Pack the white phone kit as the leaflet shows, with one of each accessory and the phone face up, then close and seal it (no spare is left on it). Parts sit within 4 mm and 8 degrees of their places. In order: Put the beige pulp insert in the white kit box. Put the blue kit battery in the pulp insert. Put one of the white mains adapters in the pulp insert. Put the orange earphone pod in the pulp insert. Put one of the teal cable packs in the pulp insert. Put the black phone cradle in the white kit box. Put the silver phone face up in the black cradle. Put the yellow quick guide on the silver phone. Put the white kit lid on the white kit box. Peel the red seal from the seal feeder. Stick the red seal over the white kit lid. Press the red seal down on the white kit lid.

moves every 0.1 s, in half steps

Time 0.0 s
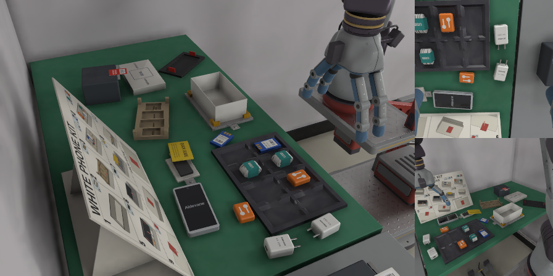C538 R561595392499600499543500410126t518426647i518574647m482574647r482426647e598512477

hold
R491504509t500504500i500496500m500496500r500504500
R477510521500502500500t500507500i500493500m500493500r500507500
R457518535500504500500t500510500i500490500m500490500r500510500
R439526550500506500500t500510500i500490500m500490500r500510500
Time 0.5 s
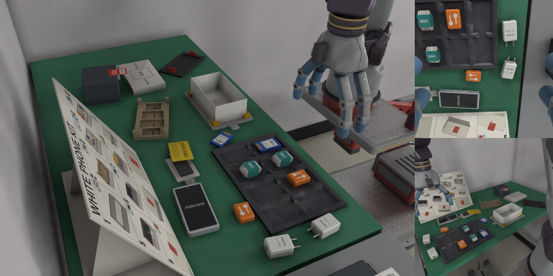C538 R555598398500600499541499409113t518435647i518565647m482565647r482436647e597512479

R428530561500508500500t500509500i500490500m500490500r500510500
R423532565500508500500t500506500i500490500m500490500r500510500
R423532565500508500500t500505500i500489500m500489500r500511500
R423534565500508500500t500505500i500489500m500489500r500511500
R423532565502508501500t500507500i500489500m500489500r500511500
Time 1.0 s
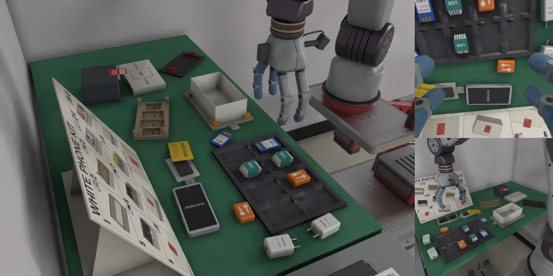C538 R535606414500600499534499406087t518446647i518549647m482549647r482452647e592512483

R423534565502506501500t500508500i500489500m500489500r500511500
R423532565502506501500t500508500i500489500m500489500r500511500
R423532565502508501500t500508500i500489500m500489500r500511500
R423534565500508500500t500508500i500488500m500488500r500511500
R423534565500508500500t500508500i500488500m500488500r500512500
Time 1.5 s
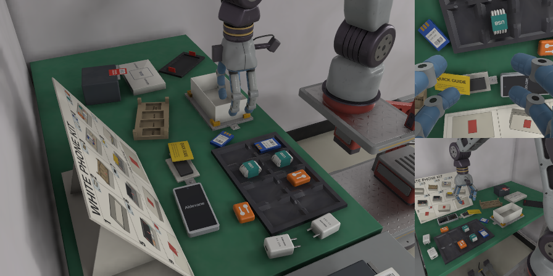C538 R514615431501600499528499404057t518459647i518532647m482532647r482468647e583514484

R423532565502508501500t500509500i500488500m500488500r500512500
R421532564502508501500t500510500i500488500m500488500r500512500
R423532565502508501500t500511500i500492500m500492500r500511500
R423534565499506502500t500511499i500494499m500494499r500506499
R424534563499506502500t500511499i500495499m500495499r500505499
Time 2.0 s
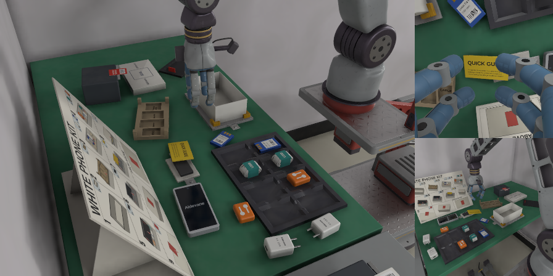C538 R494623448500600499522499402028t518475647i518518647m482518647r482483647e570518486

R423534565502508501500t500511500
R421532564502508501500t500503499i500494498m500494498r500507498
R421532564502508501500t500510496i500481493m500481493r500519493
R423532565500508500500t500502501i500500501m500500501r500499501
R423534565500508500500t500503500i500498500m500498500r500501500
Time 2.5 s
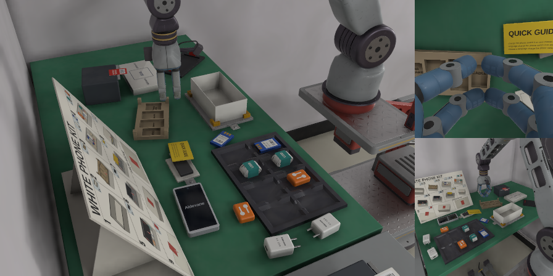C538 R473632465501600499515499401007t518485646i518508644m482509645r482491645e554526489

R427538563502506501500t500509498i500492497m500491496r500509496
R432542556502506501500t500499501i500506502m500505502r500495502
R444542546500506503500
R462538532499506502500r500491503
R481524516m500504501
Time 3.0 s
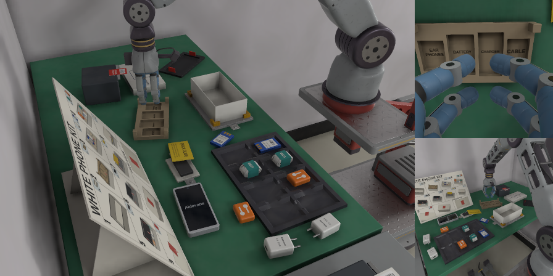C538 R459642477501600499509499400014t518484647i518514647m482514647r482486647e541535493

R492512507502502501500r500498500
hold
hold
R502516501
R500536503
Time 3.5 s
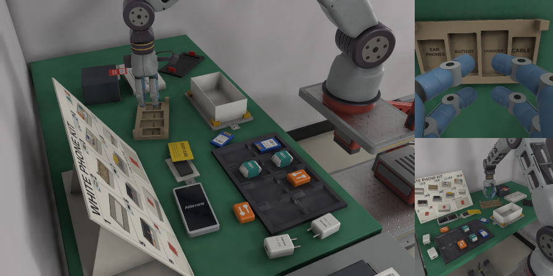C538 R458645478500600500509500400015t518484647i518515647m482515647r482484647e540536493

R501554506
R501560508
R502552507499500502500
R502538504
R500524500
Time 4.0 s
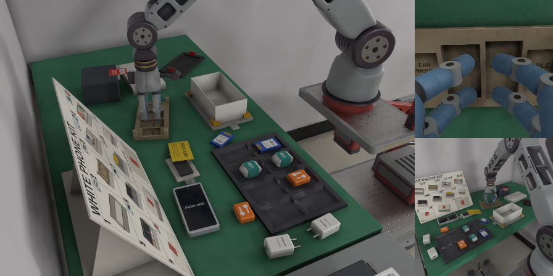C538 R459657479500600500509500400015t518484647i518515647m482515647r482484647e535541493

R500520500
R500518500
R500516500
hold
hold
R500504500t500503500i500498500m500498500r500502500
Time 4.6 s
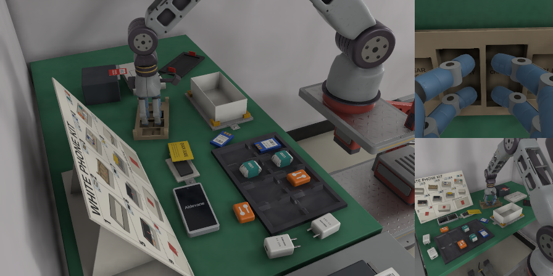C538 R459660479499600500509500400015t518484647i518515647m482515647r482484647e534543493

Rt500506500i500494500m500495500r500505500
hold
Rt500506500i500494500m500494500r500505500
Rt500506500i500494500m500494500r500505500
Rt500506500i500494500m500494500r500505500
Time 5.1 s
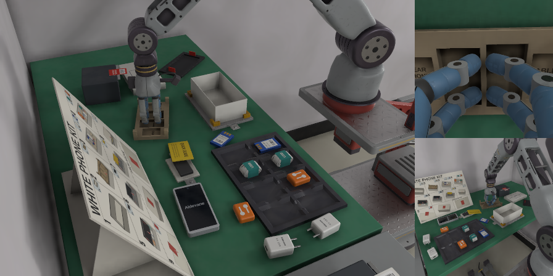C538 R458660479500600500509500400003t518491648i518509648m482509647r482490647e534543493

Rt500503499i500497499m500497499r500503499
Rt500506497i500492496m500492496r500508496
Rt500509495i500487493m500488493r500512494
Rt500511494i500485492m500486493r500514493
Rt500510495i500486493r500513494
Rm500487494
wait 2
R501500498
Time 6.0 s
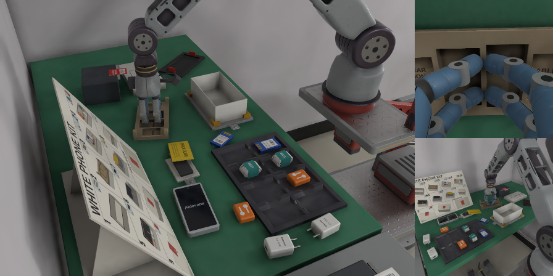C538 R458661479499600500509500400000t518492647i518508646m482508646r482492646e534543493

R501486498
R500464500
R500434500500504500500
R500414500500508500500
R506404502500516500500
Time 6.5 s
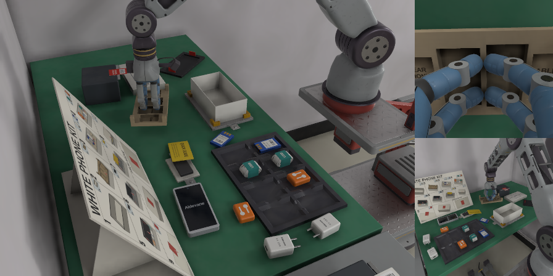C538 R459646479499600500505500400000t518492647i518508646m482508646r482492646e538537494

R512410507501528498500
R525436513501546498500
R535466516501562498500
R543488519501570498500
R545496520502574497500
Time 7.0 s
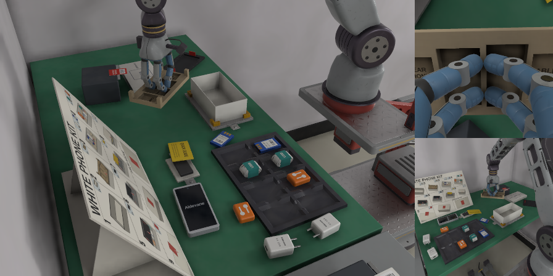C538 R467634483500600500457500410000t518492647i518508646m482508646r482492646e548529496

R543500522502574497500
R545500520501574498500
R546498521503574500500
R546500521504574498500
R545500520504572498500
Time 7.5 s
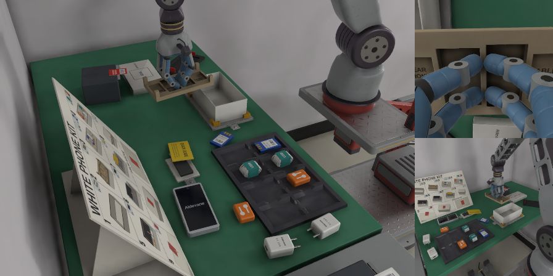C538 R479635488502600501410503456000t518492647i518508646m482508646r482492646e556523499

R545500520504572498500
R545498520503574500500
R543500522503574500500
R545500520504574498500
R545500520504572498500
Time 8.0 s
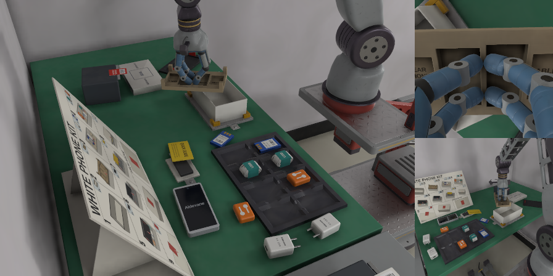C538 R491635494504600502402504521000t518492647i518508646m482508646r482492646e564518502

R545498520506572499500
R545498520506574499500
R545500520506574499500
R545500520506572499500
R543502519506570499500
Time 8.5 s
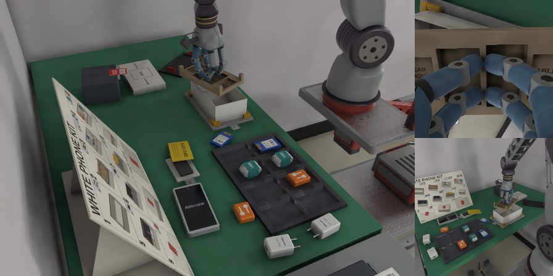C538 R502635499506600503436502576000t518492647i518508646m482508646r482492646e572515504

R537508517504564501500
R525520510504542501500
R511530505503518500500
R504522501
R502508501500502500500
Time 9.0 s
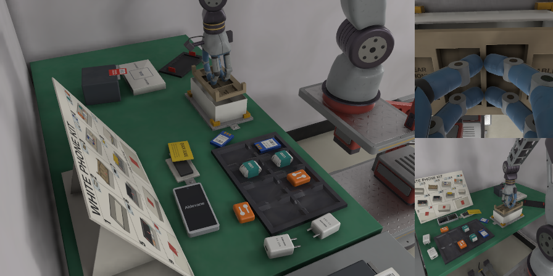C538 R507639501506600503457500590000t518492647i518508646m482508646r482492646e573514505

hold
hold
R500502500503498502500
R502506501505496504500
R502510501
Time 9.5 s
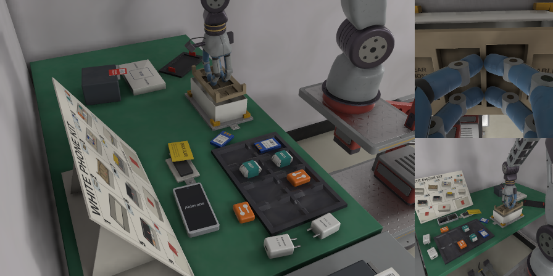C538 R507640502505600505456497590000t518492647i518508646m482508646r482492646e573514504

R500512500503500500500
R498508496
R498504493500500500500
R497502490
R497502490
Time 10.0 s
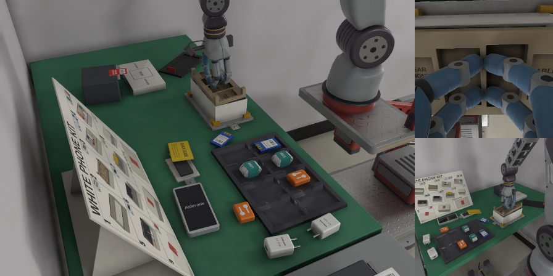C538 R506642500505600506457497590000t518492647i518508646m482508646r482492646e572515504

R499504494496500502500
R500508500494500505500
R502512504490500507500
R502512504491500506500
R504514505493500502500
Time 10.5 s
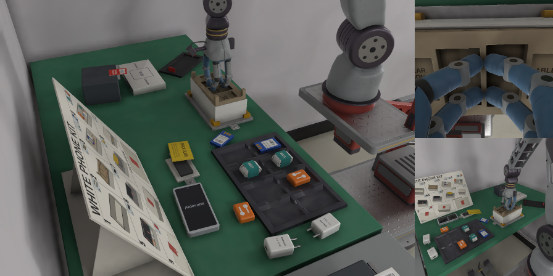C538 R507644500501600500457501590000t518492647i518508647m482508646r482492646e572515505

R502518504
R502526504
R502536501
R500540500
R500538500
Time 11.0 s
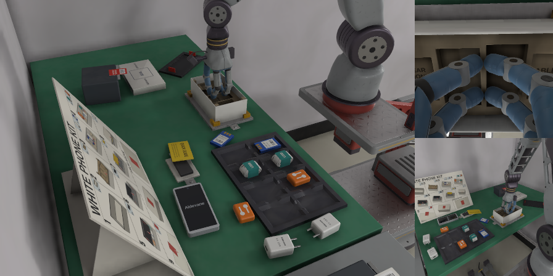C538 R507653501501600499457502590000t518492646i518508647m482508646r482492646e567517505

R500530500
R502522501
R500516500
R500510500
hold
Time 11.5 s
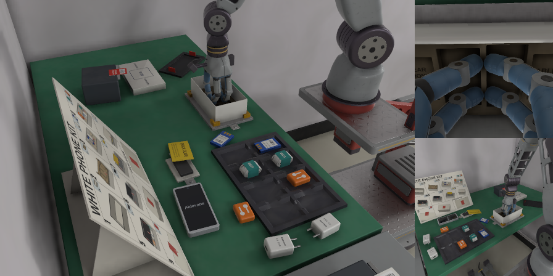C538 R507657501501600499457501590000t518492646i518508647m482508646r482492646e562519505

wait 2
Rt500504498i500493497m500493497r500507497
Rt500499500i500499500m500499500r500501500
Ri500501500m500501500r500499500
hold
Rt500500499i500501500m500501500r500499500
Rt500499500i500501500
Rt500495500i500505500m500505500r500496500
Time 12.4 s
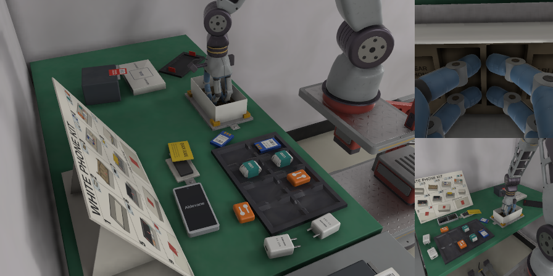C538 R507657501501600499457501590005t518490646i518510647m482510647r482489647e562519505

Rt500492500i500508499m500508499r500492499
Rt500490500i500511500m500511500r500489500
Rt500489500i500512500m500512500r500488500
Rt500491500i500509500m500510500r500491500
Rm500506500r500494500
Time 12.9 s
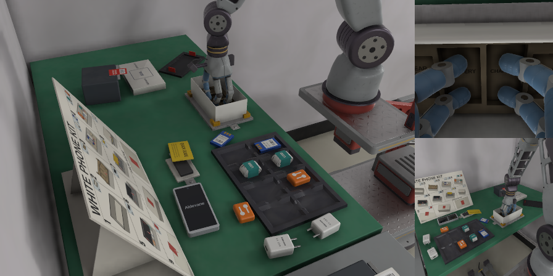C538 R507657501501600499457501590032t518476647i518524647m482524647r482476647e562519505

hold
hold
Ri500501500
R500498500
R500486500
R500466500
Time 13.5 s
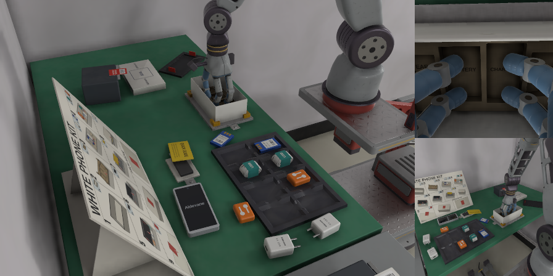C538 R507655501501600499457501590037t518473647i518526646m482526647r482474647e563519505

R499442494
R499418487500496500500
R502416467502488501500
R505434439502478501500
R505462412500470500500
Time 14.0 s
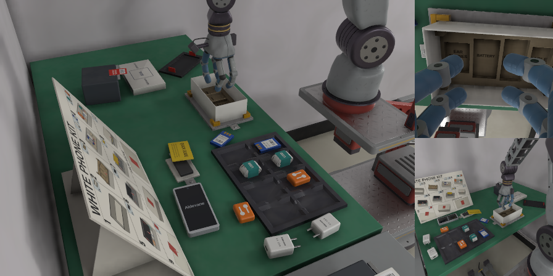C538 R508637492500600500447500585037t518473647i518526646m482526647r482474647e577513503

R507484396500466500500
R509500390500464500500
R507506389500464500500
R507518399498466499500
R505540412498472499500
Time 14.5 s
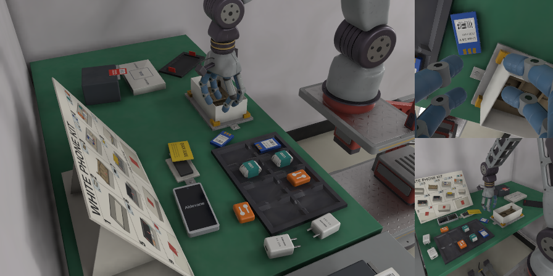C538 R510639464500600500423500564037t518473647i518526646m482526647r482474647e576514493

R504554436498482499500
R504552461500490500500
R501536481499494502500
R500518493
hold
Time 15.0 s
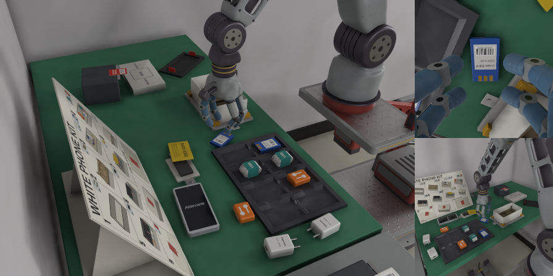C538 R510648456500600500419500558037t518473647i518526646m482526647r482474647e569518486

hold
hold
R500520500
R500538503499500502500
R499548504
R499542504
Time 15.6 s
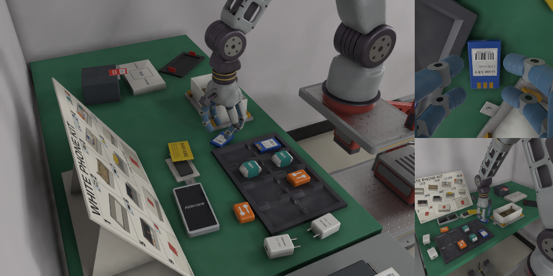C538 R510655457499600500419499558037t518473647i518526646m482526647r482474647e565520484

R499534502
R500522500
R500510500
R500504500
hold
hold
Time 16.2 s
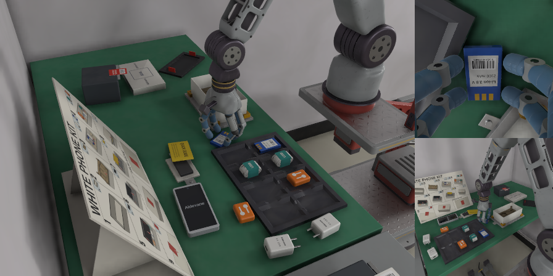C538 R510660457499600499419500558037t518474646i518526646m482526647r482474647e562522483

Rt500503500i500497500m500497500r500503500
Rt500504500i500495500m500495500r500505500
R500502500502500501500
Rt500504500i500495500m500495500r500505500
Rt500504500i500495500m500495500r500505500
Rt500504500i500495500m500495500r500505500
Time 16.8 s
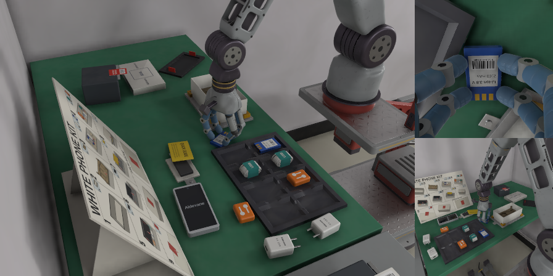C538 R510659457499600500419499558026t518478646i518520647m482520647r482480647e562522483

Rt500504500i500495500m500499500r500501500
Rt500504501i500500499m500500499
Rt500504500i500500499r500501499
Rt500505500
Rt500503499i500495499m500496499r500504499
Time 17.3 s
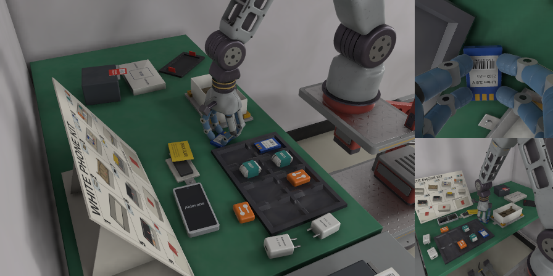C538 R510660457499600500419499558021t518483647i518520647m482521646r482480646e562522483

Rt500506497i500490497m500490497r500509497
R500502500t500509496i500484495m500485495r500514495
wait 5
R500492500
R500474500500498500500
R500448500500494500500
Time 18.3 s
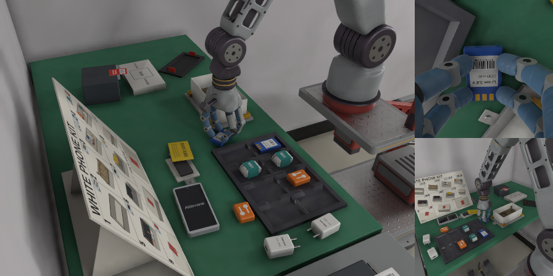C538 R510656457498600500418499557017t518484646i518518646m482518646r482482646e564522483

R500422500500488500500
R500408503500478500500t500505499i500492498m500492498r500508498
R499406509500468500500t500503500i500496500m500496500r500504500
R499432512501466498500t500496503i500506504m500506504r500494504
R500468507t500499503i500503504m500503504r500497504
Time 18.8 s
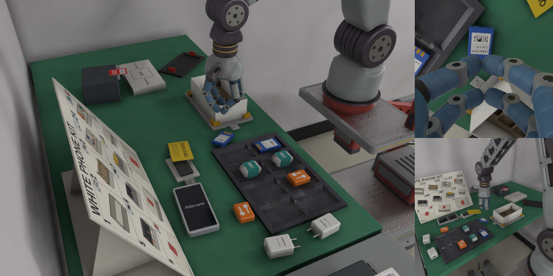C538 R510636459498600500407499537002t518490645i518508645m482509644r482491644e577514491

Rt500501502i500501503m500501503r500499503
R500500500500500500500t500504500i500497501m500498501r500502501
Rt500505500i500495500m500496500r500504500
Rm500495500r500505500
R500502500t500496500i500503500m500502500r500498500
R500508500500502500500t500492499i500507499m500507500r500493500
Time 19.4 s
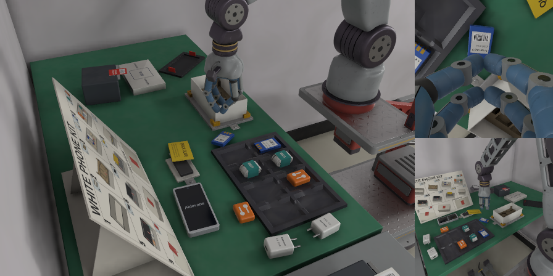C538 R510636459499600500407499537000t518493647i518507647m482507647r482492647e577514491

R501518498498504499500t500489500i500510500m500510500r500490500
R501526498497504500500t500489500i500512500m500512500r500488500
R500534497497506500500t500489500i500512500m500512500r500488500
R501542498497508500500t500491500i500510500m500511500r500490500
R502550497497510498500i500507500m500507500
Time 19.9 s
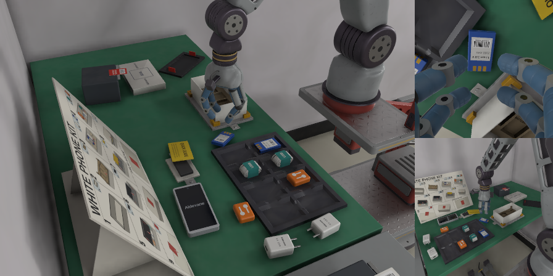C538 R510643458499600498409500541031t518476647i518523647m482523647r482477647e573516489

R502550497496510499500
R501548496496510499500
R501540498497508500500
R501534498498506499500
R501524498498504499500
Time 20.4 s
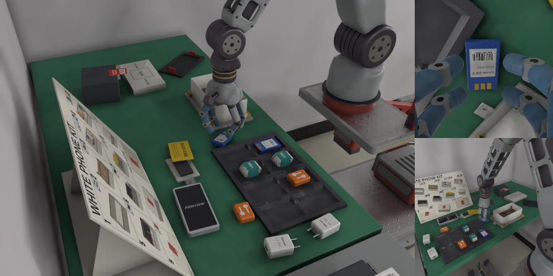C538 R511655457500600496413502548037t518474647i518526647m482526647r482474647e565520486

R500516497
R501512498
R500512500
R500510500
R500508500
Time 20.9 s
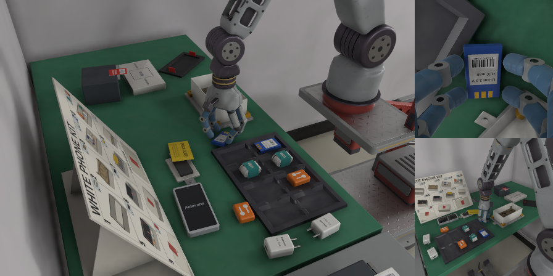C538 R511658457500600495413502549037t518474647i518526647m482526647r482474647e563522485

hold
R500502500500502500500
hold
hold
R499496502496500499500
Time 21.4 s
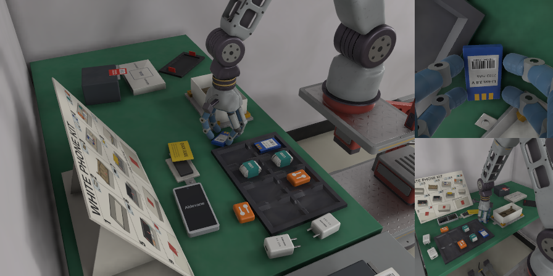C538 R511659457500600495413502550037t518474647i518526647m482526647r482474647e563522485

R499492502491500496500
R499492502490500493500
R497496500490500493500
R500504500
R501508498
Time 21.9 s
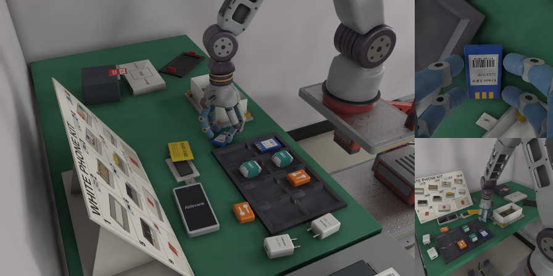C538 R510658457504599488414510549037t518474647i518527647m482526647r482474647e562522487

R501508498
hold
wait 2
Rt500504500i500496500m500496500r500504500
R500502500t500506500i500494500m500495500r500505500
Rm500495500r500505500
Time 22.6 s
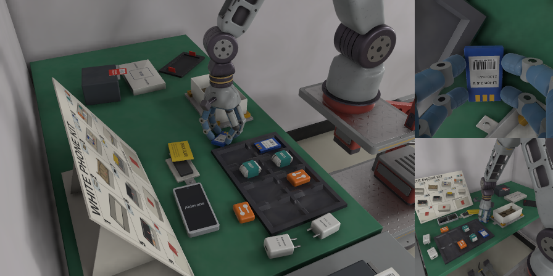C538 R510659457504599488414510549031t518477647i518524647m482524647r482476647e561522486

Rt500501500i500499500m500498500r500501500
Rt500504498i500494498m500495498r500505498
Rt500507497i500490496m500491497r500509497
Ri500490497
Rr500508498
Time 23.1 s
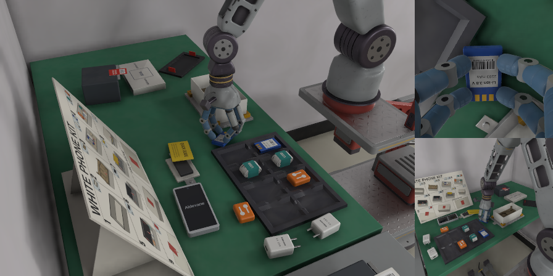C538 R510659457504599488414510549022t518482645i518520645m482520646r482479646e561522487

R500502500498500499500t500504499i500492498m500492498r500509498
Ri500490497m500491497r500510497
R502492501500500500500t500505499i500489497m500490497r500511497
R500474503t500506498m500489496r500512496
R499446502500494500500i500489496
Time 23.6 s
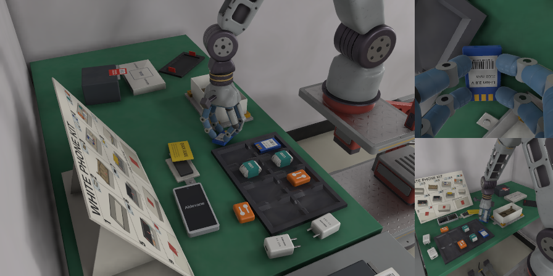C538 R511657457504599487414510549022t518482646i518519646m482519646r482479646e562521487

R498420499499488502500
R500408503499476504500
R499410512501462506500
R498432523501446506500
R498464533500434507500
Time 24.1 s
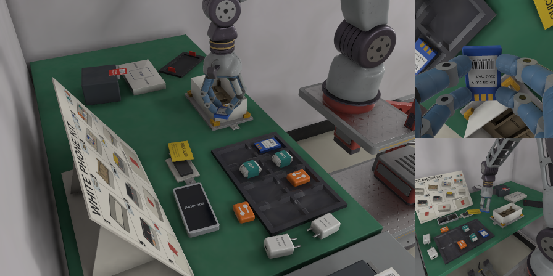C538 R510636460504599489403506524022t518482646i518519646m482519646r482479646e576514494

R499488539501428508500
R499498542501426508500
R499500542501424508500
R499500542501424508500
R499500542501424508500
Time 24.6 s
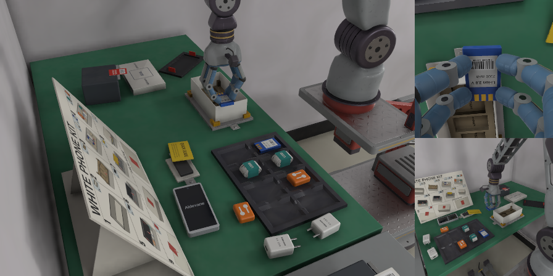C538 R510634470502600492409499458022t518482646i518519646m482519646r482479646e578513497

R499500542501424506500
R499500542501424506500
R499500542502422507500
R498500543504422505500
R499500542504424505500
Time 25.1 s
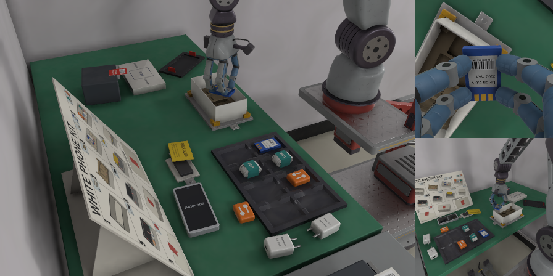C538 R510634482501600495457496410022t518482646i518519646m482519646r482479646e580512501

R499498542502424504500
R499498542502424504500
R498506540503426502500
R498514540505426504500
R500536534503438502500
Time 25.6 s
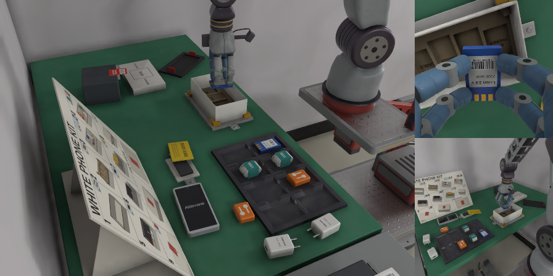C538 R509636493500600498523498403022t518482646i518519646m482519646r482479646e580512503

R501562523502458501500
R501574513502476501500
R501566506
R502542501
R500520500
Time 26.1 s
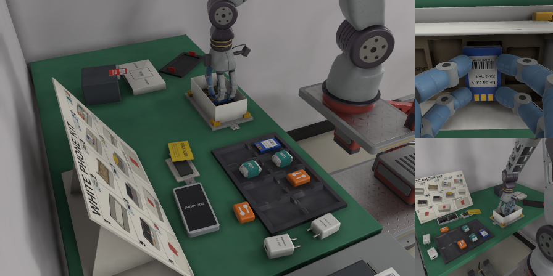C538 R509651496500600499543499410022t518482646i518519646m482519646r482479646e569516503

hold
R500500500
hold
R501500498
R500502497
R500508497
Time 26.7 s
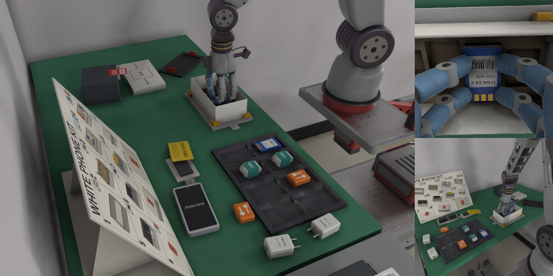C538 R509652496500600499543500410022t518482646i518519646m482519646r482479646e569516503

R500512497
R501514498
R500514500
R500512500
R500508500
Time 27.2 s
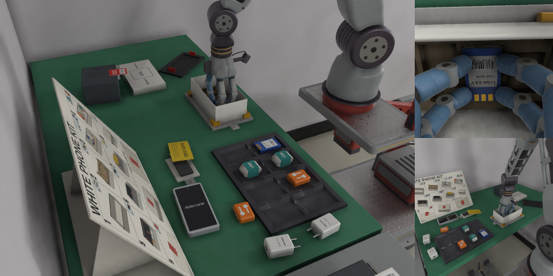C538 R509655495500600499543500410022t518482646i518519646m482519646r482479646e566517502

R500504500
R500502500
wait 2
Rt500505498i500490497m500491497r500511496
Rt500501500i500496499m500497499r500505499
Rt500495501i500503501m500503501r500499500
Rt500493501i500506501m500506501r500496501
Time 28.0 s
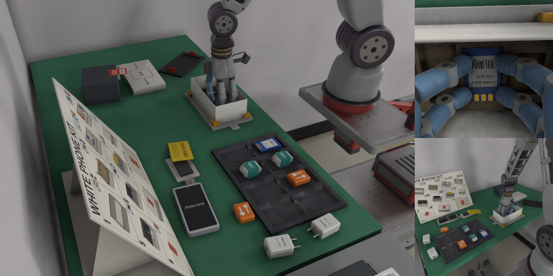C538 R509656495500600499543500410022t518481646i518519646m482520646r482479646e565518502

Ri500507501m500506501r500495500
Ri500504500r500497500
Rr500497500
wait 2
R500498500r500498501
R500486500
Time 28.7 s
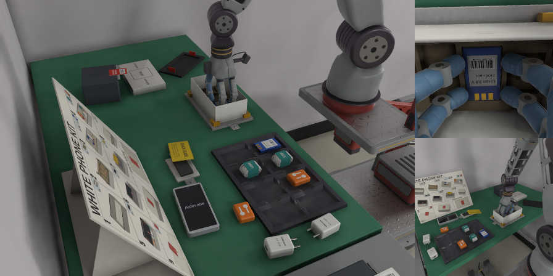C538 R509656495500600499543500410034t518475647i518525646m482525647r482475646e566518502

R500468500r500499500
R501444496r500501500
R505424486
R516424465r500501500
R529442440500498500500
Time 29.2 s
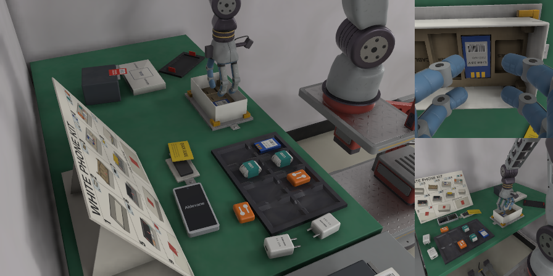C538 R511641492499600499543500410034t518475647i518525646m482525647r482475647e578512503

R539468417
R544486406
R546498403500498497500
R548500401
R546502400498498499500
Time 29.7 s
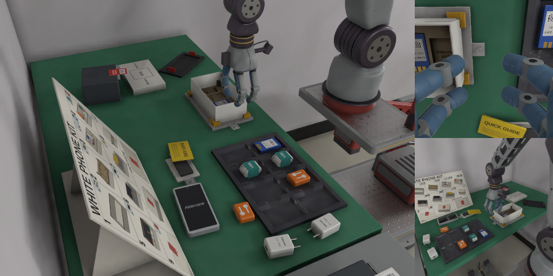C538 R522637468500600500545500410034t518475647i518525646m482525647r482475647e586511496

R546500400500496500500
R545502401
R545502401498498499500
R546500403
R546500400498498499500
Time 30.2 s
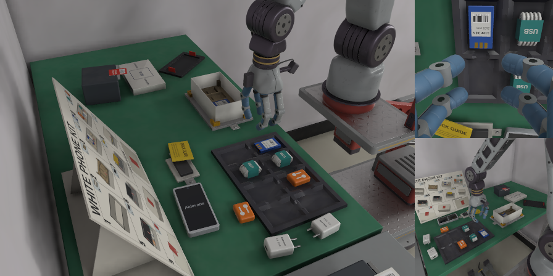C538 R535636442500600500546500411034t518475647i518525646m482525647r482475647e588511488

R546500400
R546502400498498499500
R546500403497496500500
R545502401
R546500400500498500500
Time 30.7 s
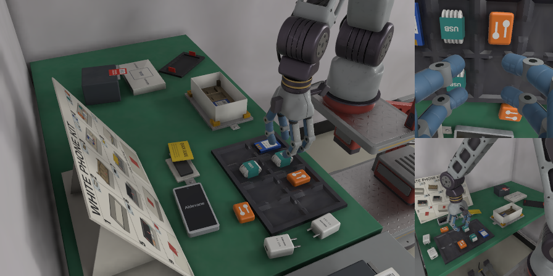C538 R547636416499600500549500413034t518475647i518525646m482525647r482475647e589514476

R546502400
R545500401498498499500
R545500401498496499500
R544508406
R541524413
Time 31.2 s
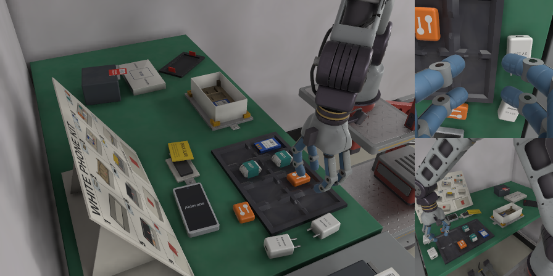C538 R559637391500600501550501414034t518475647i518525646m482525647r482475647e591520460

R531534431498498499500
R521538454
R512530477
R504516491
hold
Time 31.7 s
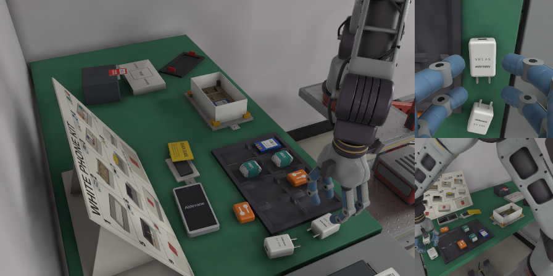C538 R564645380500600500551500414034t518475647i518525646m482525647r482475647e591526451

hold
R499520502
R498538503498500499500
R499546504
R500540503
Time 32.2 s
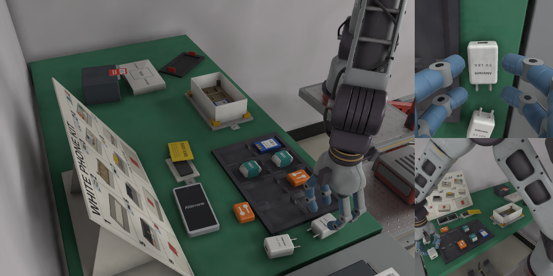C538 R564651380501600499551499414034t518475647i518525646m482525647r482475647e589528448

R500534500
R500522500
R500510500
hold
hold
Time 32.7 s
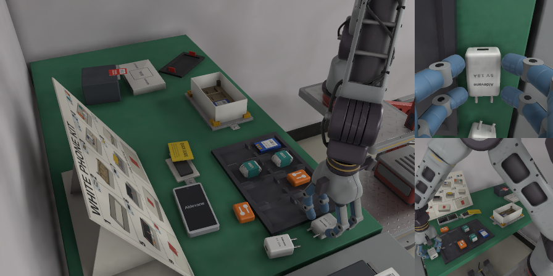C538 R564656380501600499551499414034t518475647i518525646m482525647r482475647e588530446

hold
Rt500503500i500497500m500497500r500504500
R500502500t500505500i500495500m500495500r500506500
Rt500505500m500495500
Rt500502500i500499500m500499500r500501500
Rt500503499i500495499m500495499r500506498
Rt500506498i500492498m500491497r500510497
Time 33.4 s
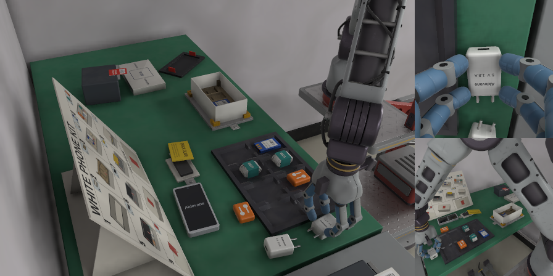C538 R564656380501600499551499414027t518479647i518522647m482523647r482478647e588530446

Ri500492497
hold
Rt500504499i500492498m500492498r500509498
Rt500504499i500491497m500490497r500511497
R498494503t500505499i500489497m500489497r500512497
R497476508t500506498i500488496m500488496r500513496
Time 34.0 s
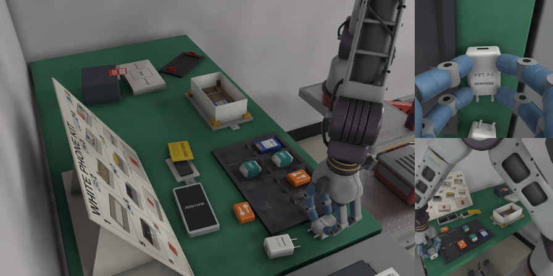C538 R564655380501600499551499414020t518483646i518519646m482519646r482481646e589530446

R493450517
R486426532
R476414550
R471412563
R466426574
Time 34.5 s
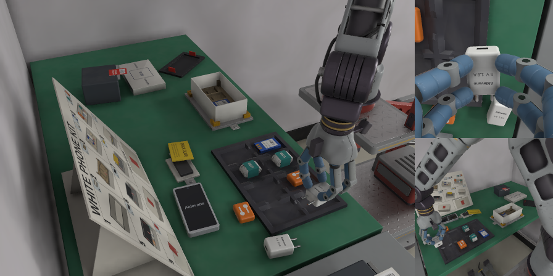C538 R559637390501600499551499414020t518483646i518519646m482519646r482480647e591520461

R462450589501502498500
R455474599
R453488605500502500500
R453496605502502501500
R453500605502504501500
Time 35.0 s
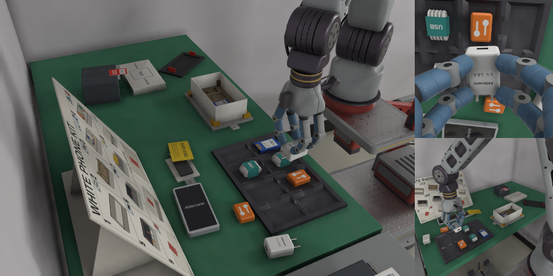C538 R548630416501600499550498413020t518483646i518519646m482519646r482480647e592513479

R453500605
R453500605502502501500
R453500605502502501500
R453500605
R453500605502502501500
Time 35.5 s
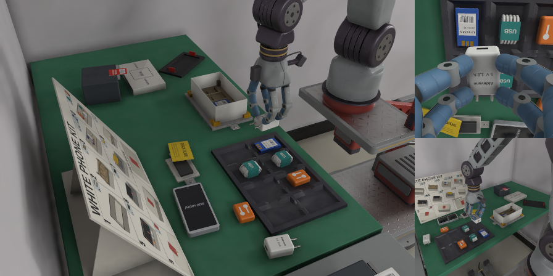C538 R535630443501600499548499412020t518483646i518519646m482519646r482480647e592510492

R453500605502502501500
R452500606502502501500
R451498605502502501500
R452500603502504501500
R452500603
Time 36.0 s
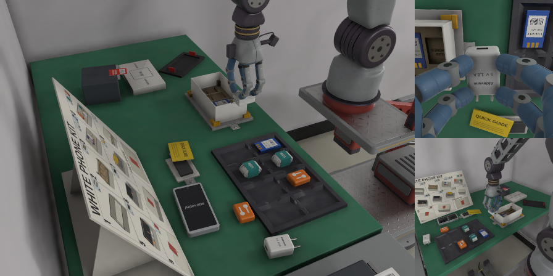C538 R523630471500600499546499411020t518483646i518519646m482519646r482480647e591509499

R452500603
R451500605503502502500
R452506603
R453514602502502501500
R459534587
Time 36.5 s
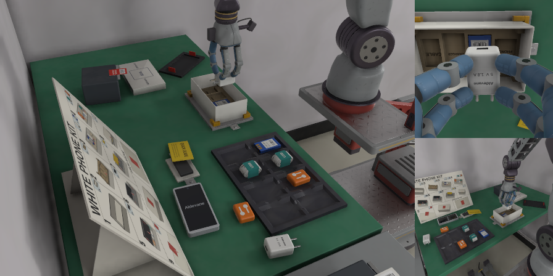C538 R511631498500600499544499410020t518483646i518519646m482519646r482480647e584510505

R471560560502502501500
R484574533
R493566512
R498544503
R500520500
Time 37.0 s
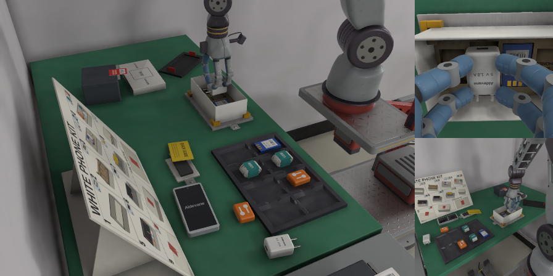C538 R506646507500600500544500410020t518483646i518519646m482519646r482481647e571515507

hold
hold
R500502497500502500500
R500506497500504500500
R500512497
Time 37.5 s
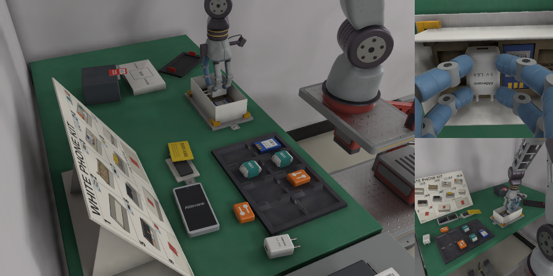C538 R506647506499600500542500409020t518483646i518519646m482519646r482481647e570515507

R500514500
R500514500
R500512500
R500510500
R500508500
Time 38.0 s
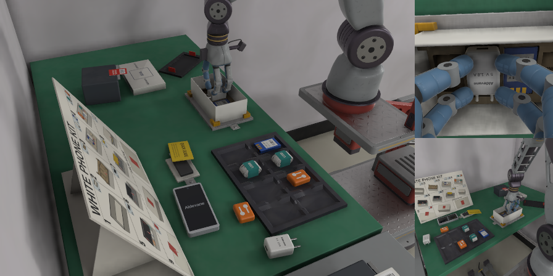C538 R506651506499600500542500409020t518483646i518519646m482519646r482480647e568516507

hold
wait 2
Rt500505498i500491497m500490497r500512496
Rt500500499i500497499m500496499r500505498
Rt500494500i500504500m500504500r500497499
Rt500492501i500506501m500506501r500495500
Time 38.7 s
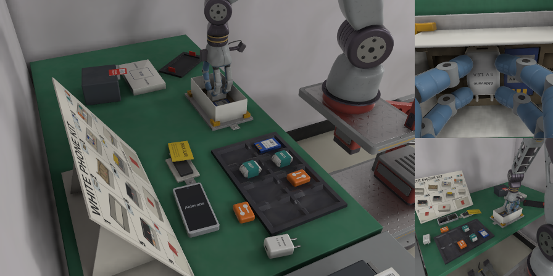C538 R506651506499600500542500409021t518482645i518519646m482519646r482480646e567517507

Ri500507501m500507501r500494500
Rm500504501
Ri500502500r500498500
R500498500
R500486500
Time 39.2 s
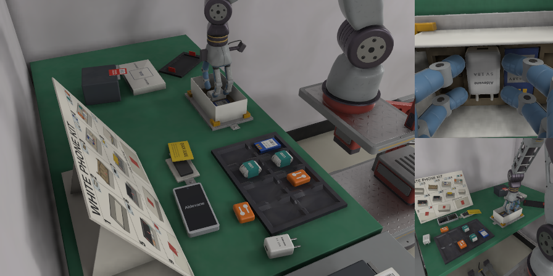C538 R506651506499600500542500409034t518475647i518525646m482525647r482475646e567517507

R500468500
R500448490500498500500
R503434472500492500500
R507442446501482498500
R510464418501470498500
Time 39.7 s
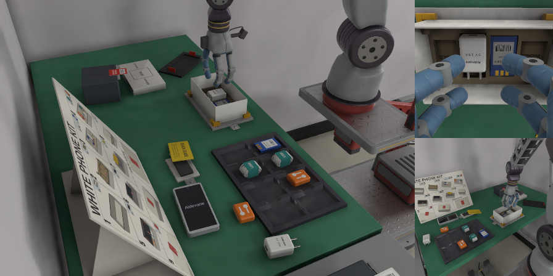C538 R507638501499600500547501412034t518475647i518525646m482525647r482475646e577513505

R511486399500464500500
R513496393498462499500
R513500393498462499500
R512502392498462499500
R512500392498462499500
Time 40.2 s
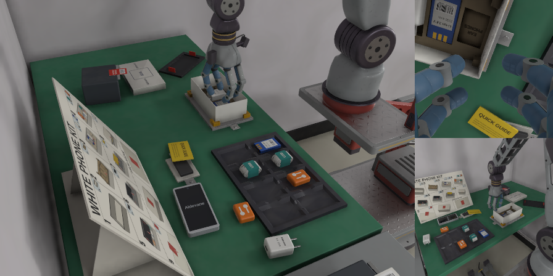C538 R511637473500600501574501433034t518475647i518525646m482525647r482475646e578513496

R512500392498462499500
R515500392499462502500
R515502392498462499500
R513500391498462499500
R512500392498462499500
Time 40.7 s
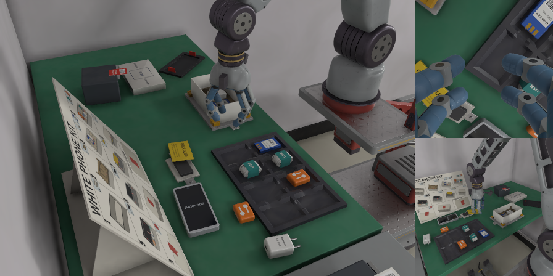C538 R514637445500600501592500462034t518475647i518525646m482525647r482475646e576516485

R512500392497462500500
R512502392498462499500
R513500391498462499500
R515500392498462499500
R513500393497462500500
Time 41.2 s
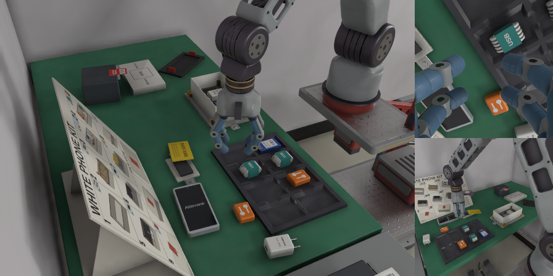C538 R518636416500600501600500496034t518475647i518525646m482525647r482475646e574521470

R513504393500462500500
R511514399500464500500
R510532411498466499500
R507544433497472500500
R505546456497480500500
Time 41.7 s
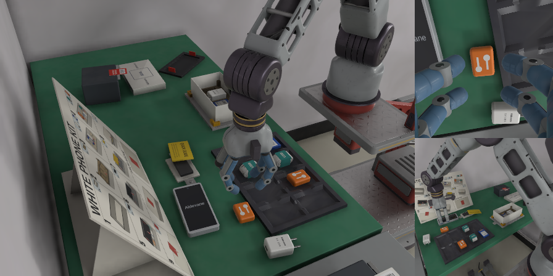C538 R521642392500600501596500527034t518475647i518525646m482525647r482475646e571531455

R504532478497488500500
R501516491
R500504500500498500500
hold
hold
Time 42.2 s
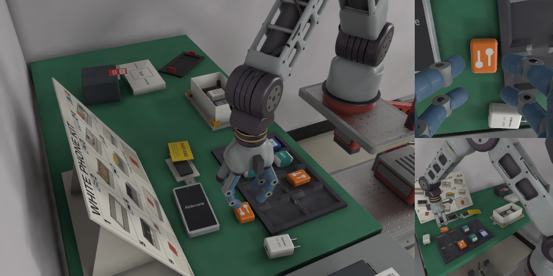C538 R521646389500600500595500532034t518475647i518525646m482525647r482475646e569533452

R500518503
R499538504
R499548504
R501542506
R500532503
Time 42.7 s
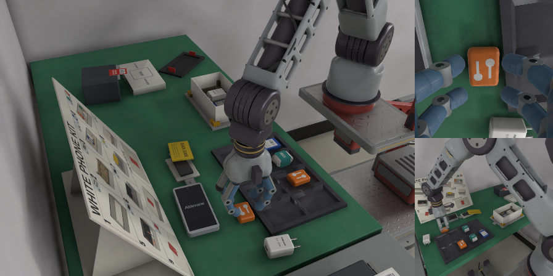C538 R521655390500600500595500532034t518475647i518525646m482525647r482475646e567536450

R499522502
R500512500
hold
hold
hold
Rt500504500i500497500m500496500r500503500
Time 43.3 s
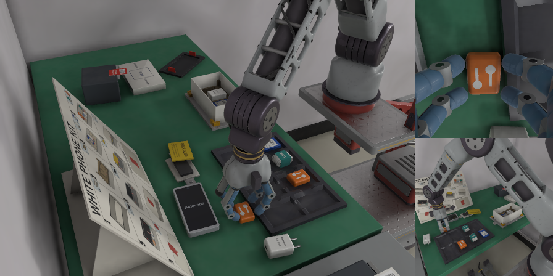C538 R521658390500600500595500532034t518475647i518525646m482525647r482475646e567537449

R500502500t500505500i500495500m500494500r500504500
Rt500505500m500494500r500504500
Rt500505500i500495500m500494499r500504500
Rt500502499i500497499m500496498r500503499
Rt500505498i500493498m500491497r500507498
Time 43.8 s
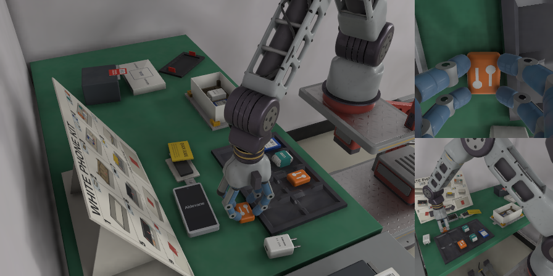C538 R521658390500600500595500532023t518481646i518520646m482519646r482479646e567537449

Rt500507498i500490497m500489497r500510497
Rt500507498i500490497m500488497r500511497
Rt500507498i500489497m500487496r500512497
Ri500488496m500486495r500513496
R500494503
R499476504
R498450513500502500500t500508497
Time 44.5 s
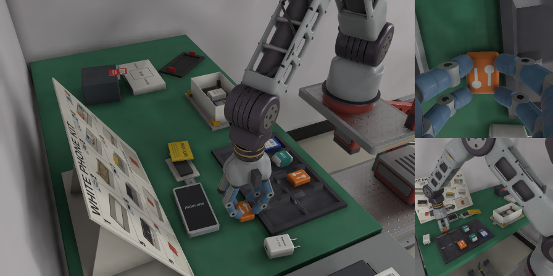C538 R521656391500600500595500532020t518483646i518518646m482518646r482479646e567536450

R497426528498506499500
R497412545497512498500
R494410560495518496500
R492426579494526495500
R492452596492536494500
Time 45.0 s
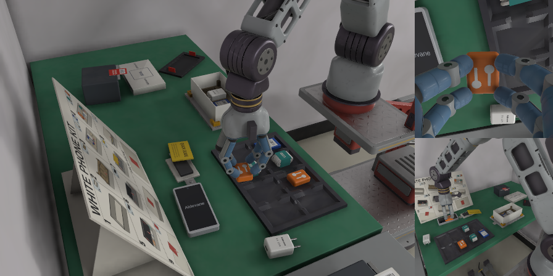C538 R520635404502600496598499519019t518483646i518518646m482518646r482479646e573524465

R491476607491544491500
R490492612491550489500
R489498613491550489500
R489500613491550489500
R491500615492548487500
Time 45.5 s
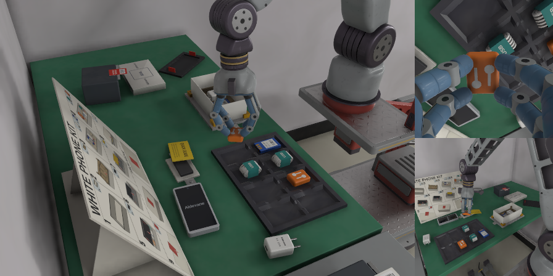C538 R517632432507599485597490477019t518483646i518518646m482518646r482479646e577516484

R491500615492548484500
R489500613493548482500
R489500613496548482500
R492502613496548482500
R490500612494548481500
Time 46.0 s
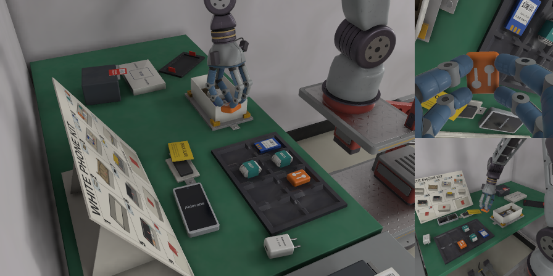C538 R515632462513596474575473440019t518483646i518518646m482518646r482479646e577513498

R490502612495548479500
R490508612497546478500
R491526597497538480500
R493552571498528486500
R498566540500516490500
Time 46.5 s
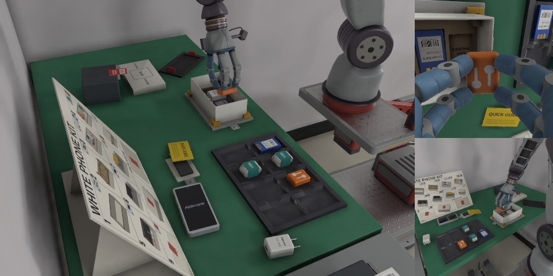C538 R512638487517591464543460419019t518483646i518518646m482518646r482479646e570515509

R500562517501508496500
R500542503
R500518500502500501500
R500504500
hold
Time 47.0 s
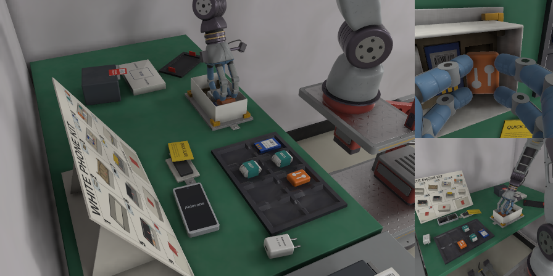C538 R512647490518591463539459418019t518483646i518518646m482518646r482479646e563519510

hold
R501502496
R500506493
R500512493
R500518497
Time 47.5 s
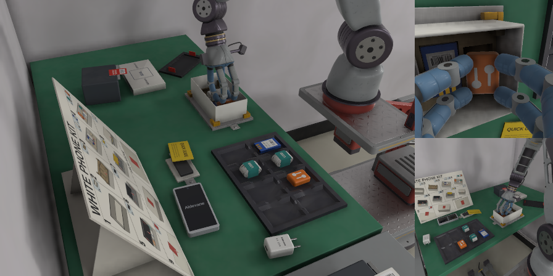C538 R513649489518591463540459418019t518483646i518518646m482518646r482479646e562519509

R500518500
R500516500
R501512498
R501508498
R500504500
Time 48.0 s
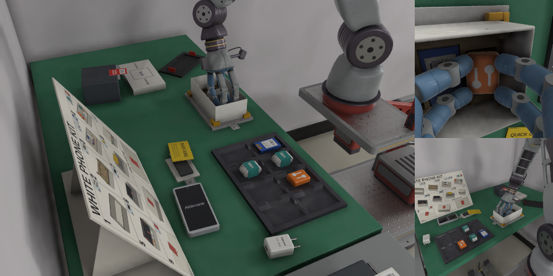C538 R513652488518591463540459418019t518483646i518518646m482518646r482480646e559521509

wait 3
Rt500505498i500492497m500490497r500510497
Rt500499500i500498499m500498499r500504499
Rt500495500i500504500m500504500r500498500
Rt500494500i500505500m500505500
Rt500496501i500505501r500497501
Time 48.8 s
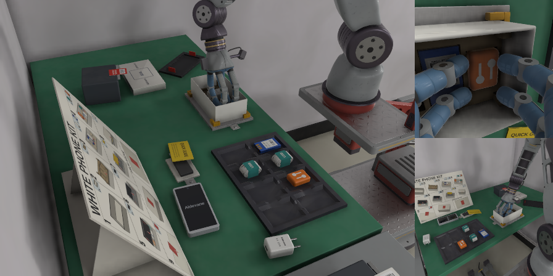C538 R512652489518591463540459418028t518478646i518522646m482521646r482478646e559521509

Ri500502500r500498500
Rr500499500
R499496502
R498480506
R496460509
R494442501502500501500
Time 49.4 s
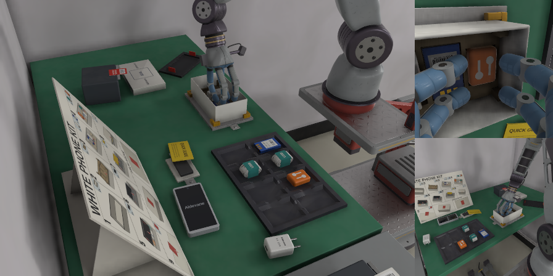C538 R512648490518591463540459418029t518477647i518523646m482523647r482477646e562519510

R497432488506500502500
R504444454509500504500
R512466422512500507500
R519488400515500506500
R521496394517500507500
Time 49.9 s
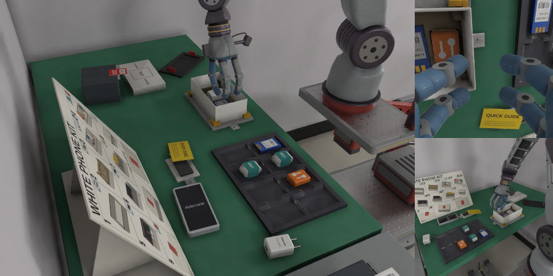C538 R514637476514595472541469414029t518477647i518523646m482523647r482477646e574514503

R520500391517500507500
R520498391514500508500
R519500393514500508500
R521500394514500508500
R522500392517500507500
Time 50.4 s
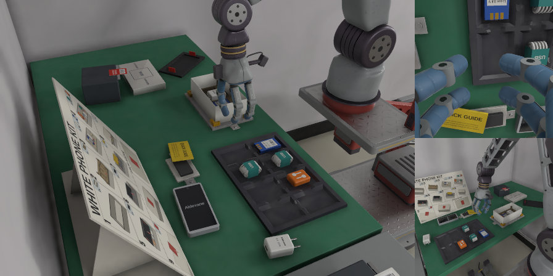C538 R519637448507599487543485411029t518477647i518523646m482523647r482477646e578514490

R519500393517500507500
R517514399514500508500
R518528411512500507500
R513536435508500506500
R507536460505500504500
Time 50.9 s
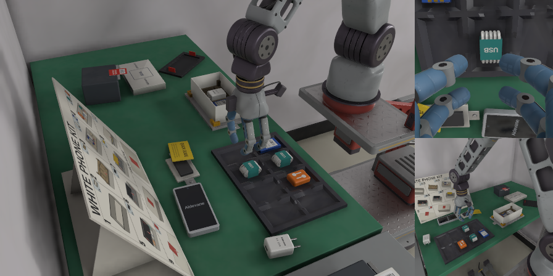C538 R524641424500600500543499410029t518477647i518523646m482523647r482477646e576519474

R503524482
hold
hold
hold
R502508501t500502499m500499500r500501500
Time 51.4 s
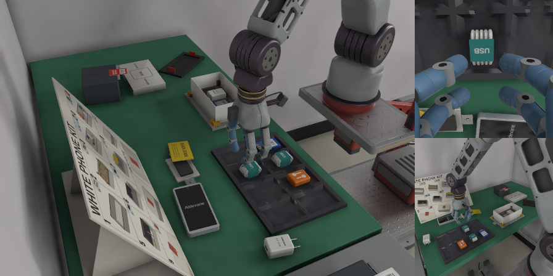C538 R524644421500600500543500410029t518477647i518523646m482523647r482477646e575520471

R500518503
R500530503t500506498i500494498m500493498r500507498
R500534503t500501500i500500501m500499500r500501500
R500532503i500500501m500499500r500501500
R500524503t500505499i500492498m500492498r500508498
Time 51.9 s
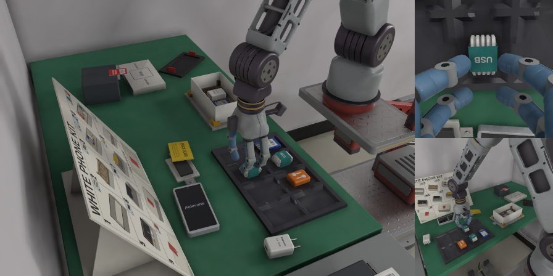C538 R524652422500600500543500410025t518481646i518521647m482520646r482480646e572522469

R502518501t500499501i500499501m500500501r500500501
R500512500i500500501
R500510500i500503501
R500510500t500499500m500502500
R500508500r500499500
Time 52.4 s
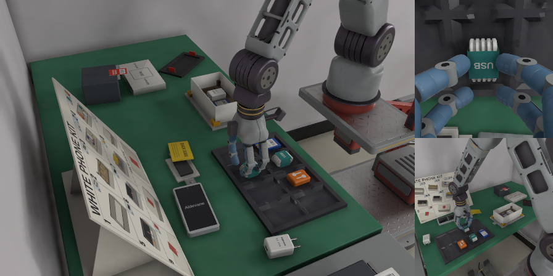C538 R524655422500600500543500410023t518480647i518519646m482520647r482481647e571524467

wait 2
Rm500499500r500502500
Rm500495500r500505500
R500502500r500505500
Rm500495500r500505500
Rm500495500r500506500
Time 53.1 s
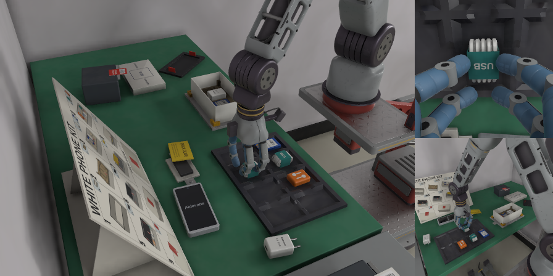C538 R524655422500600500543500410023t518480646i518520646m482515646r482486647e570524467

Rm500495500r500505500
Rm500495500r500506500
Rm500495500r500506499
Rm500495500r500506499
Rm500495500r500504500
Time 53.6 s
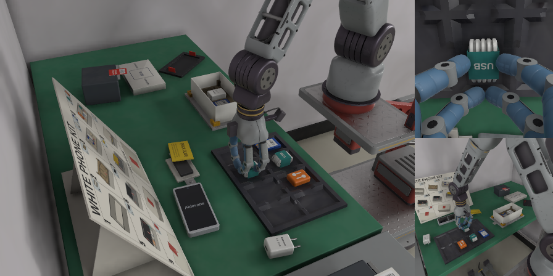C538 R524655422500600500543500410023t518480646i518520646m482508647r482494646e570524467

Rt500503499i500496499m500496498r500504498
Rt500506498i500492498m500492496r500508496
Rt500506498i500491498
hold
Rt500504499i500493498m500491496r500509496
Rt500505499i500492497m500490495r500510495
Ri500490497m500488495r500512495
Rt500506498i500489496m500487494r500513494
Rt500507497i500488495m500486493r500514493
Rt500508497i500486495m500485493r500515493
R500500500t500509497i500485494m500484492r500516492
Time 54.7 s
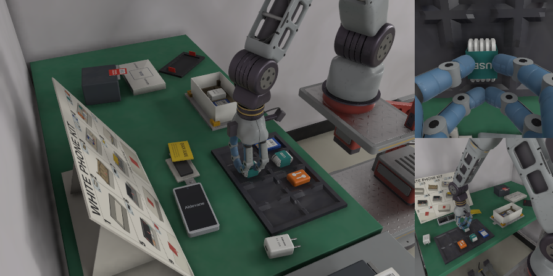C538 R524655422500600500543500410015t518485645i518516646m482506646r482495646e570524467

R500486503t500510496i500484493m500482491r500517491
R498466506t500511495i500483492m500481490r500518490
R495442516t500512495i500482492m500480489r500519489
R490424527t500513494i500481491m500479488r500521488
R487416542502500501500t500514494i500479491m500478488r500522488
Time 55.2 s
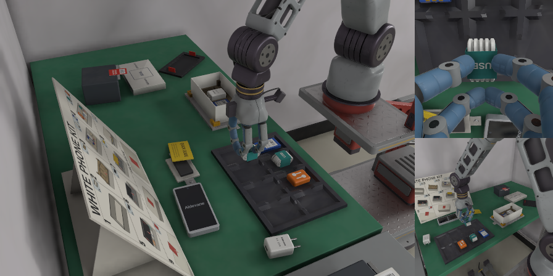C538 R523642427500600500543500410015t518484646i518515645m482506646r482496645e575519474

R484418553503500502500t500515494i500478490m500477487r500523487
R480436572506500502500
R475458588508500503500
R471482598510500503500
R471494600512500504500
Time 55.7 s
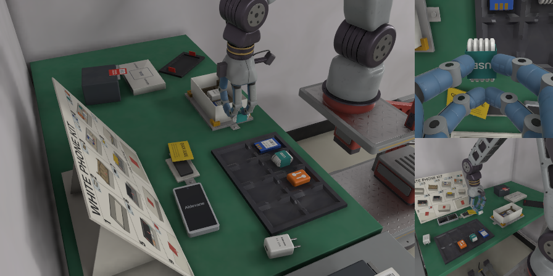C538 R517630448497600506543507410015t518484646i518515646m482506646r482496645e582513487

R471500600512500504500
R471500600511500505500
R471502600511500505500
R471500600509500504500
R471500600510500503500
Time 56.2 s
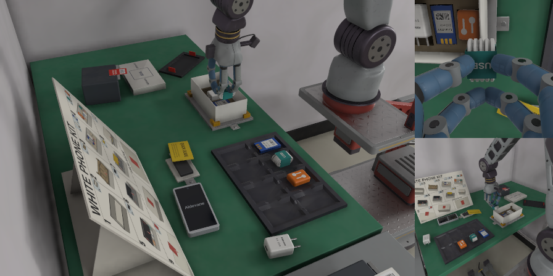C538 R509630475493599514542516411015t518484646i518515646m482506646r482496645e582512495

R470500602512500504500
R471502600511500505500
R471500600511500505500
R472506599511500505500
R472516593511500505500
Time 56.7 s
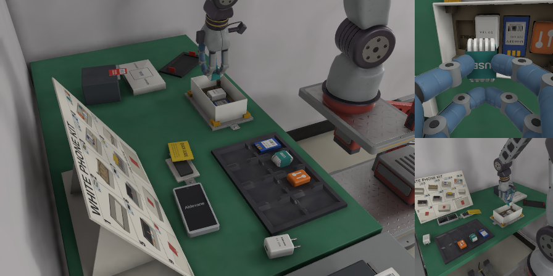C538 R501631501490597523542525413015t518484646i518515646m482506646r482496645e581512501

R480540572508500503500
R487560545506500502500
R495562521
R497548508
R500526500
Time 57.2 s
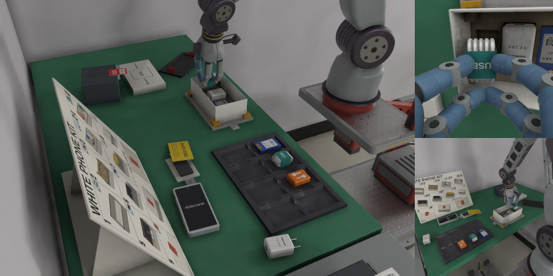C538 R499644510489596526541529413015t518484646i518515646m482506646r482496645e571515502

R501510498
hold
hold
R498500503
R498504506500502500500
R499512504
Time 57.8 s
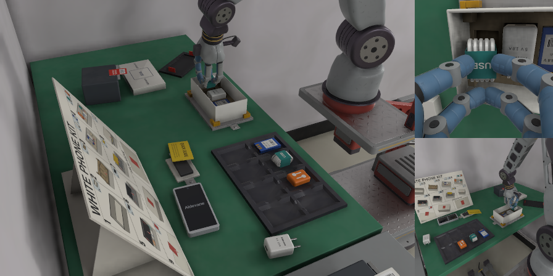C538 R498644511489596526541529413015t518484646i518515646m482506646r482496645e569516502

R500520500
R500524500
R500520500
R500514500
R500510500
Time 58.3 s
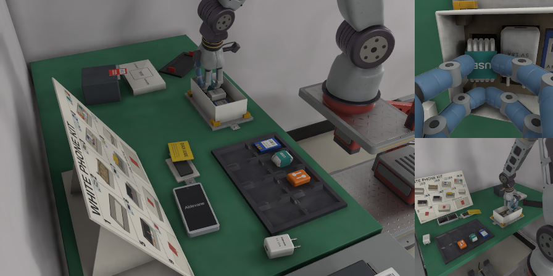C538 R498649511489596526540529413015t518484646i518515646m482506646r482496645e566517502

R500506500
hold
hold
Rt500514493i500480490m500479488r500520488
Rt500507497i500490496m500492495r500506495
Rt500499500i500501500m500508500r500490500
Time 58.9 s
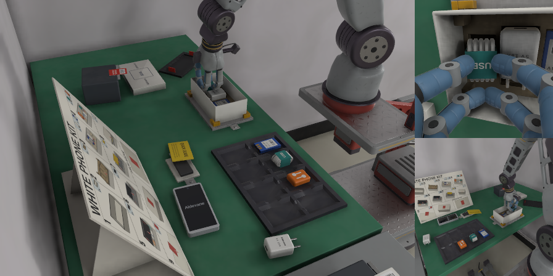C538 R498650511489596526540529413015t518484646i518515646m482506645r482495645e565518502

Rt500496501i500505501m500513501r500485501
Rt500496501i500506501m500513502
Ri500505501
Ri500502500
hold
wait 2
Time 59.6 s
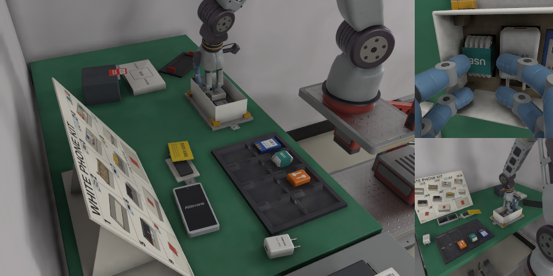C538 R498650511489596526540529413024t518480647i518520646m482520647r482481646e565518502

R502480494t500497500i500503500m500504500r500496500
R504458491t500493500i500507500m500507500r500493500
R502440501497506500500t500490500i500510500m500510500r500490500
R495438521493514502500t500489500i500511500m500511500r500489500
R483454550489524502500t500489500i500511500m500512500r500488500
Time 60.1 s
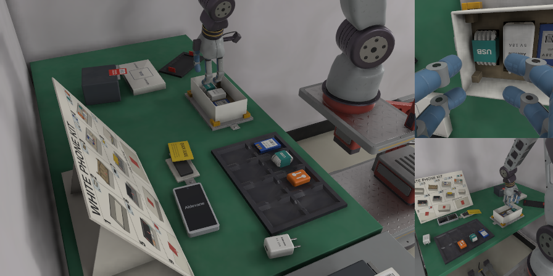C538 R498639512489596525536527411043t518470647i518529646m482529647r482471646e573514503

R474480573486532502500t500489500i500511500m500512500r500488500
R469496586485536504500t500489500i500512500m500512500r500488500
R470498589485536504500t500489500i500512500m500512500r500488500
R468500591484536501500t500489500i500512500m500512500r500488500
R468502591486536499500t500489500i500512500m500512500r500488500
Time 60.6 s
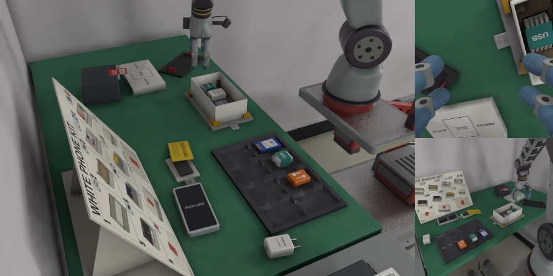C538 R491637533493599514506514401078t518453647i518546647m482547647r482453647e568516514

R470500592487538501500t500489500i500512500m500511500r500488500
R468500591487538501500t500491500i500509500m500509500r500491500
R468500591487536498500i500506500
R468504591487536498500
R471514588487536498500
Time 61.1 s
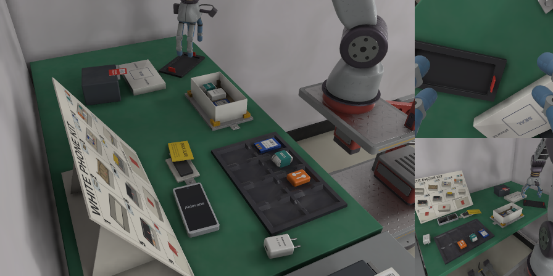C538 R483637556497600502473502404103t518440647i518559647m482559647r482441647e559523527

R472524579490532497500
R480534557492524497500
R488534536497514498500
R494524518498506499500
hold
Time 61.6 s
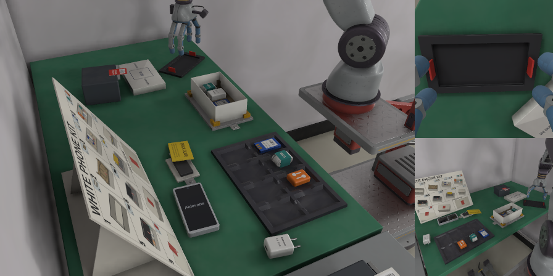C538 R479644569500600496456496410103t518440647i518559647m482559647r482441647e551531537

hold
R500498500502500501500
R500500500
hold
R500502500
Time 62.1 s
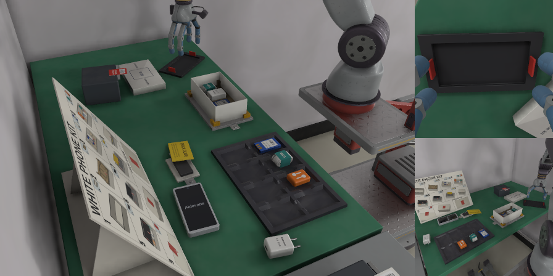C538 R478644570499600497456497410103t518440647i518559647m482559647r482441647e551531537

R501516498
R503532500503500500500
R504544498504500501500
R506548499
R503544500502500501500
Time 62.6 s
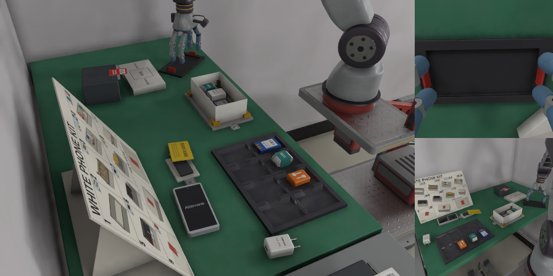C538 R479652569499600498456498410103t518440647i518559647m482559647r482441647e548533538

R502534501
R501526498
R500522500
R500514500
hold
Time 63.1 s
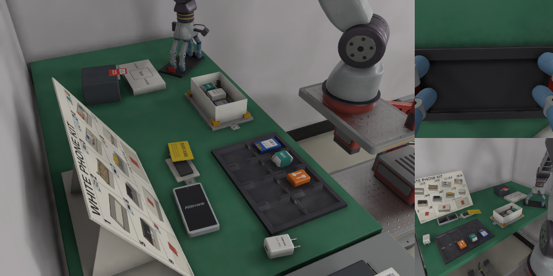C538 R479659570499600499456498410103t518440647i518559647m482559647r482441647e545536539

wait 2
Rm500506500r500495500
hold
Rm500506500r500495500
Rm500505499r500495500
Rm500507499
Rm500509498r500494500
Rm500511497r500492498
Rm500515495r500488497
R500500500500500500500r500484495
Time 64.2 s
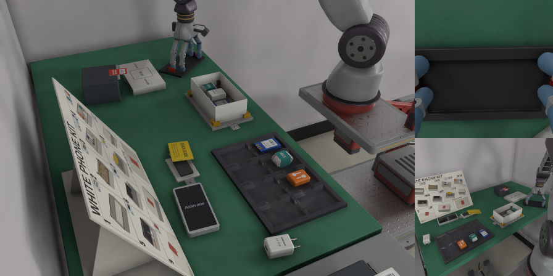C538 R479659570499600499456499410103t518440647i518559647m482565648r482436649e545536539

hold
hold
R501484498
R501464496
R505436486
R510420475500498500500
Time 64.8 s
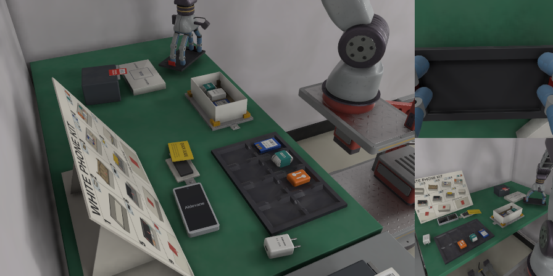C538 R480650568498600499456499410103t518440647i518559647m482565649r482435649e549533537

R519412460501492498500
R525420446501486498500
R533442428501476498500
R540468418502468497500
R542490412502462497500
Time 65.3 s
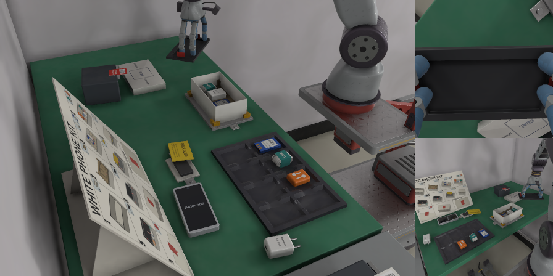C538 R488635550500600501474501403103t518440647i518559647m482565649r482435649e562521526

R542498412501462496500
R543500410501462496500
R540498411501462496500
R542498409501462496500
R542500412501462496500
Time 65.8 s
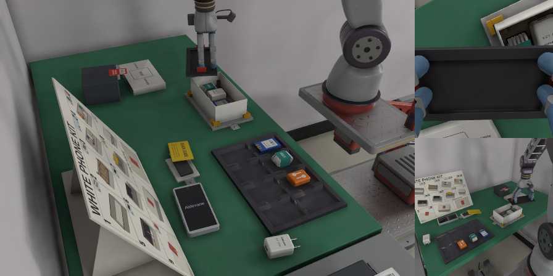C538 R500635527502600503509503400103t518440647i518559647m482565649r482435649e571515515

R542500412501462496500
R542500412501462496500
R542500412499462494500
R539502419499466494500
R526512444501476496500
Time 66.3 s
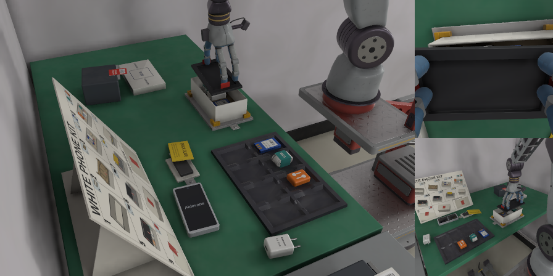C538 R510635505505600506541503409103t518440647i518559647m482565649r482435649e579512506

R514520471500488497500
R504516491498496499500
R501506498
hold
hold
R501504498
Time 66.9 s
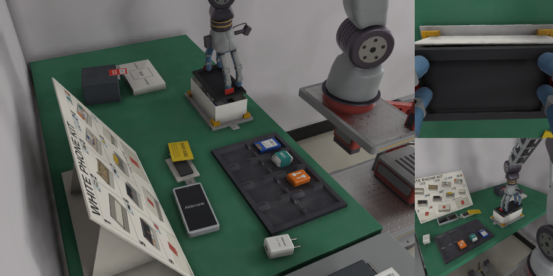C538 R511638503505600506544503410103t518440647i518559647m482565649r482435649e578512505

R500510497
R500512497
R500512497
R500508497
R498504493
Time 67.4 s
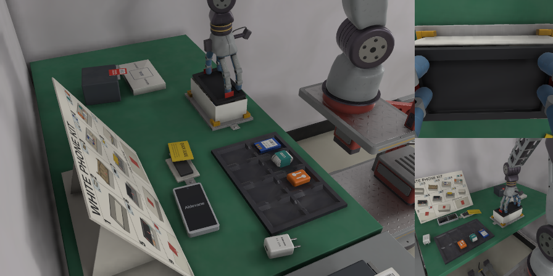C538 R511640502505600506544503410103t518440647i518559647m482565649r482435649e576513505

R496502492
R498502493
R500504497498500503500
R502508501494500505500
R503512502491500506500
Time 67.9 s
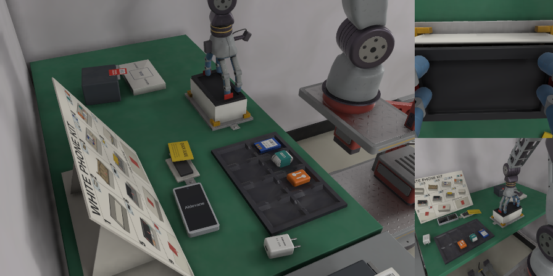C538 R511641501503600504544502410103t518440647i518559647m482564649r482435649e576513505

R503514502491500506500
R502516504
R502518504
R500520503499500502500
R502520501
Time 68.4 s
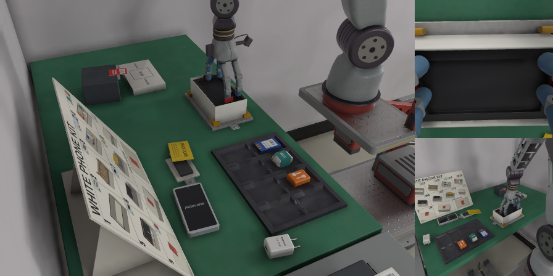C538 R511646502501600499544499410103t518440647i518559647m482564649r482435649e574514506

R502516501
R500512500
hold
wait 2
Rt500502500i500497500m500502498r500498498
Rt500505500i500493500m500499498r500501498
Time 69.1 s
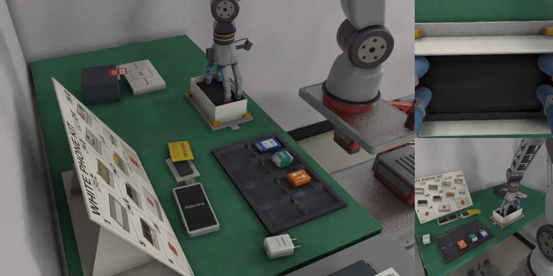C538 R511648502500600499544499410103t518440647i518559647m482564649r482435649e572514506

Rt500508500i500490500m500495498r500504498
Rt500508500i500489500m500493499r500507499
Rt500506500i500489500m500490500r500510500
Rt500504500i500495500m500490500r500511500
Rt500504500i500496500m500489500r500511500
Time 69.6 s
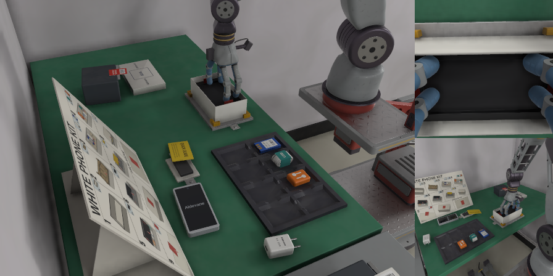C538 R511648502500600499544499410078t518451647i518545647m482553647r482446647e572514506

Rt500504500m500489500r500511500
Rt500506500m500496500r500504500
Rt500499500m500496500r500504500
Rt500500499r500503500
Rt500501500
Rt500501500i500496500m500497500r500503500
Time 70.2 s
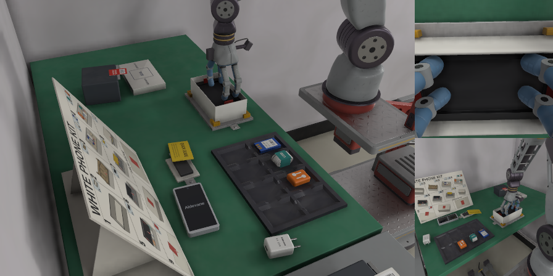C538 R511648502500600499544499410072t518455646i518543647m482544647r482456647e572514506

Rt500508500i500486499m500487499r500513499
Rt500501500i500499500m500499500r500501500
Rt500501500i500504500
R500486500m500506500r500494500
R500466500
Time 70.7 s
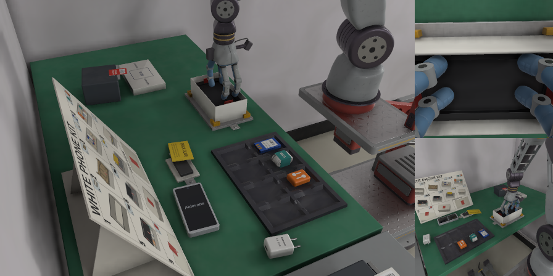C538 R511648502500600499544499410067t518458647i518541647m482541647r482459647e573514506

R498450486500494500500
R492446460500486500500
R488456432500476500500
R483478411500468500500
R483496398498462499500
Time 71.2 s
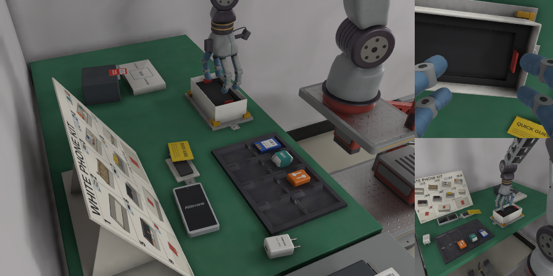C538 R509637489500600500557500418069t518458647i518542647m482542647r482458647e579512502

R483500394498460499500
R482500393500460500500
R482500393500460500500
R482502393498460499500
R483500394497460500500
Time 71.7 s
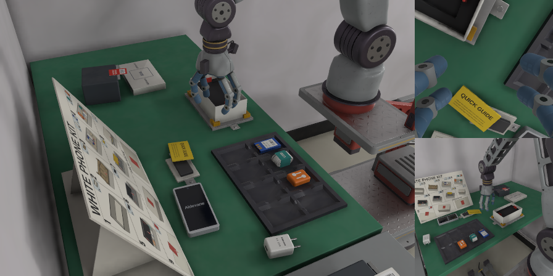C538 R505636461501600500583500444069t518458647i518542647m482542647r482458647e572516491

R483500394497460500500
R482500393499460502500
R481502394499460502500
R482502393497462500500
R482502393498462499500
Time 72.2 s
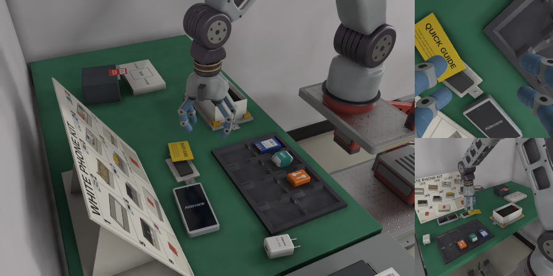C538 R500636433500600500597500477069t518458647i518542647m482542647r482458647e566522477

R482502393500460500500
R482500395499460502500
R483500394497460500500
R482504395498460499500
R483512401500462500500
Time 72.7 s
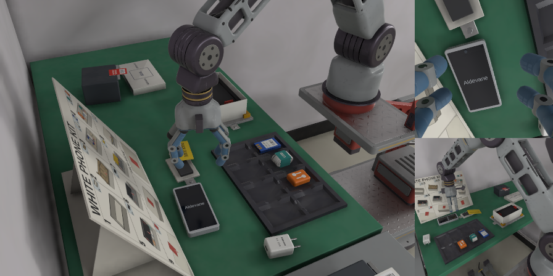C538 R496637405501600500599499513069t518458647i518542647m482542647r482458647e559533461

R486518421499468502500
R490522446497474500500
R494518471497484500500
R498510489
R501502498
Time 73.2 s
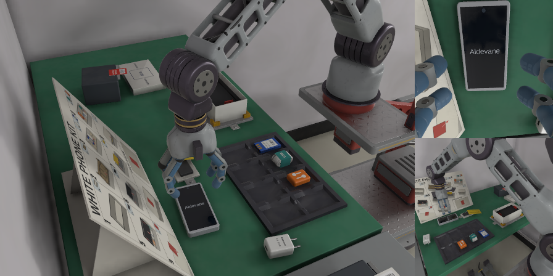C538 R494641392500600500595500532069t518458647i518542647m482542647r482458647e556541453

R500502500500500500500
R500500500
hold
R500508503
R500526503
R500546503500498500500
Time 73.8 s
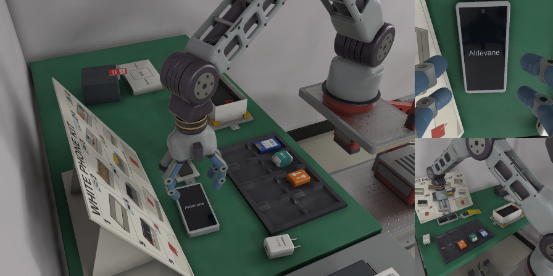C538 R494643393500600500595500532069t518458647i518542647m482542647r482458647e555542453

R500564503
R501564506
R502550504498500499500
R500532503
R500522500
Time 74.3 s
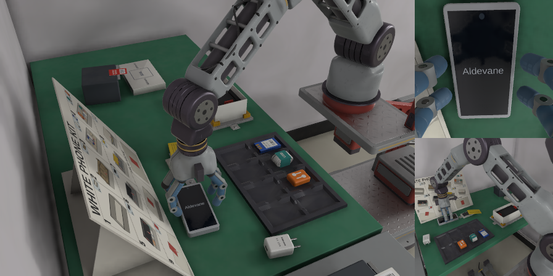C538 R494657393501600499594500533069t518458647i518542647m482542647r482458647e552547450

R500516500
hold
hold
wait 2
Rt500504500i500496500m500496500r500503500
Rt500505500i500495500m500495500r500505500
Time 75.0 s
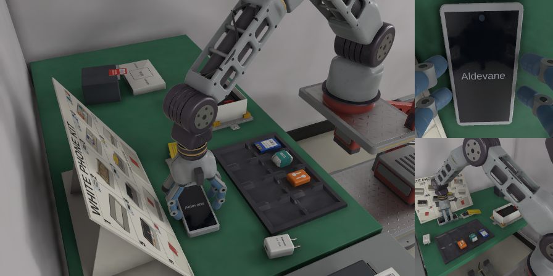C538 R494659393501600499594500533067t518458647i518542647m482542647r482458647e552547450

Rt500505500i500495500m500495500
Rt500499500i500499500m500495500r500505500
Rt500501500i500498500m500498500r500502500
Rt500507499i500490499m500492499r500509499
Rm500492499
Rt500507499i500491499m500491499r500509499
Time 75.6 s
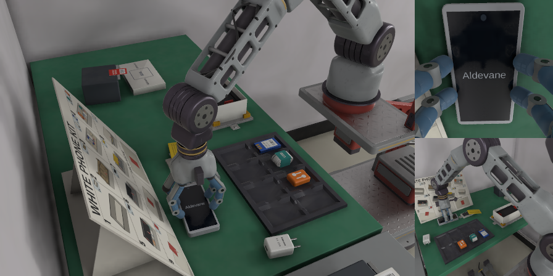C538 R494658393501600499594500533054t518465646i518535646m482535646r482465646e552547450

Rt500506499i500491499m500491499r500509499
Rt500505499i500490498m500490498r500510498
Rt500505499i500488498m500488498r500512498
Rt500506499i500487498m500487498r500513498
R499494502t500507499i500485497m500485497r500515497
R499478504t500508499i500484497m500484497r500516497
R502452514500502500500t500510498i500483496m500483496r500518496
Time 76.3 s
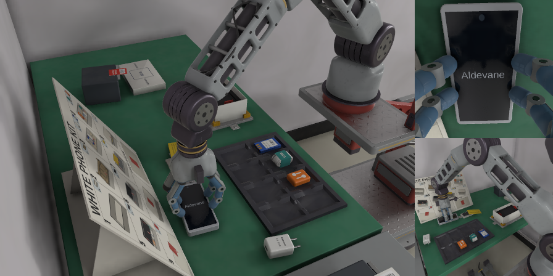C538 R494657394501600499594500533051t518467646i518534646m482534646r482464646e552546450

R504426528500504500500t500511498i500482496m500482496r500520496
R505410544500510500500t500512497i500480495m500480495r500521495
R507408555500520500500
R509424566502536501500
R511450577503554500500
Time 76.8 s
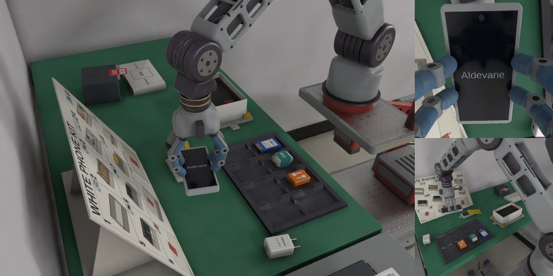C538 R496636406500600499598500518051t518467646i518534646m482534646r482464646e560533462

R511474583501566498500
R511490583501572498500
R511496583501574498500
R510500581503574500500
R510498581502574501500
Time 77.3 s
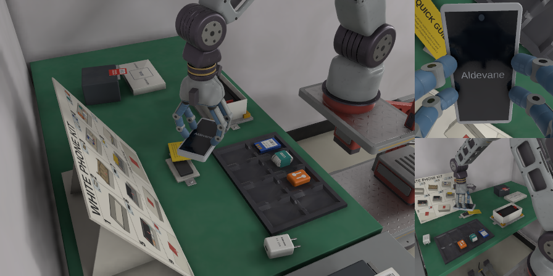C538 R498633427500600499590499456051t518467646i518534646m482534646r482464647e565524475

R511498580502574501500
R513498581500574500500
R513498581501574498500
R511498583501574498500
R510498581503574500500
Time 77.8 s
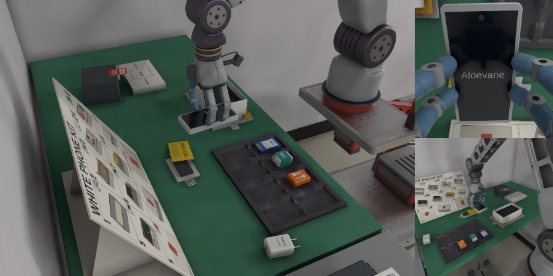C538 R501633449500600499542499409051t518467646i518534646m482534646r482464647e570518486

R511500580503574500500
R511500580502574501500
R513498581500574500500
R513498581500574500500
R511498580501574498500
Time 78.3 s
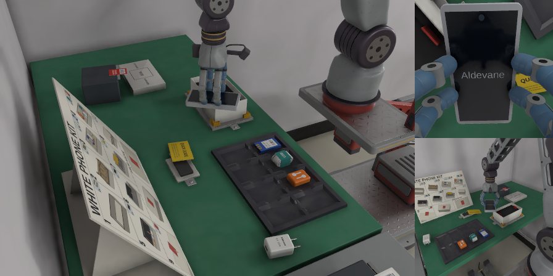C538 R504633470500600499476499403051t518467646i518534646m482534646r482464647e575514495

R511498580503574500500
R510498581503574500500
R511500583500574500500
R511504577500570500500
R510514567503562500500
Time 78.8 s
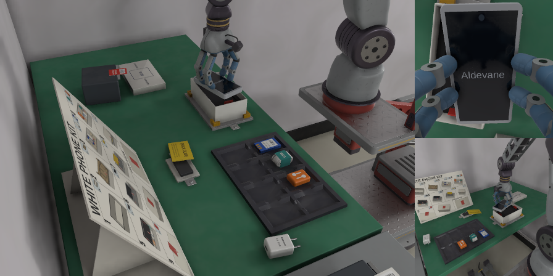C538 R507633491499600499421499438051t518467646i518534646m482534646r482464647e580512503

R508526550503546500500
R506536526500524500500
R501532508500508500500
hold
hold
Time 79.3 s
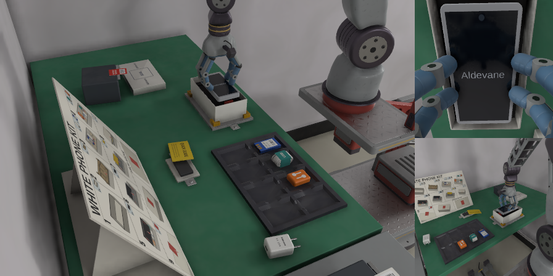C538 R508641498500600500410500457051t518467646i518534646m482534646r482464647e576513505

hold
hold
R495498506
R492498511
R493504510500498500500
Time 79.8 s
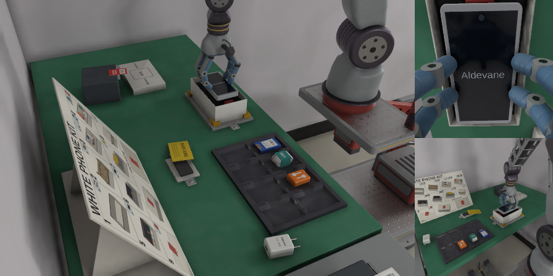C538 R507640499500600500410500457051t518467646i518534646m482534646r482464646e576513505

R498512503
R502520501
R502522501
R500518500
R500514500
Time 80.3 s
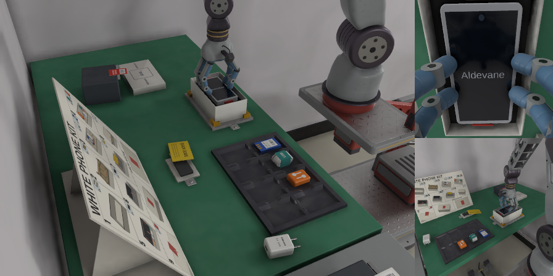C538 R506645500500600500410500456051t518467646i518534646m482534646r482464646e572515505

R500510500
R500508500
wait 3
R500500500t500510498i500483496m500482496r500519496
Rt500504499i500491498m500491498r500511498
Rt500497500i500501500m500501500r500501500
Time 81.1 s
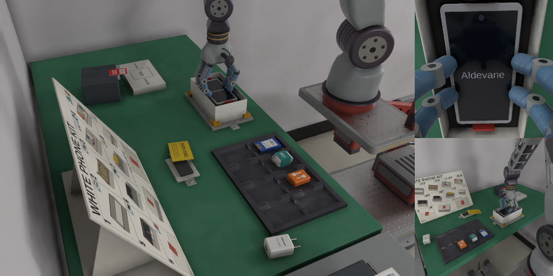C538 R506647500500600500410500456051t518467646i518534646m482534646r482464647e571515505

Rt500495500i500504500m500504500r500498500
Rt500494500m500505500
Rt500497500m500504500
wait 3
R500498500
R500488500
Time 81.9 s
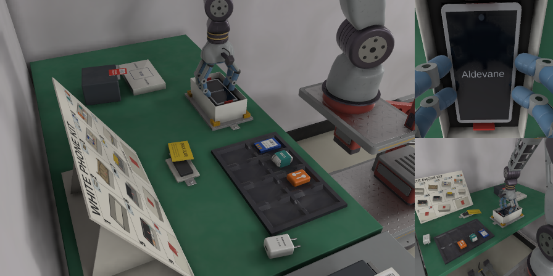C538 R507646500500600500410500456059t518462646i518538646m482537646r482463646e571515505

R498470499
R495458486498502499500
R485454467497504500500
R474466444494508501500
R464482424490510500500
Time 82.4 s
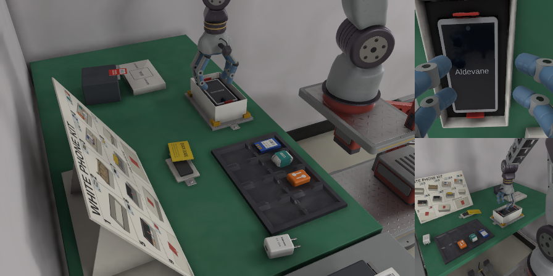C538 R504637493499600498409498459060t518462646i518538646m482538646r482463646e575513503

R459496411488512499500
R457502407488512499500
R457502407488512499500
R458502408488512499500
R458502408488512499500
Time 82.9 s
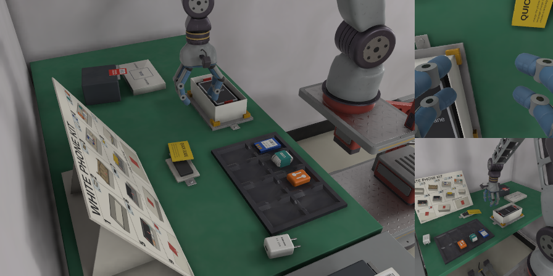C538 R493637469500599488405496469060t518462646i518538646m482538646r482463646e566518496

R457502407487512501500
R459514413490512500500
R467532424490510500500
R475544442493506500500
R484542464494504501500
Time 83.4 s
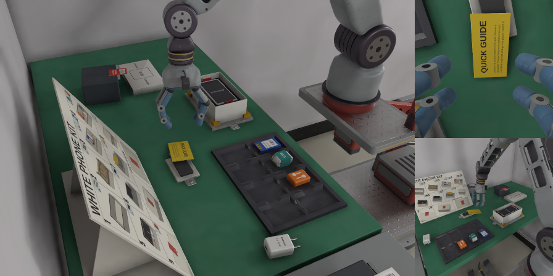C538 R484642448499598480403495478060t518462646i518538646m482538646r482463646e556525487

R492530484
R496516495
hold
hold
hold
R500504500t500503500i500497500m500497500r500503500
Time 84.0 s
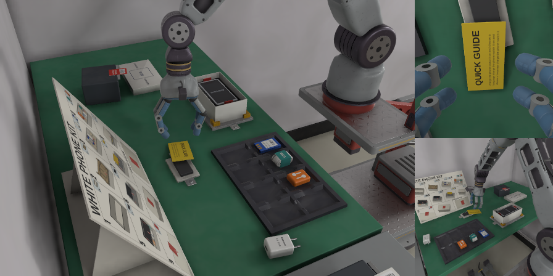C538 R483646445499598479402494479060t518462646i518538646m482538646r482463646e553528485

R500512497501500498500t500505500i500495500m500495500r500505500
R498520496
R499524494500498497500t500501500i500499500m500499500r500502500
R499528494500498497500t500506499i500490498m500490498r500510498
R498530493502498497500t500501500i500499500m500499500r500501500
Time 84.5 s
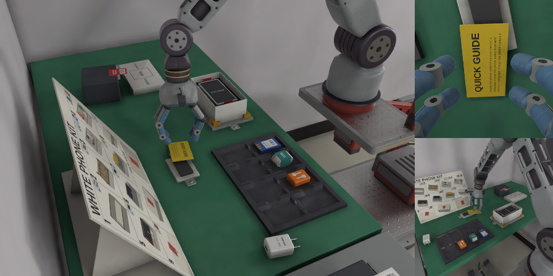C538 R482651444501598479402496478049t518467646i518532646m482533646r482468646e550530484

R498528493502498497500t500504500i500495500m500495500r500505500
R498522496t500499501i500503501m500503501r500496501
R500516497
R500512497r500497500
R500508497t500499500m500501500
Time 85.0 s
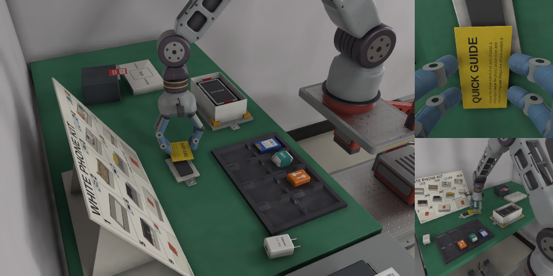C538 R482657443502598480403498478047t518469647i518531646m482532646r482468647e546533482

R500508500
R500508500
R501508498
hold
hold
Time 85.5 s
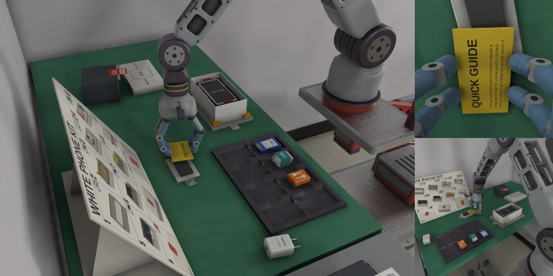C538 R482659443502598480403498477048t518468647i518532646m482532646r482468646e546534481

hold
Rt500503500i500497500m500497500r500503500
R500502500t500505500i500495500m500495500r500505500
Rt500505500
Rt500499500i500495500m500495500r500499500
Ri500499500m500499500
Rt500505499i500495499m500495499r500506499
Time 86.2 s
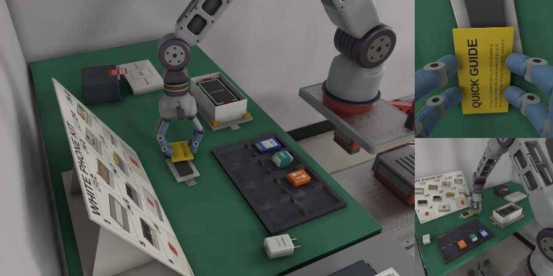C538 R482658443502598480403498478044t518469647i518529647m482529647r482469647e546534481

Rt500509498i500492498m500493498r500511498
hold
R500504500i500491498m500491498r500509498
Rt500504499i500490498m500490498
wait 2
R502494501
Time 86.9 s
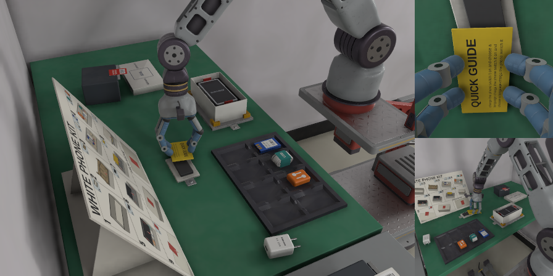C538 R482658443502598480403498478037t518474646i518528646m482528646r482472646e546534481

R500476503
R500446503501502498500
R499420502501506498500
R502410504502516497500
R508416516503534492500
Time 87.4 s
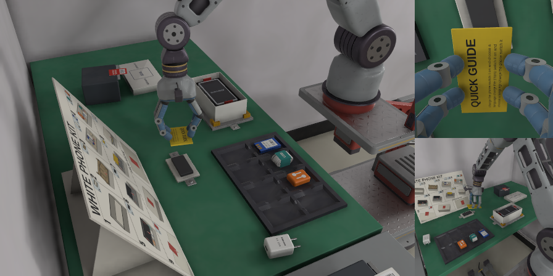C538 R482644444502598481401499483037t518474646i518527647m482527647r482471646e552528484

R513440529504550491500
R519470541505564489500
R522492548508572489500
R524500552509574487500
R524500552508574489500
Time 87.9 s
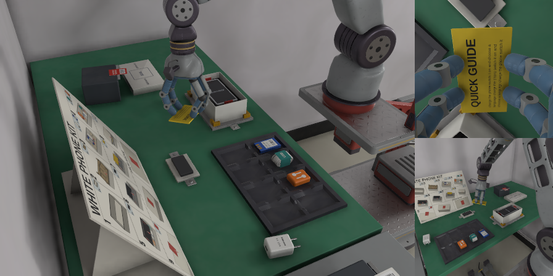C538 R487636454502599485408508539037t518474646i518527647m482527647r482471646e560522490

R522500551508574489500
R522498551507576490500
R523500549507576490500
R524498552509574491500
R522500551509574491500
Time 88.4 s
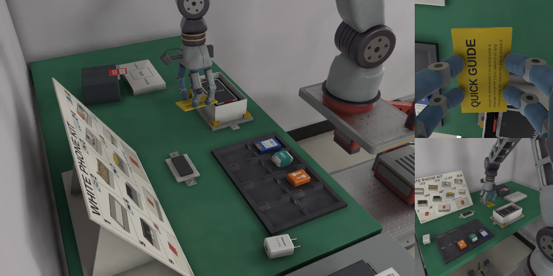C538 R493636468502599489454510588037t518474646i518527647m482527647r482471646e565518495

R522500551509576494500
R522500551509576494500
R523500549508574496500
R524500552508574496500
R525500550508576496500
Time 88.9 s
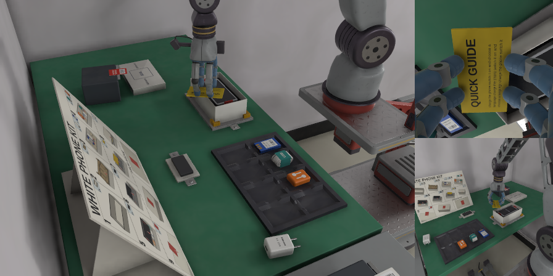C538 R499636482501600495520505598037t518474646i518527647m482527647r482471646e571515500

R522500551507576498500
R523500549507576498500
R522498551507576498500
R522502548508572499500
R521512545507566500500
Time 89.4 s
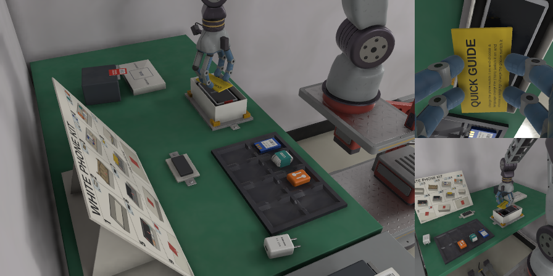C538 R505636495501600499578500563037t518474646i518527647m482527647r482471646e576513504

R515522533504550501500
R509534519503526500500
R502532504503508500500
R500518500
hold
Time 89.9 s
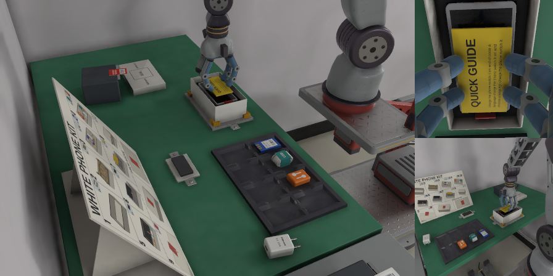C538 R507642500501600501590499543037t518474646i518527647m482527647r482471646e574514505

R500500500500500500500
hold
R500502500
R502506501
R502512501
R502514501
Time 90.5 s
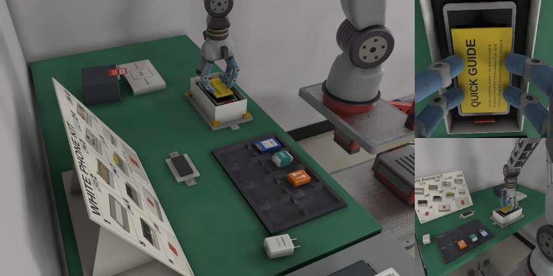C538 R507644500501600501590499543037t518474646i518527647m482527647r482471646e573514505

R500514500
R500510500
R500506500
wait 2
Rm500491498
Rt500502499i500494498m500494498r500507498
Rt500497501i500500499m500500499r500501500
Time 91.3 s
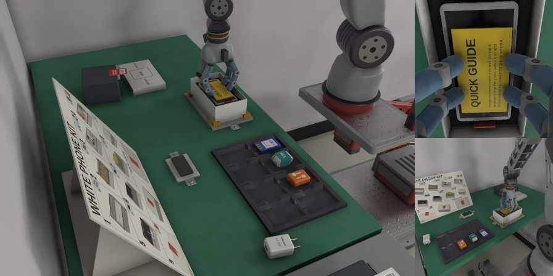C538 R507646500501600501590499543037t518474646i518527646m482527647r482471646e571515504

Rt500494501i500504500m500504500r500497500
Rt500494501i500506501m500506501r500497501
Ri500505501m500505501r500497500
hold
hold
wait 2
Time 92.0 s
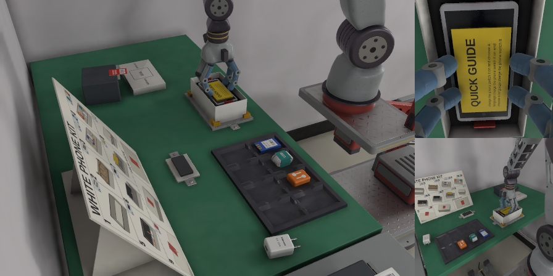C538 R507646500501600501590499543048t518468647i518532647m482532647r482468646e571515504

R499482502t500497500i500503500m500503500r500497500
R494462505t500493500i500506500m500506500r500493500
R474454518t500490500i500510500m500509500r500490500
R452462535t500489500i500511500m500511500r500489500
R432478549t500489500i500512500m500512500r500488500
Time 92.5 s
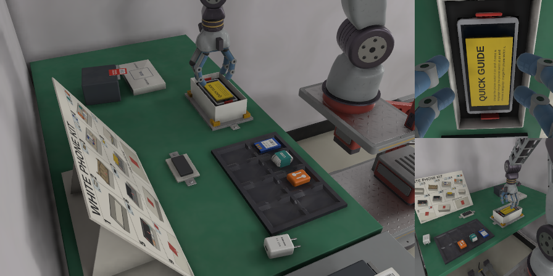C538 R502638504501600501590499543067t518458647i518541647m482541647r482459646e573514506

R419492560t500489500i500512500m500512500r500488500
R411500564499500502500t500489500i500512500m500512500r500488500
R413502565t500489500i500511500m500512500r500489500
R414502564t500489500i500511500m500512500r500489500
R413502565500500500500t500490500i500511500m500511500r500489500
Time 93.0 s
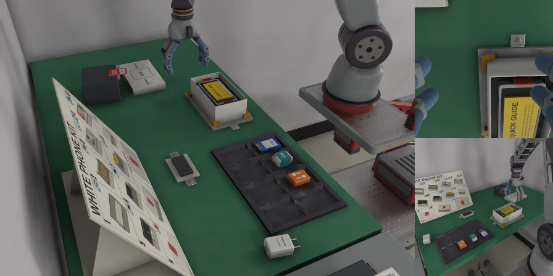C538 R480637520501600501590499543103t518440647i518559647m482559647r482441647e558522512

R411500564t500490500i500512499m500511499r500488500
R411500564t500492499
R414502564
R414504564499500502500t500499500
R416508560
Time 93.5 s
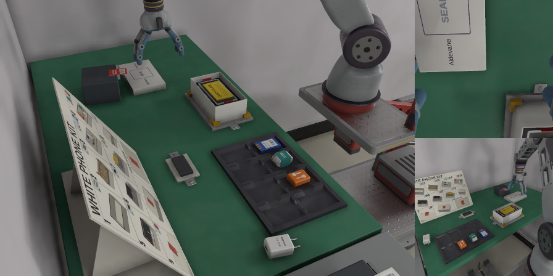C538 R457637536501600500590499543125t518429646i518570646m482570646r482429647e541535521

R423516558
R442524542
R463528527
R483518513
hold
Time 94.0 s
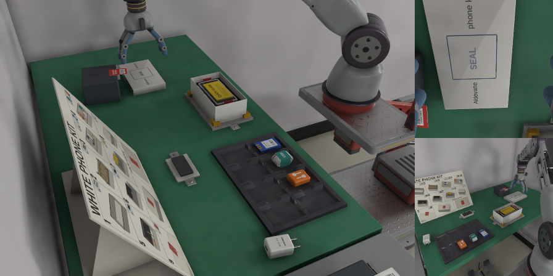C538 R444642546501600500590499543125t518430647i518570646m482570646r482429647e530548526

hold
hold
R498518499
R497538498
R492554497
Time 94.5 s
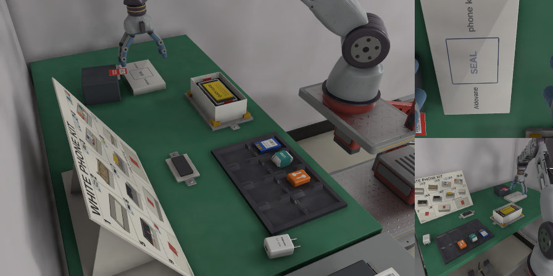C538 R444646546501600500590499543125t518430647i518570646m482570646r482429647e529549527

R489554495
R488550493500498500500
R489538495
R494532498
R498526499
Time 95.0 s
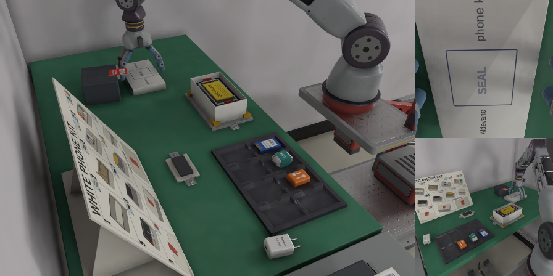C538 R441657545501600500590499544125t518430647i518570646m482570646r482429647e524556527

R500516500
hold
hold
R500500500t500502500i500498500m500498500r500501500
Rt500505500i500494500m500495500r500505500
Rt500505500m500495500
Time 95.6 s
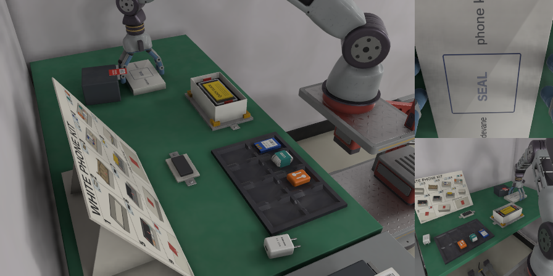C538 R441659545501600500590500544117t518433647i518566647m482566647r482432647e524556527

Ri500495500m500495500r500504500
Rt500502500i500495500m500495500r500504500
Rt500502500i500495500m500495500r500504500
Rt500503500i500495500m500495500r500504500
Rt500499500i500498500m500498500r500501500
Rt500503501i500493502m500493502r500507502
Rt500504501i500492502r500508502
Ri500493501
Ri500494501m500494501
R502498501
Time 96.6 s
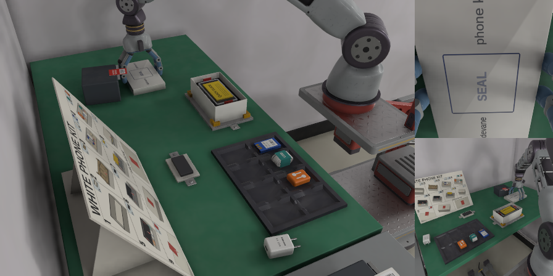C538 R441659545501600500590500544107t518436647i518560647m482560647r482436647e524556527

R509486504
R520468510
R534444518
R548428523
R553412516
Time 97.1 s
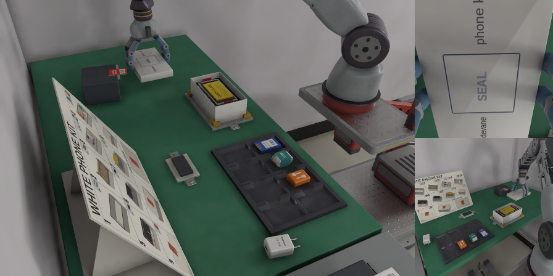C538 R449647549500600500590500544107t518437647i518560647m482560647r482437647e531547528

R552410503
R559432474501500498500
R572464446502500497500
R579486426505500496500
R581494423505500496500
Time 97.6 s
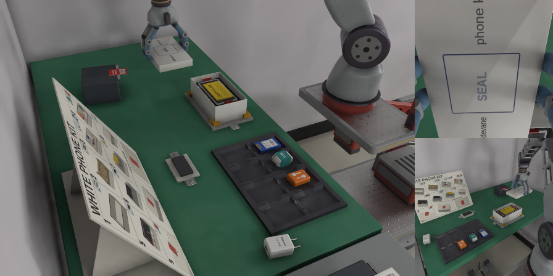C538 R467634538501600503590498544107t518437647i518560647m482560647r482437647e547530521

R582498421504500495500
R582498421502500497500
R581498420502500497500
R581498420504500495500
R579498422504500495500
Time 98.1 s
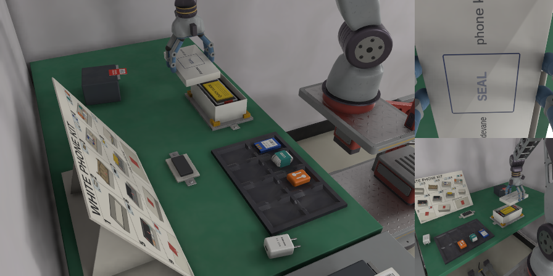C538 R486634519504600505590494543107t518437647i518560647m482560647r482437647e562519511

R579498422502500497500
R578498423502500497500
R573500427502500497500
R552510449
R527520473500500497500
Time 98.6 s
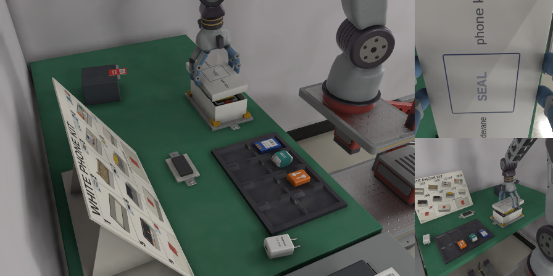C538 R506636500505600508590492543107t518437647i518560647m482560647r482437647e575514504

R510516490
hold
hold
hold
R500510500
R499518502
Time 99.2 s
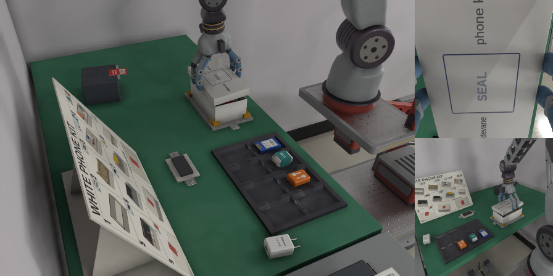C538 R506638500507599508590491543107t518437647i518560647m482560647r482437647e573514503

R499518502
R500514500500498500500
R502510501
R501506506
R501502508
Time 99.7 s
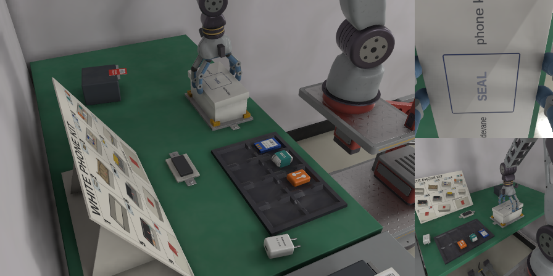C538 R506641500507599508589491544107t518437647i518560647m482560647r482437647e571515503

R502502507
R504504505495500504500
R504506505492500507500
R504508505490502507500
R502510501490500507500
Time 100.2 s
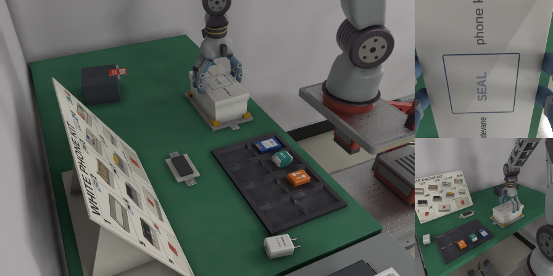C538 R507643501502600502590497544107t518436647i518560647m482560647r482437647e573514505

R500512500494500505500
R500514497
R500516497
R498516499
R500514500
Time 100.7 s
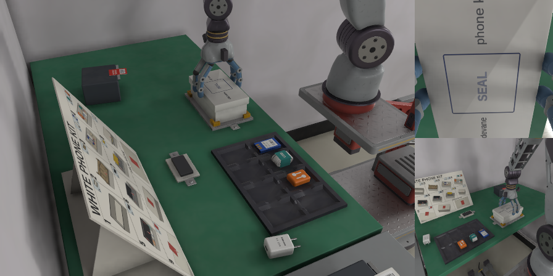C538 R507647501501600500590499544107t518437647i518560647m482560647r482437647e571515505

R500510500
hold
R500504500
hold
hold
R500500500
hold
hold
hold
R500500500
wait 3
Rt500503501i500495501m500496501r500506502
R500502500t500501500i500499500m500499500r500502500
R500504500t500499500i500501500m500501500r500499500
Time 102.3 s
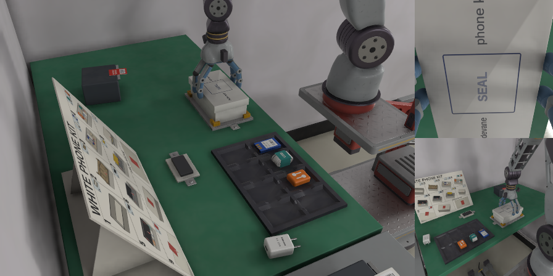C538 R507647501501600500590499544110t518436647i518562647m482561647r482436647e570515505

hold
Rt500499500i500501500m500501500r500499500
Rt500499500i500501500m500501500r500499500
Rt500497500i500503500m500503500r500497500
Rt500496500i500504500m500504500r500496500
Ri500505500m500505500
Rt500499500r500499500
Rr500501500
R500496500t500501500
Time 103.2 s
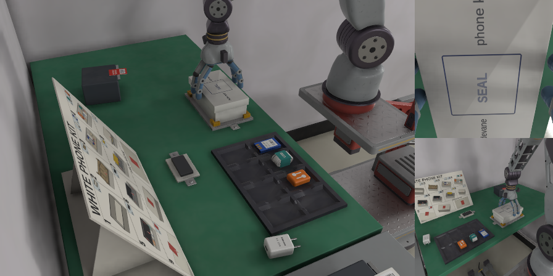C538 R507647501501600500590499544122t518431647i518569646m482568647r482431647e570515505

R500490500
R500482500
R500478500
R500476500
R500478500
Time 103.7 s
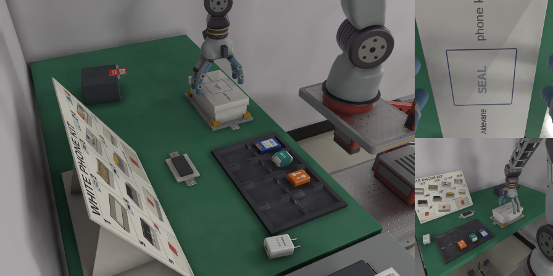C538 R507643501501600500590499544121t518431647i518569647m482568647r482432647e573514505

hold
hold
hold
R500500500
R500496500t500502500i500498500m500498500r500502500
R497482500500496500500t500505500i500494500m500495500r500505500
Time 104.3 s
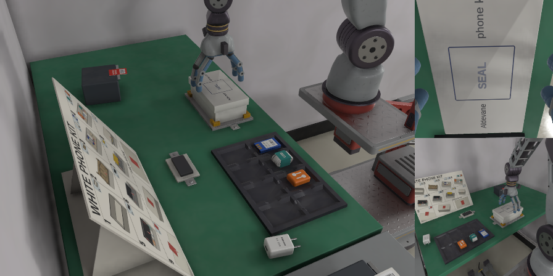C538 R507641501501600500590499544120t518432647i518568647m482568647r482432647e574514505

R490470503499488502500t500508500i500491500m500492500r500508500
R473476510500468507500t500510500i500490500m500490500r500510500
R457488518501448513500t500508500i500490500m500489500r500511500
R447496521502436514500t500506500i500489500m500489500r500511500
R443498523504432515500t500505500i500489500m500489500r500511500
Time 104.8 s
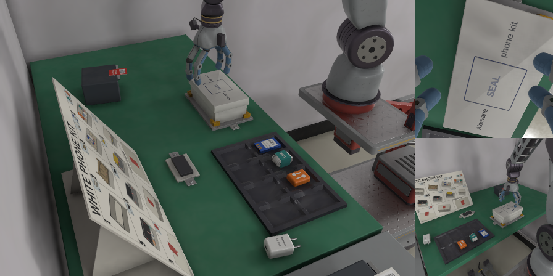C538 R499636504494600500570505571093t518445647i518553647m482553647r482447647e575513507

R442500522505430516500t500506500i500488500m500489500r500511500
R443500523508430516500t500507500i500488500m500488500r500512500
R442498525510430517500t500508500i500488500m500488500r500512500
R443500523511430515500t500508500i500488500m500488500r500512500
R443500523513430517500t500509500i500488500m500489500r500512500
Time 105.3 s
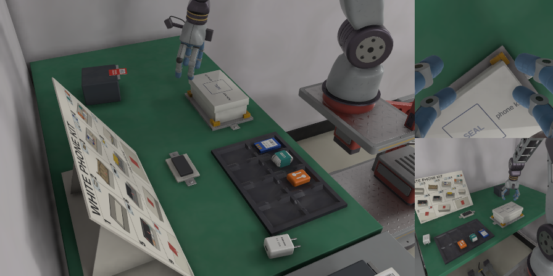C538 R483636510480598499514504599064t518455647i518536647m482536647r482464647e569516509

R443500523515432516500t500508500i500488500m500489500r500512500
R443500523517432517500t500509500i500488500m500488500r500512500
R443500523520432517500t500510500i500489500m500488500r500511500
R443500523521432518500t500511500i500495500m500494500r500505500
R445500522523434517500t500511500i500496500m500495500r500504500
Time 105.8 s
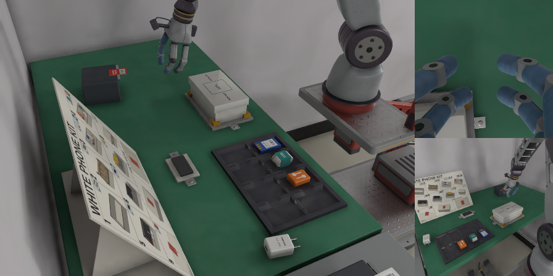C538 R468636516467594499454485588034t518470647i518520647m482520647r482480647e563519511

R443498523524434518500t500511500
R443500523527434517500t500502499i500495499m500495499r500505499
R443500523527436517500t500504498i500492497m500492497r500508497
R443502523530436517500t500503500i500501500m500501500r500500499
R442500525531438518500t500504499i500498499m500498499r500502499
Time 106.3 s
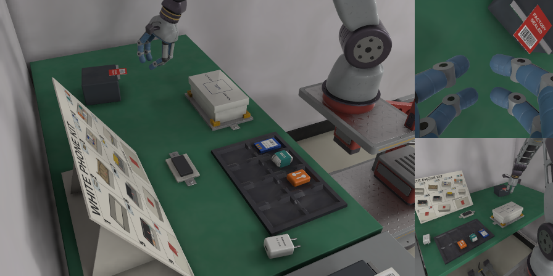C538 R453636522454589498419460542018t518480646i518514645m482514645r482486645e556523514

R443500523534438518500t500504499i500497499m500497499r500503499
R445500522534440518500t500501501i500503501m500503501r500497502
R449500519533444516500
R460500518528458513500t500499501
R473500513520472510500r500498500
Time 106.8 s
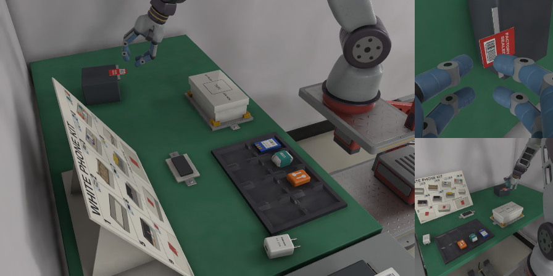C538 R439635527444583497418444487019t518482647i518517646m482517647r482483647e549528517

R486498505511484505500
hold
hold
hold
R491514499
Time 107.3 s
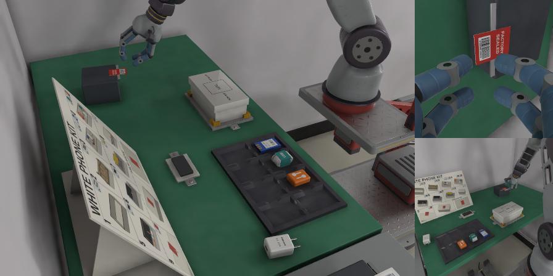C538 R437635528442581497421443478020t518482646i518518646m482518647r482482646e548528518

R483526500500500503500
R480532500
R483524500500498503500
R484522498499498502500
R486518499
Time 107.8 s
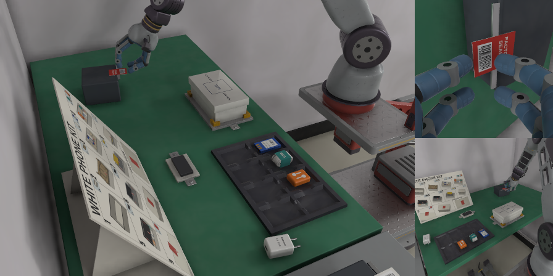C538 R432642528440580496422441478020t518482646i518518646m482518647r482482646e543533519

R491512499
hold
R500500500
hold
Rt500501500i500499500m500498500r500501500
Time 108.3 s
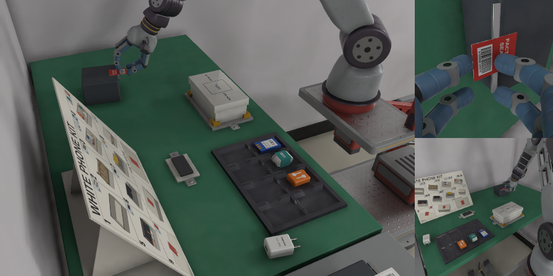C538 R432643528440580496422441478020t518482646i518518646m482518647r482482646e542534519

Rt500505500i500495500m500495500r500505500
Rm500495500
Rt500505500i500495500m500495500r500505500
Rt500505500i500495500m500495500r500505500
Rt500505500i500495500m500495500r500505500
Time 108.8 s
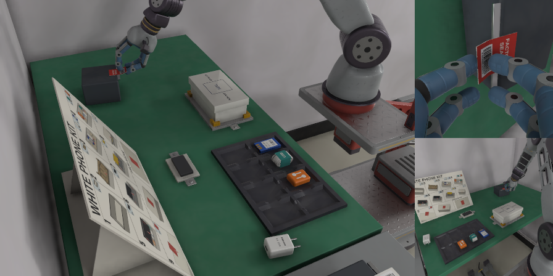C538 R432643528440580496422441478006t518490647i518512647m482511647r482488647e542534519

Rt500505500i500495500m500494500r500505500
Rt500505500i500495500m500494500r500505500
Rt500504500i500498500r500505500
Rt500502499i500496498m500496498r500503498
R500500500t500504497i500490495m500492495r500508495
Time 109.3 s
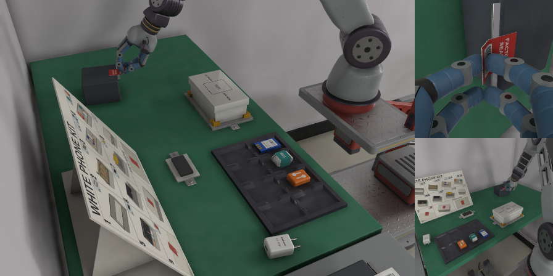C538 R432643528440580496422441478000t518494647i518509647m482506647r482493647e542534519

R504488501t500507496i500485493m500487493r500512494
R510474503t500508496i500487494m500488494r500512494
R516460505i500487494
R519454504
R530438502501500498500
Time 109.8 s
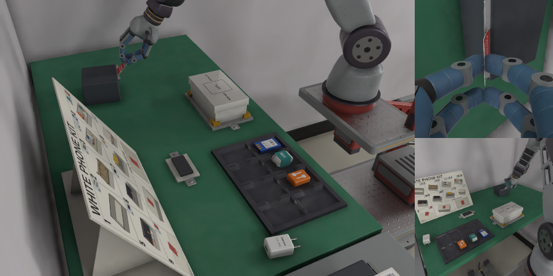C538 R435634529440580496422441478000t518495646i518507646m482505646r482494645e547530518

R544428497502498497500i500488495
R566442481503496492500
R583468464505494486500
R594486452507492483500
R597494449506492482500
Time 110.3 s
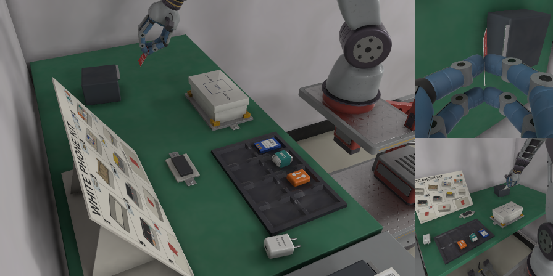C538 R455624521448585498418450472000t518495646i518507646m482505646r482494645e564519514

R595498448506492482500
R595500448506492482500
R595500448506490482500
R595500448506490482500
R595498448504490481500
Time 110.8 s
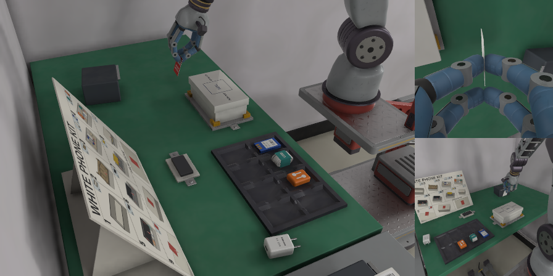C538 R481624508462592499414464463000t518495646i518507646m482505646r482494645e580512508

R594500450504492481500
R589514463505492484500
R578528478504494488500
R557538497500496493500
R539540508
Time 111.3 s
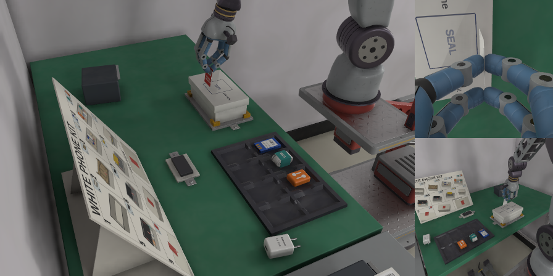C538 R500630502471596500413474457000t518495646i518507646m482505646r482494645e590509506

R528538513501498496500
R523532509503498492500
R520528510505498489500
R517526510508500486500
R512520507509500481500
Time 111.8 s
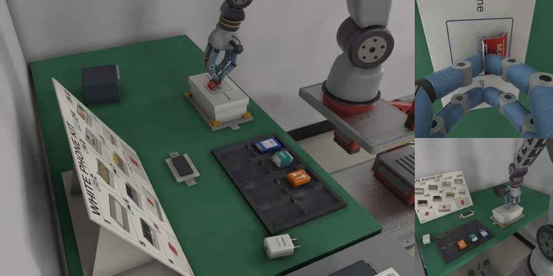C538 R506638505480598504412484456000t518495646i518506646m482505646r482494645e586510506

R505518504511500478500
R502514501510500480500
R500510500509500484500
R500504500
hold
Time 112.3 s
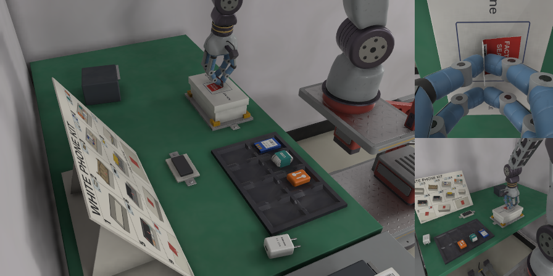C538 R507641505493599510411498455000t518495646i518506646m482505646r482494645e578512505

hold
Rt500499500i500502500m500502500r500501500
Rt500501500r500501500
Rt500501500i500503500m500502500r500501500
Rt500501500i500503500m500503500
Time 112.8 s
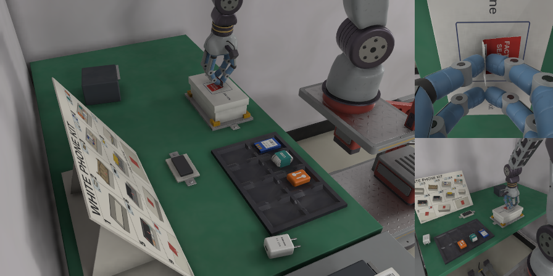C538 R507641505493599510411498455000t518495646i518509646m482508646r482494646e578512505

hold
Ri500503500m500503500r500500499
hold
Ri500503500m500503500
hold
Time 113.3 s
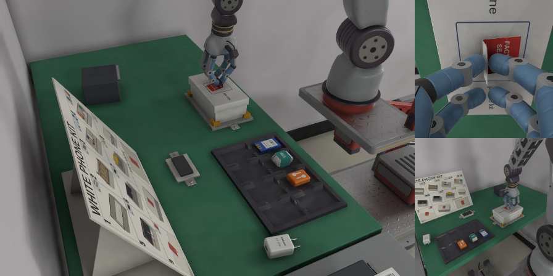C538 R507641505493599510411498455002t518495646i518513646m482512646r482494645e578512505

Ri500503500m500503500r500500501
hold
Ri500503500m500503500
R500502500501500498500i500503500m500503500
R498504499504500491500i500503500m500503500
R497508498507500483500i500503500m500504500
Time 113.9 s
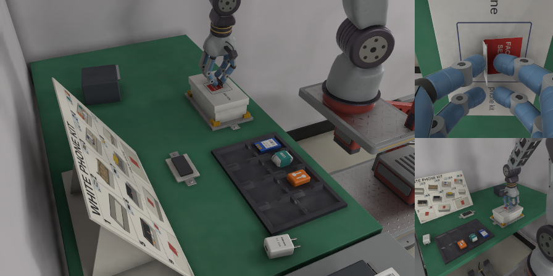C538 R507641505497599512411503455007t518495646i518518646m482517646r482494646e577513504

R497510498511500478500m500504500
R497508498510500480500m500504500
R496506499507500488500i500502501
R500504500502500494500i500504501
hold
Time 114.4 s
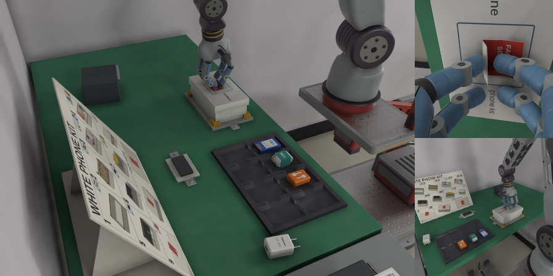C538 R507642505508598517412515455007t518495646i518518645m482521646r482494646e569516502

Ri500506502
Rt500497499r500497499
Ri500505501
Rt500493501r500495501
Rt500491502i500504501r500494502
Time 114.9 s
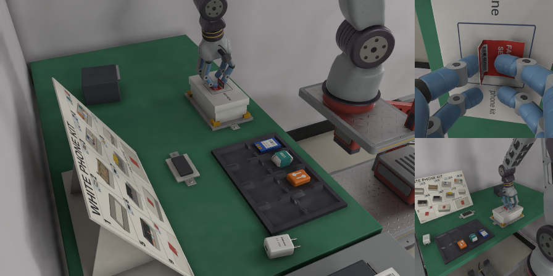C538 R507642505509598517412515455013t518489646i518518645m482521646r482490646e569516502

Ri500502501r500494502
Rt500491502i500501501r500494502
Rt500491502i500500501r500495501
Rt500491502i500499501r500495501
Rt500491502r500495501
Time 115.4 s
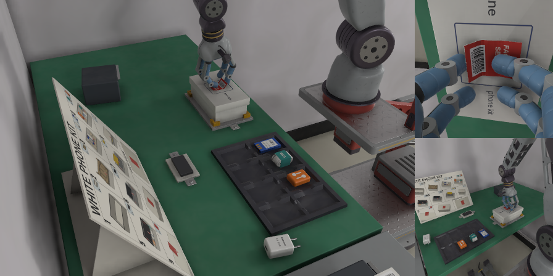C538 R507642505508598517412515456023t518476650i518516644m482521646r482482648e569516502

Rt500492501i500501501r500495501
Rt500495499i500502501r500496500
Rt500496499i500504501r500496500
Rt500496499r500496500
R502502501t500494499i500505501r500495500
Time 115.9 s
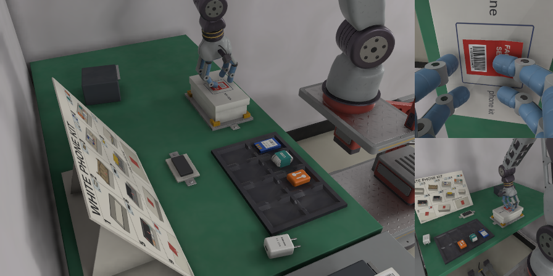C538 R507642505509598517412516455033t518468649i518517644m482521646r482476649e569516502

R507502508502502501500t500494499r500495500
R517502515t500493499r500495500
R523502517500502500500t500492499i500502501r500495500
R525504516t500492500i500498501r500495501
R527504514t500492499r500495500
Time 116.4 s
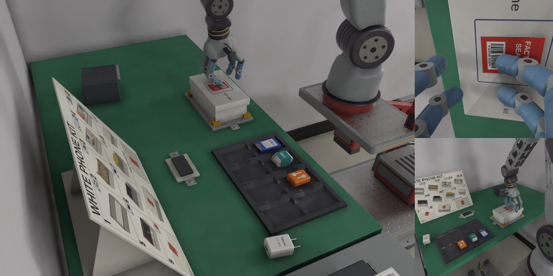C538 R511642508508598517411515457046t518456648i518518644m482521646r482469649e572515504

R527502510r500495500
R521502498i500497501
R511504485t500499500i500498501r500496500
R496504482i500500501r500496500
R483504485i500505501r500496499
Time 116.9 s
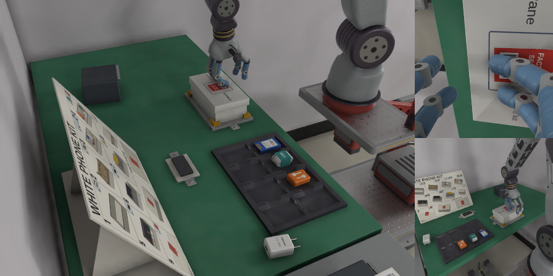C538 R514643506508598517411515457044t518452647i518512644m482521646r482463649e574514503

R475504487i500506502r500496499
R473504486i500506502r500496499
R472502487r500495500
R474502488r500495500
R474502488r500495500
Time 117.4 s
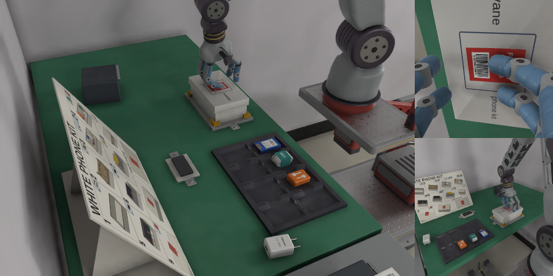C538 R507643503509598517411516457044t518452647i518512644m482521646r482456648e569516502

R476502492r500496499
R481502506r500496499
R486502519r500496499
R488502526i500506502r500496499
R493502527
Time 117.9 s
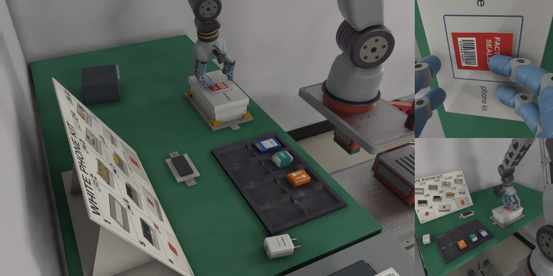C538 R503643506509598517411515457045t518452647i518513644m482521646r482451647e566517502

R503502522
R515502516i500506502r500499500
R523502512i500506502
R526502512i500506501
R528504513i500504501
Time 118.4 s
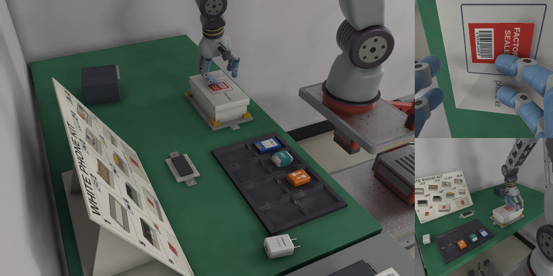C538 R507642510508598517411515457051t518452647i518519644m482521646r482449647e569516504

R525504513i500501501
R525504513i500497501
R523504512
R517504507
Ri500498500
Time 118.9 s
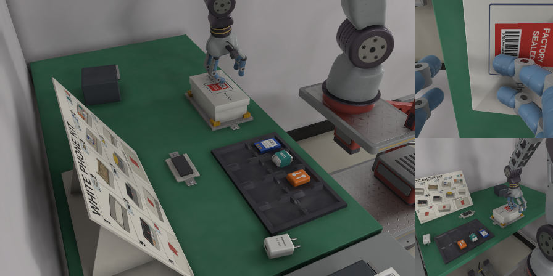C538 R512643512508598517411515457048t518452647i518515644m482521646r482449647e573514505

R502502501i500499501
Ri500500501
R502500501t500507500i500525503m500520501r500509500
R502492501t500503499i500538501m500524500r500506500
R500480500t500498499i500547499m500524500r500501500
R498468496t500492499i500545495m500517499r500494500
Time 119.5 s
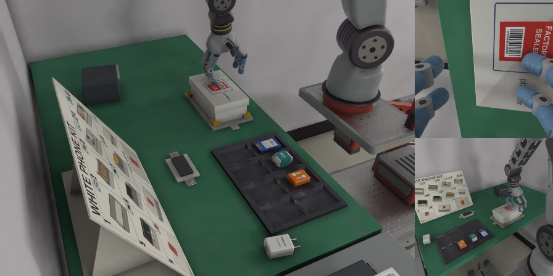C538 R513640512508598517411515457083t518453646i518552646m482545647r482454647e575514505

R499456492496500502500t500490500i500525497m500513500r500490500
R497444483492500504500t500489500i500504501m500512500r500489500
R498440476488502506500t500489500i500497503m500512500r500488500
R498440469485502507500t500490500i500498503m500512500r500488500
R497440470485500507500t500489500i500504502m500511500r500489500
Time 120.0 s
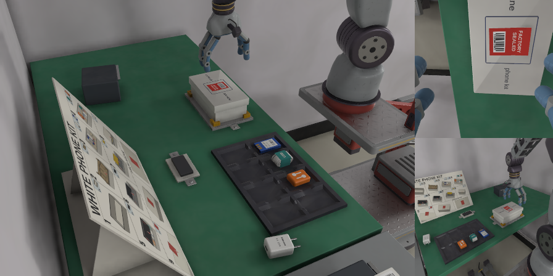C538 R512625506504600508410507456113t518436646i518566646m482564647r482436647e586510506

R497446473486500505500t500491501i500508501m500511500r500489500
R498454476488502506500t500493501i500507501m500508500r500492500
R499466482492502504500t500495500i500504500
R498476489493500502500
R499490494
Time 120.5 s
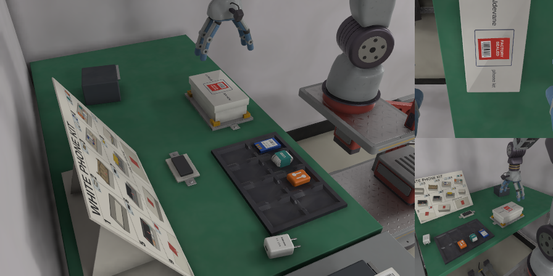C538 R511616501500600500410500456126t518426647i518574647m482574647r482426647e594508507

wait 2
R500500500
Rt500502500i500498500m500499500r500501500
R499504502501500498500t500506500i500495500m500495500r500505500
R500508503504500498500t500508500i500492500m500492500r500508500
R499514504506500495500t500510500i500490500m500490500r500510500
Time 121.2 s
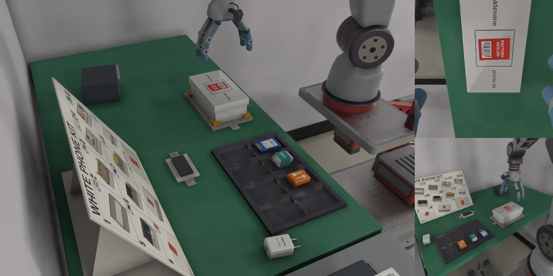C538 R511616501501600501410501456121t518432647i518568647m482568647r482432647e593508506

R501518506508500493500t500510500i500489500m500490500r500510500
R498524506510500490500t500508500i500489500m500490500r500510500
R500526507511498488500t500506500i500489500m500490500r500510500
R499532509512498487500t500505500i500489500m500490500r500510500
R500532510512498487500t500506500i500489500m500490500r500510500
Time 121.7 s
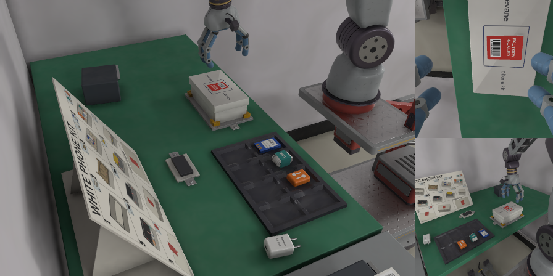C538 R512623503510599510411514456091t518444647i518551647m482553647r482447647e585510505

R499532509512500487500t500507500i500496500m500490500r500510500
R501532508512500487500t500508500i500495500m500497500r500504500
R501532508512498487500t500508500m500496500r500504500
R500530507512498487500t500499500i500494500m500495500r500505500
R499528509511498488500t500508499i500480497m500480497r500520497
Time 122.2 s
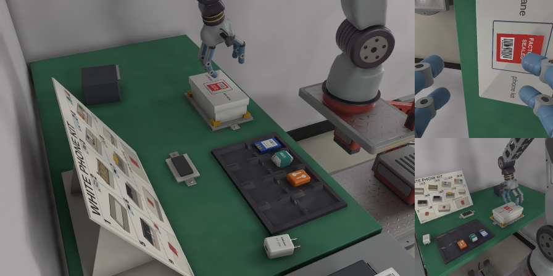C538 R512631506522595521414529458073t518454647i518543647m482544647r482457647e573514503

R500526507510500490500t500499500i500500499m500500499r500500499
R501522506508500493500t500503500i500505500m500504500
R499518504506500495500
R500514503
R500512500501500498500
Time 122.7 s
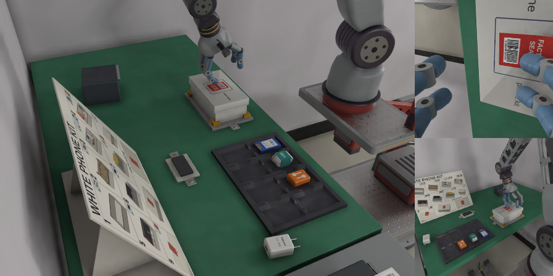C538 R512636507528592527416537460070t518457647i518543646m482542647r482457646e566518501

R500510500m500501500
R500510500
R500510500
R500510500
hold
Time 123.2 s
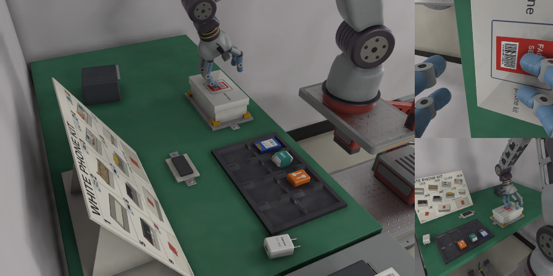C538 R512639507528592527416537460069t518457647i518542646m482543647r482457646e564518501

hold
R496504499
R490506500
R488506499i500502501
R488504499i500505502
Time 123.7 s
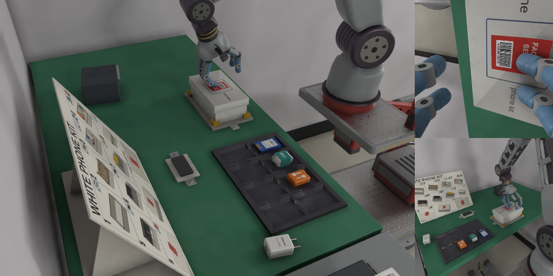C538 R510639507528592527416537459065t518457647i518538646m482543647r482457646e563519501

R488504496
R488504496i500509501
R489504495i500511501
R493502492i500514501
R497502490i500515501
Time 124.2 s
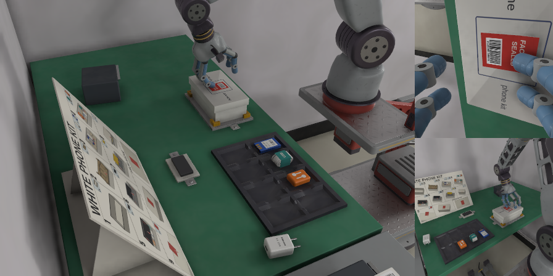C538 R508639506528592527416537459063t518457647i518536647m482543647r482457646e561520500

R502504487i500516500
R505504486i500516500
R505504489501500498500i500516500
R503504500i500516500
R497506508
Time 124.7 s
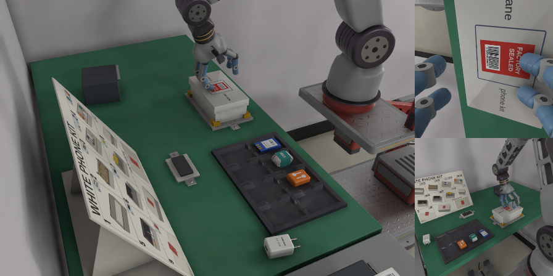C538 R508639504528592527416537460069t518457647i518542647m482543647r482457646e561520499

R495506514
R493506517
R493506517
R494506515i500511500
R495506514
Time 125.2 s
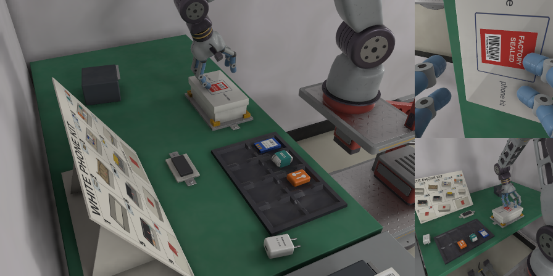C538 R507639507528592526417537459072t518457647i518545646m482543647r482457646e561520501

R495506514i500510500
R496506509i500508501
R498502506
R495490504i500507501
R489476502i500506501
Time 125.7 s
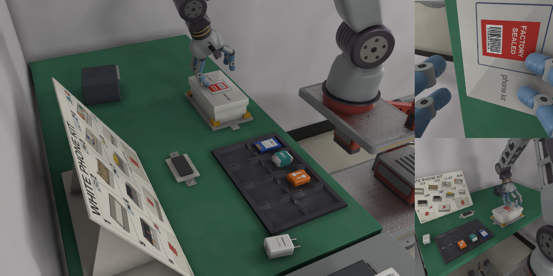C538 R506638509528592526417537459077t518457647i518550647m482543647r482457646e560520501

R480468500i500499500
R478470499i500492500
R484482501
Ri500494500
R500500500
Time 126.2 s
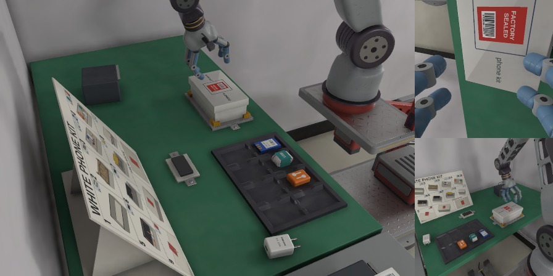C538 R502632509528592527416538460071t518457647i518544647m482543647r482457646e561520501

hold
R500498500t500498500i500501500m500503500r500498501
R500488500t500494500i500505500m500506500r500494501
R501474498499500502500t500491500i500508500m500509500r500492501
R506464495495500506500t500489500i500511500m500511500r500490500
R511460491490500510500t500489500i500511500m500511500r500489500
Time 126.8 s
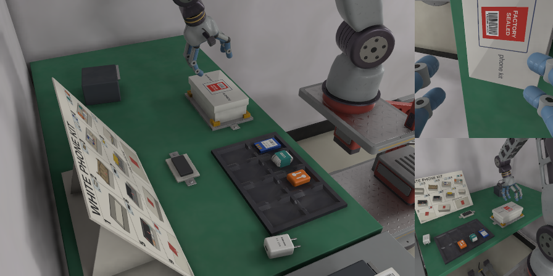C538 R503628508527593526416535459087t518448647i518551647m482551647r482449647e564518502

R517462487487502515500t500489499i500512499m500511499r500488499
R522468484483502520500t500489499i500511499m500511499r500488499
R526472482480502520500t500490500i500511499m500512500r500489499
R525472483480502520500t500491501i500511500m500512500r500489500
R522474484480502520500t500492500i500509500m500508500r500492500
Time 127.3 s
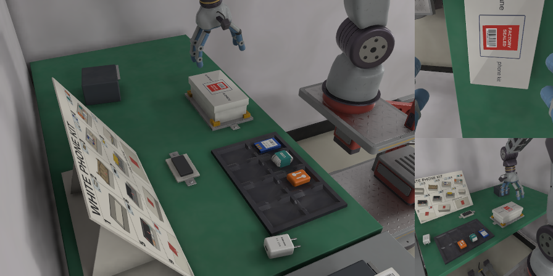C538 R508619504511599511411515456122t518431647i518569646m482570647r482431646e582511505

R521476485481502519500m500504500r500495500
R517482487487500515500
R510488493491500509500
R505494496495500504500
hold
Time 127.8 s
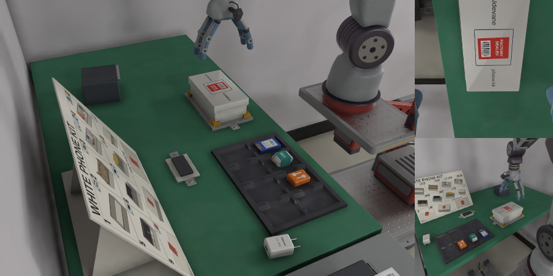C538 R511615501500600500410500456126t518426646i518574647m482574646r482426646e594508507

hold
hold
hold
hold
hold
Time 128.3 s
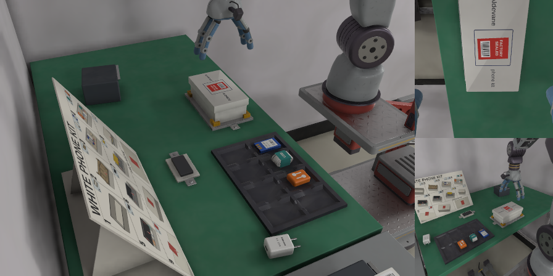C538 R511615501500600500410500456126t518426646i518574647m482574646r482426646e594508507

hold
hold
hold
hold
hold
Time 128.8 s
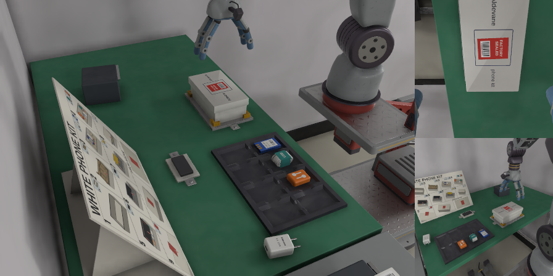C538 R511615501500600500410500456126t518426646i518574647m482574646r482426646e594508507

done
